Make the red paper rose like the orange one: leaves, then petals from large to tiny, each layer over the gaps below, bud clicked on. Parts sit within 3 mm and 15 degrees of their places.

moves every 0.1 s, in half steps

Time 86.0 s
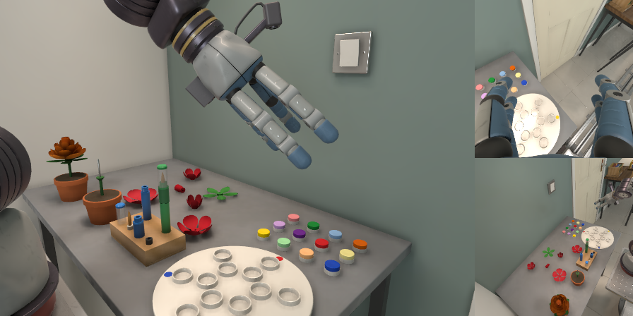C515 R513520348571571495505487401126t518426647i518574647m482574647r482426647e389428339

hold
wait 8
R500500503500498500500
R498500513500492503500t500504500i500496500m500496500r500504500
R497500525500484506500t500507500i500493500m500493500r500507500
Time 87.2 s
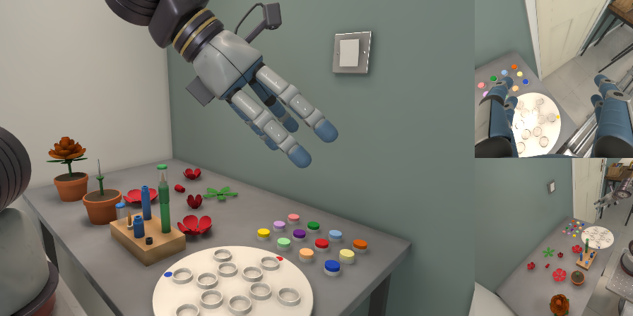C515 R513520350570572497509487401126t518429647i518571647m482571647r482429647e389428339

R495500538501476507500t500510500i500491500m500491500r500509500
R494502545500470508500t500510500i500490500m500490500r500510500
R492504552500466508500t500508500i500490500m500490500r500510500
R493506559498462510500t500506500i500489500m500489500r500510500
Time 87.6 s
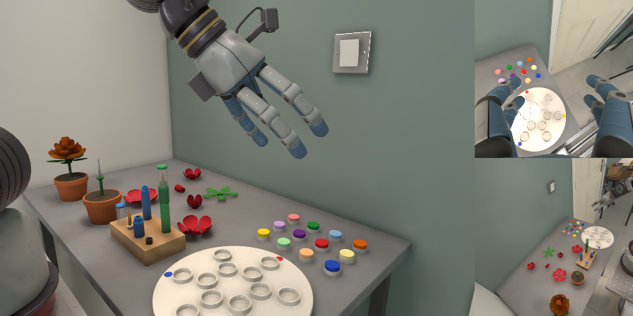C515 R512521360565575511530488405101t518441647i518558647m482558647r482442647e390428338

R493508565498458510500t500505500i500489500m500489500r500511500
R492514575497452511500t500506500i500489500m500489500r500511500
R490518582496448513500t500507499i500489497m500489497r500511498
R489524586494444514500t500508500i500489493m500489493r500511494
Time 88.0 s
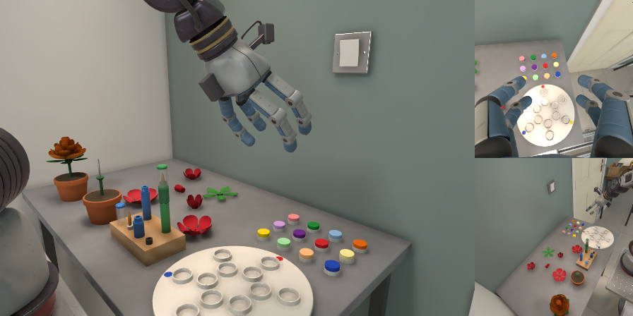C515 R510524376551581528561489421079t518449647i518544645m482544645r482456646e397426339

R489528586494442514500t500508500i500489489m500489489r500511489
R490534585493442513500t500508497i500490487m500490487r500510487
R492536583490442513500t500509493i500491491m500491491r500509490
R492538583489442511500t500509489i500491495m500491495r500509494
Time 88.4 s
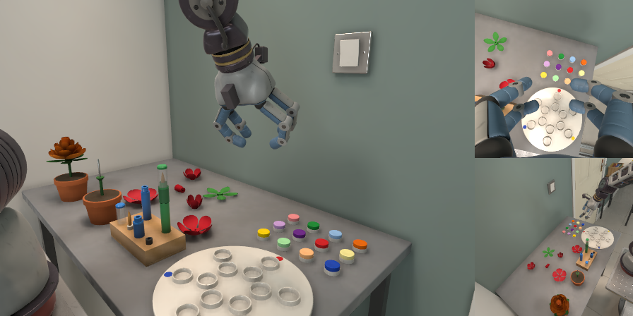C515 R507531393529587539588491453054t518461642i518530632m482530632r482469632e412425342

R492540583489442508500t500509487i500497498m500497498r500503498
R492544580487444507500t500509491i500497499m500497499r500503499
R492546580487444507500t500508496i500498500m500498500r500502500
R492546580487444504500t500504501i500498499m500498499r500502499
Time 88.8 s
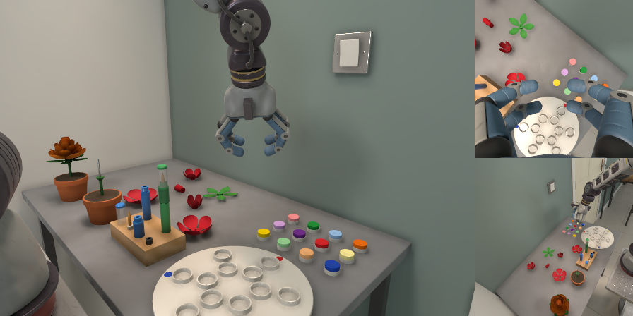C515 R505540410509592538599493492038t518472631i518526631m482526631r482473631e429427351

R492546580486444503500t500499503i500492497m500492497r500508497
R490546579486444500500t500495501i500499500m500499500r500501500
R492546580486444500500t500499498i500501501m500501501
R490546579486444500500t500502497
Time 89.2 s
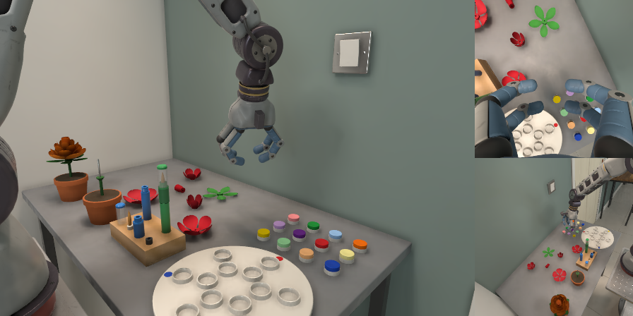C515 R503550427495596529594495533039t518470632i518524630m482524630r482476630e443432364

R490548582486444497500
R489546580487444496500
R489546580489444494500t500503500
R489546580487444493500
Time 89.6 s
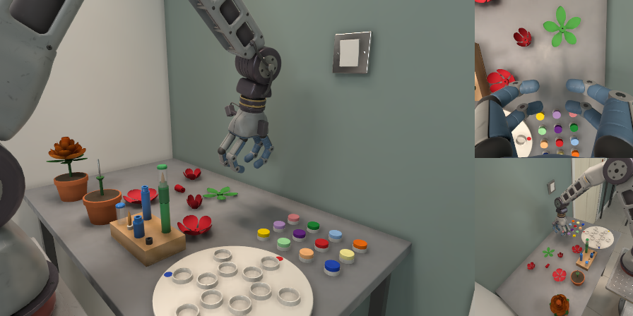C515 R500560443489598516574497568036t518473630i518525630m482525630r482475630e452440380

R489544583489444491500
R489542583490444490500
R489540583492444489500
R487536579493448487500
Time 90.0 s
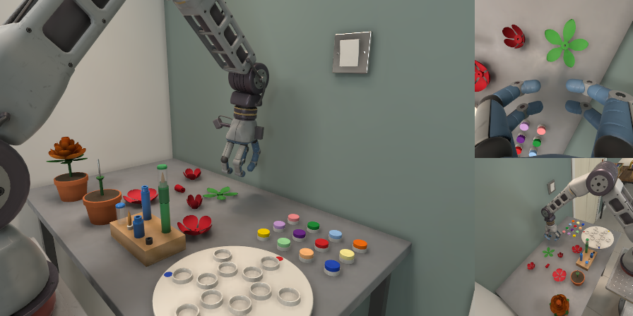C515 R498568460493600504541499591035t518474631i518525630m482525630r482475630e455450396

R489532572495454489500
R491524556496462490500
R494518545499470493500
R495510530500480494500
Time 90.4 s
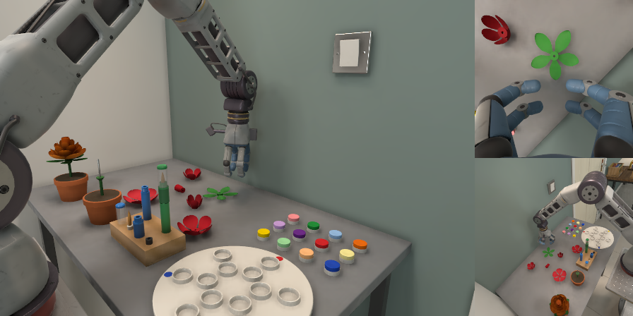C515 R497573471499600500516500599035t518474631i518525630m482525630r482475630e454457406

R497508520500488497500
R498504510499494499500
R500502506
hold
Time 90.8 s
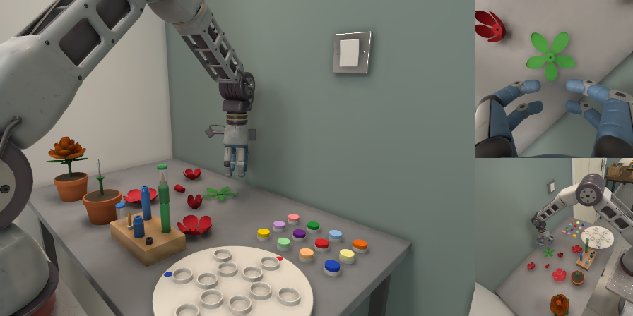C515 R496574473500600500512501599035t518474631i518525630m482525630r482475630e454459408

hold
hold
R500530497
R501560496
R503570494500500500500
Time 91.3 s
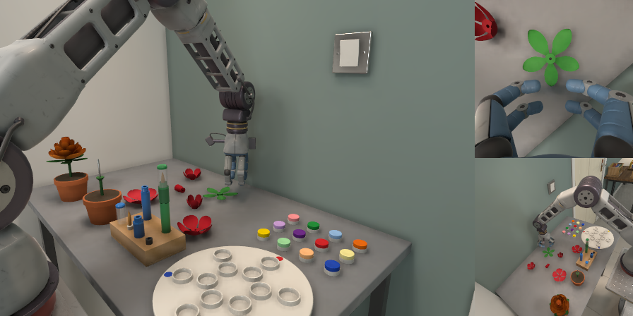C515 R497582473500600499513501599035t518474631i518525630m482525630r482475630e455461410

R503554497
R503542497
R503530497
R501520496
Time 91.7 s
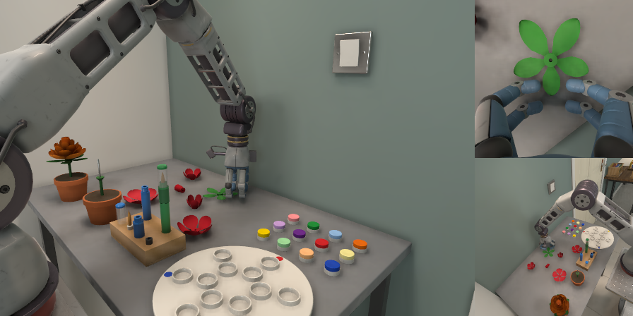C515 R497589472500600500512500599035t518474631i518525630m482525630r482475630e457466412

R501516496
R501512499
R501510499
R501510499500502500500i500501501m500501501
hold
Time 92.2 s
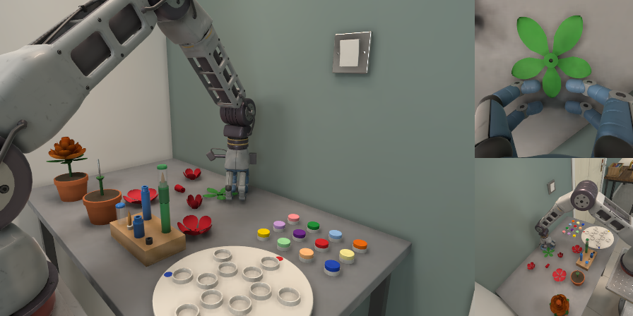C515 R497590472500600500513500599034t518474630i518525630m482525630r482475630e458466413

hold
R501506499t500502501i500500501m500499501r500501501
R501502499t500505501i500496501m500496501r500504501
Rt500508501i500492501m500492501r500508501
R499500499t500510500i500489500m500490500r500510500
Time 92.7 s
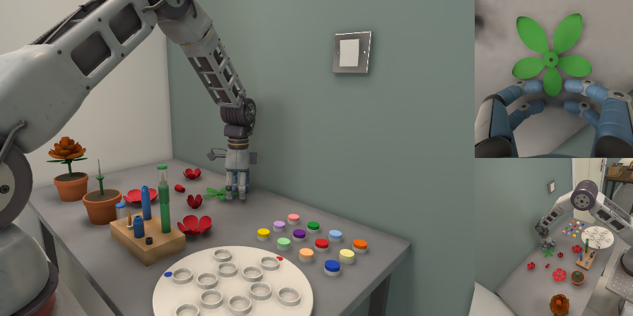C515 R498590472500600500513500599026t518479631i518521630m482521630r482478631e458466413

R499496499t500499499i500499499m500498499r500502499
R500490500t500500498i500496498m500497498r500504498
R500484500m500498498
R500480500t500503499i500496499m500496499r500504499
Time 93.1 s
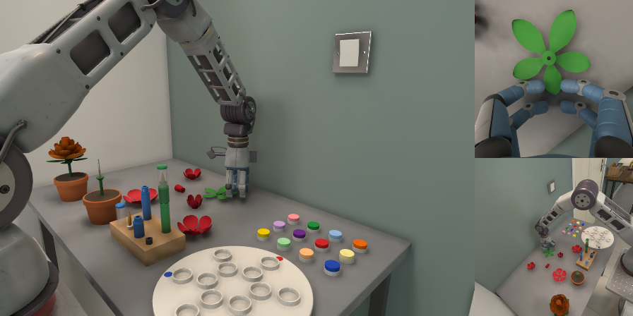C515 R497589472500600500513500599020t518481629i518517629m482516629r482484629e457465412

R500480500t500503499i500496499r500503499
R501482501t500504500i500496499m500497500
Rt500504499i500495498r500502499
R500496500t500504499i500494498m500498500r500502500
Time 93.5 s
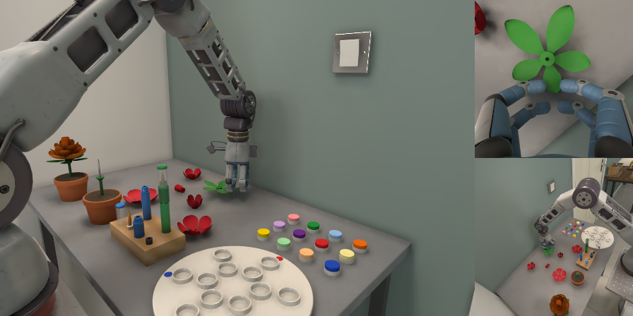C515 R497585472500600500513500599018t518482630i518516630m482512629r482487628e457464411

Rt500505498m500498500r500502500
hold
R499498499
R492488494500504500500
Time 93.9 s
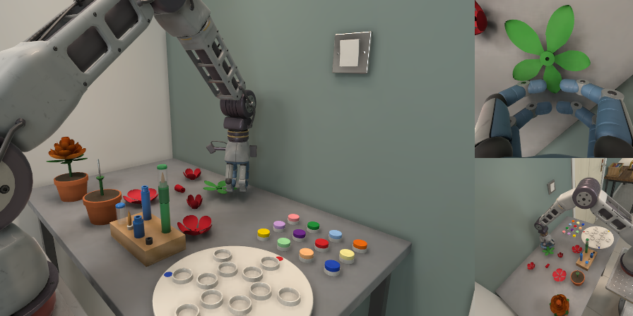C515 R497585472500600500513500599018t518483631i518516631m482511628r482489628e457463411

R480474488500512500500
R466458480500520497500
R452448471500526497500
R438438462499530499500
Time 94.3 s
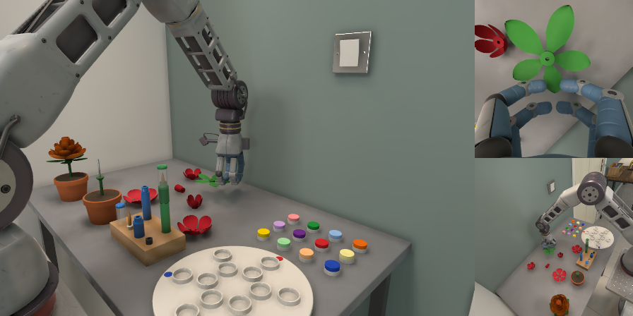C515 R491577468501600500526499597018t518483631i518516631m482511628r482489628e451456406

R430434456497534497500
R424432454497538497500
R420436452497538497500
R420442449499538499500
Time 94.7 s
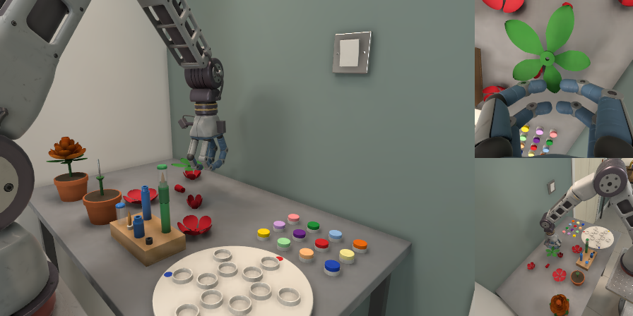C515 R476564458503600499550500587018t518483631i518516631m482510628r482489628e439443394

R417444449499538499500
R416448448496538499500
R413452448496538499500
R413456445496538499500
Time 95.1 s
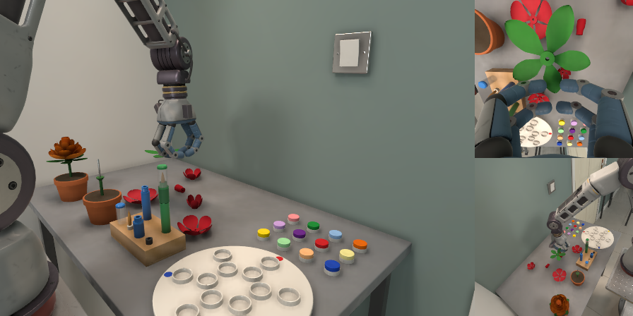C515 R458553447504600496571500570018t518483631i518516631m482510628r482489628e427434381

R412460443497538500500
R410466445497538500500
R409470443496538499500
R408476442496538499500
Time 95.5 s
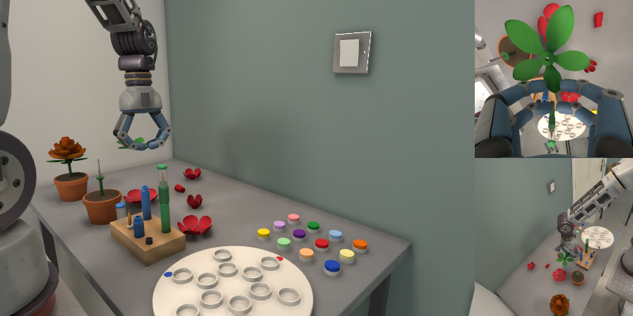C515 R439546436504600493587500549018t518483631i518516631m482510628r482489628e418428366

R408482442497538500500
R406490443497538500500
R406498443497538500500
R415506446497534500500
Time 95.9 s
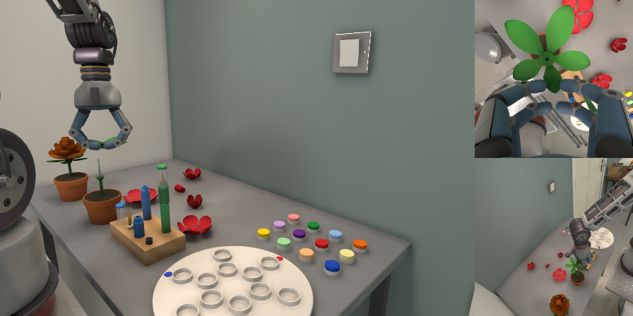C515 R420544424503600491597499524018t518483631i518516631m482510628r482489628e413426353

R427512454496530501500
R441514465497524503500
R455514474499518501500
R472510483500512500500
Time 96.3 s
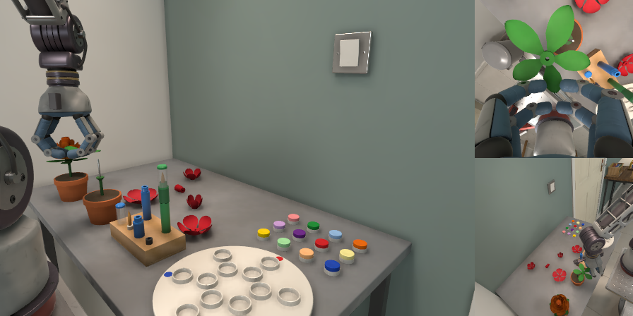C515 R407546416501599489600500506018t518483631i518516631m482510628r482489628e411425349

R483506491499508501500
R492504494
hold
R499500499500500500500
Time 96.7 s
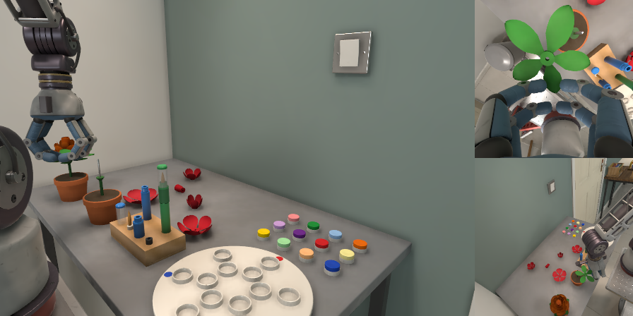C515 R405547414500599488600500502018t518483631i518516631m482510628r482489628e411425349

hold
hold
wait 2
R521502513
R542502526497502500500
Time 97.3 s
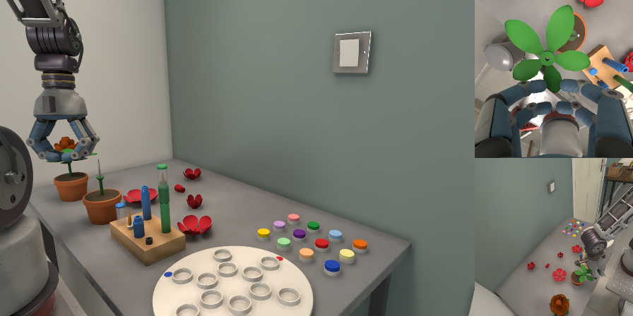C515 R407547416500599488600500502018t518483631i518516631m482510628r482489628e411425349

R553502535
R549502533497502500500
R532504522
R513506507
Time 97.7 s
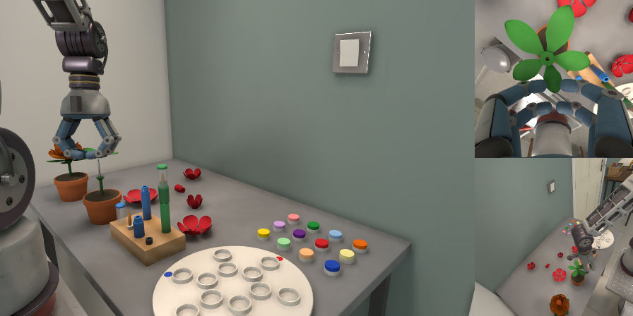C515 R416548421499599486600501501018t518483631i518516631m482510628r482489628e412426357

R500506500
R500508500500500497500
R500508500
R500508500
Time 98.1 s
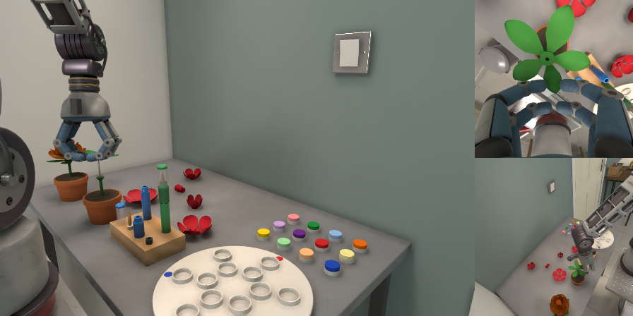C515 R416549421501599486600499501018t518483631i518516631m482510628r482489628e412426358

R500508500
R500512500
R500518500
R500528500
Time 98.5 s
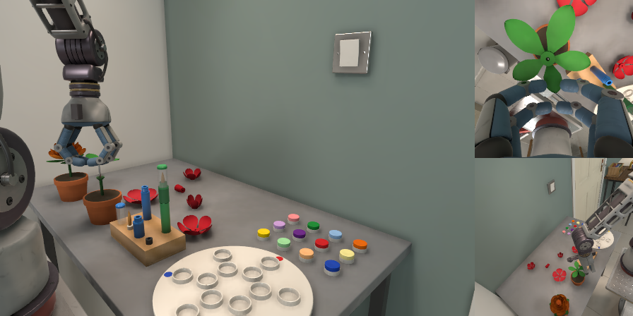C515 R416552421501599486600499501018t518483631i518517631m482510628r482489628e412427360

R500534500
R500538500
R500534500
R499526499
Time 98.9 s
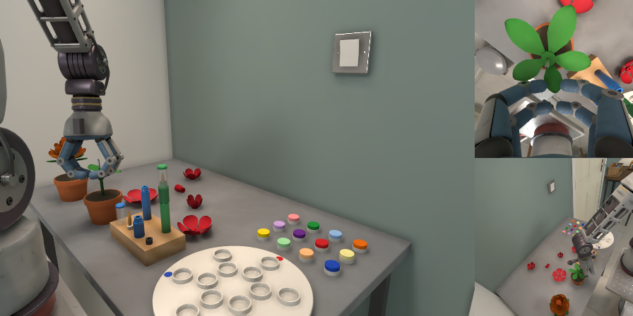C515 R416560421501599486600499501018t518483631i518517631m482510628r482489628e413428366

R499514501
R499504501
hold
hold
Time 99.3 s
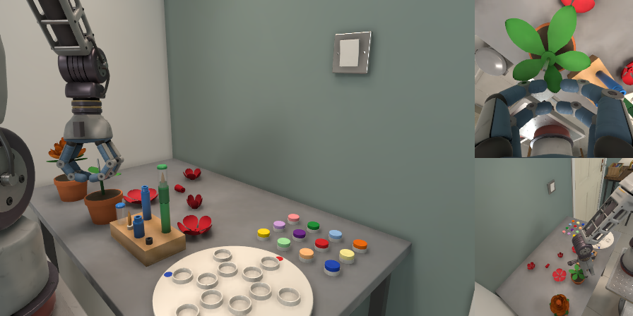C515 R416561421501599487600499501018t518483631i518517631m482510628r482489628e413428367

hold
hold
hold
R500500497t500502499i500497499
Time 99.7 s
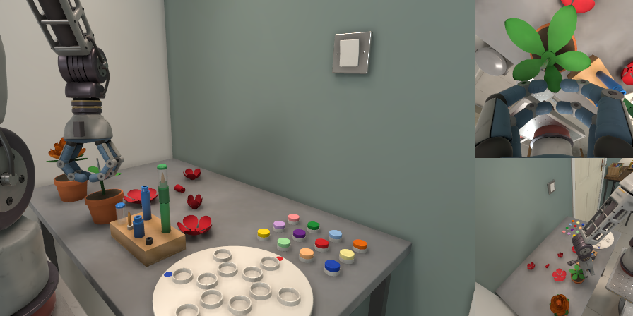C515 R416561421501599487600499501018t518483630i518517631m482510628r482489628e413428367

R499500493t500499500i500499500
R499500487i500501500m500501500r500499500
R499498482
R502490479t500499500i500502500m500502500r500498500
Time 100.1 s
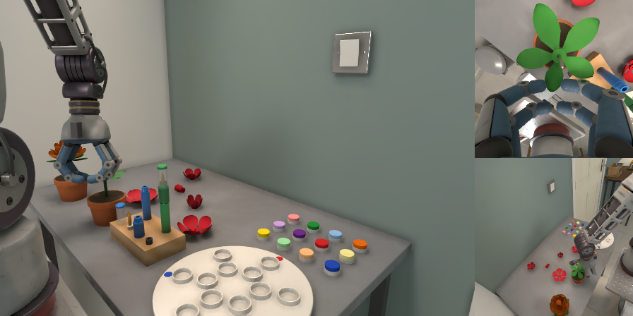C515 R415560418501599487600499501019t518482631i518518631m482511628r482488628e413428365

R502480479t500498500i500502500m500503500r500497500
R502468482t500495500i500505499m500509501r500492501
R500458486t500492501i500508500m500512502r500488502
R500460492t500490501i500510500m500514502r500487502
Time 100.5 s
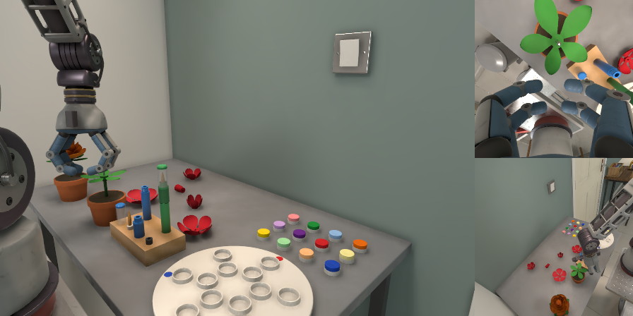C515 R416553415501599487600499501032t518476631i518524631m482521630r482479630e412426356

R499468496t500491500i500509500m500512501r500488501
R499482499t500495499
R500494500
hold
hold
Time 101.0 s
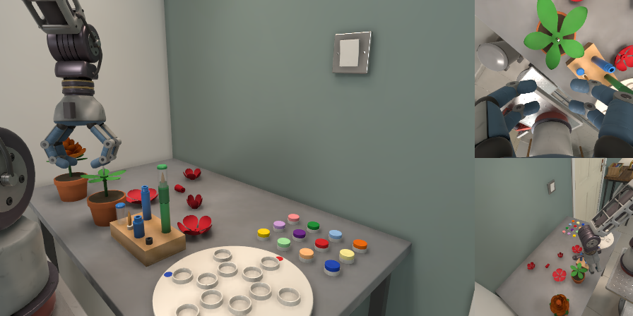C515 R416550414501599487600499501046t518469630i518531631m482531631r482470630e412426352

R504498501501494501500i500498499m500498500r500502500
R508498503501488501500t500503500i500495499m500495500r500505500
R513498504503480500500i500495500
R517498509503474500500t500505500i500496500
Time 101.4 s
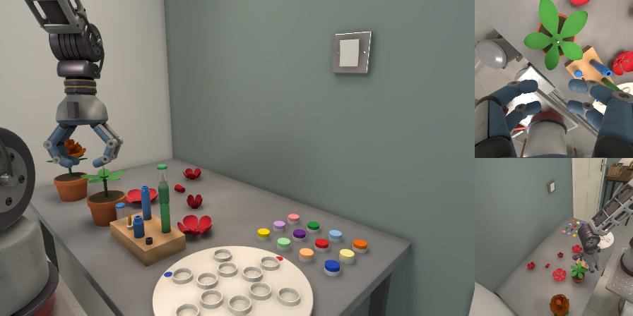C515 R417550415501599488600500509041t518471630i518528630m482527631r482473630e412426352

R521498510504468501500t500503499i500498499m500497499r500502499
R524500510504464501500t500507498i500491497m500491497r500509497
R524502510504462501500t500501500i500499500m500500501r500500501
R525504512504462501500t500502500i500495499m500496499r500504499
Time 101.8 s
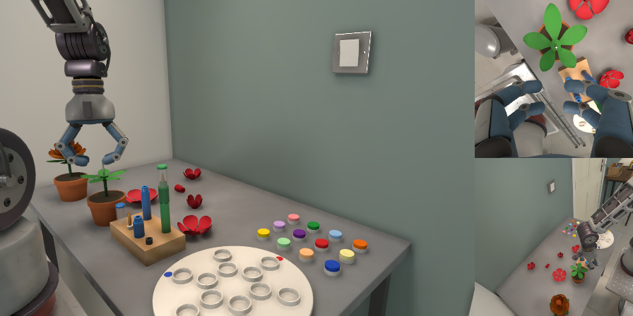C515 R422550417503600491594500533029t518477629i518522629m482521629r482479629e413426352

R525504512506462503500t500498502i500504502m500504502r500496502
R525504512506462503500t500498501m500503501
R524506510506462503500
R525508512504462501500
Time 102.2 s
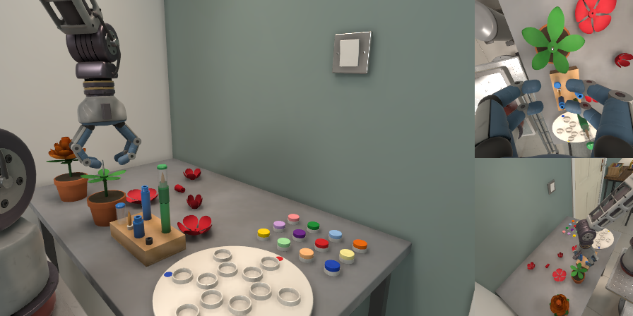C515 R427551420503600496582500557035t518475631i518525631m482525631r482475631e413426353

R525508509503462503500
R525508509503462503500
R522506509504466504500
R520506509503470503500
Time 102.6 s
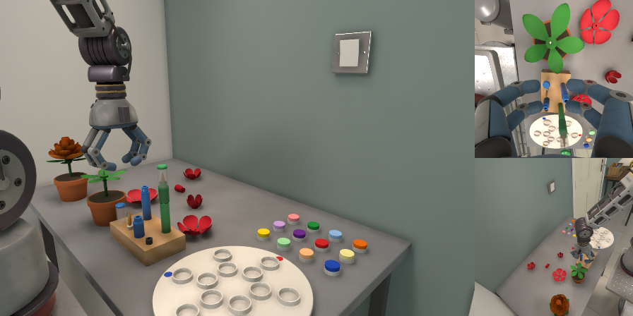C515 R432552422501600499564500577035t518474631i518525631m482525631r482475631e415426355

R515506507503476503500
R511504506501480501500
R508502503501488501500
R506500503500492500500
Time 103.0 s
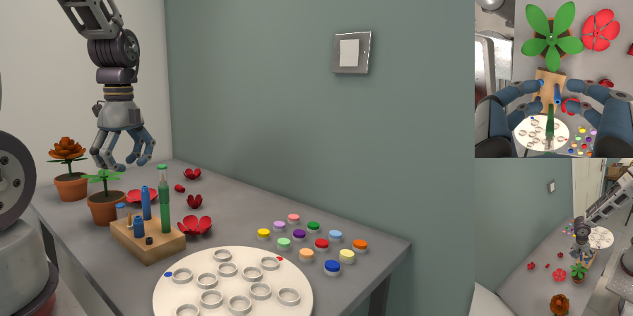C515 R435553423500600500552500585035t518474631i518525631m482525631r482475631e416426357

hold
hold
hold
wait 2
R489506505
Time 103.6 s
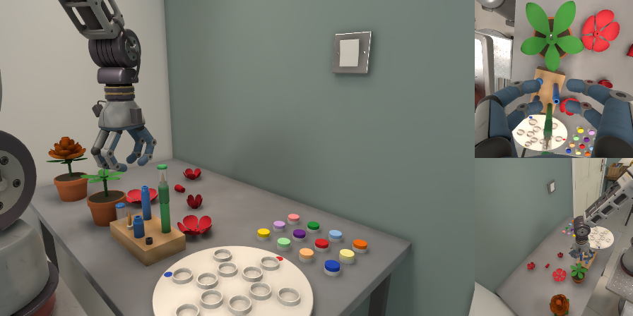C515 R435553423500600500551500586035t518474631i518525631m482525631r482475631e416426357

R477512511
R470516515
R473516515501500501500
R483522508
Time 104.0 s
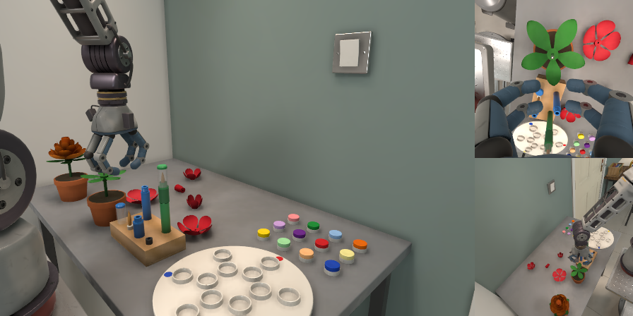C515 R429556426500600500551500586035t518474631i518525631m482525631r482475631e416427361

R494530503
R500530500
R500528500
R499520499
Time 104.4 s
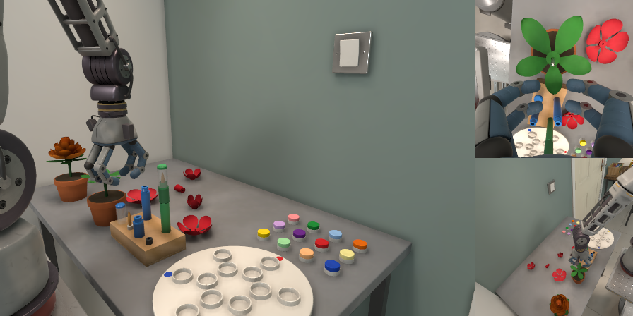C515 R429562426500600500551500586035t518474631i518525631m482525631r482475631e417428366

R500514500500498500500
R501508504500490500500
R504504510500480500500
R507500513500474500500
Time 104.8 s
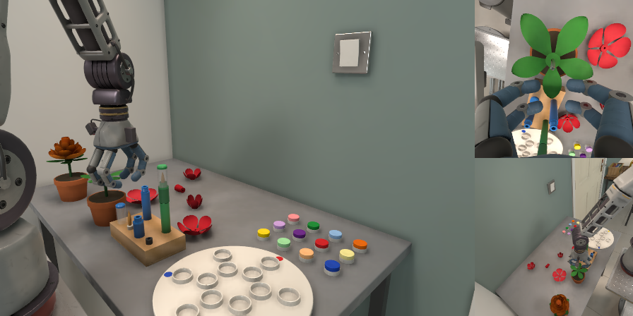C515 R430564427500600500543500590035t518474631i518525631m482525631r482475631e417429368

R507498513500472500500
R505500511500472500500
R503500511500472500500
R501500513500472500500
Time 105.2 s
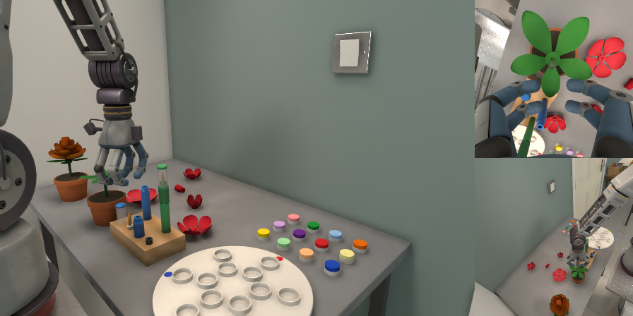C515 R430564430500600500524500597035t518474631i518525631m482525631r482475631e418429370

R503500514500472500500
R503500514500472500500
R503500511500474500500
R501500507500484500500
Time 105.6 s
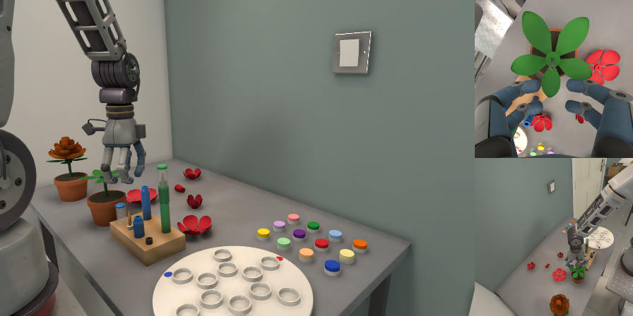C515 R431564432500600500505500600035t518474631i518525631m482525631r482475631e418430372

R500500503
R499500496500508500500
R499496493500514500500
R506488494500512500500
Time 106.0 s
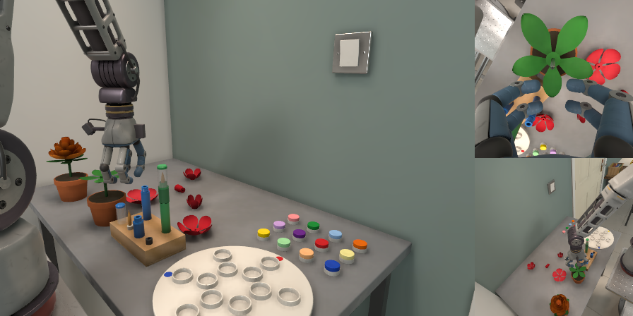C515 R431563432500600500510500600035t518474631i518525631m482525631r482475631e418430372

R511478497
R523466498
R531458498
R530462496
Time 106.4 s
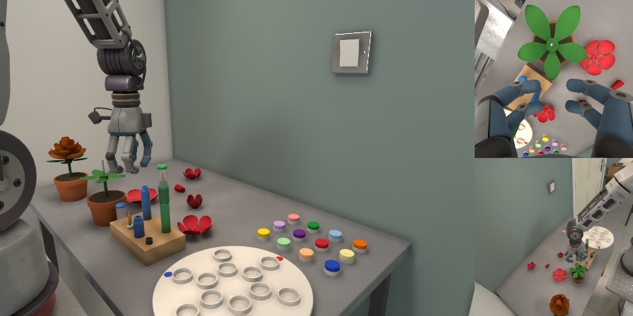C515 R436556431500600500511500599035t518474631i518525631m482525631r482475631e418428367

R520472497
R508484500
hold
hold
hold
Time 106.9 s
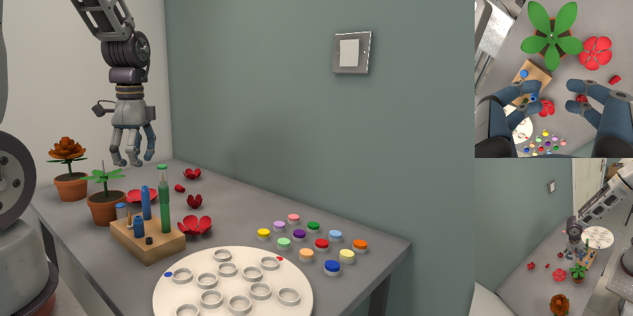C515 R438553431500600500511500599035t518474631i518525631m482525631r482475631e418428364

Rt500498502i500502502m500502502r500498502
Rt500489510i500512510m500512510r500488510
Rt500473516i500529516m500530516r500470516
Rt500465513i500536513m500537513r500464513
Rt500469506i500530506m500531506r500469506
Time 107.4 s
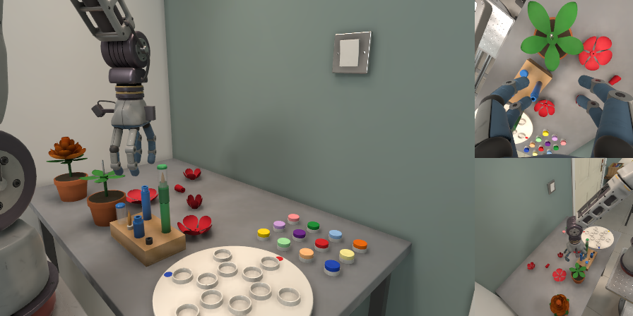C515 R438553431500600500511500599090t519448647i518553647m482553647r482447647e418428364

Rt500480500i500517501m500517501
Rt500489499i500511499m500510499r500490499
Rt500495499r500495499
hold
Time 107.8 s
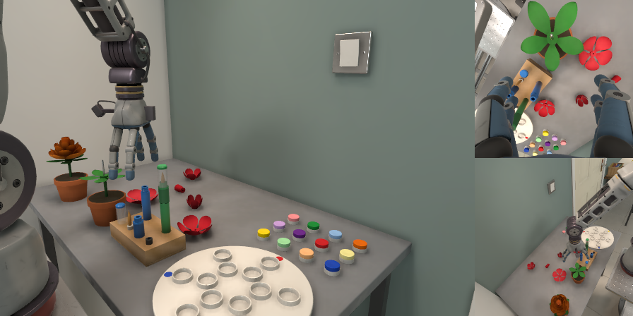C515 R438553431500600500511500599126t519426647i518574647m482573647r482427647e418428364

R500496503500504500500t500507500i500496500m500497500r500503500
R498488510500512500500t500510500i500491500m500493500r500507500
R494480523500524500500t500511500i500489500m500490500r500510500
R490472535500536500500t500508499i500490499m500490499r500510499
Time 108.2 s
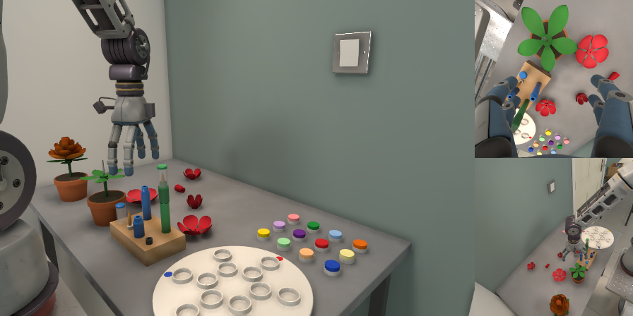C515 R437551433500600500520500598113t519436647i518565647m482566647r482434647e418428364

R488472548500546500500t500499500i500497501m500497501r500503501
R486476561500554500500t500508502i500485503m500486503r500515503
R483486569500558500500t500496500i500498500m500498500r500502500
R482498573500560500500t500500499
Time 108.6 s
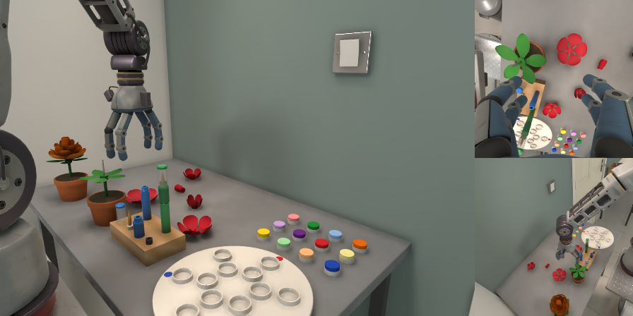C515 R434546445500600500553500585097t519441648i518554649m482555649r482446649e418429370

R480514572501560499500t500499499i500503499m500503499r500497499
R483528569501560499500t500513500i500485500m500486500r500515500
R485542559500560500500t500502499i500502499m500501499r500499499
R489554549500560500500t500498499
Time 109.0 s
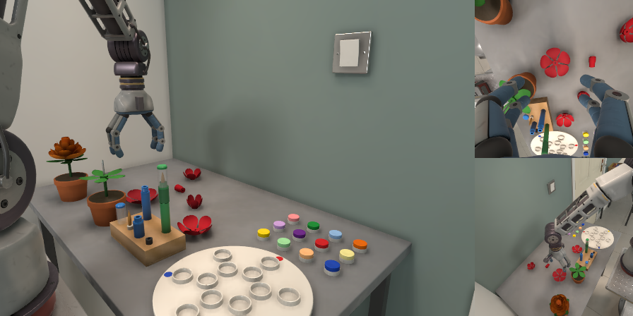C515 R431551459500600499584500554088t519446647i518550648m482551648r482450648e418434384

R490564535501560499500
R493572521501560499500t500498500
R497572508503558500500
R501564499501552501500
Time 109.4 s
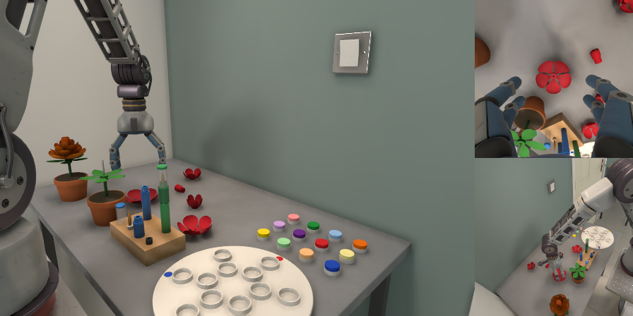C515 R429565464500600500599500515102t519441646i518559646m482559647r482442647e419439395

R502552493500542500500
R503542494500534500500
R502528493500524500500
R503518494500514500500
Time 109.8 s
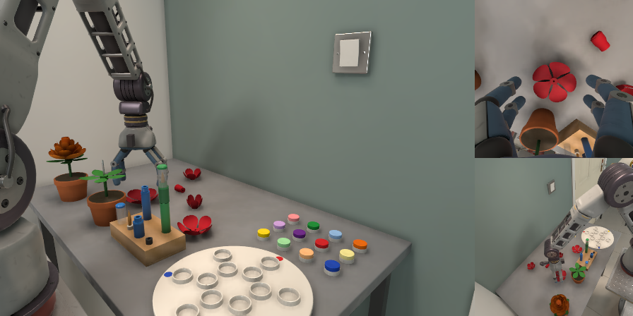C515 R430574463500600500599500489102t519441646i518559646m482559647r482442647e420442400

R500510497501508499500
R500506500
R499502499500502500500
hold
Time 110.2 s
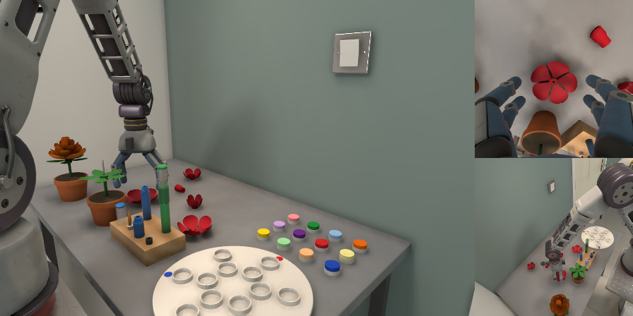C515 R430576463500600500599500485102t519441646i518559646m482559647r482442647e420443400

hold
hold
R500514500t500503500i500498500m500499500r500501500
R500528500m500498500r500502500
R499534499t500502500i500498500
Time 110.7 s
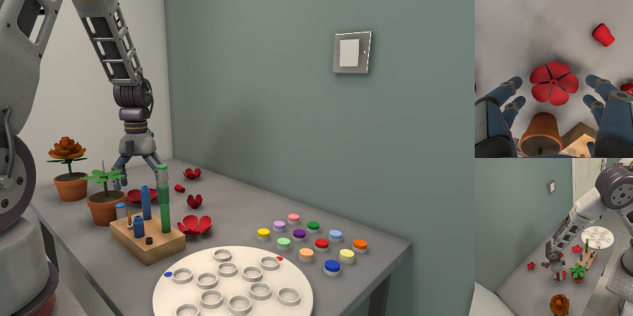C515 R430579462500600500599500485099t519443646i518558646m482558647r482442647e421444402

R499528499500502500500
R499520499m500499500
R500510500
hold
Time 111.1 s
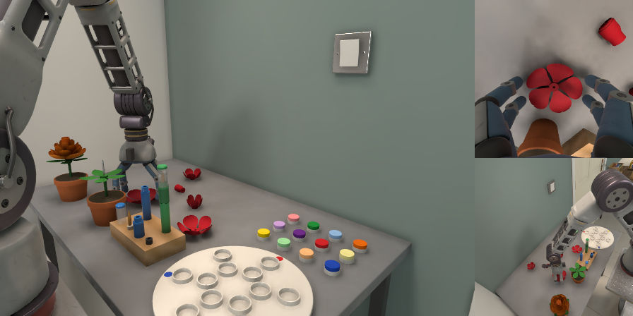C515 R429583462500600500599500484098t519444646i518557646m482557647r482443647e421446405

R500502500
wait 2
R500502500t500501500i500497500m500498500r500502500
Rt500505500i500494500m500495500r500505500
Rt500508500i500491500m500491500r500509500
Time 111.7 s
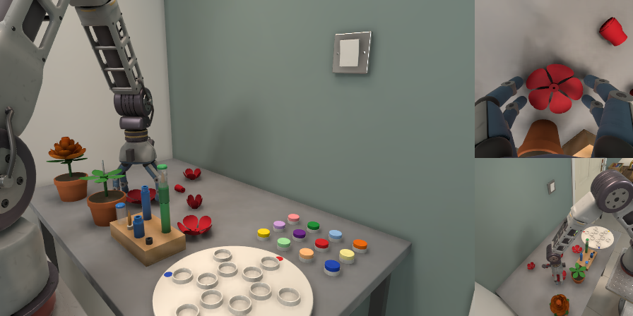C515 R429583462500600500599500484093t519445646i518554646m482555646r482445646e421446405

Rt500510500i500490500m500489500r500511500
Rt500508500i500489500m500489500r500511500
Rt500495500i500498500m500498500r500502500
Rt500497500i500494500m500494500r500506500
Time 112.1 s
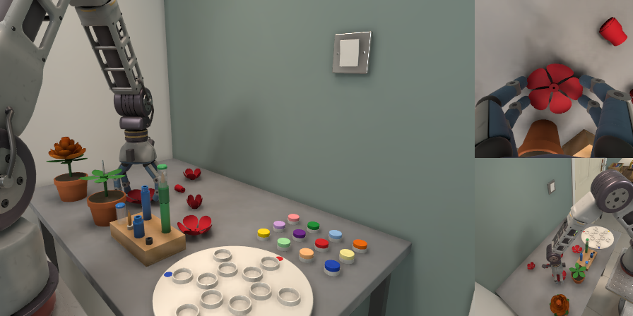C515 R429583462500600500599500484081t519451647i518548646m482549646r482451646e421446405

Rt500499500i500495500r500505500
R500496500
R500490500
R500484500
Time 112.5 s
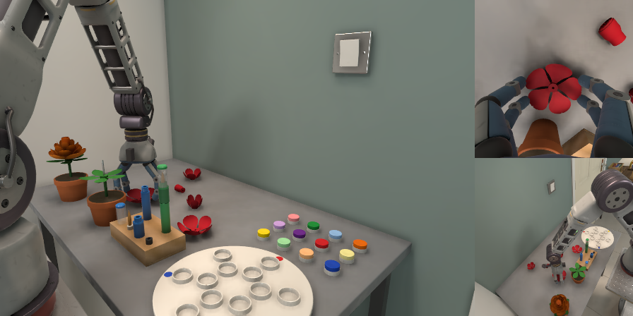C515 R429582462500600500599500484081t519449647i518546646m482547646r482450646e421446405

R500480500
R500480500
R500482500
R500488500
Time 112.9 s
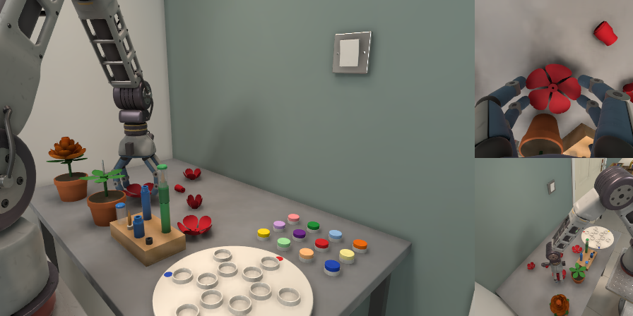C515 R429579462500600500599500484081t519449647i518546646m482547646r482450646e420444402

hold
hold
hold
R503486506500504500500
R506468509500508500500
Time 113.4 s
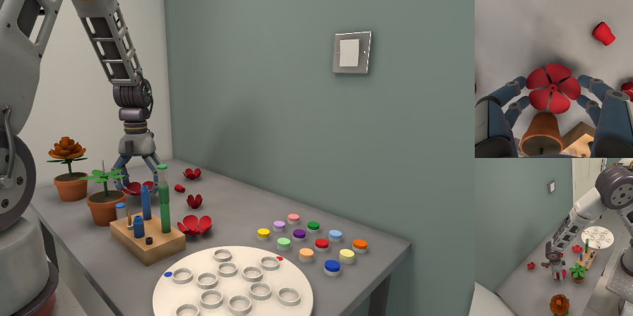C515 R430577463500600500599500484080t519449647i518546646m482547646r482451646e420444401

R507446510500514500500
R504430507500518500500
R497414497500522500500
R489404480500526500500
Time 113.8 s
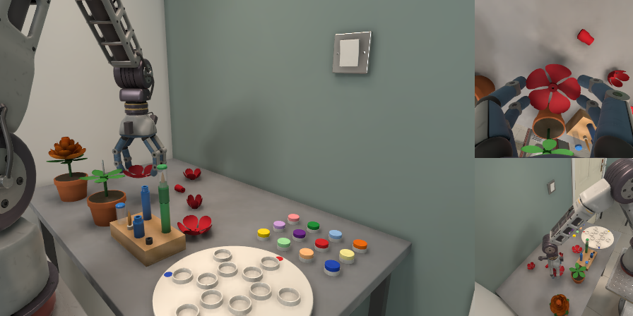C515 R430563464500600500596500472080t519450647i518545646m482547646r482451646e419439394

R478408457500528500500
R468418442500528500500
R462434429500528500500
R457446422499528501500
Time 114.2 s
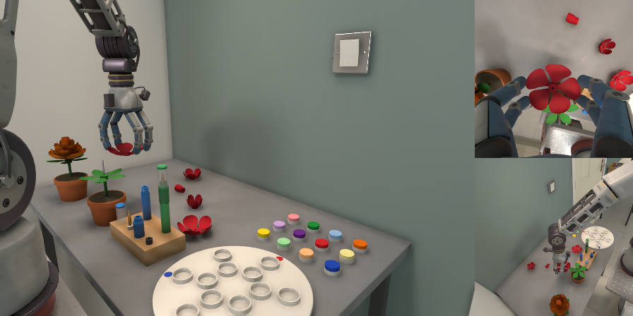C515 R424546453500600501588501453080t519450647i518545646m482546646r482451646e415430375

R455460413499528501500
R453470412499526501500
R455484416500524500500
R460496427500522500500
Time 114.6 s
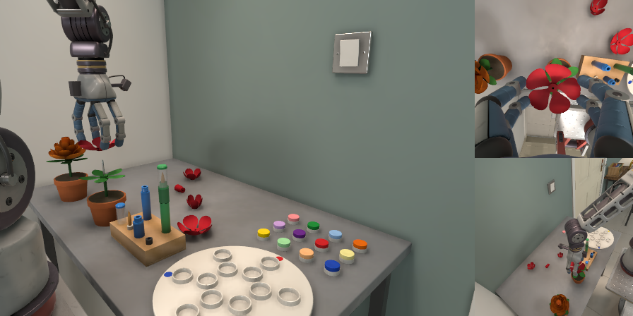C515 R415540435499600501578501437080t519450647i518545646m482546646r482451646e412426355

R468504442499516501500
R477506456499512501500
R485508470499508501500
R492506483500506500500
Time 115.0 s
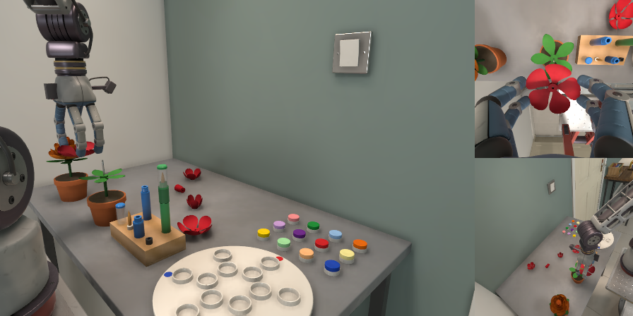C515 R410541425499600501571502430080t519450647i518545646m482546646r482451646e412425346

R496506493
R497502497
hold
hold
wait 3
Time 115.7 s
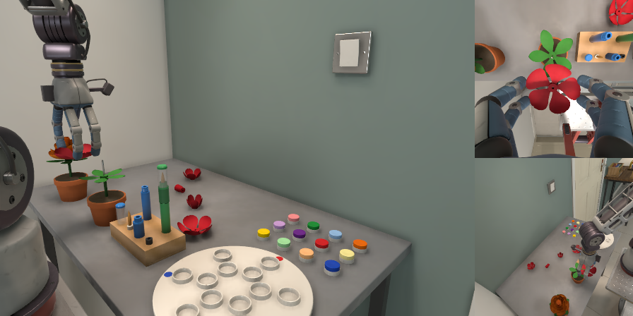C515 R409541424499600501570501429080t519450647i518545646m482546646r482451646e412425346

hold
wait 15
R518502519
R535504536499502501500
R546508547
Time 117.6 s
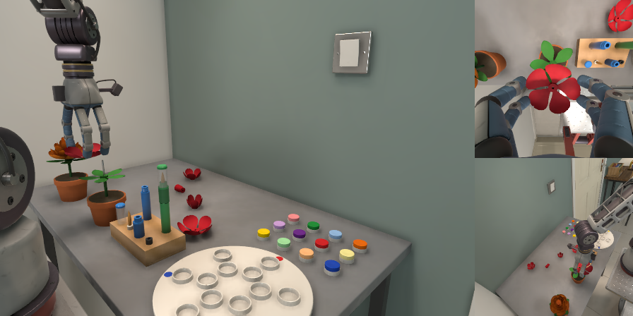C515 R413542429498600501570501429080t519450647i518545646m482546646r482451646e412425350

R543506542
R526506527501500501500
R510506510
R500506500
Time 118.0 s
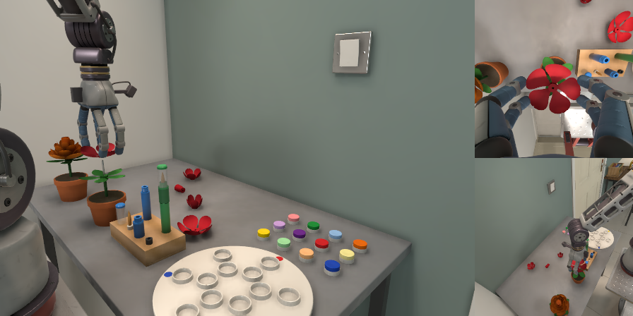C515 R418543433498600501570502428080t519450647i518545646m482546646r482451646e413426356

R499508499
R497508497
R499508499
R499508499
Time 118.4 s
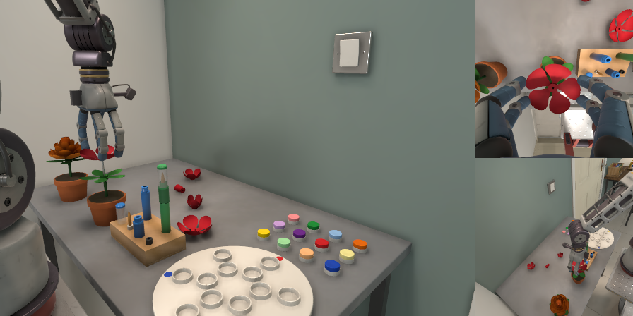C515 R418545433498600501570502428080t519450647i518545646m482546646r482451646e413426357

R500512500
R499516499
R500522500
R500528500
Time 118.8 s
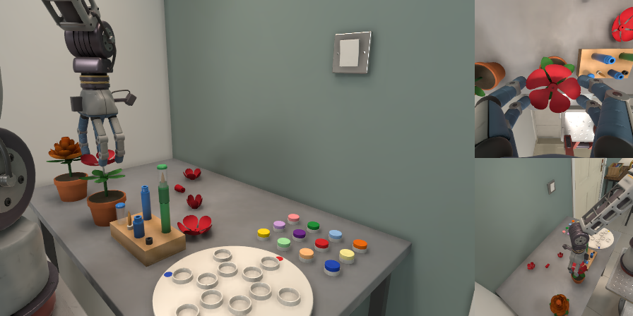C515 R418549433498600501570502428080t519450647i518545646m482546646r482451646e413426359

R500530500
R500526500
R500520500
R500510500
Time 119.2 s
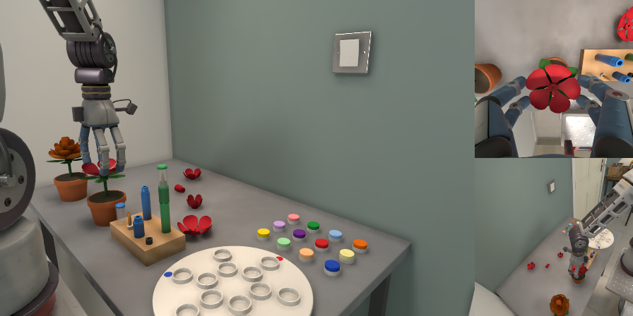C515 R418554433498600501570502428080t519450647i518545646m482546646r482451646e413427363

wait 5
Rt500499500i500499500m500499500r500503500
Rt500497501i500505501m500504501r500498501
Rt500495500i500510500m500509500r500493500
Rt500495500i500510500m500509500r500492500
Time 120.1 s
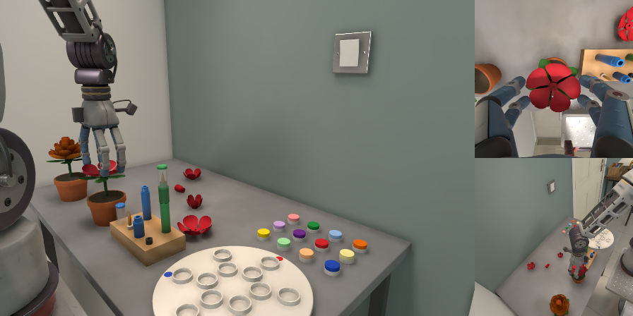C515 R418554433498600501570502428087t519447647i518550647m482550647r482449647e413427363

hold
hold
Rr500499500
hold
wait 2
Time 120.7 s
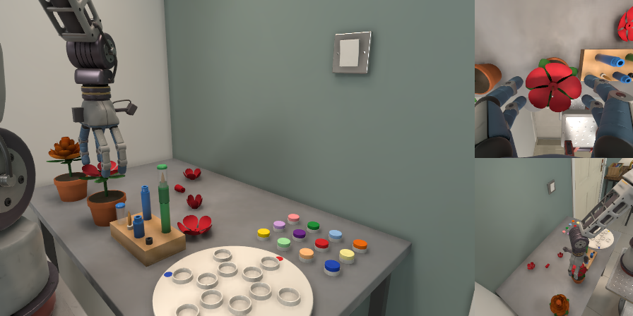C515 R418554433498600501570502428096t519443647i518556647m482556647r482443647e413427363

R500492500
R500482500
R506464500
R514450497
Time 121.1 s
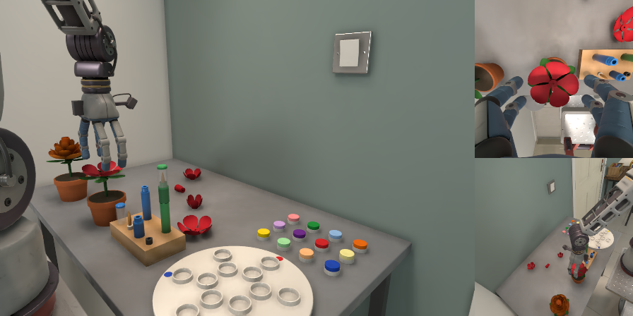C515 R419548433498600501570502428097t519443647i518556647m482556647r482443647e413427360

R540440489
R567440483499498499500
R589446477
R598458475499498499500
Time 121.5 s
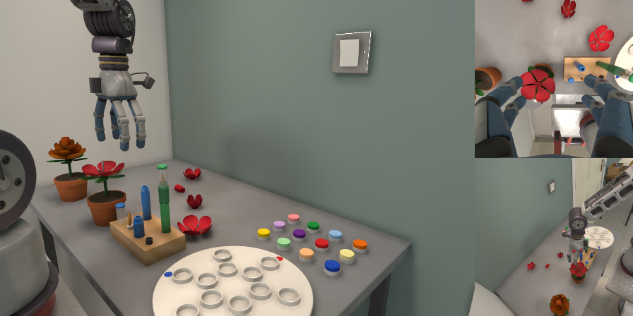C515 R433537429498600501571502429097t519443647i518556647m482556647r482443647e414426351

R604472472
R607486472499498499500
R605508473
R601530475499498499500
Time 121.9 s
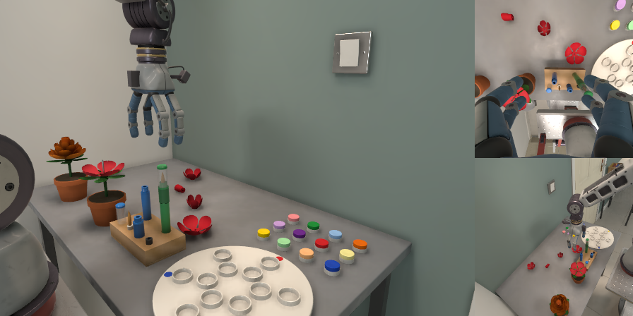C515 R454535423498600501571502430097t519443647i518556647m482556647r482443647e416426351

R588556476
R577574479500498497500
R558592485500498497500
R543602489500496497500
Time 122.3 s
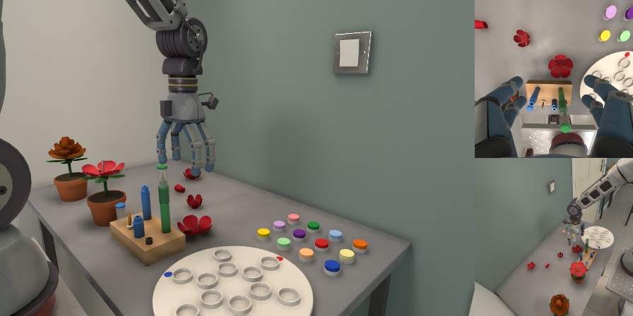C515 R469551419499600500572501431097t519443647i518556647m482556647r482443647e425428360

R526600492
R516590493
R509574497
R504558499
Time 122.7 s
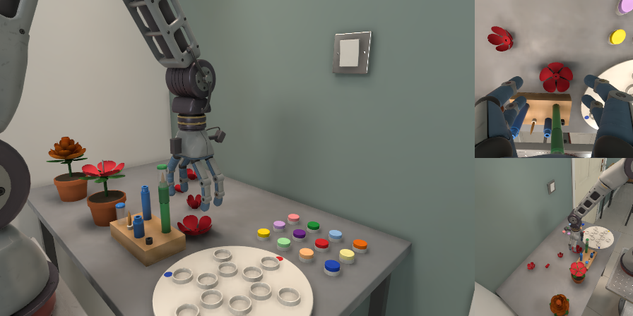C515 R472569418499600500573501432097t519443647i518556647m482556647r482443647e435432372

R501540499
R500526500499498499500
R500514500
hold
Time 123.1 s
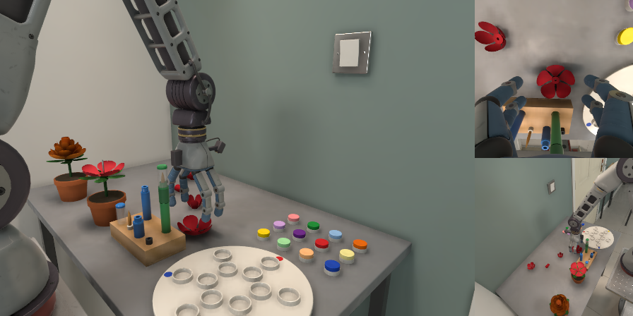C515 R472574418500600500574500432097t519443647i518556647m482556647r482443647e438434376

R500502500
hold
hold
hold
R503514500t500503500i500498500m500498500r500502500
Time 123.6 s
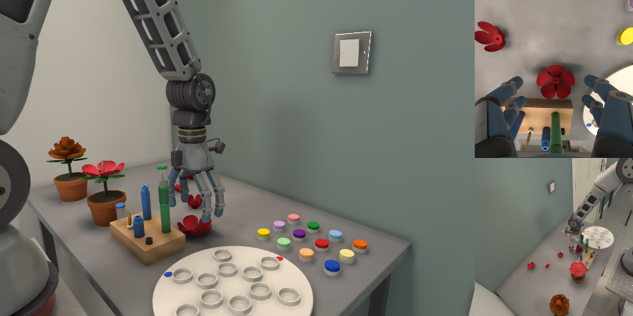C515 R472574418500600500574500432096t519444647i518556647m482556647r482443647e439434376

R504530499t500506500i500495500m500495500r500505500
R506536500500502500500t500505500r500505500
R504528499i500495500m500495500r500505500
R503520500t500501500i500496500m500496500r500505500
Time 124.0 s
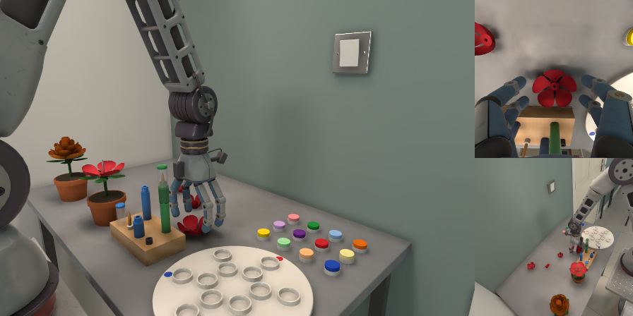C515 R473581418500600500573500432086t519449647i518550647m482551647r482449647e442437380

R501510499t500501500
R500504500t500502500m500498500
Rt500501500i500497500m500497500r500503500
Rt500501500i500495500m500495500r500504500
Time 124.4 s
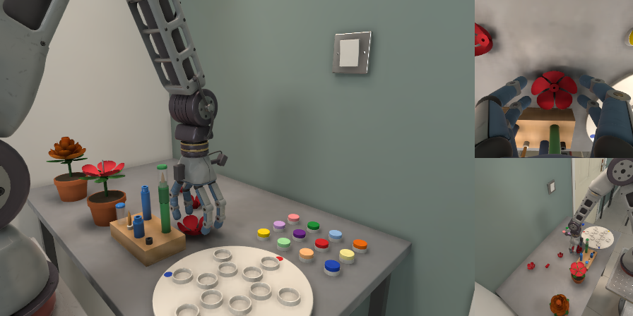C515 R474581418500600500573500432081t519450647i518547647m482547647r482453646e443438381

R500500500t500502500i500499500m500499500r500500501
Rt500501500i500499500m500499500r500501500
R500502500t500504500i500496500m500496500r500505500
Rt500507500i500495500m500495500
Rt500510500i500495500m500495500r500505500
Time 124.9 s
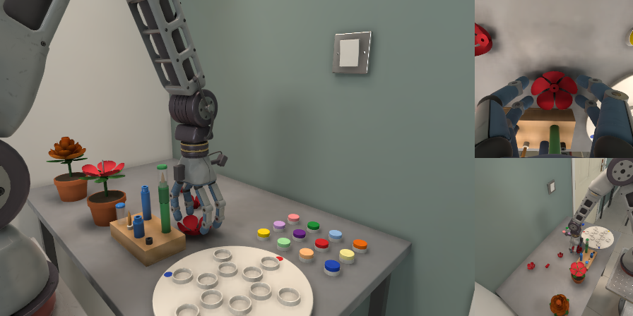C515 R474582418500600500573500432072t519455647i518543647m482543647r482457647e443438382

Rt500504500i500495500m500495500r500505500
Rt500504500i500496500m500496500
Ri500496500m500496500r500504500
R501498501t500503500i500497500m500497500r500503500
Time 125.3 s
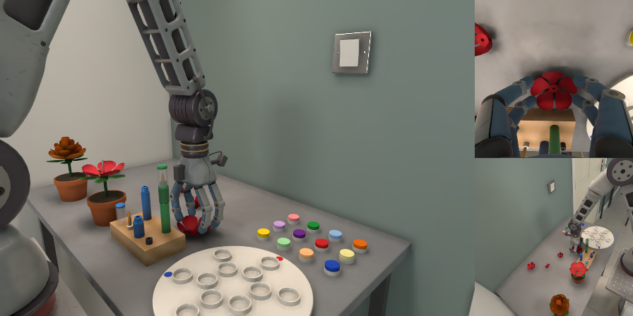C515 R474582418500600500573500432061t519461647i518538647m482538647r482462647e443438382

R503494503t500501500i500499500m500499500r500501500
R508494509t500503500i500496500m500496500r500504500
R513494513t500500499i500501500m500501500r500499500
R517498517t500499500i500501500m500501500r500499500
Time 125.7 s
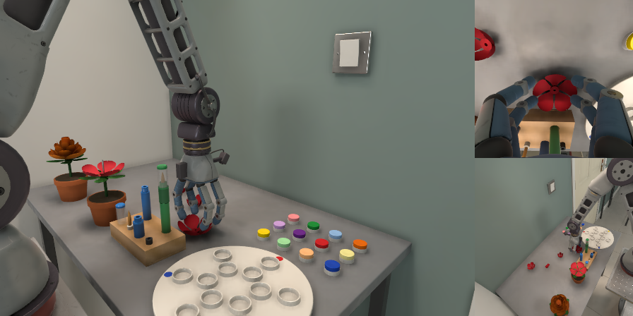C515 R475581420500600500573500432056t519464647i518536647m482536647r482464647e444438382

R518500519t500499500
R517504517
R513506513
R507508510
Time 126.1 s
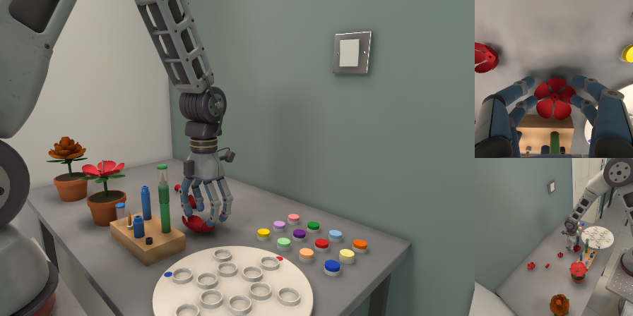C515 R478581423500600500573500432059t519463647i518537647m482536646r482463647e445439384

Rm500502500r500499500
R500506500m500503500
Rm500501500
hold
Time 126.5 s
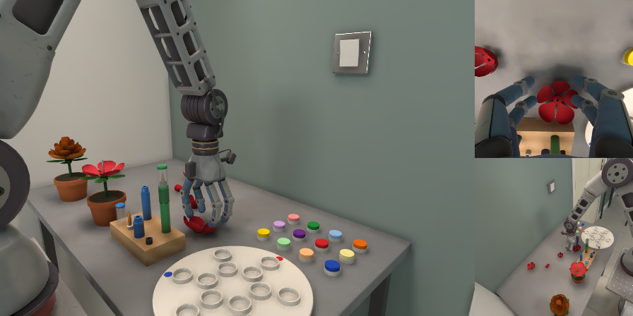C515 R479582424500600500573500432059t519463647i518537647m482538646r482462647e446440385

hold
Rt500497500i500504500m500503500r500497500
Rt500493500i500507500m500507500r500493500
Rt500490500i500510500m500510500r500490500
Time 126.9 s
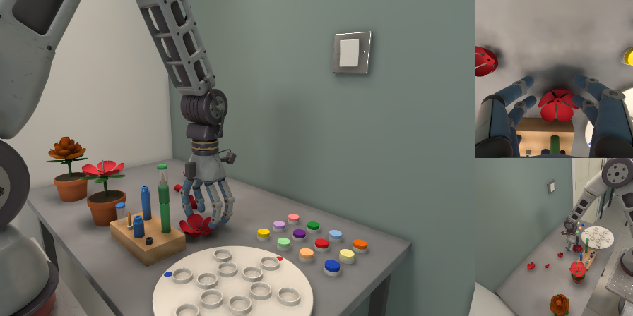C515 R479582424500600500573500432065t519459647i518540647m482540646r482460647e446440384

hold
hold
hold
R500498500506500497500
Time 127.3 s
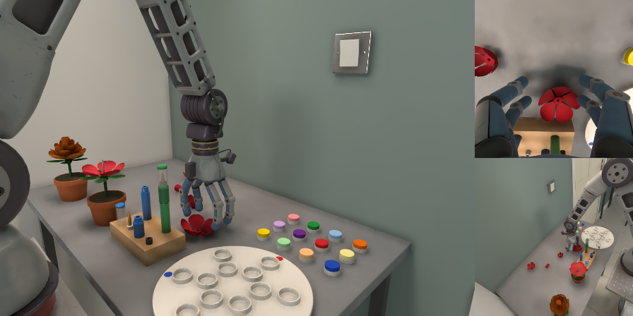C515 R479582424500600500573500432079t519452647i518547647m482548646r482452647e446440384

R500498500511500492500
R499496499514500486500
R499498499516500485500
R499498499513500487500
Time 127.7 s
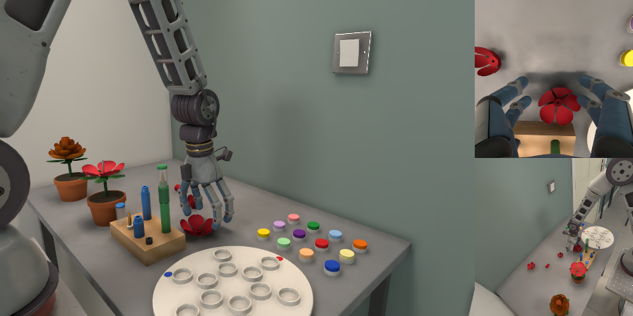C515 R479581424508599509573500432079t519452647i518547647m482548646r482452647e443438381

hold
hold
hold
hold
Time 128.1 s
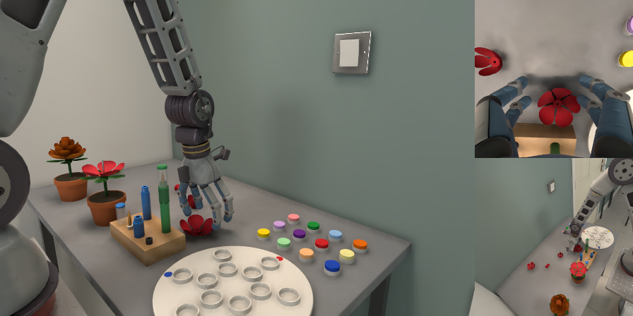C515 R479581424511599512573500432079t519452647i518547647m482548646r482452647e443437381

R502500493494506506500t500499500i500502500m500501500r500499500
R502500487489512511500t500495500i500505500m500505500r500495500
R496504482486520517500i500505500
R488506479486526517500r500496500
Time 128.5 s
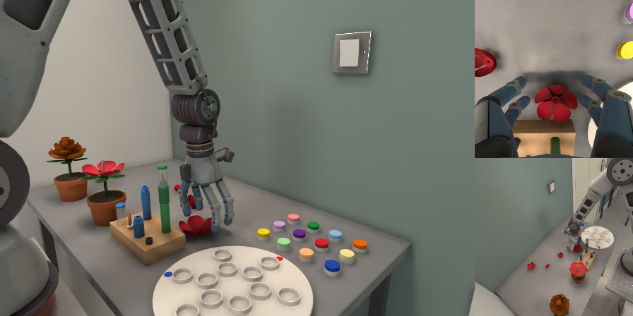C515 R478581421505600505567501426087t519448647i518551647m482551647r482449647e444438381

R483510477490526510500
R479512478496520504500
R482514484499512501500
R489512491
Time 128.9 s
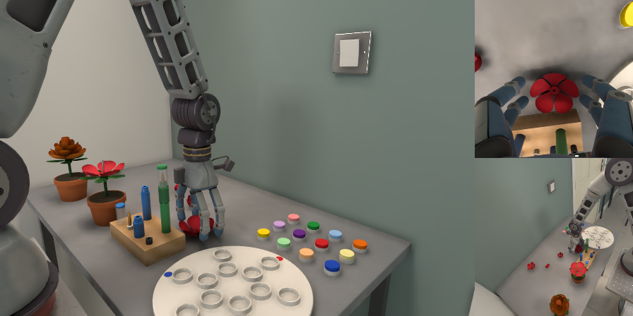C515 R475584417500600500556500417089t519447647i518552647m482552646r482447647e445439382

R494508494
hold
hold
hold
Rt500506500i500497500m500496500r500503500
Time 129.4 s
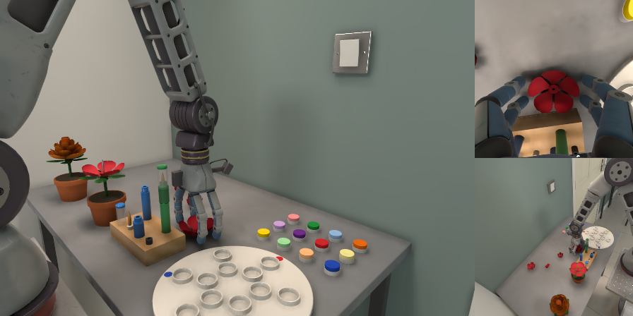C515 R474585416500600500555500417089t519448647i518552647m482552646r482447647e445439383

Rt500510500i500493500m500493500r500507500
Rt500512500i500490500m500490500r500510500
Ri500489500m500489500r500511500
Ri500489500m500489500r500511500
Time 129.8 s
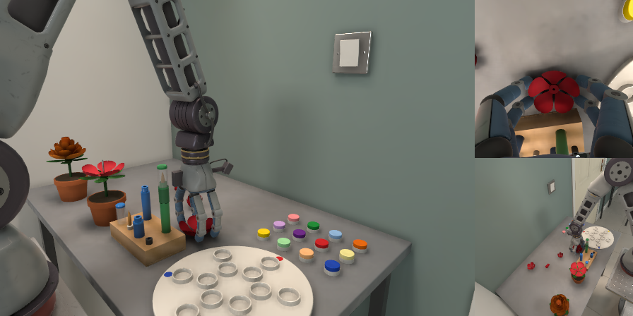C515 R474585416500600500556500417065t519460647i518541647m482541646r482458647e445439383

Rt500503500i500495500m500495500r500505500
Rt500504500i500496500m500496500r500505500
Rt500502500i500497500m500496500
Rt500502499i500494499m500494499r500505499
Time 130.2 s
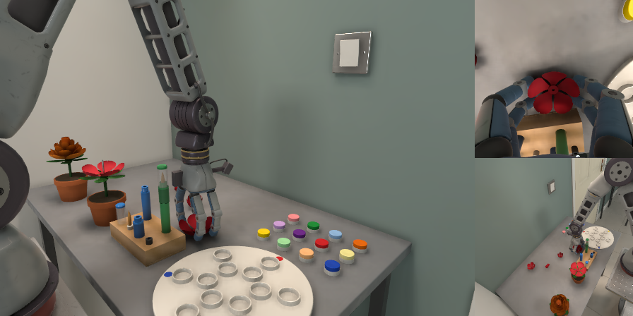C515 R474585416500600500556500417060t519462647i518537647m482538647r482462647e445439383

hold
R501498501t500504499i500494499m500494499r500506499
R503496503t500504500i500496500m500495500r500505500
R506496506t500504500
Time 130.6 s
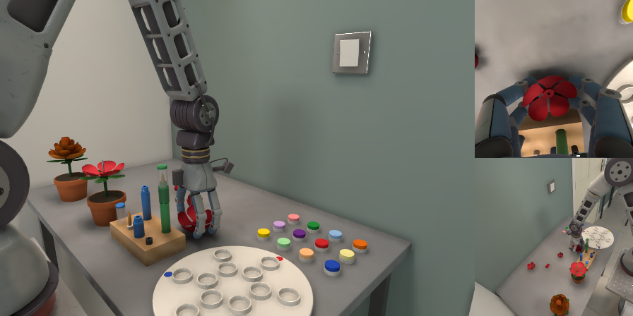C515 R474584417500600500556500417049t519466646i518531646m482531646r482469646e445439382

R508496511i500500501m500499500r500501500
R514498517i500502500m500502500r500499500
R518500522t500499500i500502500r500498500
R518502522i500502500r500498500
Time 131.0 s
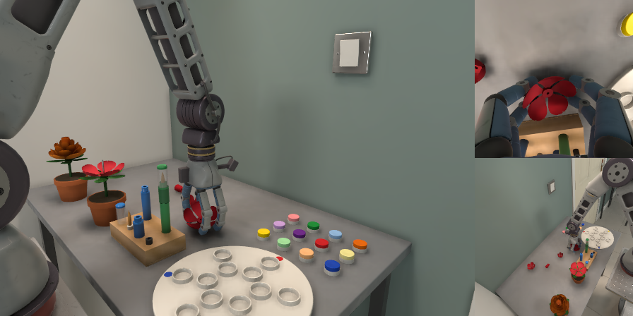C515 R477584420500600500556500417049t519467646i518532646m482532646r482468646e446440384

R515504519m500502500r500498500
R510504513t500499501m500502501
R506504506
Ri500501500r500499500
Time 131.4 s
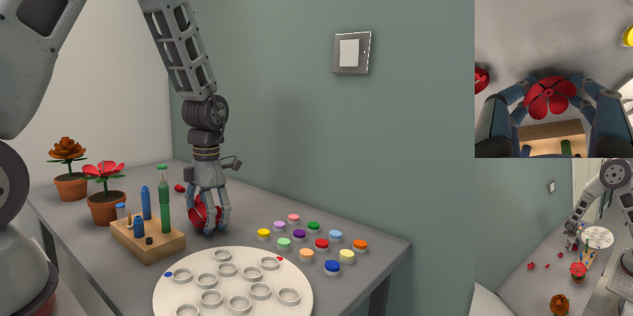C515 R479585423500600500556500417051t519466647i518533646m482534647r482467646e448441386

hold
hold
Rt500498500i500502501m500501500r500498501
Rt500493500i500508501m500507500r500492501
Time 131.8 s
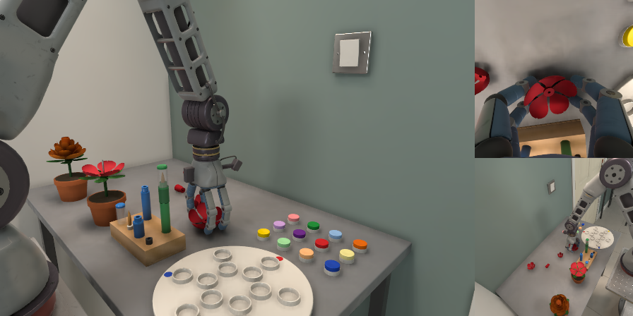C515 R479585422500600500556500417054t519465647i518535647m482535647r482465646e448441386

Rt500488500i500513500m500513500r500487501
Rt500488500i500513500m500513500r500487500
hold
hold
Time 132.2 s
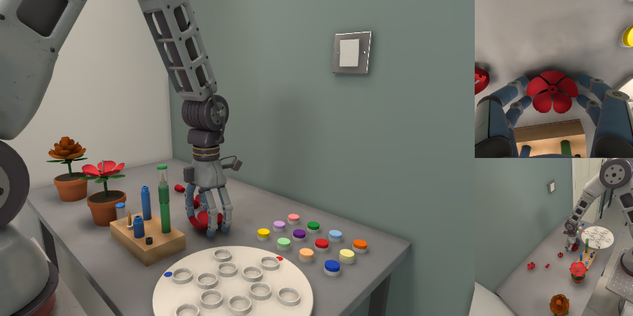C515 R479585422500600500556500417080t519452647i518548647m482548647r482452647e448441386

hold
hold
R499496501503500497500
R500490503507500490500
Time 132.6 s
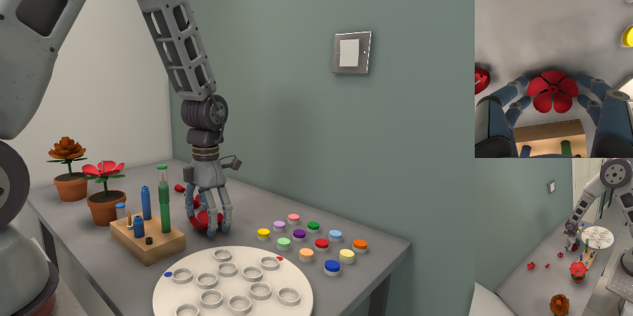C515 R479584423501600501556500417081t519451647i518549647m482548647r482451647e448441385

R501484501512500483500
R501484499512500480500
R501486499510500485500
hold
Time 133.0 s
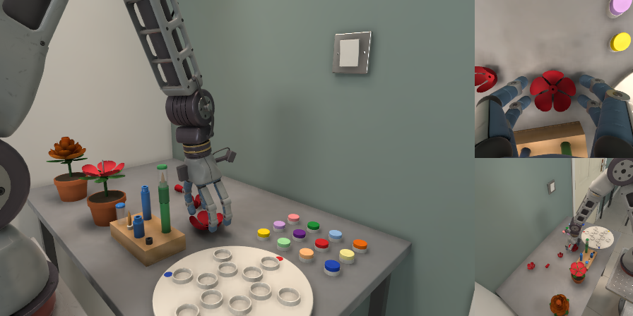C515 R480581423513599509555500417081t519451647i518549647m482548647r482451647e443438381

R500498500
hold
hold
R500502503500506500500t500504500i500498500m500497500r500503500
R499504504500510500500t500508500i500494500m500493500r500507500
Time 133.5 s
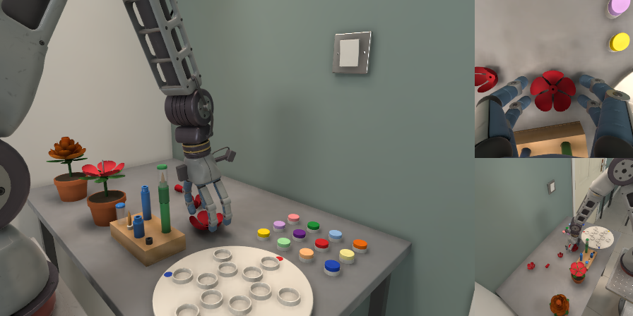C515 R480581423513599509554500416080t519452647i518548647m482548647r482452647e443437381

Rt500510500i500491500m500490500r500510500
Rt500510500i500489500m500489500r500511500
Rt500509500i500489500m500489500r500511500
Rt500510500i500488500m500489500r500512500
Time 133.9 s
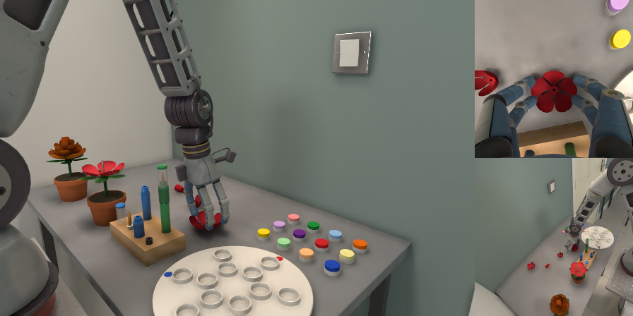C515 R480582423513599508552500414056t519465647i518537647m482536647r482464647e443438382

Rt500510500i500488500m500488500r500512500
R500500500t500501499i500498499m500496499r500504499
R500496500t500500499i500497498m500494498r500506498
R500492500
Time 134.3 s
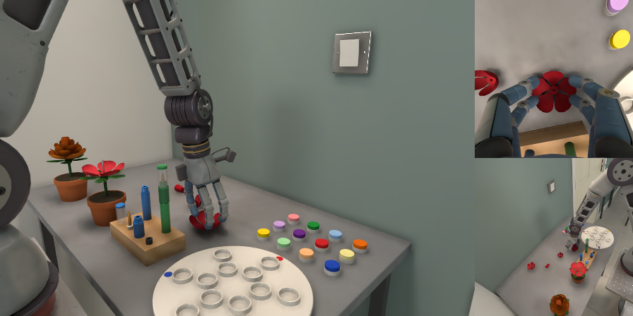C515 R480581423513599508552500414045t519470646i518531646m482534647r482465647e442438382

R500484500
R500480500i500498500
R500478500
R500482500
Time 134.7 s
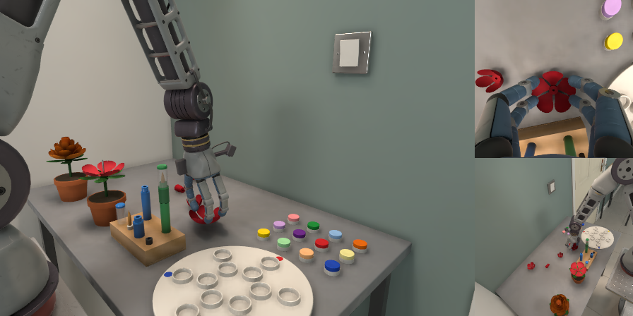C515 R480577423513599508552500414044t519470646i518530646m482533647r482465647e440436379

R500488500
hold
hold
hold
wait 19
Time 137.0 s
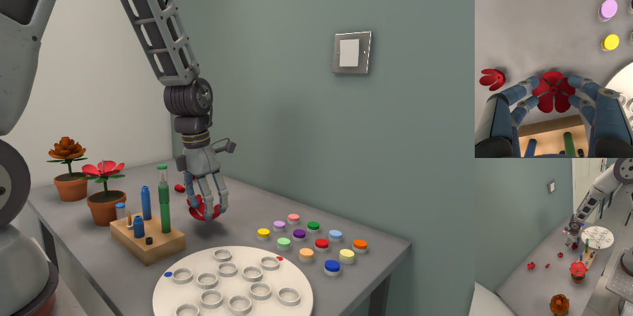C515 R480576423513599508552500414044t519470646i518530646m482533646r482466646e439435378

R494486500500498500500
R486470500500494500500
R475448500500490500500
R467434501500486500500
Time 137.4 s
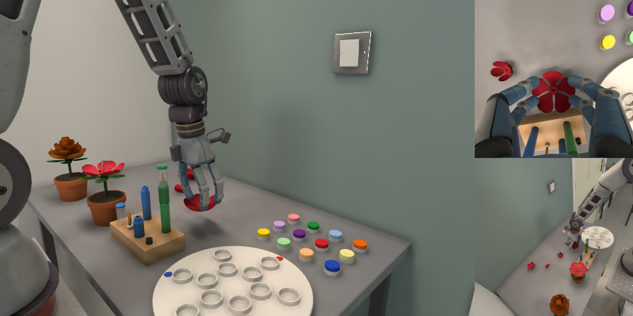C515 R476568423513599509556500417044t519470646i518530646m482533646r482466646e435433373

R456416501500482500500
R448410501500480500500
R438408499500478500500
R431416500501478501500
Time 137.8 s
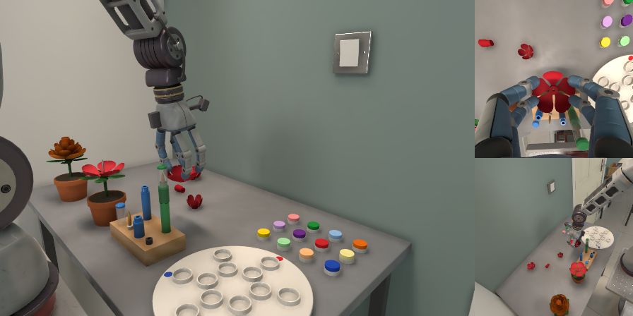C515 R464550424512599511568500426044t519470646i518530646m482533646r482466646e422427358

R421424502501478501500
R411436503501478501500
R402452503500480500500
R397466503500480500500
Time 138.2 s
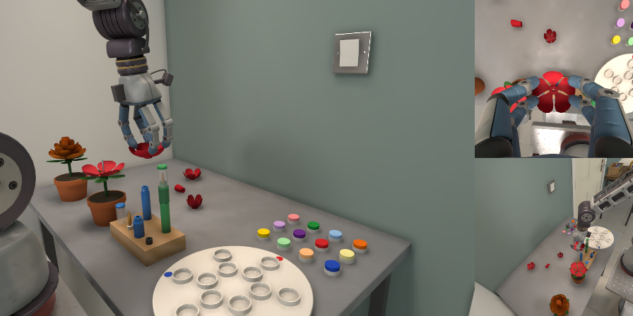C515 R446538424511599513578500437044t519470646i518530646m482533646r482466646e412425343

R392482501500480503500
R391494500500478503500
R400506500500480503500
R412510501501482501500
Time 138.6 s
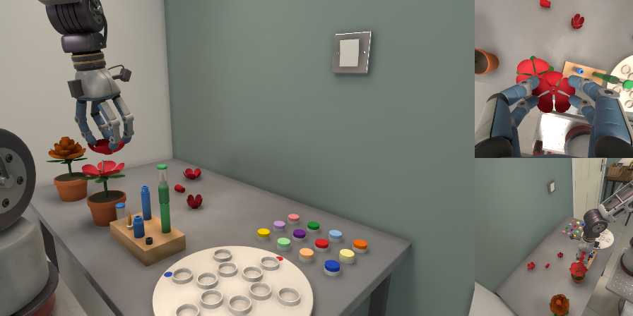C515 R424537424508599515586501449044t519470646i518530646m482533646r482466646e411425335

R432514502501488501500
R448512501500490503500
R466508502500494503500
R479504501501496501500
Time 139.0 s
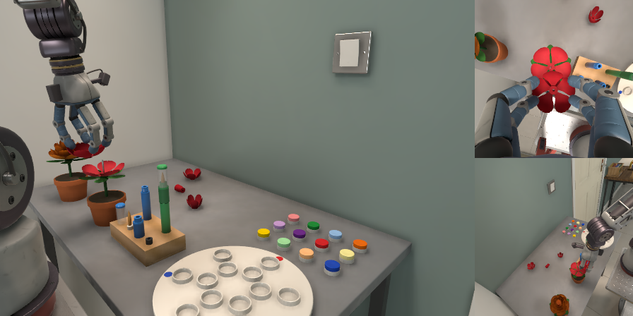C515 R414539424506599516589501455044t519470646i518530646m482533646r482466646e412425336

R490504501
R494502500500498500500
hold
hold
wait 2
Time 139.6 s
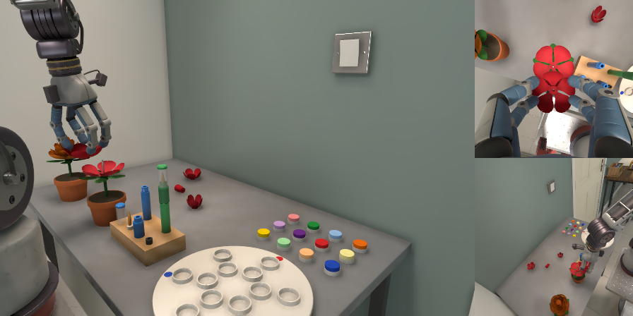C515 R413539424506598516590502456044t519470646i518530646m482533646r482466646e412425336

hold
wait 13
R510502519
R519506540
R525508551
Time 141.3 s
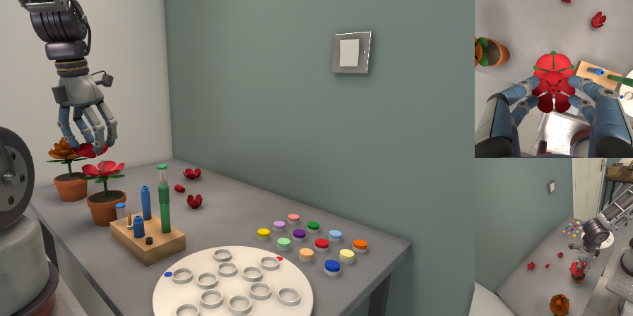C515 R416540430506599516590502456044t519470646i518530646m482533646r482466646e412425340

R522506546
R514504529501500501500
R505504511
R500506500
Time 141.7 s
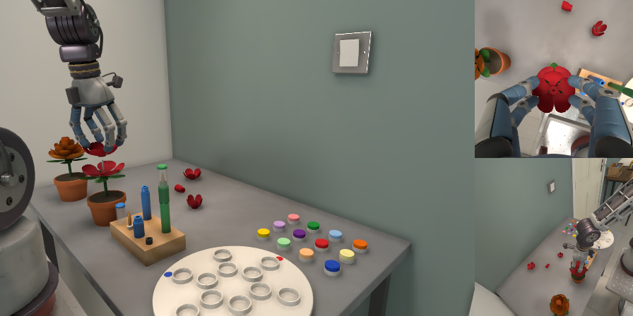C515 R418541435505599516590502456044t519470646i518530646m482533646r482466646e412425347

R499510499
R500508497
R501508499
R500508500
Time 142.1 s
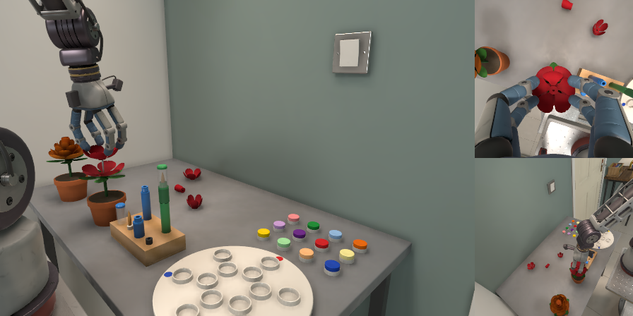C515 R418543434506598516590502456044t519470646i518530646m482533646r482466646e412425348

R500510500
R499516499
R499524499
R500530500
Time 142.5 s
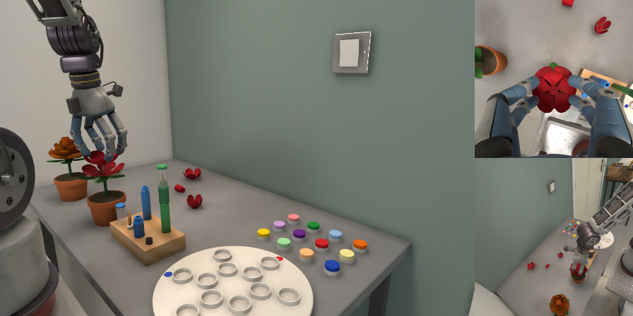C515 R418546434506598516590502456044t519470646i518530646m482533646r482466646e412425350

R500528500
R500518500
hold
hold
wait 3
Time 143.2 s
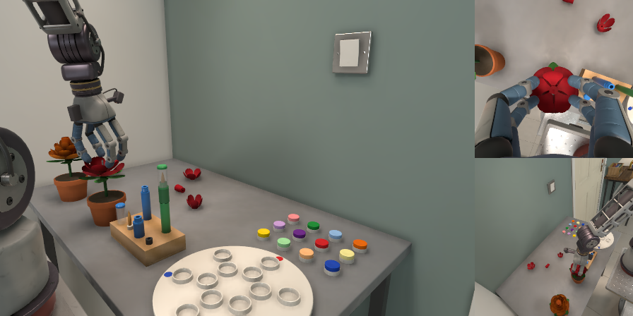C515 R418550434506598516590502456044t519470646i518530646m482533646r482466646e412426353

Rt500499500i500500499m500497500r500504500
Rt500494500i500506500m500503500r500499500
Rt500486501i500513501m500510501r500491501
Rt500485501i500516501m500514500r500487500
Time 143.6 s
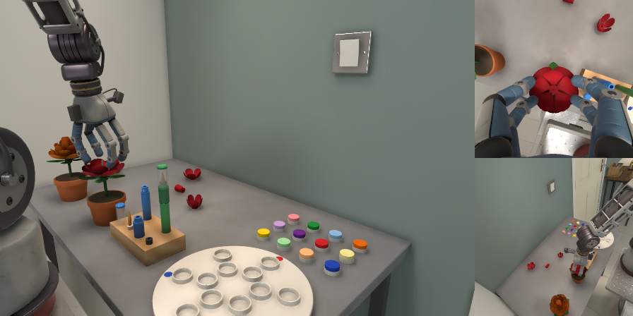C515 R418550434506598516590502456062t519460647i518538647m482539647r482461647e412426353

Rt500489500
hold
hold
hold
R500496500
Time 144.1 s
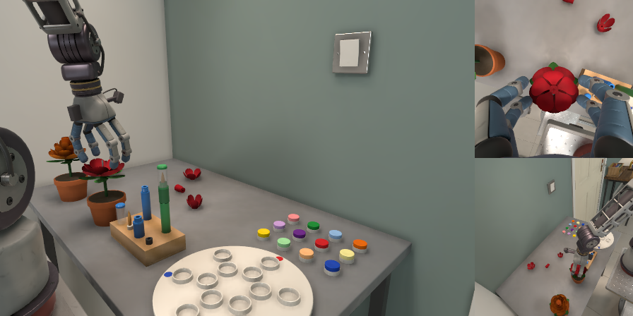C515 R418550434506598516590502456078t519453646i518547647m482547647r482454647e412426353

R500486500
R501472501500498500500
R503454506500494500500
R511452523500488500500
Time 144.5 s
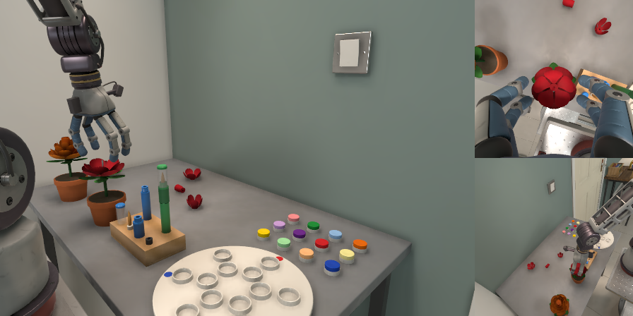C515 R418544435505598517590502457078t519453646i518547647m482547647r482453647e412425349

R526468553499476499500
R541492580497468500500
R547514591497466500500
R548530593500466500500
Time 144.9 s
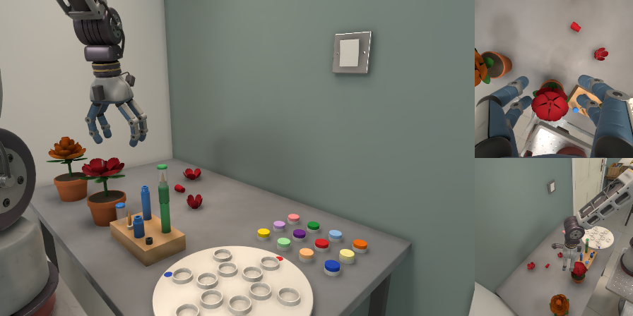C515 R426541448502599516597502476078t519453646i518547647m482547647r482453647e414427361

R547538591500466500500
R547542588500466500500
R545546587500466500500
R544546586501464499500
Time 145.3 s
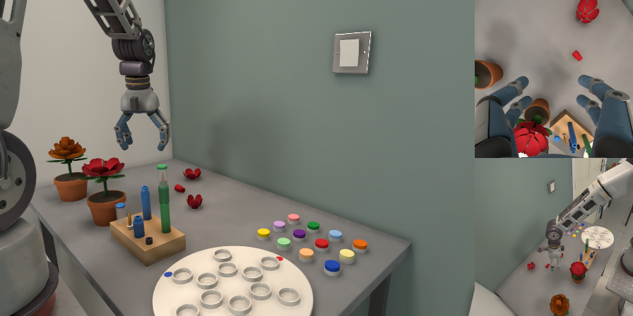C515 R435549467498599515600502500078t519453646i518547647m482547647r482453647e420433382

R542548587501464499500
R544548586501466499500
R544550586500466500500
R544548586501466499500
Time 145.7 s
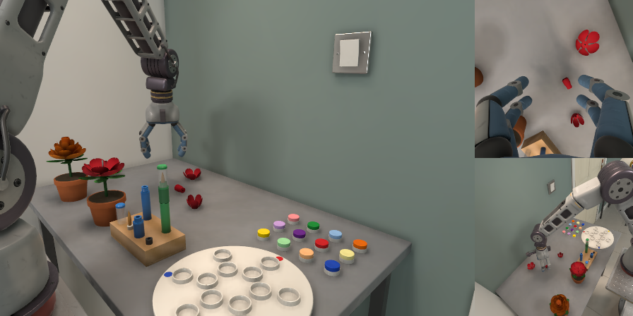C515 R444559485495599514597501525078t519453646i518547647m482547647r482453647e427444401

R541552586500466497500
R541548583500466497500
R538544574500470500500
R533536563500474500500
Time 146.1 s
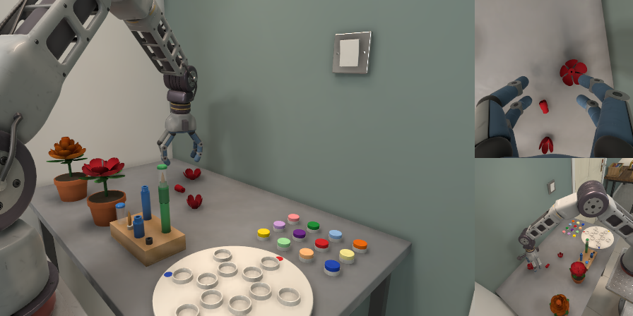C515 R453569502493599512588501547078t519453646i518547647m482547647r482453647e434459417

R525530548501480499500
R518522536501486499500
R512512524501492499500
R508508514500494500500
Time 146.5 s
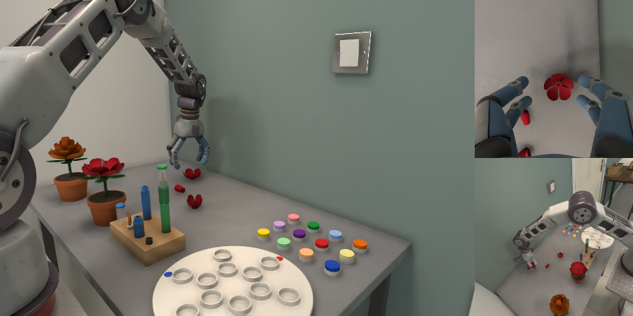C515 R457574510492599511582500557078t519453646i518547647m482547647r482453647e437467424

R503504506
R501502501
hold
hold
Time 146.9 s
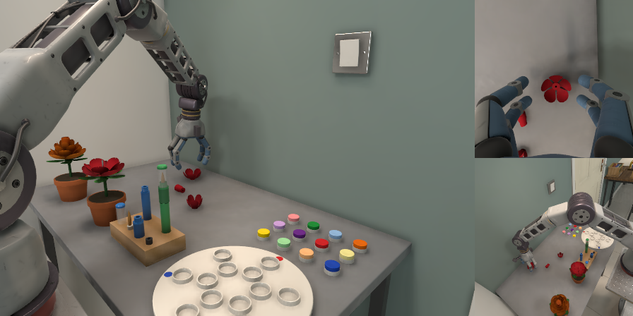C515 R457574511492599511581500558078t519453646i518547647m482547647r482453647e437469424

R500500500
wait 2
R503516500t500504500i500497500m500497500r500503500
R506532500t500506500i500495500m500495500r500505500
R507538499m500495500r500505500
R506528500t500505500i500495500m500495500r500505500
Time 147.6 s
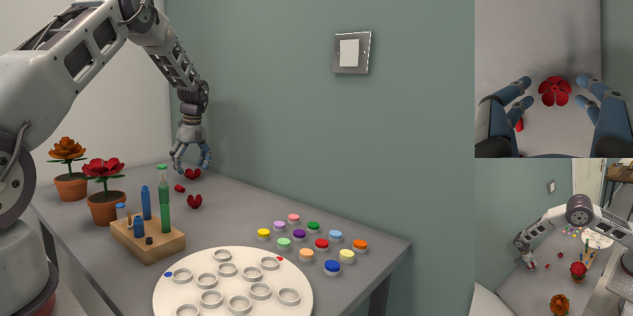C515 R458579511492599511581500558069t519458646i518543647m482543646r482457647e438471426

R503520500t500501500i500498500m500498500r500502500
R501510501t500503500i500495500m500495500r500505500
Rt500502500i500498500m500498500r500502500
Rt500503500i500495500m500495500r500505500
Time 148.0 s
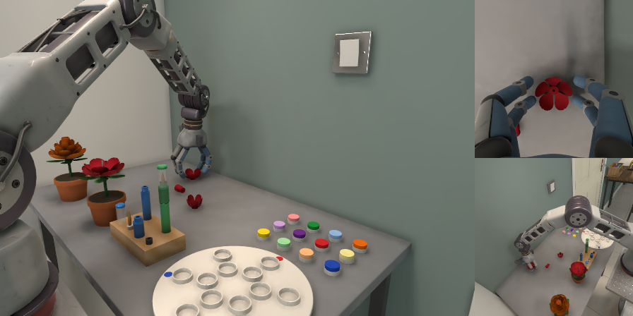C515 R459582511492599511581500558062t519461646i518539647m482539647r482461647e438472427

Rt500501500i500499500m500499500r500501500
Rr500499500
Rt500501500i500498500m500498500r500502500
R500502500t500505500i500495500m500495500r500505500
R500504500t500508500i500491500m500491500r500509500
Rt500510500i500489500m500490500r500511500
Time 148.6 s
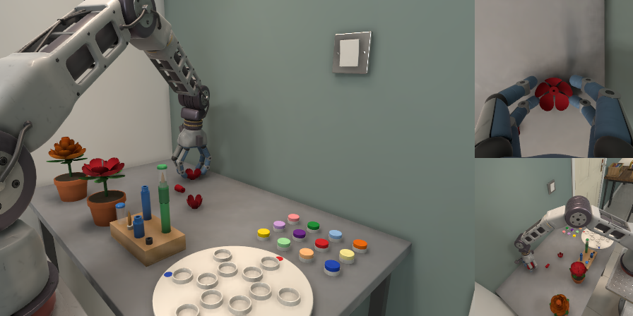C515 R459582511492599511581500558047t519468647i518531647m482532647r482468647e439472427

Rt500511500i500489500r500508500
Rt500511500i500489500m500501500r500499500
Rt500501500i500498499m500497499r500504499
Rt500500499i500497498m500494498r500506498
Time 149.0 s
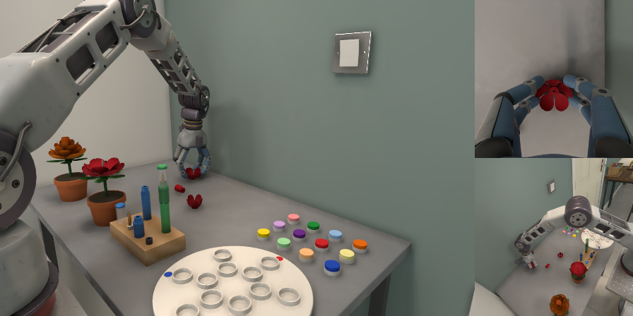C515 R459582511492599511581500558031t519477647i518523647m482532647r482468647e439472427

hold
Rm500494499
hold
R500494500
R500490500
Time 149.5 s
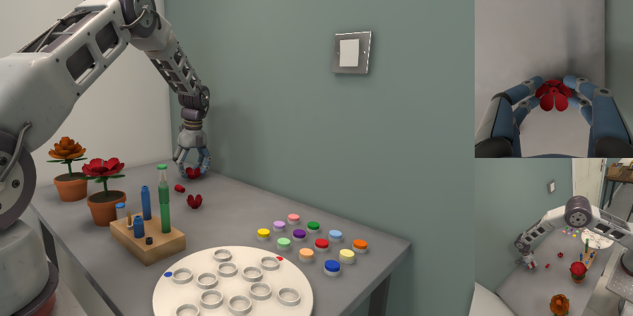C515 R459582511492599511581500558031t519476646i518523646m482531646r482468646e438472427

R500484500
R500480500
R500478500
R500480500
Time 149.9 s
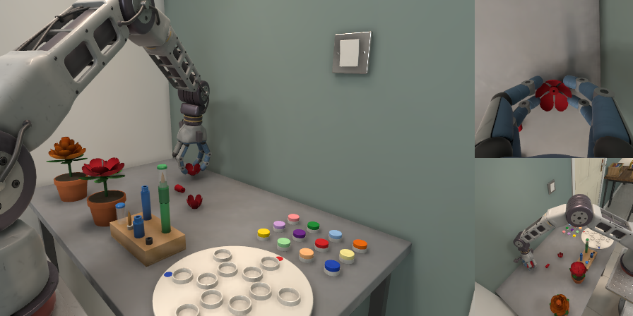C515 R459578511492599511581500558031t519476646i518523646m482531646r482468646e438471425

hold
R500496500
hold
hold
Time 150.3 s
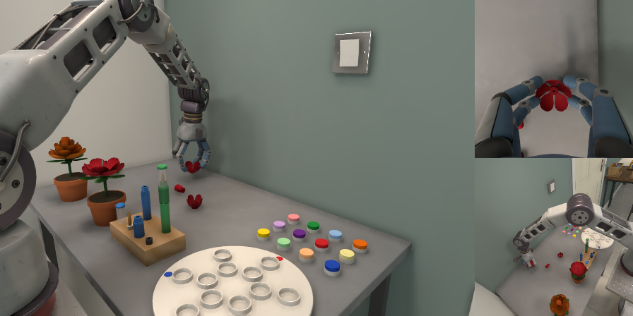C515 R459577511492599511581500558031t519476646i518523646m482531646r482469646e438470425

R493496484500502500500
R485490467500506500500
R475478449500508500500
R470472434499510499500
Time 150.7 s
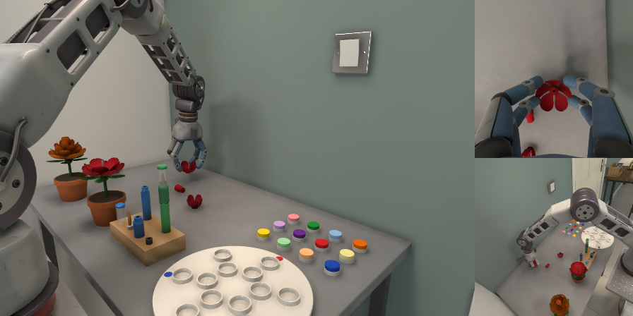C515 R455574503492599511584500555031t519476646i518523646m482531646r482469646e436464421

R462460420497512500500
R458452413496514499500
R456444409496514499500
R456442409497514500500
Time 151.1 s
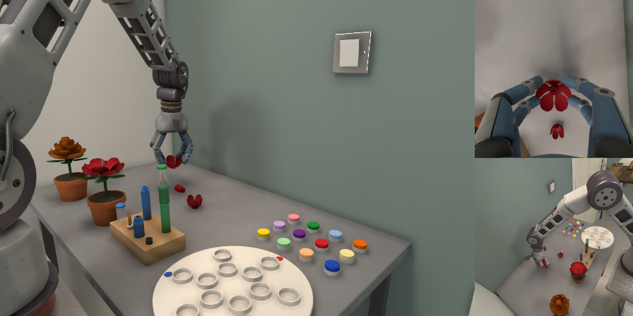C515 R446564485494599510589500546031t519476646i518523646m482531646r482469646e430449407

R458440410496514501500
R459438412494514500500
R459440412494514500500
R458442410497514500500
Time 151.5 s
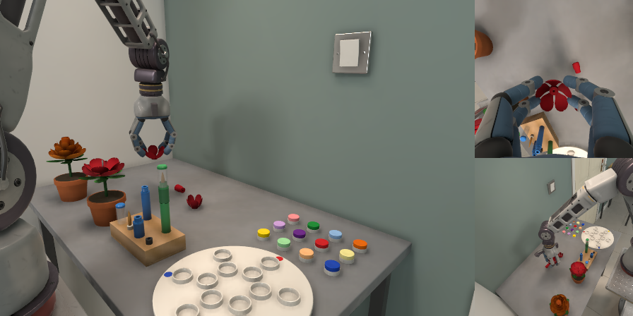C515 R438552466495600509593501537031t519476646i518523646m482531646r482469646e423436389

R456446409496514501500
R455448407496514501500
R455458405494514500500
R455464402494514500500
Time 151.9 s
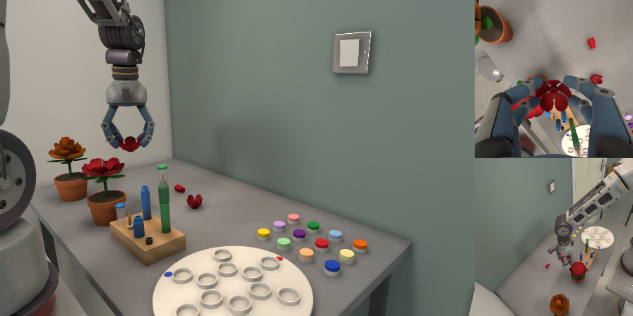C515 R428542447496600507596502527031t519476646i518523646m482531646r482469646e417428368

R456478409496512501500
R460490419497512500500
R468500436497510500500
R478502452
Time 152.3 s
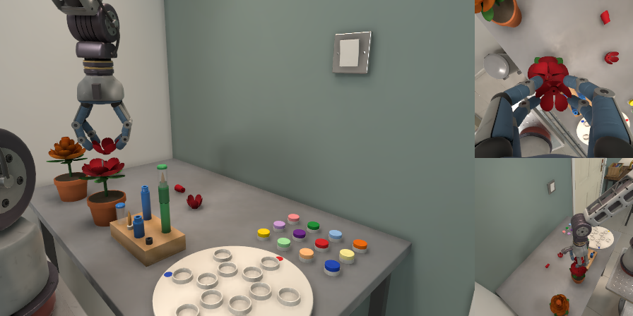C515 R421540431497600506598502520031t519476646i518523646m482531646r482469646e413426351

R486504469499504501500
R489504480
R494502491499502501500
R499500496
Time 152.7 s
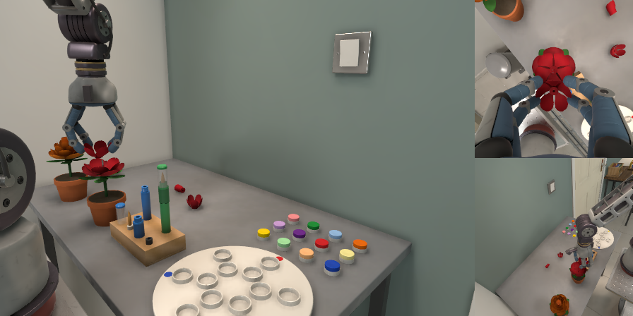C515 R419541427496600505598503518031t519476646i518523646m482531646r482469646e412425347

hold
hold
hold
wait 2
R494504517499498499500
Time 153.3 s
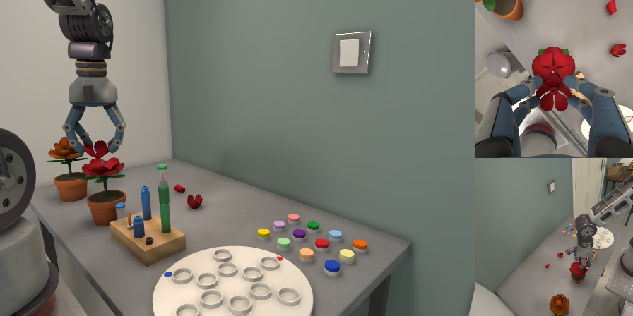C515 R419541427496600505598503518031t519476646i518523646m482531646r482469646e412425347

R491506534496496499500
R489506544494496497500
R491504539494496497500
R494506525
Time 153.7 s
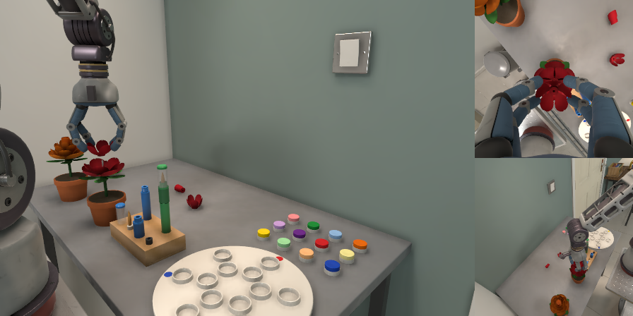C515 R417542435498600501598502521031t519476646i518523646m482531646r482469646e413426356

R498506510
R500506500
R500506497
R500508497
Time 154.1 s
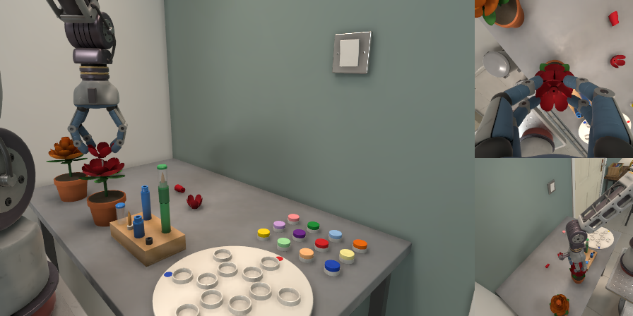C515 R417543436498600501598502521031t519476646i518523646m482531646r482469646e413426358

R500506497
R500506497
R500504497
R501506499
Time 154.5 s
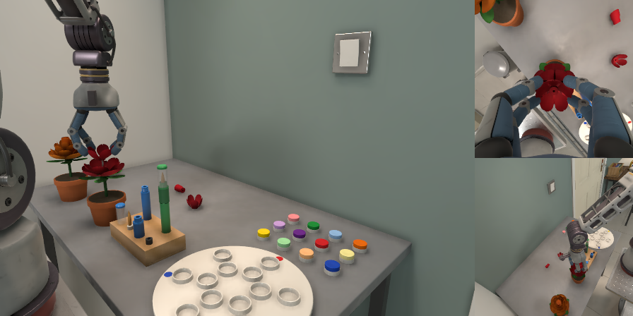C515 R417544435498600501598502521031t519476646i518523646m482531646r482469646e413426359

R500506500
R500514500
R499522501
R500518500
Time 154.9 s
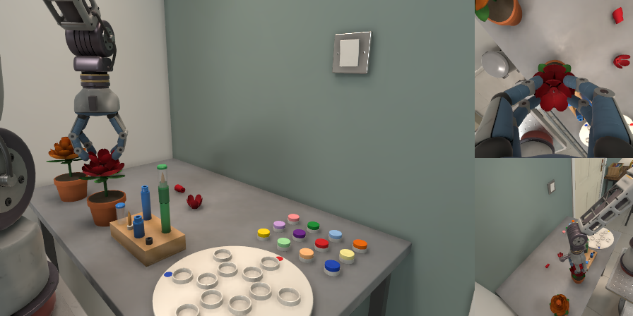C515 R417548435498600501598502521031t519476646i518523646m482531646r482469646e413427360

hold
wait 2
Rt500499500i500501500m500496499r500505499
Rt500494501i500507501m500501500r500501500
Rt500488500i500513501m500506500r500495500
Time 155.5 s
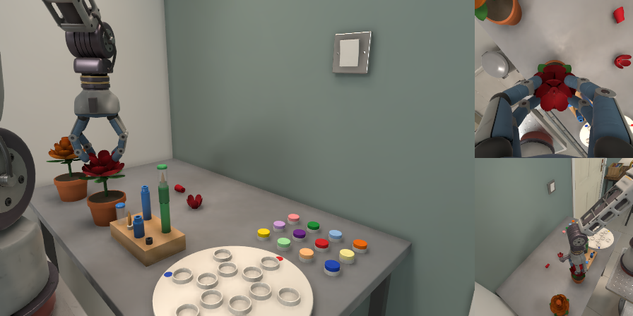C515 R417548435498600501598502521039t519472647i518526646m482532646r482469646e413427361

Rt500488500i500513501m500507500r500493500
Ri500509500
hold
hold
hold
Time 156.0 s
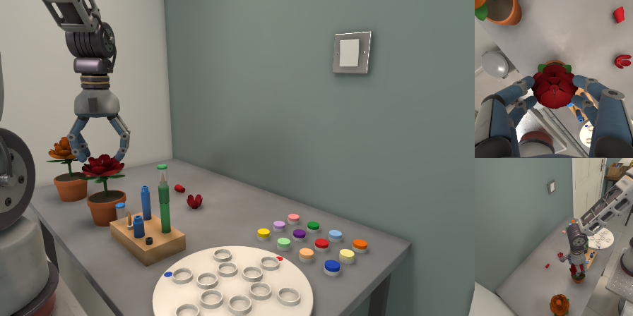C515 R417548435498600501598502521060t519462646i518538646m482538646r482462646e413427361

R500496500
R500486500
R501470501
R503452503501498499500
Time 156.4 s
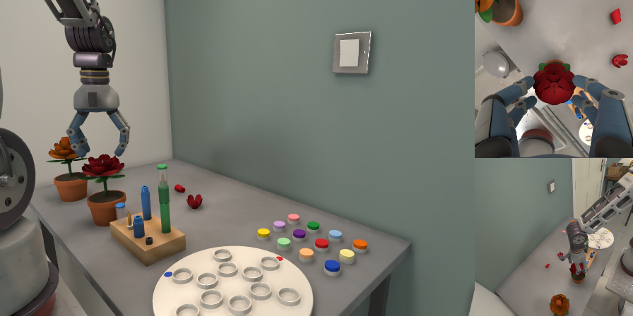C515 R417544435498600501598502521060t519462646i518538646m482538646r482462646e413426359

R522452509501498496500
R555468519500496494500
R583494528499496493500
R590520530502494493500
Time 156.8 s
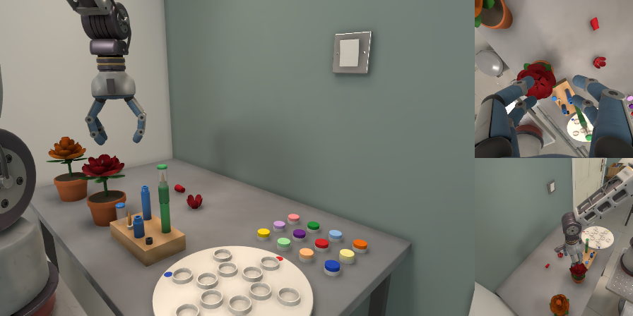C515 R429539439502600502597498523060t519462646i518538646m482538646r482462646e414426358

R587540530502494493500
R583550528500494492500
R580556528502496490500
R577560525503494492500
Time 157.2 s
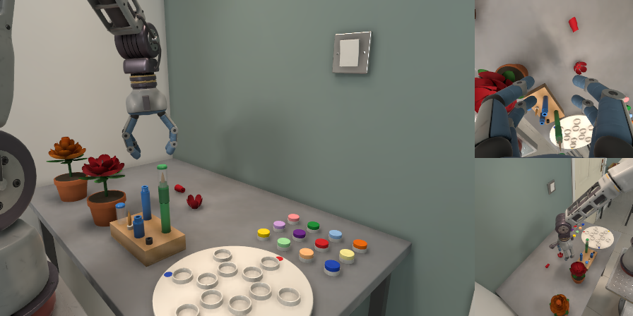C515 R447549445507600503596493527060t519462646i518538646m482538646r482462646e420429370

R576566524503494492500
R572570522503494492500
R562570521502496493500
R553564518502496493500
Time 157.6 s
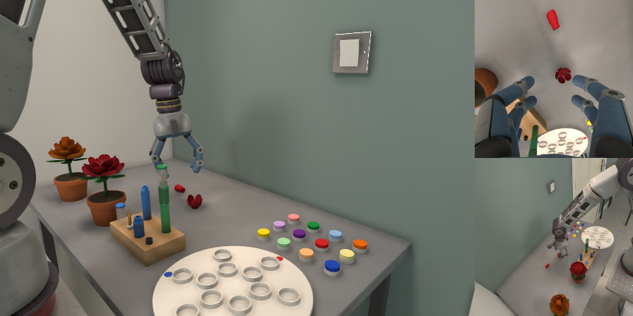C515 R461563450511599504594488531060t519462646i518538646m482538646r482462646e428435383

R541556513502496493500
R530546510
R518534507501498496500
R511522503
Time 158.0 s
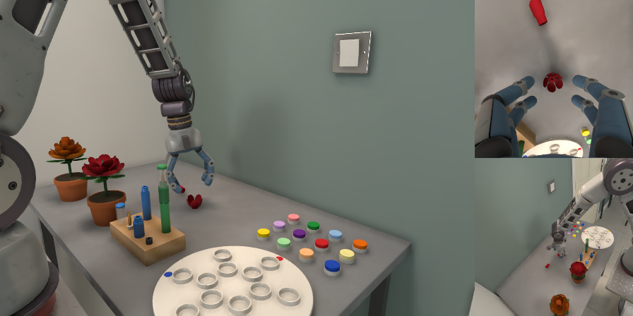C515 R467572452514599505593485532060t519462646i518538646m482538646r482462646e433439391

R504512501
R503506500
R501502501
hold
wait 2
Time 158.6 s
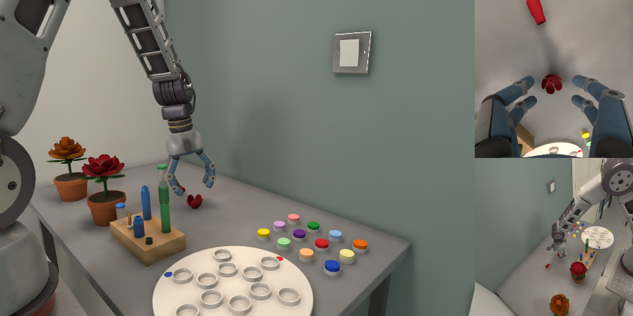C515 R467573452515599505593484532060t519462646i518538646m482538646r482462646e433440393

R501516499500494500500t500503500i500497500m500497500r500503500
R501530499500488500500t500505500i500495500m500495500r500505500
R501536499500488500500
R501528499500490500500t499500500i500499500m500499500r500501500
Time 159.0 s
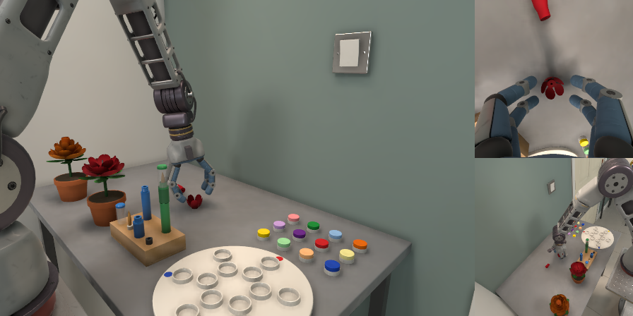C515 R468579452514599506591484539051t519466646i518534646m482534646r482466646e435442395

R501520499500494500500t500504499i500494499m500495499r500505499
R500512500t500501500i500499500m500499500r500501500
Rt500501500i500498500m500498500r500502500
Rt500503500i500496500m500495500r500505500
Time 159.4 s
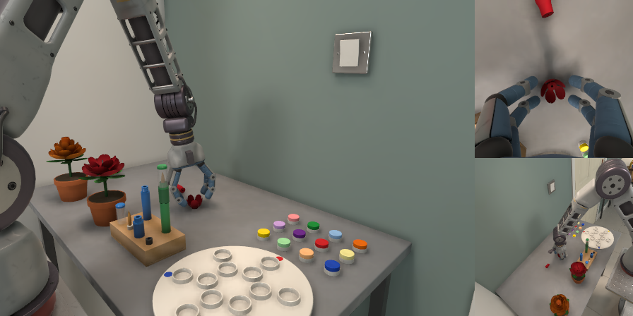C515 R468581452514599506590484540048t518468646i518531646m482532646r482468646e436443397

Rt500500501i500499500m500499500r500501500
Rt500503500i500495500m500495500r500505500
Rt500501500i500499500m500499500r500501500
R500502500t500504500i500496500m500496500r500504500
Rt500507500i500494500m500494500r500506500
Rt500509500i500491500m500491500r500509500
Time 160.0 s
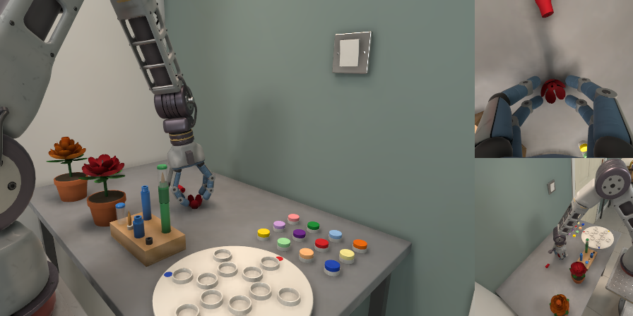C515 R468581452514599506590484540036t518473646i518525646m482526646r482474646e436444397

Rt500511500i500489500m500489500r500511500
Rt500501500i500499500m500499500r500501500
Rt500501499i500497499m500497499r500502499
R500502500i500497498m500497498
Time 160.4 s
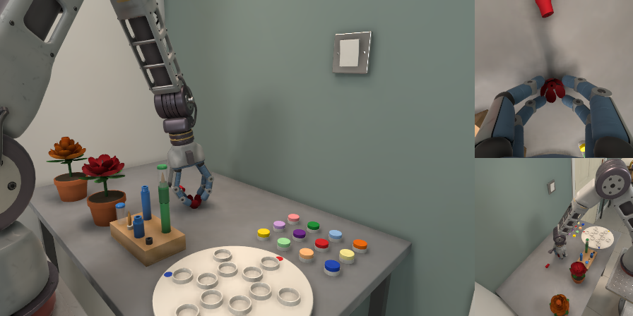C515 R468581452514599506590484540027t519478647i518521647m482521646r482479646e436444397

hold
R500496500i500498499m500498499
R500490500
R500484500
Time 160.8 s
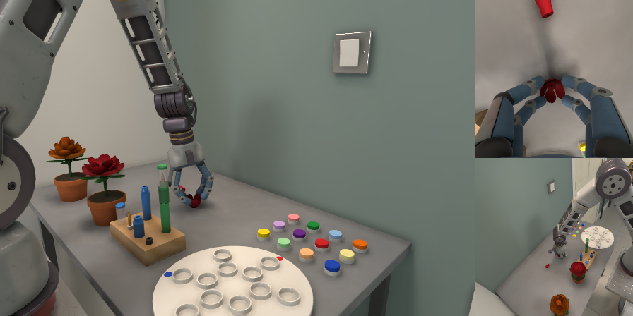C515 R468580452514599506590484540026t519478646i518520646m482520646r482479646e436443397

R500480500
R500478500
R500482500
R500488500r500503499
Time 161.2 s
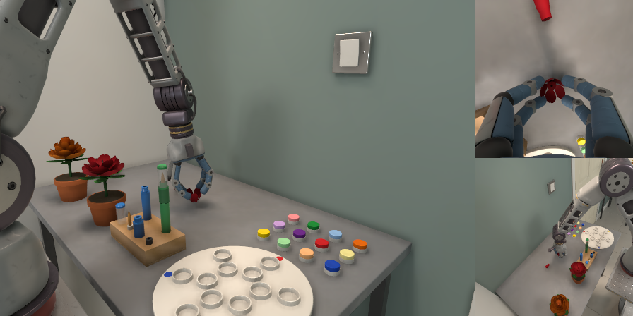C515 R468576452514599506590484540026t519478646i518520646m482520646r482479646e434441394

hold
hold
hold
R490492496
R479480490
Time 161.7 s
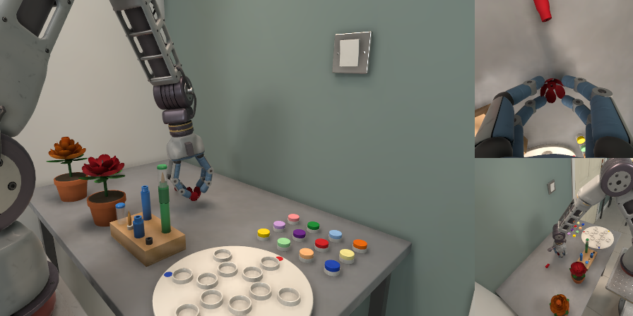C515 R467575451514599506590484540026t519478646i518520646m482520646r482479646e434441393

R465464484
R455452479501498501500
R445438475
R440430472
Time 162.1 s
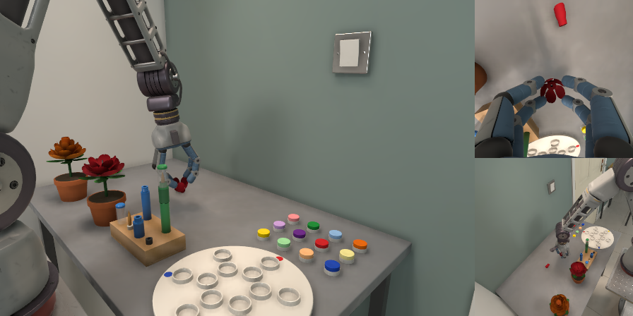C515 R458566448514599507590484541026t519478646i518520646m482520646r482479646e427435384

R435424471
R435424471
R435426471
R435430471
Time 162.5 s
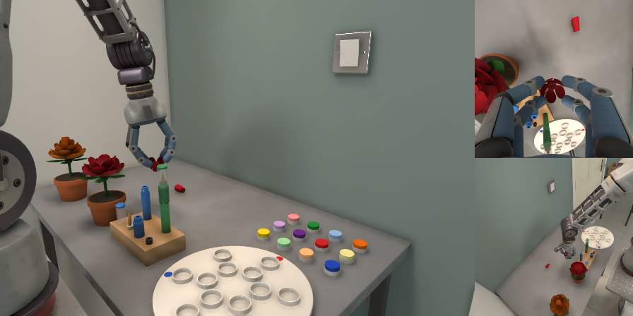C515 R445550441514599507590484541026t519478646i518520646m482520646r482479646e418428367

R430434468
R426442466500498503500
R427458468
R433476471
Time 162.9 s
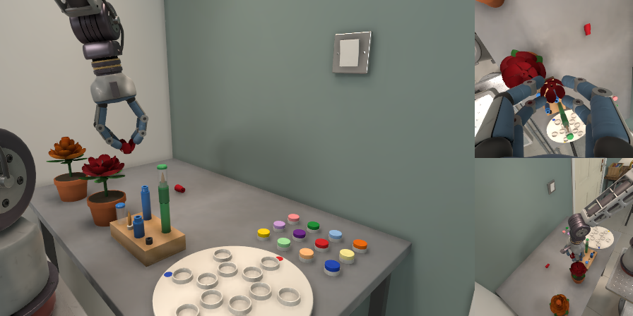C515 R430539435513599508590485542026t519478646i518520646m482520646r482479646e413426351

R442492475
R456500481
R472504488
R483506491
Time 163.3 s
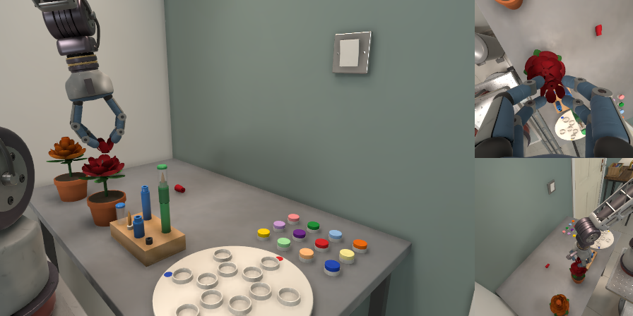C515 R420538430513599508589485542026t519478646i518520646m482520646r482479646e412425346

R490504496
hold
hold
hold
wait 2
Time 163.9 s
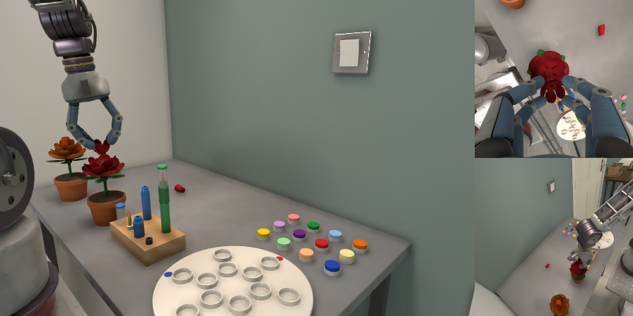C515 R419538430513599507590485542026t519478646i518520646m482520646r482479646e412425346

hold
R491508517500498500500
R484514529499496499500
R487516524
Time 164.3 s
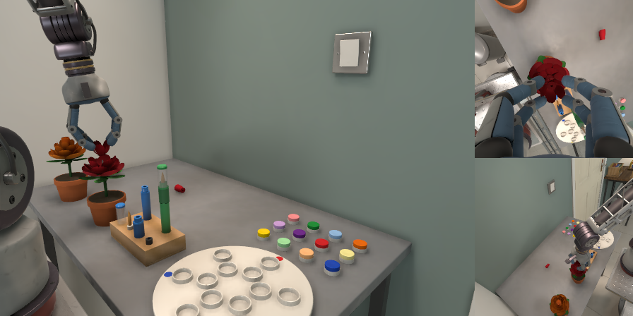C515 R417540434513599507589485544026t519478646i518520646m482520646r482479646e412425350

R494512508
R500510500
R500508497
R501506496
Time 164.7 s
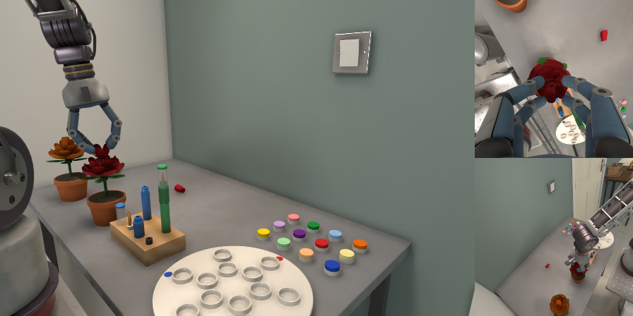C515 R417542434513599507589485544026t519478646i518520646m482520646r482479646e411426353

R503506497
R503506497
R500506497
R500506497
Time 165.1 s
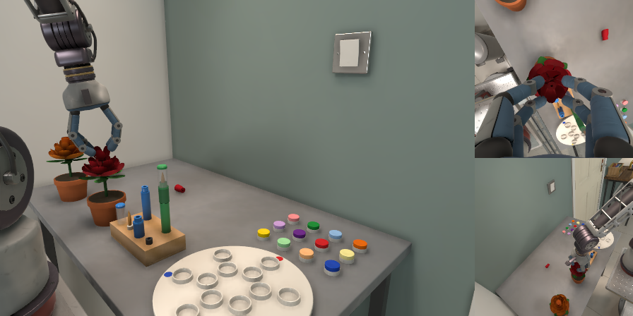C515 R417543433513599507589485544026t519478646i518520646m482520646r482479646e411426353

R501506499
R500506500m500499500
R499508501
hold
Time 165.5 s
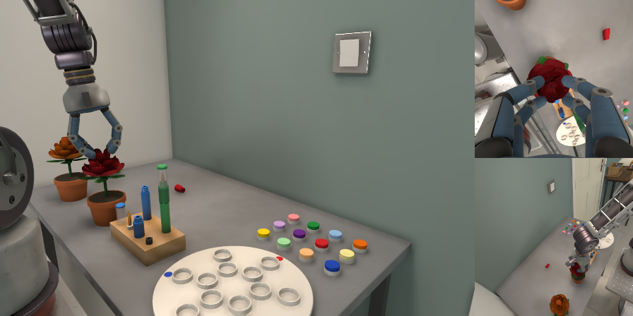C515 R417545433513599507589485544026t519478646i518520646m482521646r482479646e411426354

hold
Rm500498499
hold
Ri500499500r500502500
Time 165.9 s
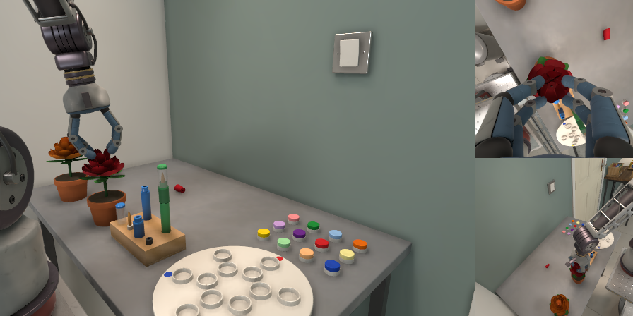C515 R417545433513599507589485544026t519478646i518520646m482521646r482479646e411426354

Rt500501500m500499500r500501500
Rt500499500i500501500m500501500r500499500
hold
Rt500499500i500501500m500502500r500499500
Rt500498500i500501500r500499500
Ri500502500m500502500r500498500
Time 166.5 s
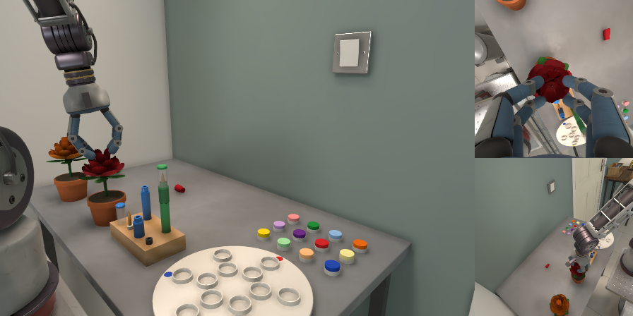C515 R417545433513599507589485544029t519477646i518522646m482523646r482478646e411426354

hold
R500498500i500502500m500502500r500498500
R500488500t500499500i500502500
R500476503
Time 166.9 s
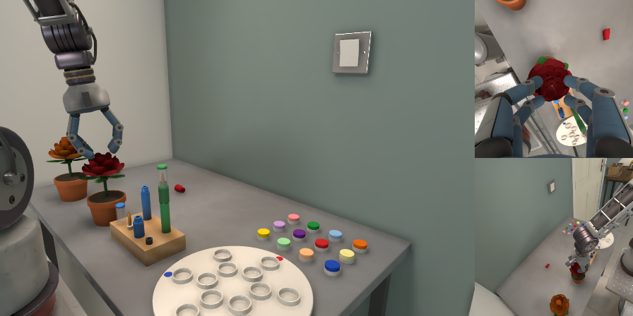C515 R417544433513599507589485544033t519475646i518524646m482524646r482476646e411426353

R503458506499498501500r500499500
R510450516499496501500
R528464546499492504500
R544494574497490506500
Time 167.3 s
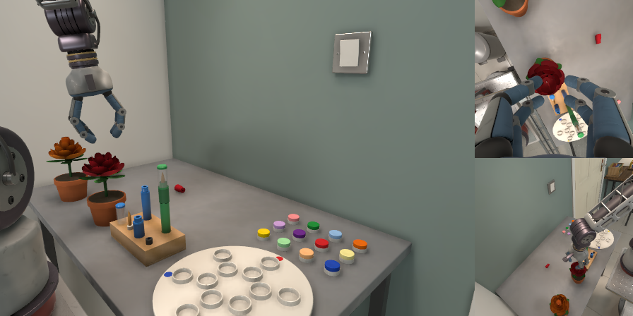C515 R420535437511599507588487546034t519475646i518525646m482525646r482475646e412426352

R554524590497488506500
R552540589497488503500
R551554587496488504500
R548560584497488506500
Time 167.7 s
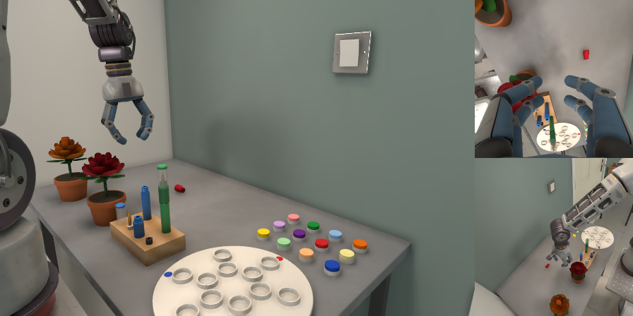C515 R430542456507600504584491554034t519475646i518525646m482525646r482475646e416430374

R548566581499488504500
R547568577499486504500
R544572574499486504500
R541574571499488504500
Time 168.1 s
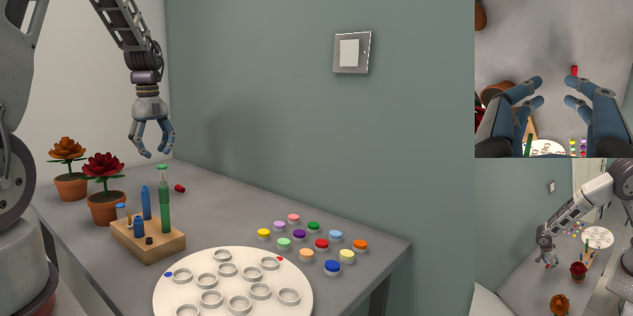C515 R440556472503600503578496562034t519475646i518525646m482525646r482475646e422440395

R536572563497490503500
R530568551497490503500
R522556537497492503500
R515544527499494501500
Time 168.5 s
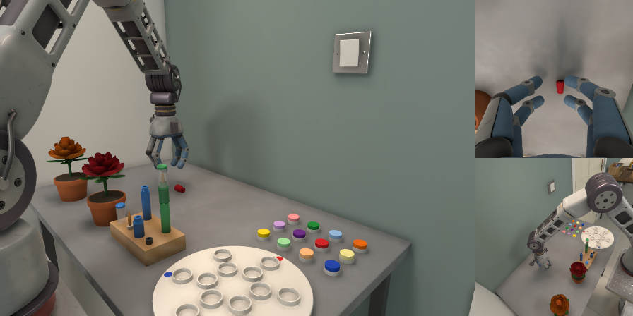C515 R446570483501600500574500567034t519475646i518525646m482525646r482475646e428451410

R510530516
R506518509501498501500
R504508504
R503504503
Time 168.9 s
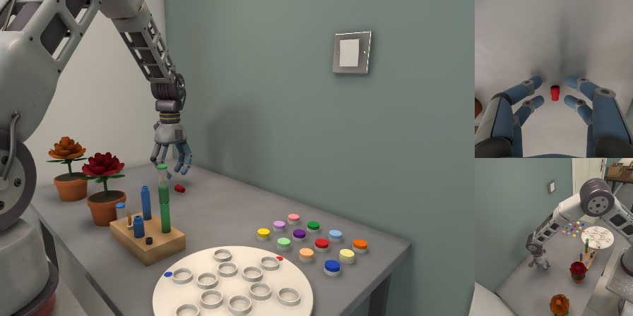C515 R448575485500600500573500568034t519475646i518525646m482525646r482475646e430454413

hold
hold
hold
R500516500t500498500i500503500m500503500r500498500
R500534500499502499500
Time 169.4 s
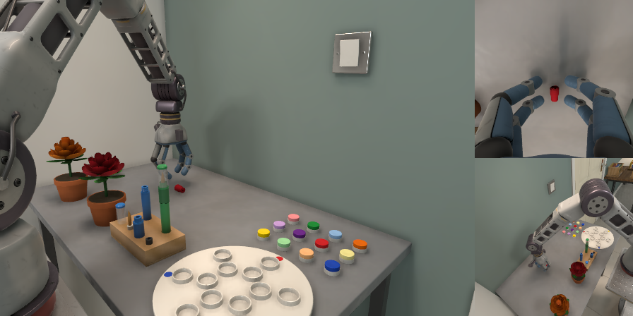C515 R448576485500600500573500568035t519474646i518525646m482525646r482475646e430455414

R501544501
R501538501500502500500r500499500
R501528501
R501518499500502500500
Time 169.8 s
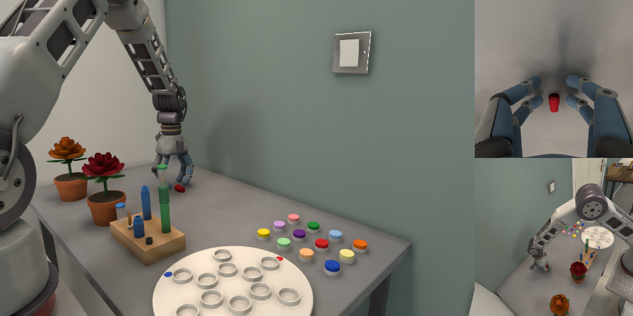C515 R448584486500600500574500567039t519473646i518528646m482528646r482473646e431459418

R500510500
hold
hold
R500500500
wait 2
R500502500t500503500i500497500m500498500r500503500
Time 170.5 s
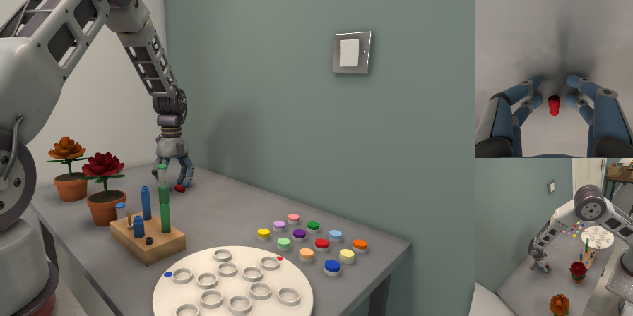C515 R448585486500600500574500567039t519473646i518528646m482528646r482473646e431459418

Rt500506500i500494500m500494500r500506500
R500502500t500509500i500491500m500491500r500509500
Rt500510500i500489500m500489500r500511500
Ri500490500m500489500r500510500
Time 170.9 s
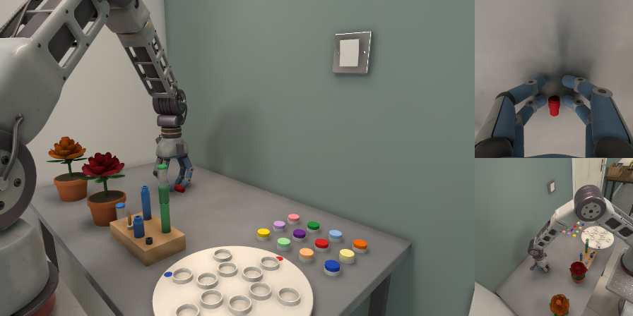C515 R448586486500600500574500567021t519482646i518519646m482520646r482481646e431460418

Rt500504500i500496500m500496500r500505500
Rt500503500i500496500m500502500r500499500
Rt500502499i500497499m500495498r500506498
R500498500t500504498i500494497m500491497r500510496
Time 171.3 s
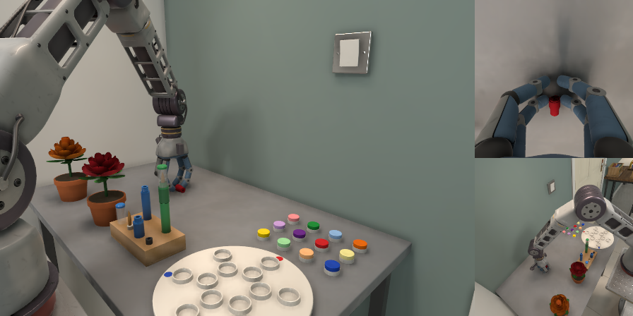C515 R448585486500600500574500567009t519488646i518512646m482518646r482484647e431460418

R500492500i500495497
R500484500m500491497
R500480500
R500480500i500499500
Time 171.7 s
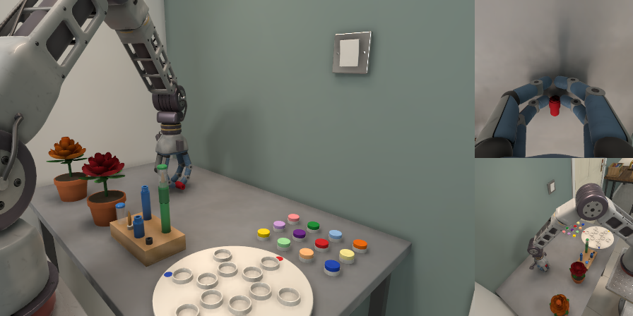C515 R448582486500600500574500567002t519490644i518508643m482517646r482485646e430458417

R500482500
R500488500
R500494500
hold
hold
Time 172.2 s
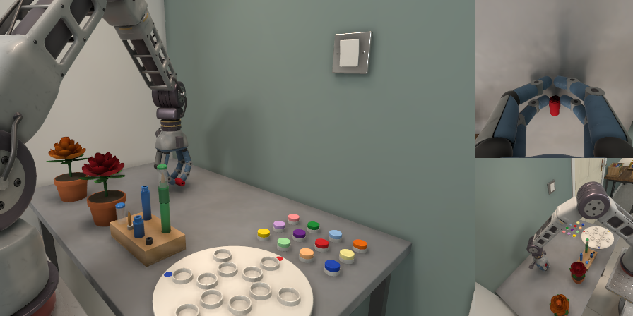C515 R448580486500600500574500567002t519490644i518508643m482517646r482485646e430457416

hold
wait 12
R496492490506498506500
R490482479513492510500
R485466467520486517500
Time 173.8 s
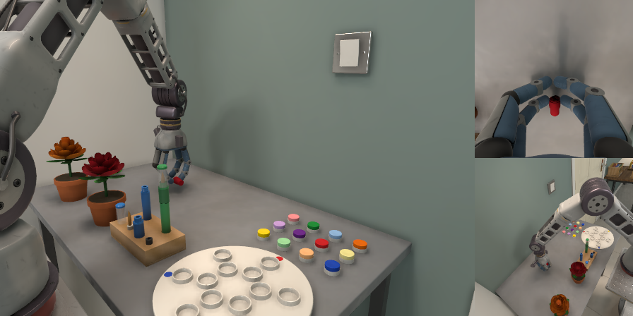C515 R447578483495600505572500570002t519490644i518508643m482517646r482485646e431454413

R479458459525482526500
R478446449529480533500
R477438444531476537500
R475434443530474543500
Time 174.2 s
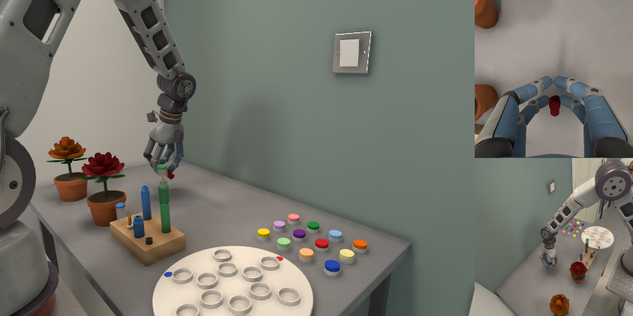C515 R441566473471593523560499580002t519490644i518508643m482517646r482485646e433444398

R475432446530472546500
R475432449530472546500
R475430449528472546500
R475432449523474547500
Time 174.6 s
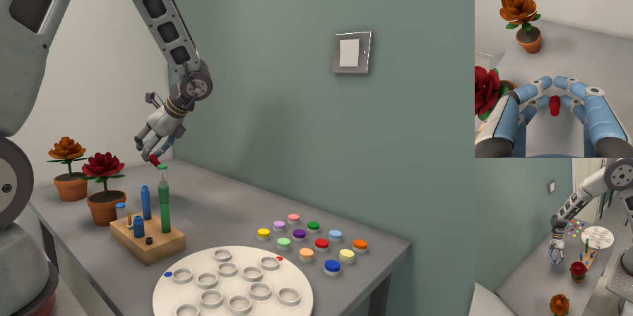C515 R435552462439573531544498590002t519490644i518508643m482517646r482485646e438439387

R474434447520474550500
R473436446519472551500
R471440444518472553500
R468446439515472553500
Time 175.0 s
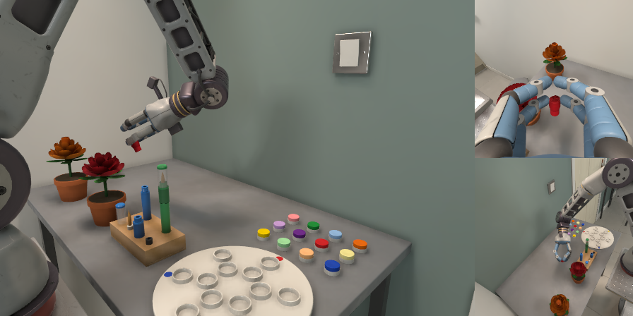C515 R429538451414543526528498596002t519490644i518508643m482517646r482485646e444440385

R466454436512472553500
R467468437509474547500
R468484442505476543500
R474496450504480535500
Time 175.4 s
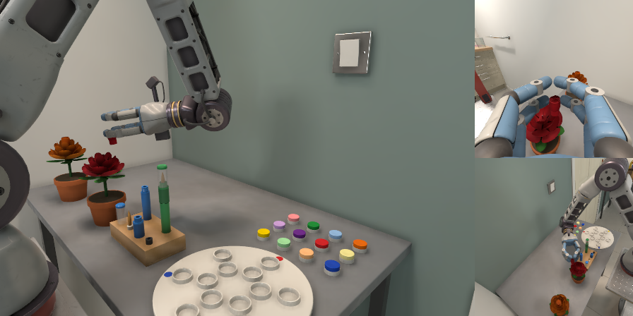C515 R422531438402512512512498599002t519490644i518508643m482517646r482485646e450444389

R478502463504486527500
R485504476503490517500
R492506486500494511500
R496504493
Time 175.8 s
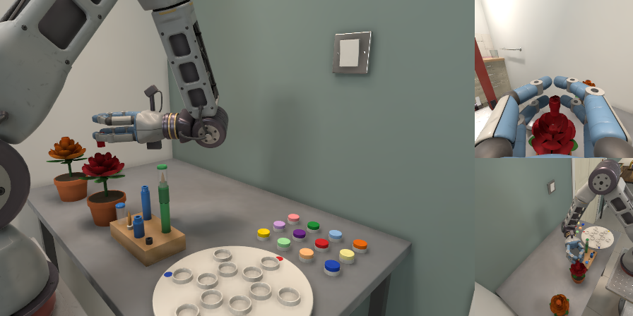C515 R419532433400501507507497600002t519490644i518508643m482517646r482485646e453448394

R499502496500498503500
R499500499500498500500
hold
hold
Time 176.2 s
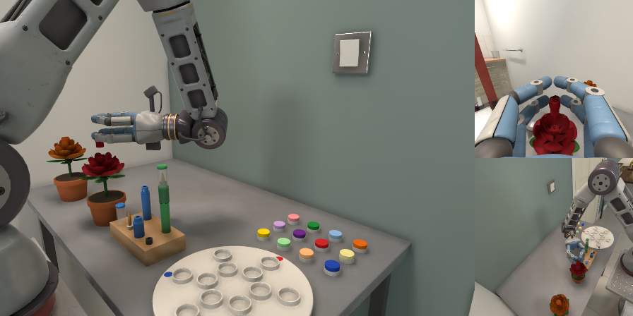C515 R419532433400500506506498600002t519490644i518508643m482517646r482485646e453449395

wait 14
R501502499
R504508499
R507516499
R507522499
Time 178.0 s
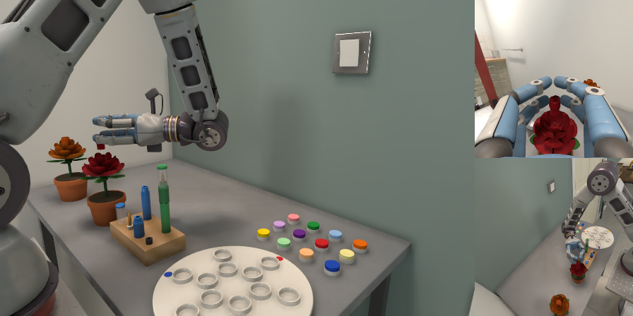C515 R419533433400500506506498600002t519490644i518508643m482517646r482485646e454450396

R504524499
R500522500
R499518501
R500512500
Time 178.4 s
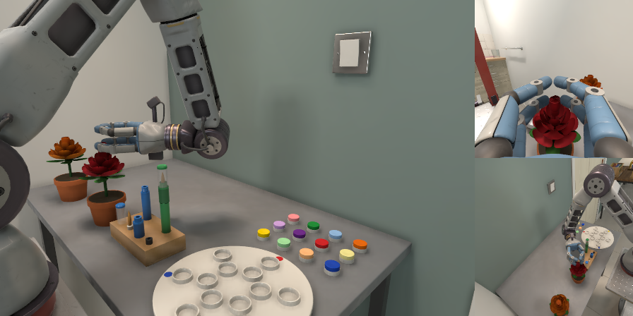C515 R420538433400500506506498600002t519490644i518508643m482517646r482485646e457453398

R500508500
R500506500
R500506500
R500506500
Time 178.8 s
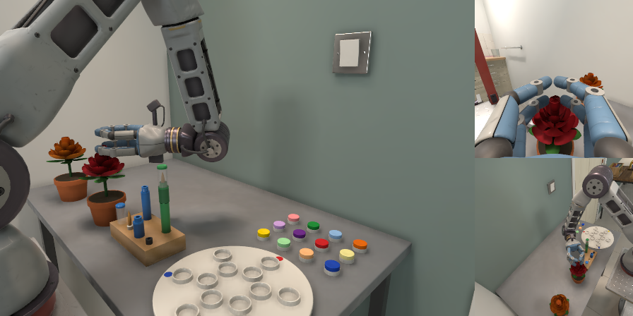C515 R420539433400500506506498600002t519490644i518508643m482517646r482485646e457454399

R500504500
hold
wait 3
Ri500501500m500492497r500508497
Rt500496501i500505502m500496499r500503499
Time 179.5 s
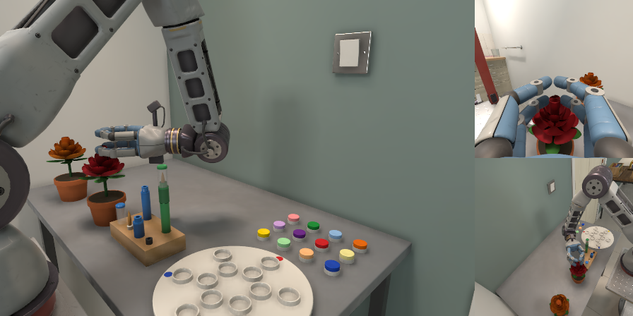C515 R420540433400500506506498600002t519490644i518508643m482517646r482485646e458454399

Rt500490502i500511503m500502500r500496500
Rt500488502i500514503m500505500r500493500
Rm500506500r500493500
hold
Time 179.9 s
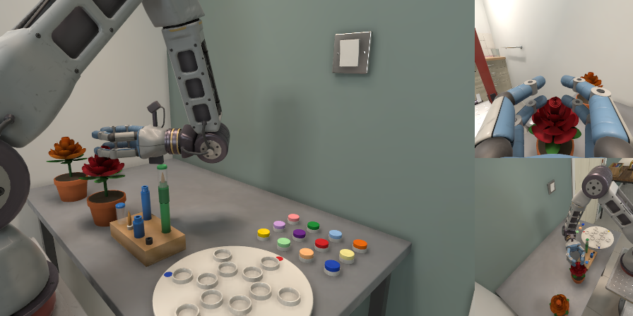C515 R420540433400500506506498600026t519479646i518521647m482521646r482479646e458454399

Rm500502500r500498500
hold
hold
R500494500
R500488500
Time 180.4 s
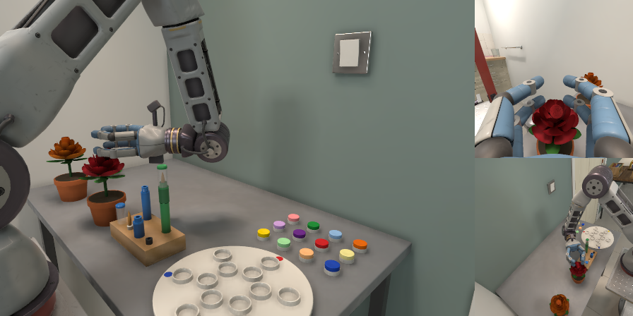C515 R420539433400500506506498600029t519477647i518523647m482523646r482477646e457454399

R500486500
R500490500
hold
hold
hold
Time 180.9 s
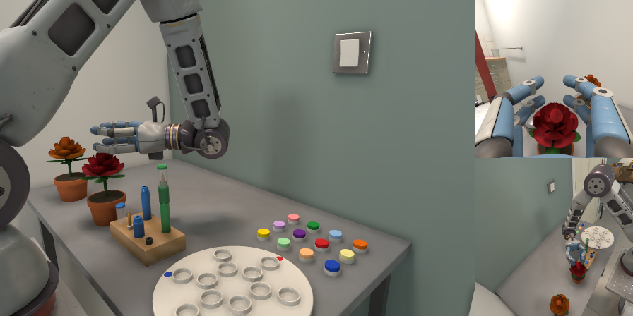C515 R420537433400500506506498600029t519477647i518523647m482523646r482477646e456452398

R507498502496500501500t500497500i500503500m500502500r500498500
R514496503490500501500m500503500r500497500
R521498505487500501500i500503500
R523502506486500500500t500499500
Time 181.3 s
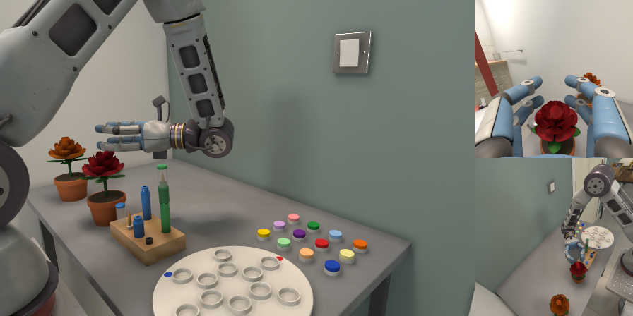C515 R423537433400500506506504600035t519475647i518526647m482526646r482474646e458453397

R524508505486500500500
R520510503487500501500
R508514503
R496514501497500500500
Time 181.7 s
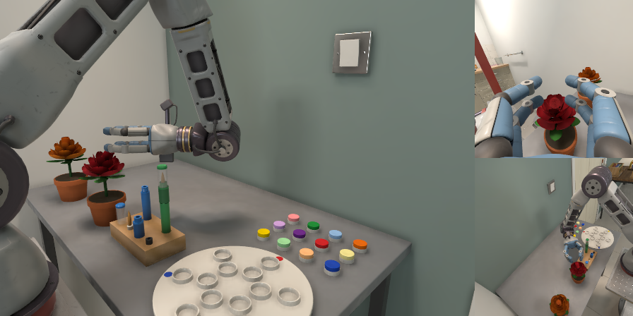C515 R426539434400500506506511599036t519474647i518526647m482526646r482474646e460455398

R490514498
R492510500
R494506500
hold
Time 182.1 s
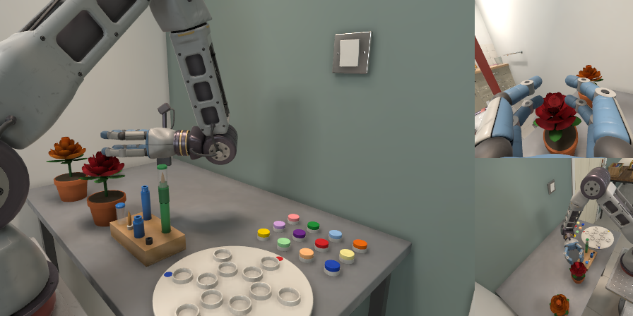C515 R424541434400500506506512599036t519474647i518526647m482526646r482474646e460456400

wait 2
Rt500504500i500496500m500497500r500503500
Rt500507500i500492500m500493500r500507500
R500502500t500510500i500490500m500490500r500510500
Rt500505500i500494500m500490500r500510500
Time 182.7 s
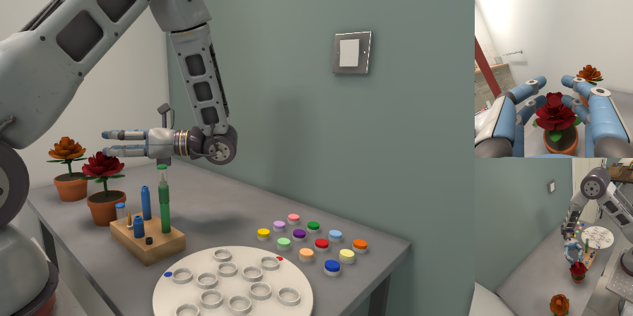C515 R424541434400500506506512599020t519483647i518518647m482519647r482482647e460456400

Rt500505500i500494500m500495500r500505500
Rt500501500i500498500m500499500r500501500
Rt500502499i500497498m500497498r500503498
hold
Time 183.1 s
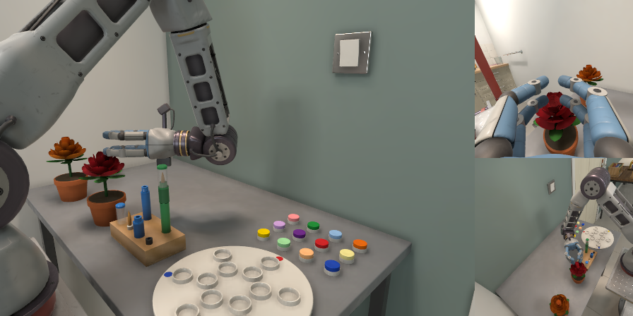C515 R424541434400500506506512599013t519485646i518514646m482517646r482483647e460456400

hold
Rm500497499r500503499
hold
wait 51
R496496499503500500500
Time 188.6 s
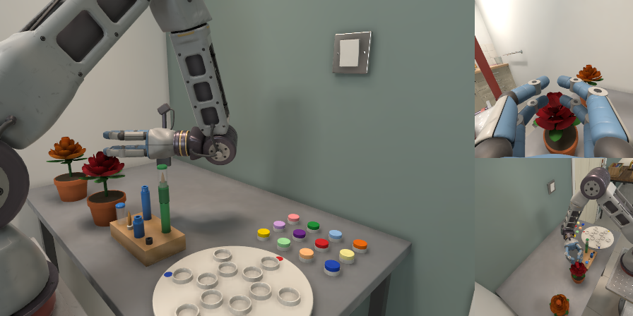C515 R424541434400500506506512599011t519486646i518513645m482517646r482483646e460456400

R492494497508500500500
R489492497510500499500
R490494498510500499500
R487496498508500500500
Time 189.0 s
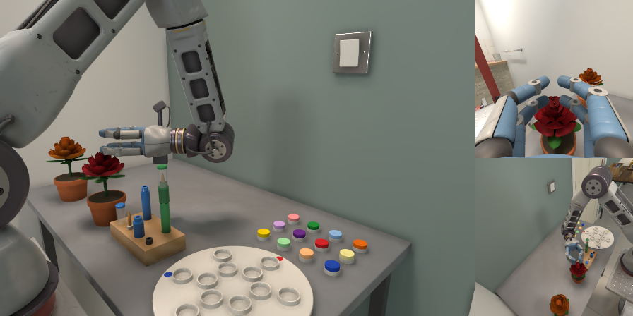C515 R422540434400501506506505600011t519486646i518513645m482516646r482484646e459455399

R487498498510500502500
R489498497510500499500
R492498497508500500500
R493498498506500500500
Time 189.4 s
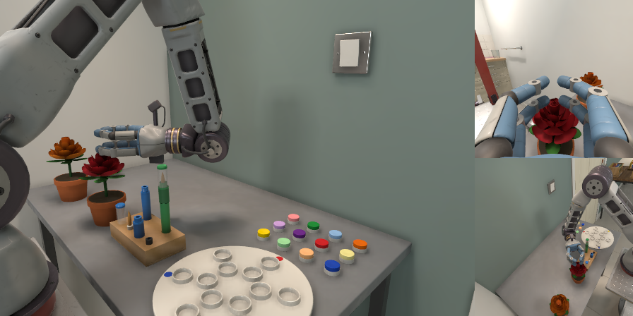C515 R420539433400500506506499600011t519486646i518513645m482515646r482485646e458454399

R496500499503500500500
R497502500r500501500
R500504500t500499501i500502502m500501501r500499501
hold
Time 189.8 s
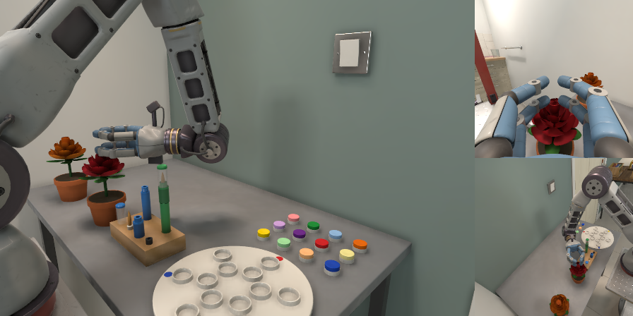C515 R420540433400500506506498600013t519485646i518515646m482515646r482485646e457454399

Rt500501500i500499500m500499500r500501500
Ri500498499
Rt500502499i500497499m500497499r500503499
hold
Rt500498500i500502500m500500499r500500499
Rt500494501i500507501m500505501r500495501
Rt500491501i500510501m500508501r500492501
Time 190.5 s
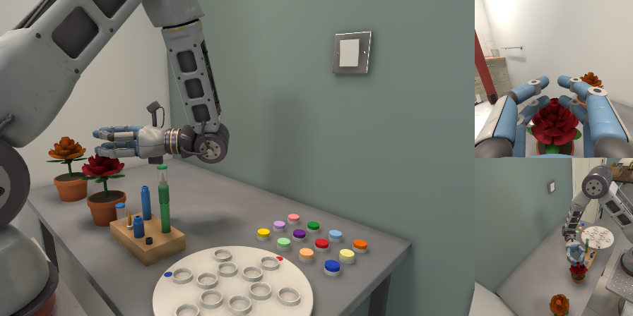C515 R420540433400500506506498600015t519484646i518515646m482516646r482484646e458454399

hold
Rt500496500
Rr500498500
hold
hold
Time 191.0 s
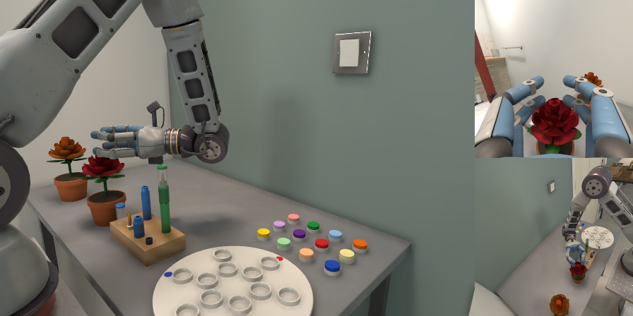C515 R420540433400500506506498600029t519477647i518523647m482523647r482477647e458454399

R500494500
R500490500
R500488500
R500490500
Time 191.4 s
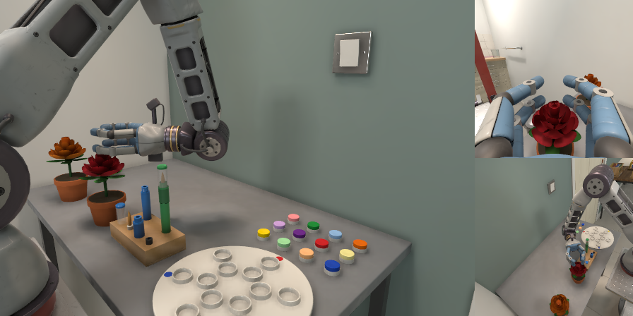C515 R420538433400500506506498600029t519477647i518523647m482523647r482477647e457453398

hold
R500498500
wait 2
Rt500503500i500496500m500496500r500504500
Rt500505500i500495500m500494500r500506500
Rt500505500i500495500
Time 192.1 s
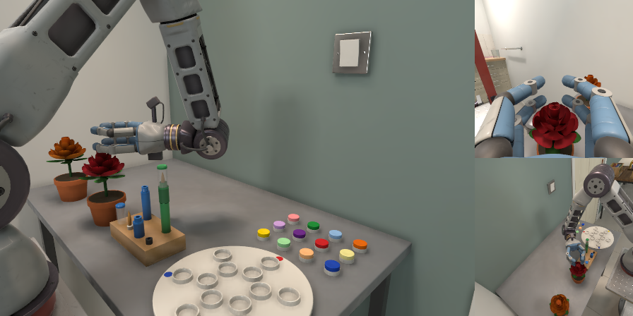C515 R420537433400500506506498600024t519480647i518520647m482520647r482480647e456453398

Rt500505500i500495500m500494500r500506500
Rt500505500i500495500m500494500r500506500
Rt500505500i500495500m500494500r500506500
Rt500505500i500495500m500495500r500505500
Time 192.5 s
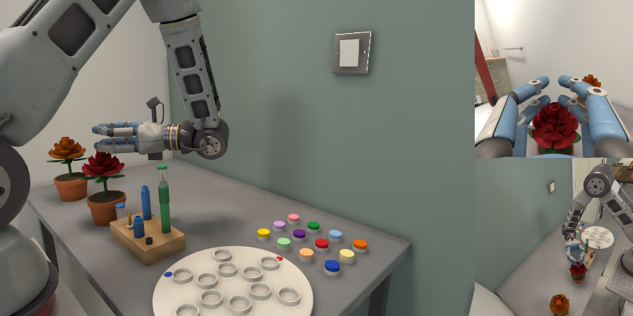C515 R420537433400500506506498600012t519487647i518514647m482513647r482487647e456453398

Rt500502500i500497499m500496499r500504499
Rt500509496i500487494m500486494r500514494
Rt500501500i500499500m500498500r500502500
Rt500506498i500492497m500491496r500509496
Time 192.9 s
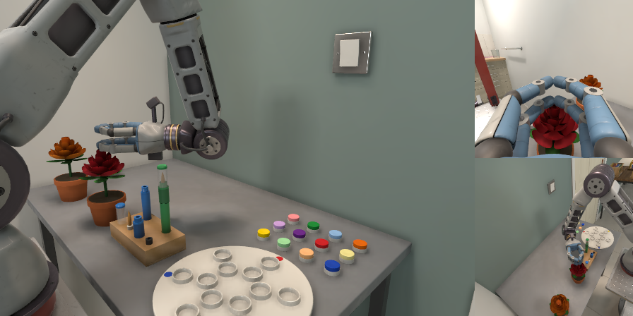C515 R420537433400500506506498600000t519492645i518507645m482507646r482493646e456453398

Rt500498501i500504502m500503501r500497501
R500502500t500498501i500503502
R500508500i500503502
R500512500
R500512500
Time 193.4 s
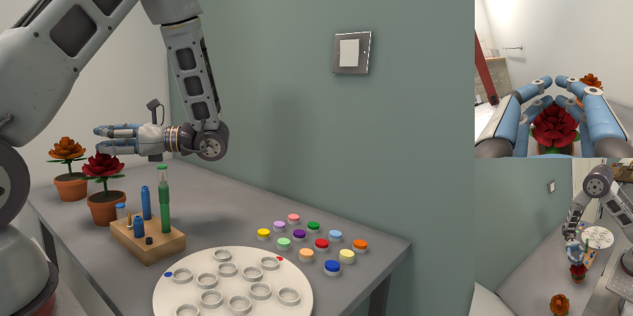C515 R420539433400500506506498600003t519491646i518510647m482509646r482491646e457453399

R500510500
R500508500
R500510500
R500512500
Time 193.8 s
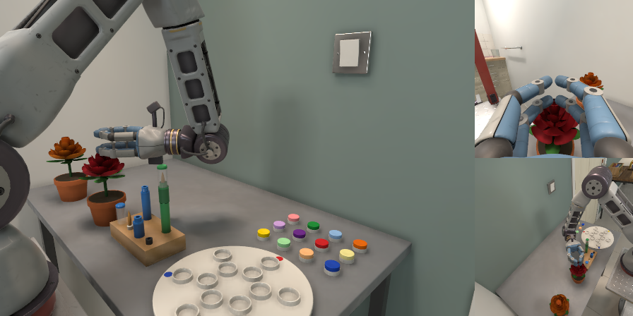C515 R420540433400500506506498600003t519491646i518510647m482509646r482491646e458454399

R500512500r500499501
Rm500500501
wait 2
R499514501
R499518501
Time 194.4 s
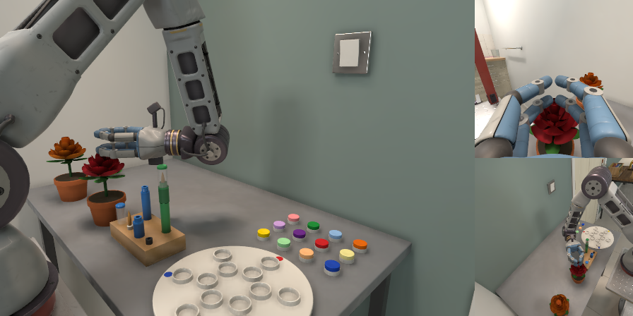C515 R420540433400499506506497600003t519491646i518510647m482509647r482491647e458455400

hold
Rm500501500
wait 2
R499508501r500498500
R499500501
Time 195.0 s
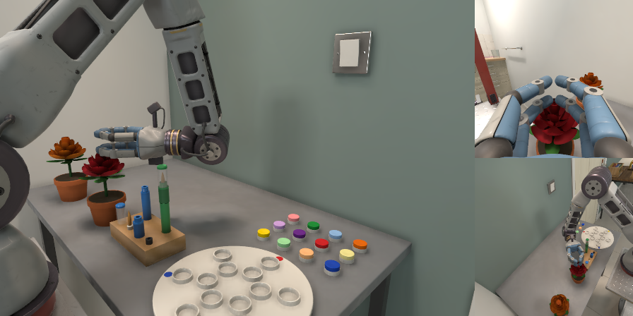C515 R420540433400500506506498600003t519491646i518510647m482509647r482491646e458455400

R499496501
R500492500
Rr500499501
R500496500
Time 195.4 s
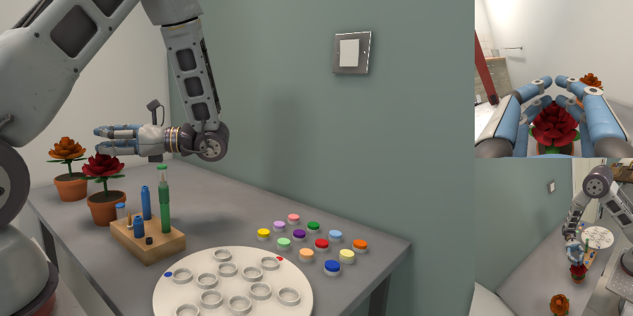C515 R420539433400500506506498600003t519491646i518510647m482510647r482489647e457454399

Rr500501500
hold
Rt500498500i500502500m500502500r500499499
Rt500494500i500505500m500505500r500495500
Rt500491500i500508500m500508500r500492500
Rt500490500i500511500m500510500r500490500
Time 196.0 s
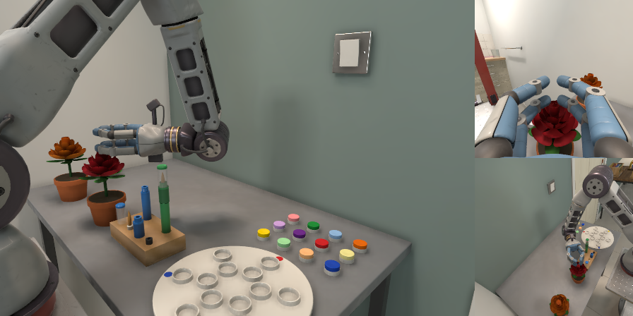C515 R420539433400500506506498600013t519485646i518514647m482514647r482486647e457453399

Rt500493500m500508500r500492500
hold
hold
hold
Rm500501500
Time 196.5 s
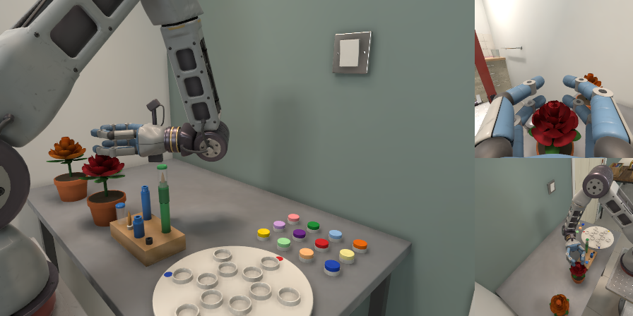C515 R420539433400500506506498600029t519478646i518522647m482522647r482478647e457453399

R500506500
R500510500
R500512500
R500508500
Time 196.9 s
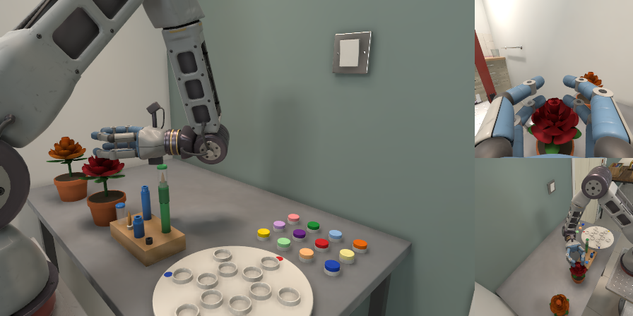C515 R420541433400500506506498600029t519478646i518522647m482523647r482478647e458454400

hold
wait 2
R500502500t500503500i500496500m500496500r500504500
R500504500t500504500i500495500m500494500r500505500
Rt500504500i500495500r500505500
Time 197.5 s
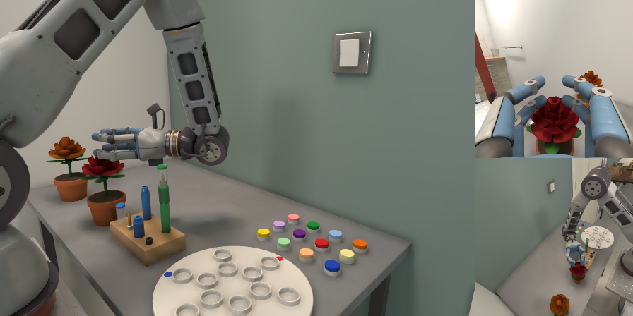C515 R420541433400500506506498600023t519480646i518520647m482520647r482480647e458455400

Rt500504500i500495500m500494500r500505500
Rt500504500i500495500m500495500r500505500
Rt500504501m500499500r500501500
Rt500501500i500498499m500496498r500504498
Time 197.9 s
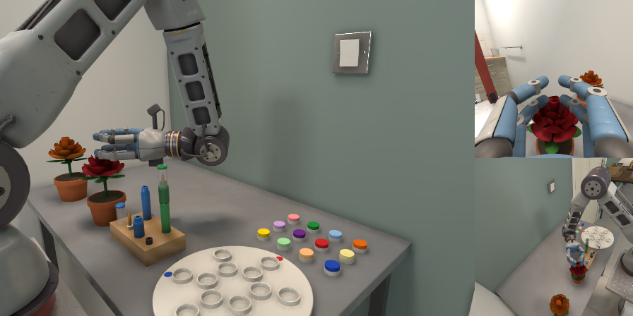C515 R420541433400500506506498600013t519485647i518514647m482517648r482483647e458455400

Rt500499499i500499499
hold
hold
Rr500504499
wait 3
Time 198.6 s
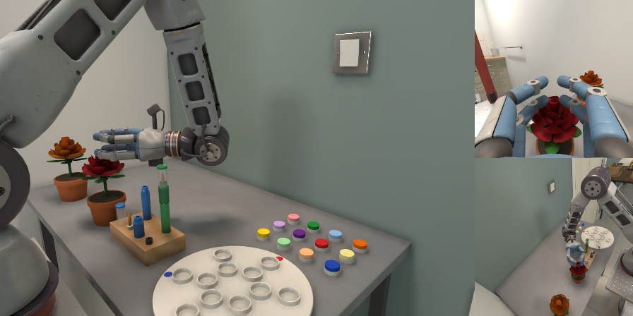C515 R420541433400500506506498600013t519484646i518513646m482517647r482483647e458455400

R500496500
R500494500
R500492500
R500492500m500496499
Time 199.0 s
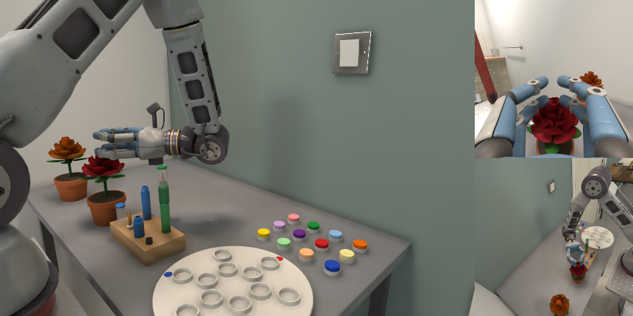C515 R420540433400500506506498600013t519484646i518513646m482516646r482484647e458455400

hold
Rt500501500
Rr500502499
Ri500499499
Ri500499500m500498500
Rr500501500
hold
R500498500
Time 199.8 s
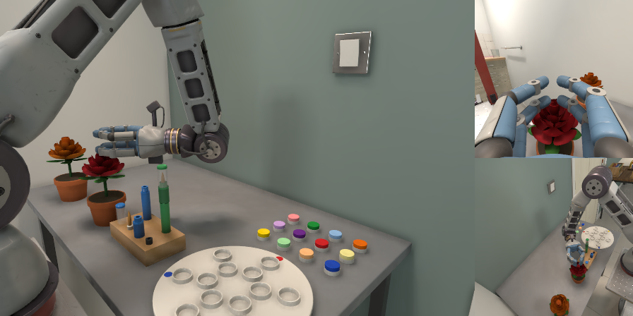C515 R420540433400500506506498600011t519485646i518512646m482512646r482487646e457454399

R500488500t500496501i500505501m500504500r500496501
R501476499t500485501i500516501m500516501r500485501
R510460499t500479501i500524501m500524501r500477501
R521452499t500482500i500520500m500521500r500480500
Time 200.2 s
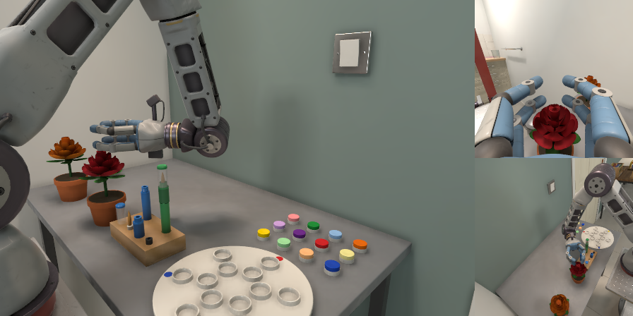C515 R420535433400500506506498600038t519472647i518526647m482525647r482475647e456451396

R542452498
R564460497
R571470495i500502500
R567480497r500499500
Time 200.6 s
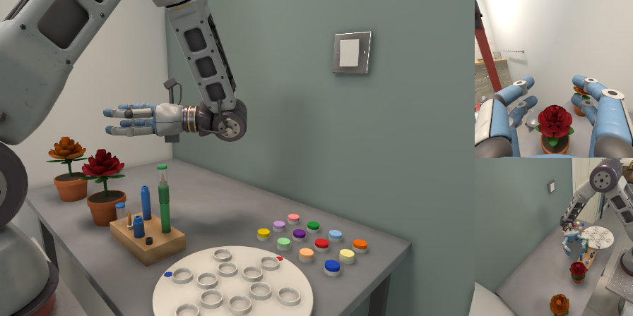C515 R432526432400501506506498600060t519462647i518537647m482538647r482463647e458448390

R554490498
R542494498
R527496499
R518498499
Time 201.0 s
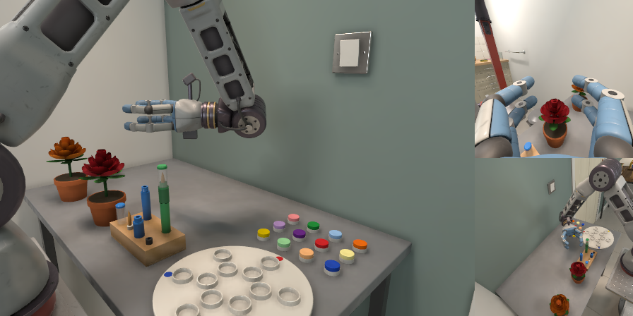C515 R441525432400500506506498600060t519462647i518538647m482538646r482462647e461450389

hold
R503500500
R500500500
hold
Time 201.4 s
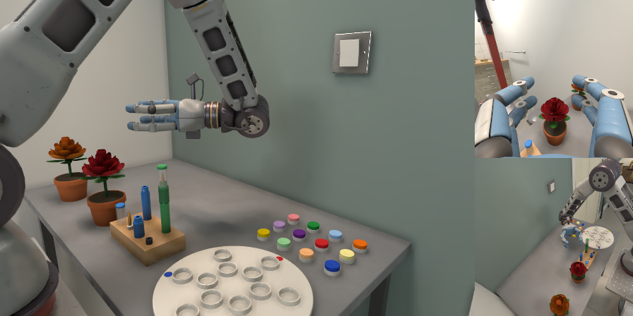C515 R442525432400500506506498600060t519462647i518538647m482538646r482462647e462450389

hold
hold
hold
hold
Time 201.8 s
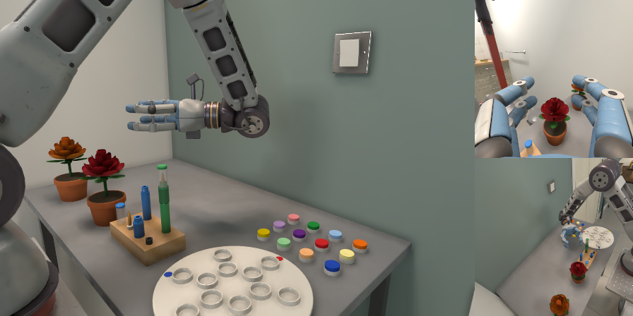C515 R442525432400500506506498600060t519462647i518538647m482538646r482462647e462450389

hold
hold
hold
hold
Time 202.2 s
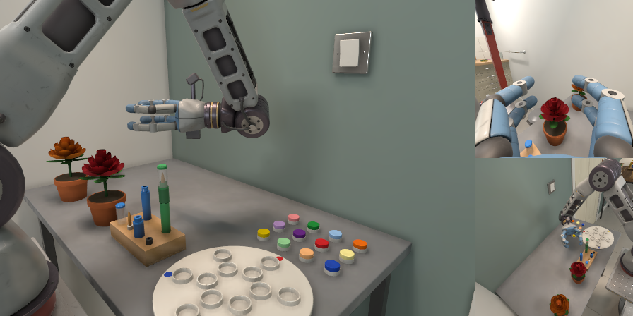C515 R442525432400500506506498600060t519462647i518538647m482538646r482462647e462450389

done
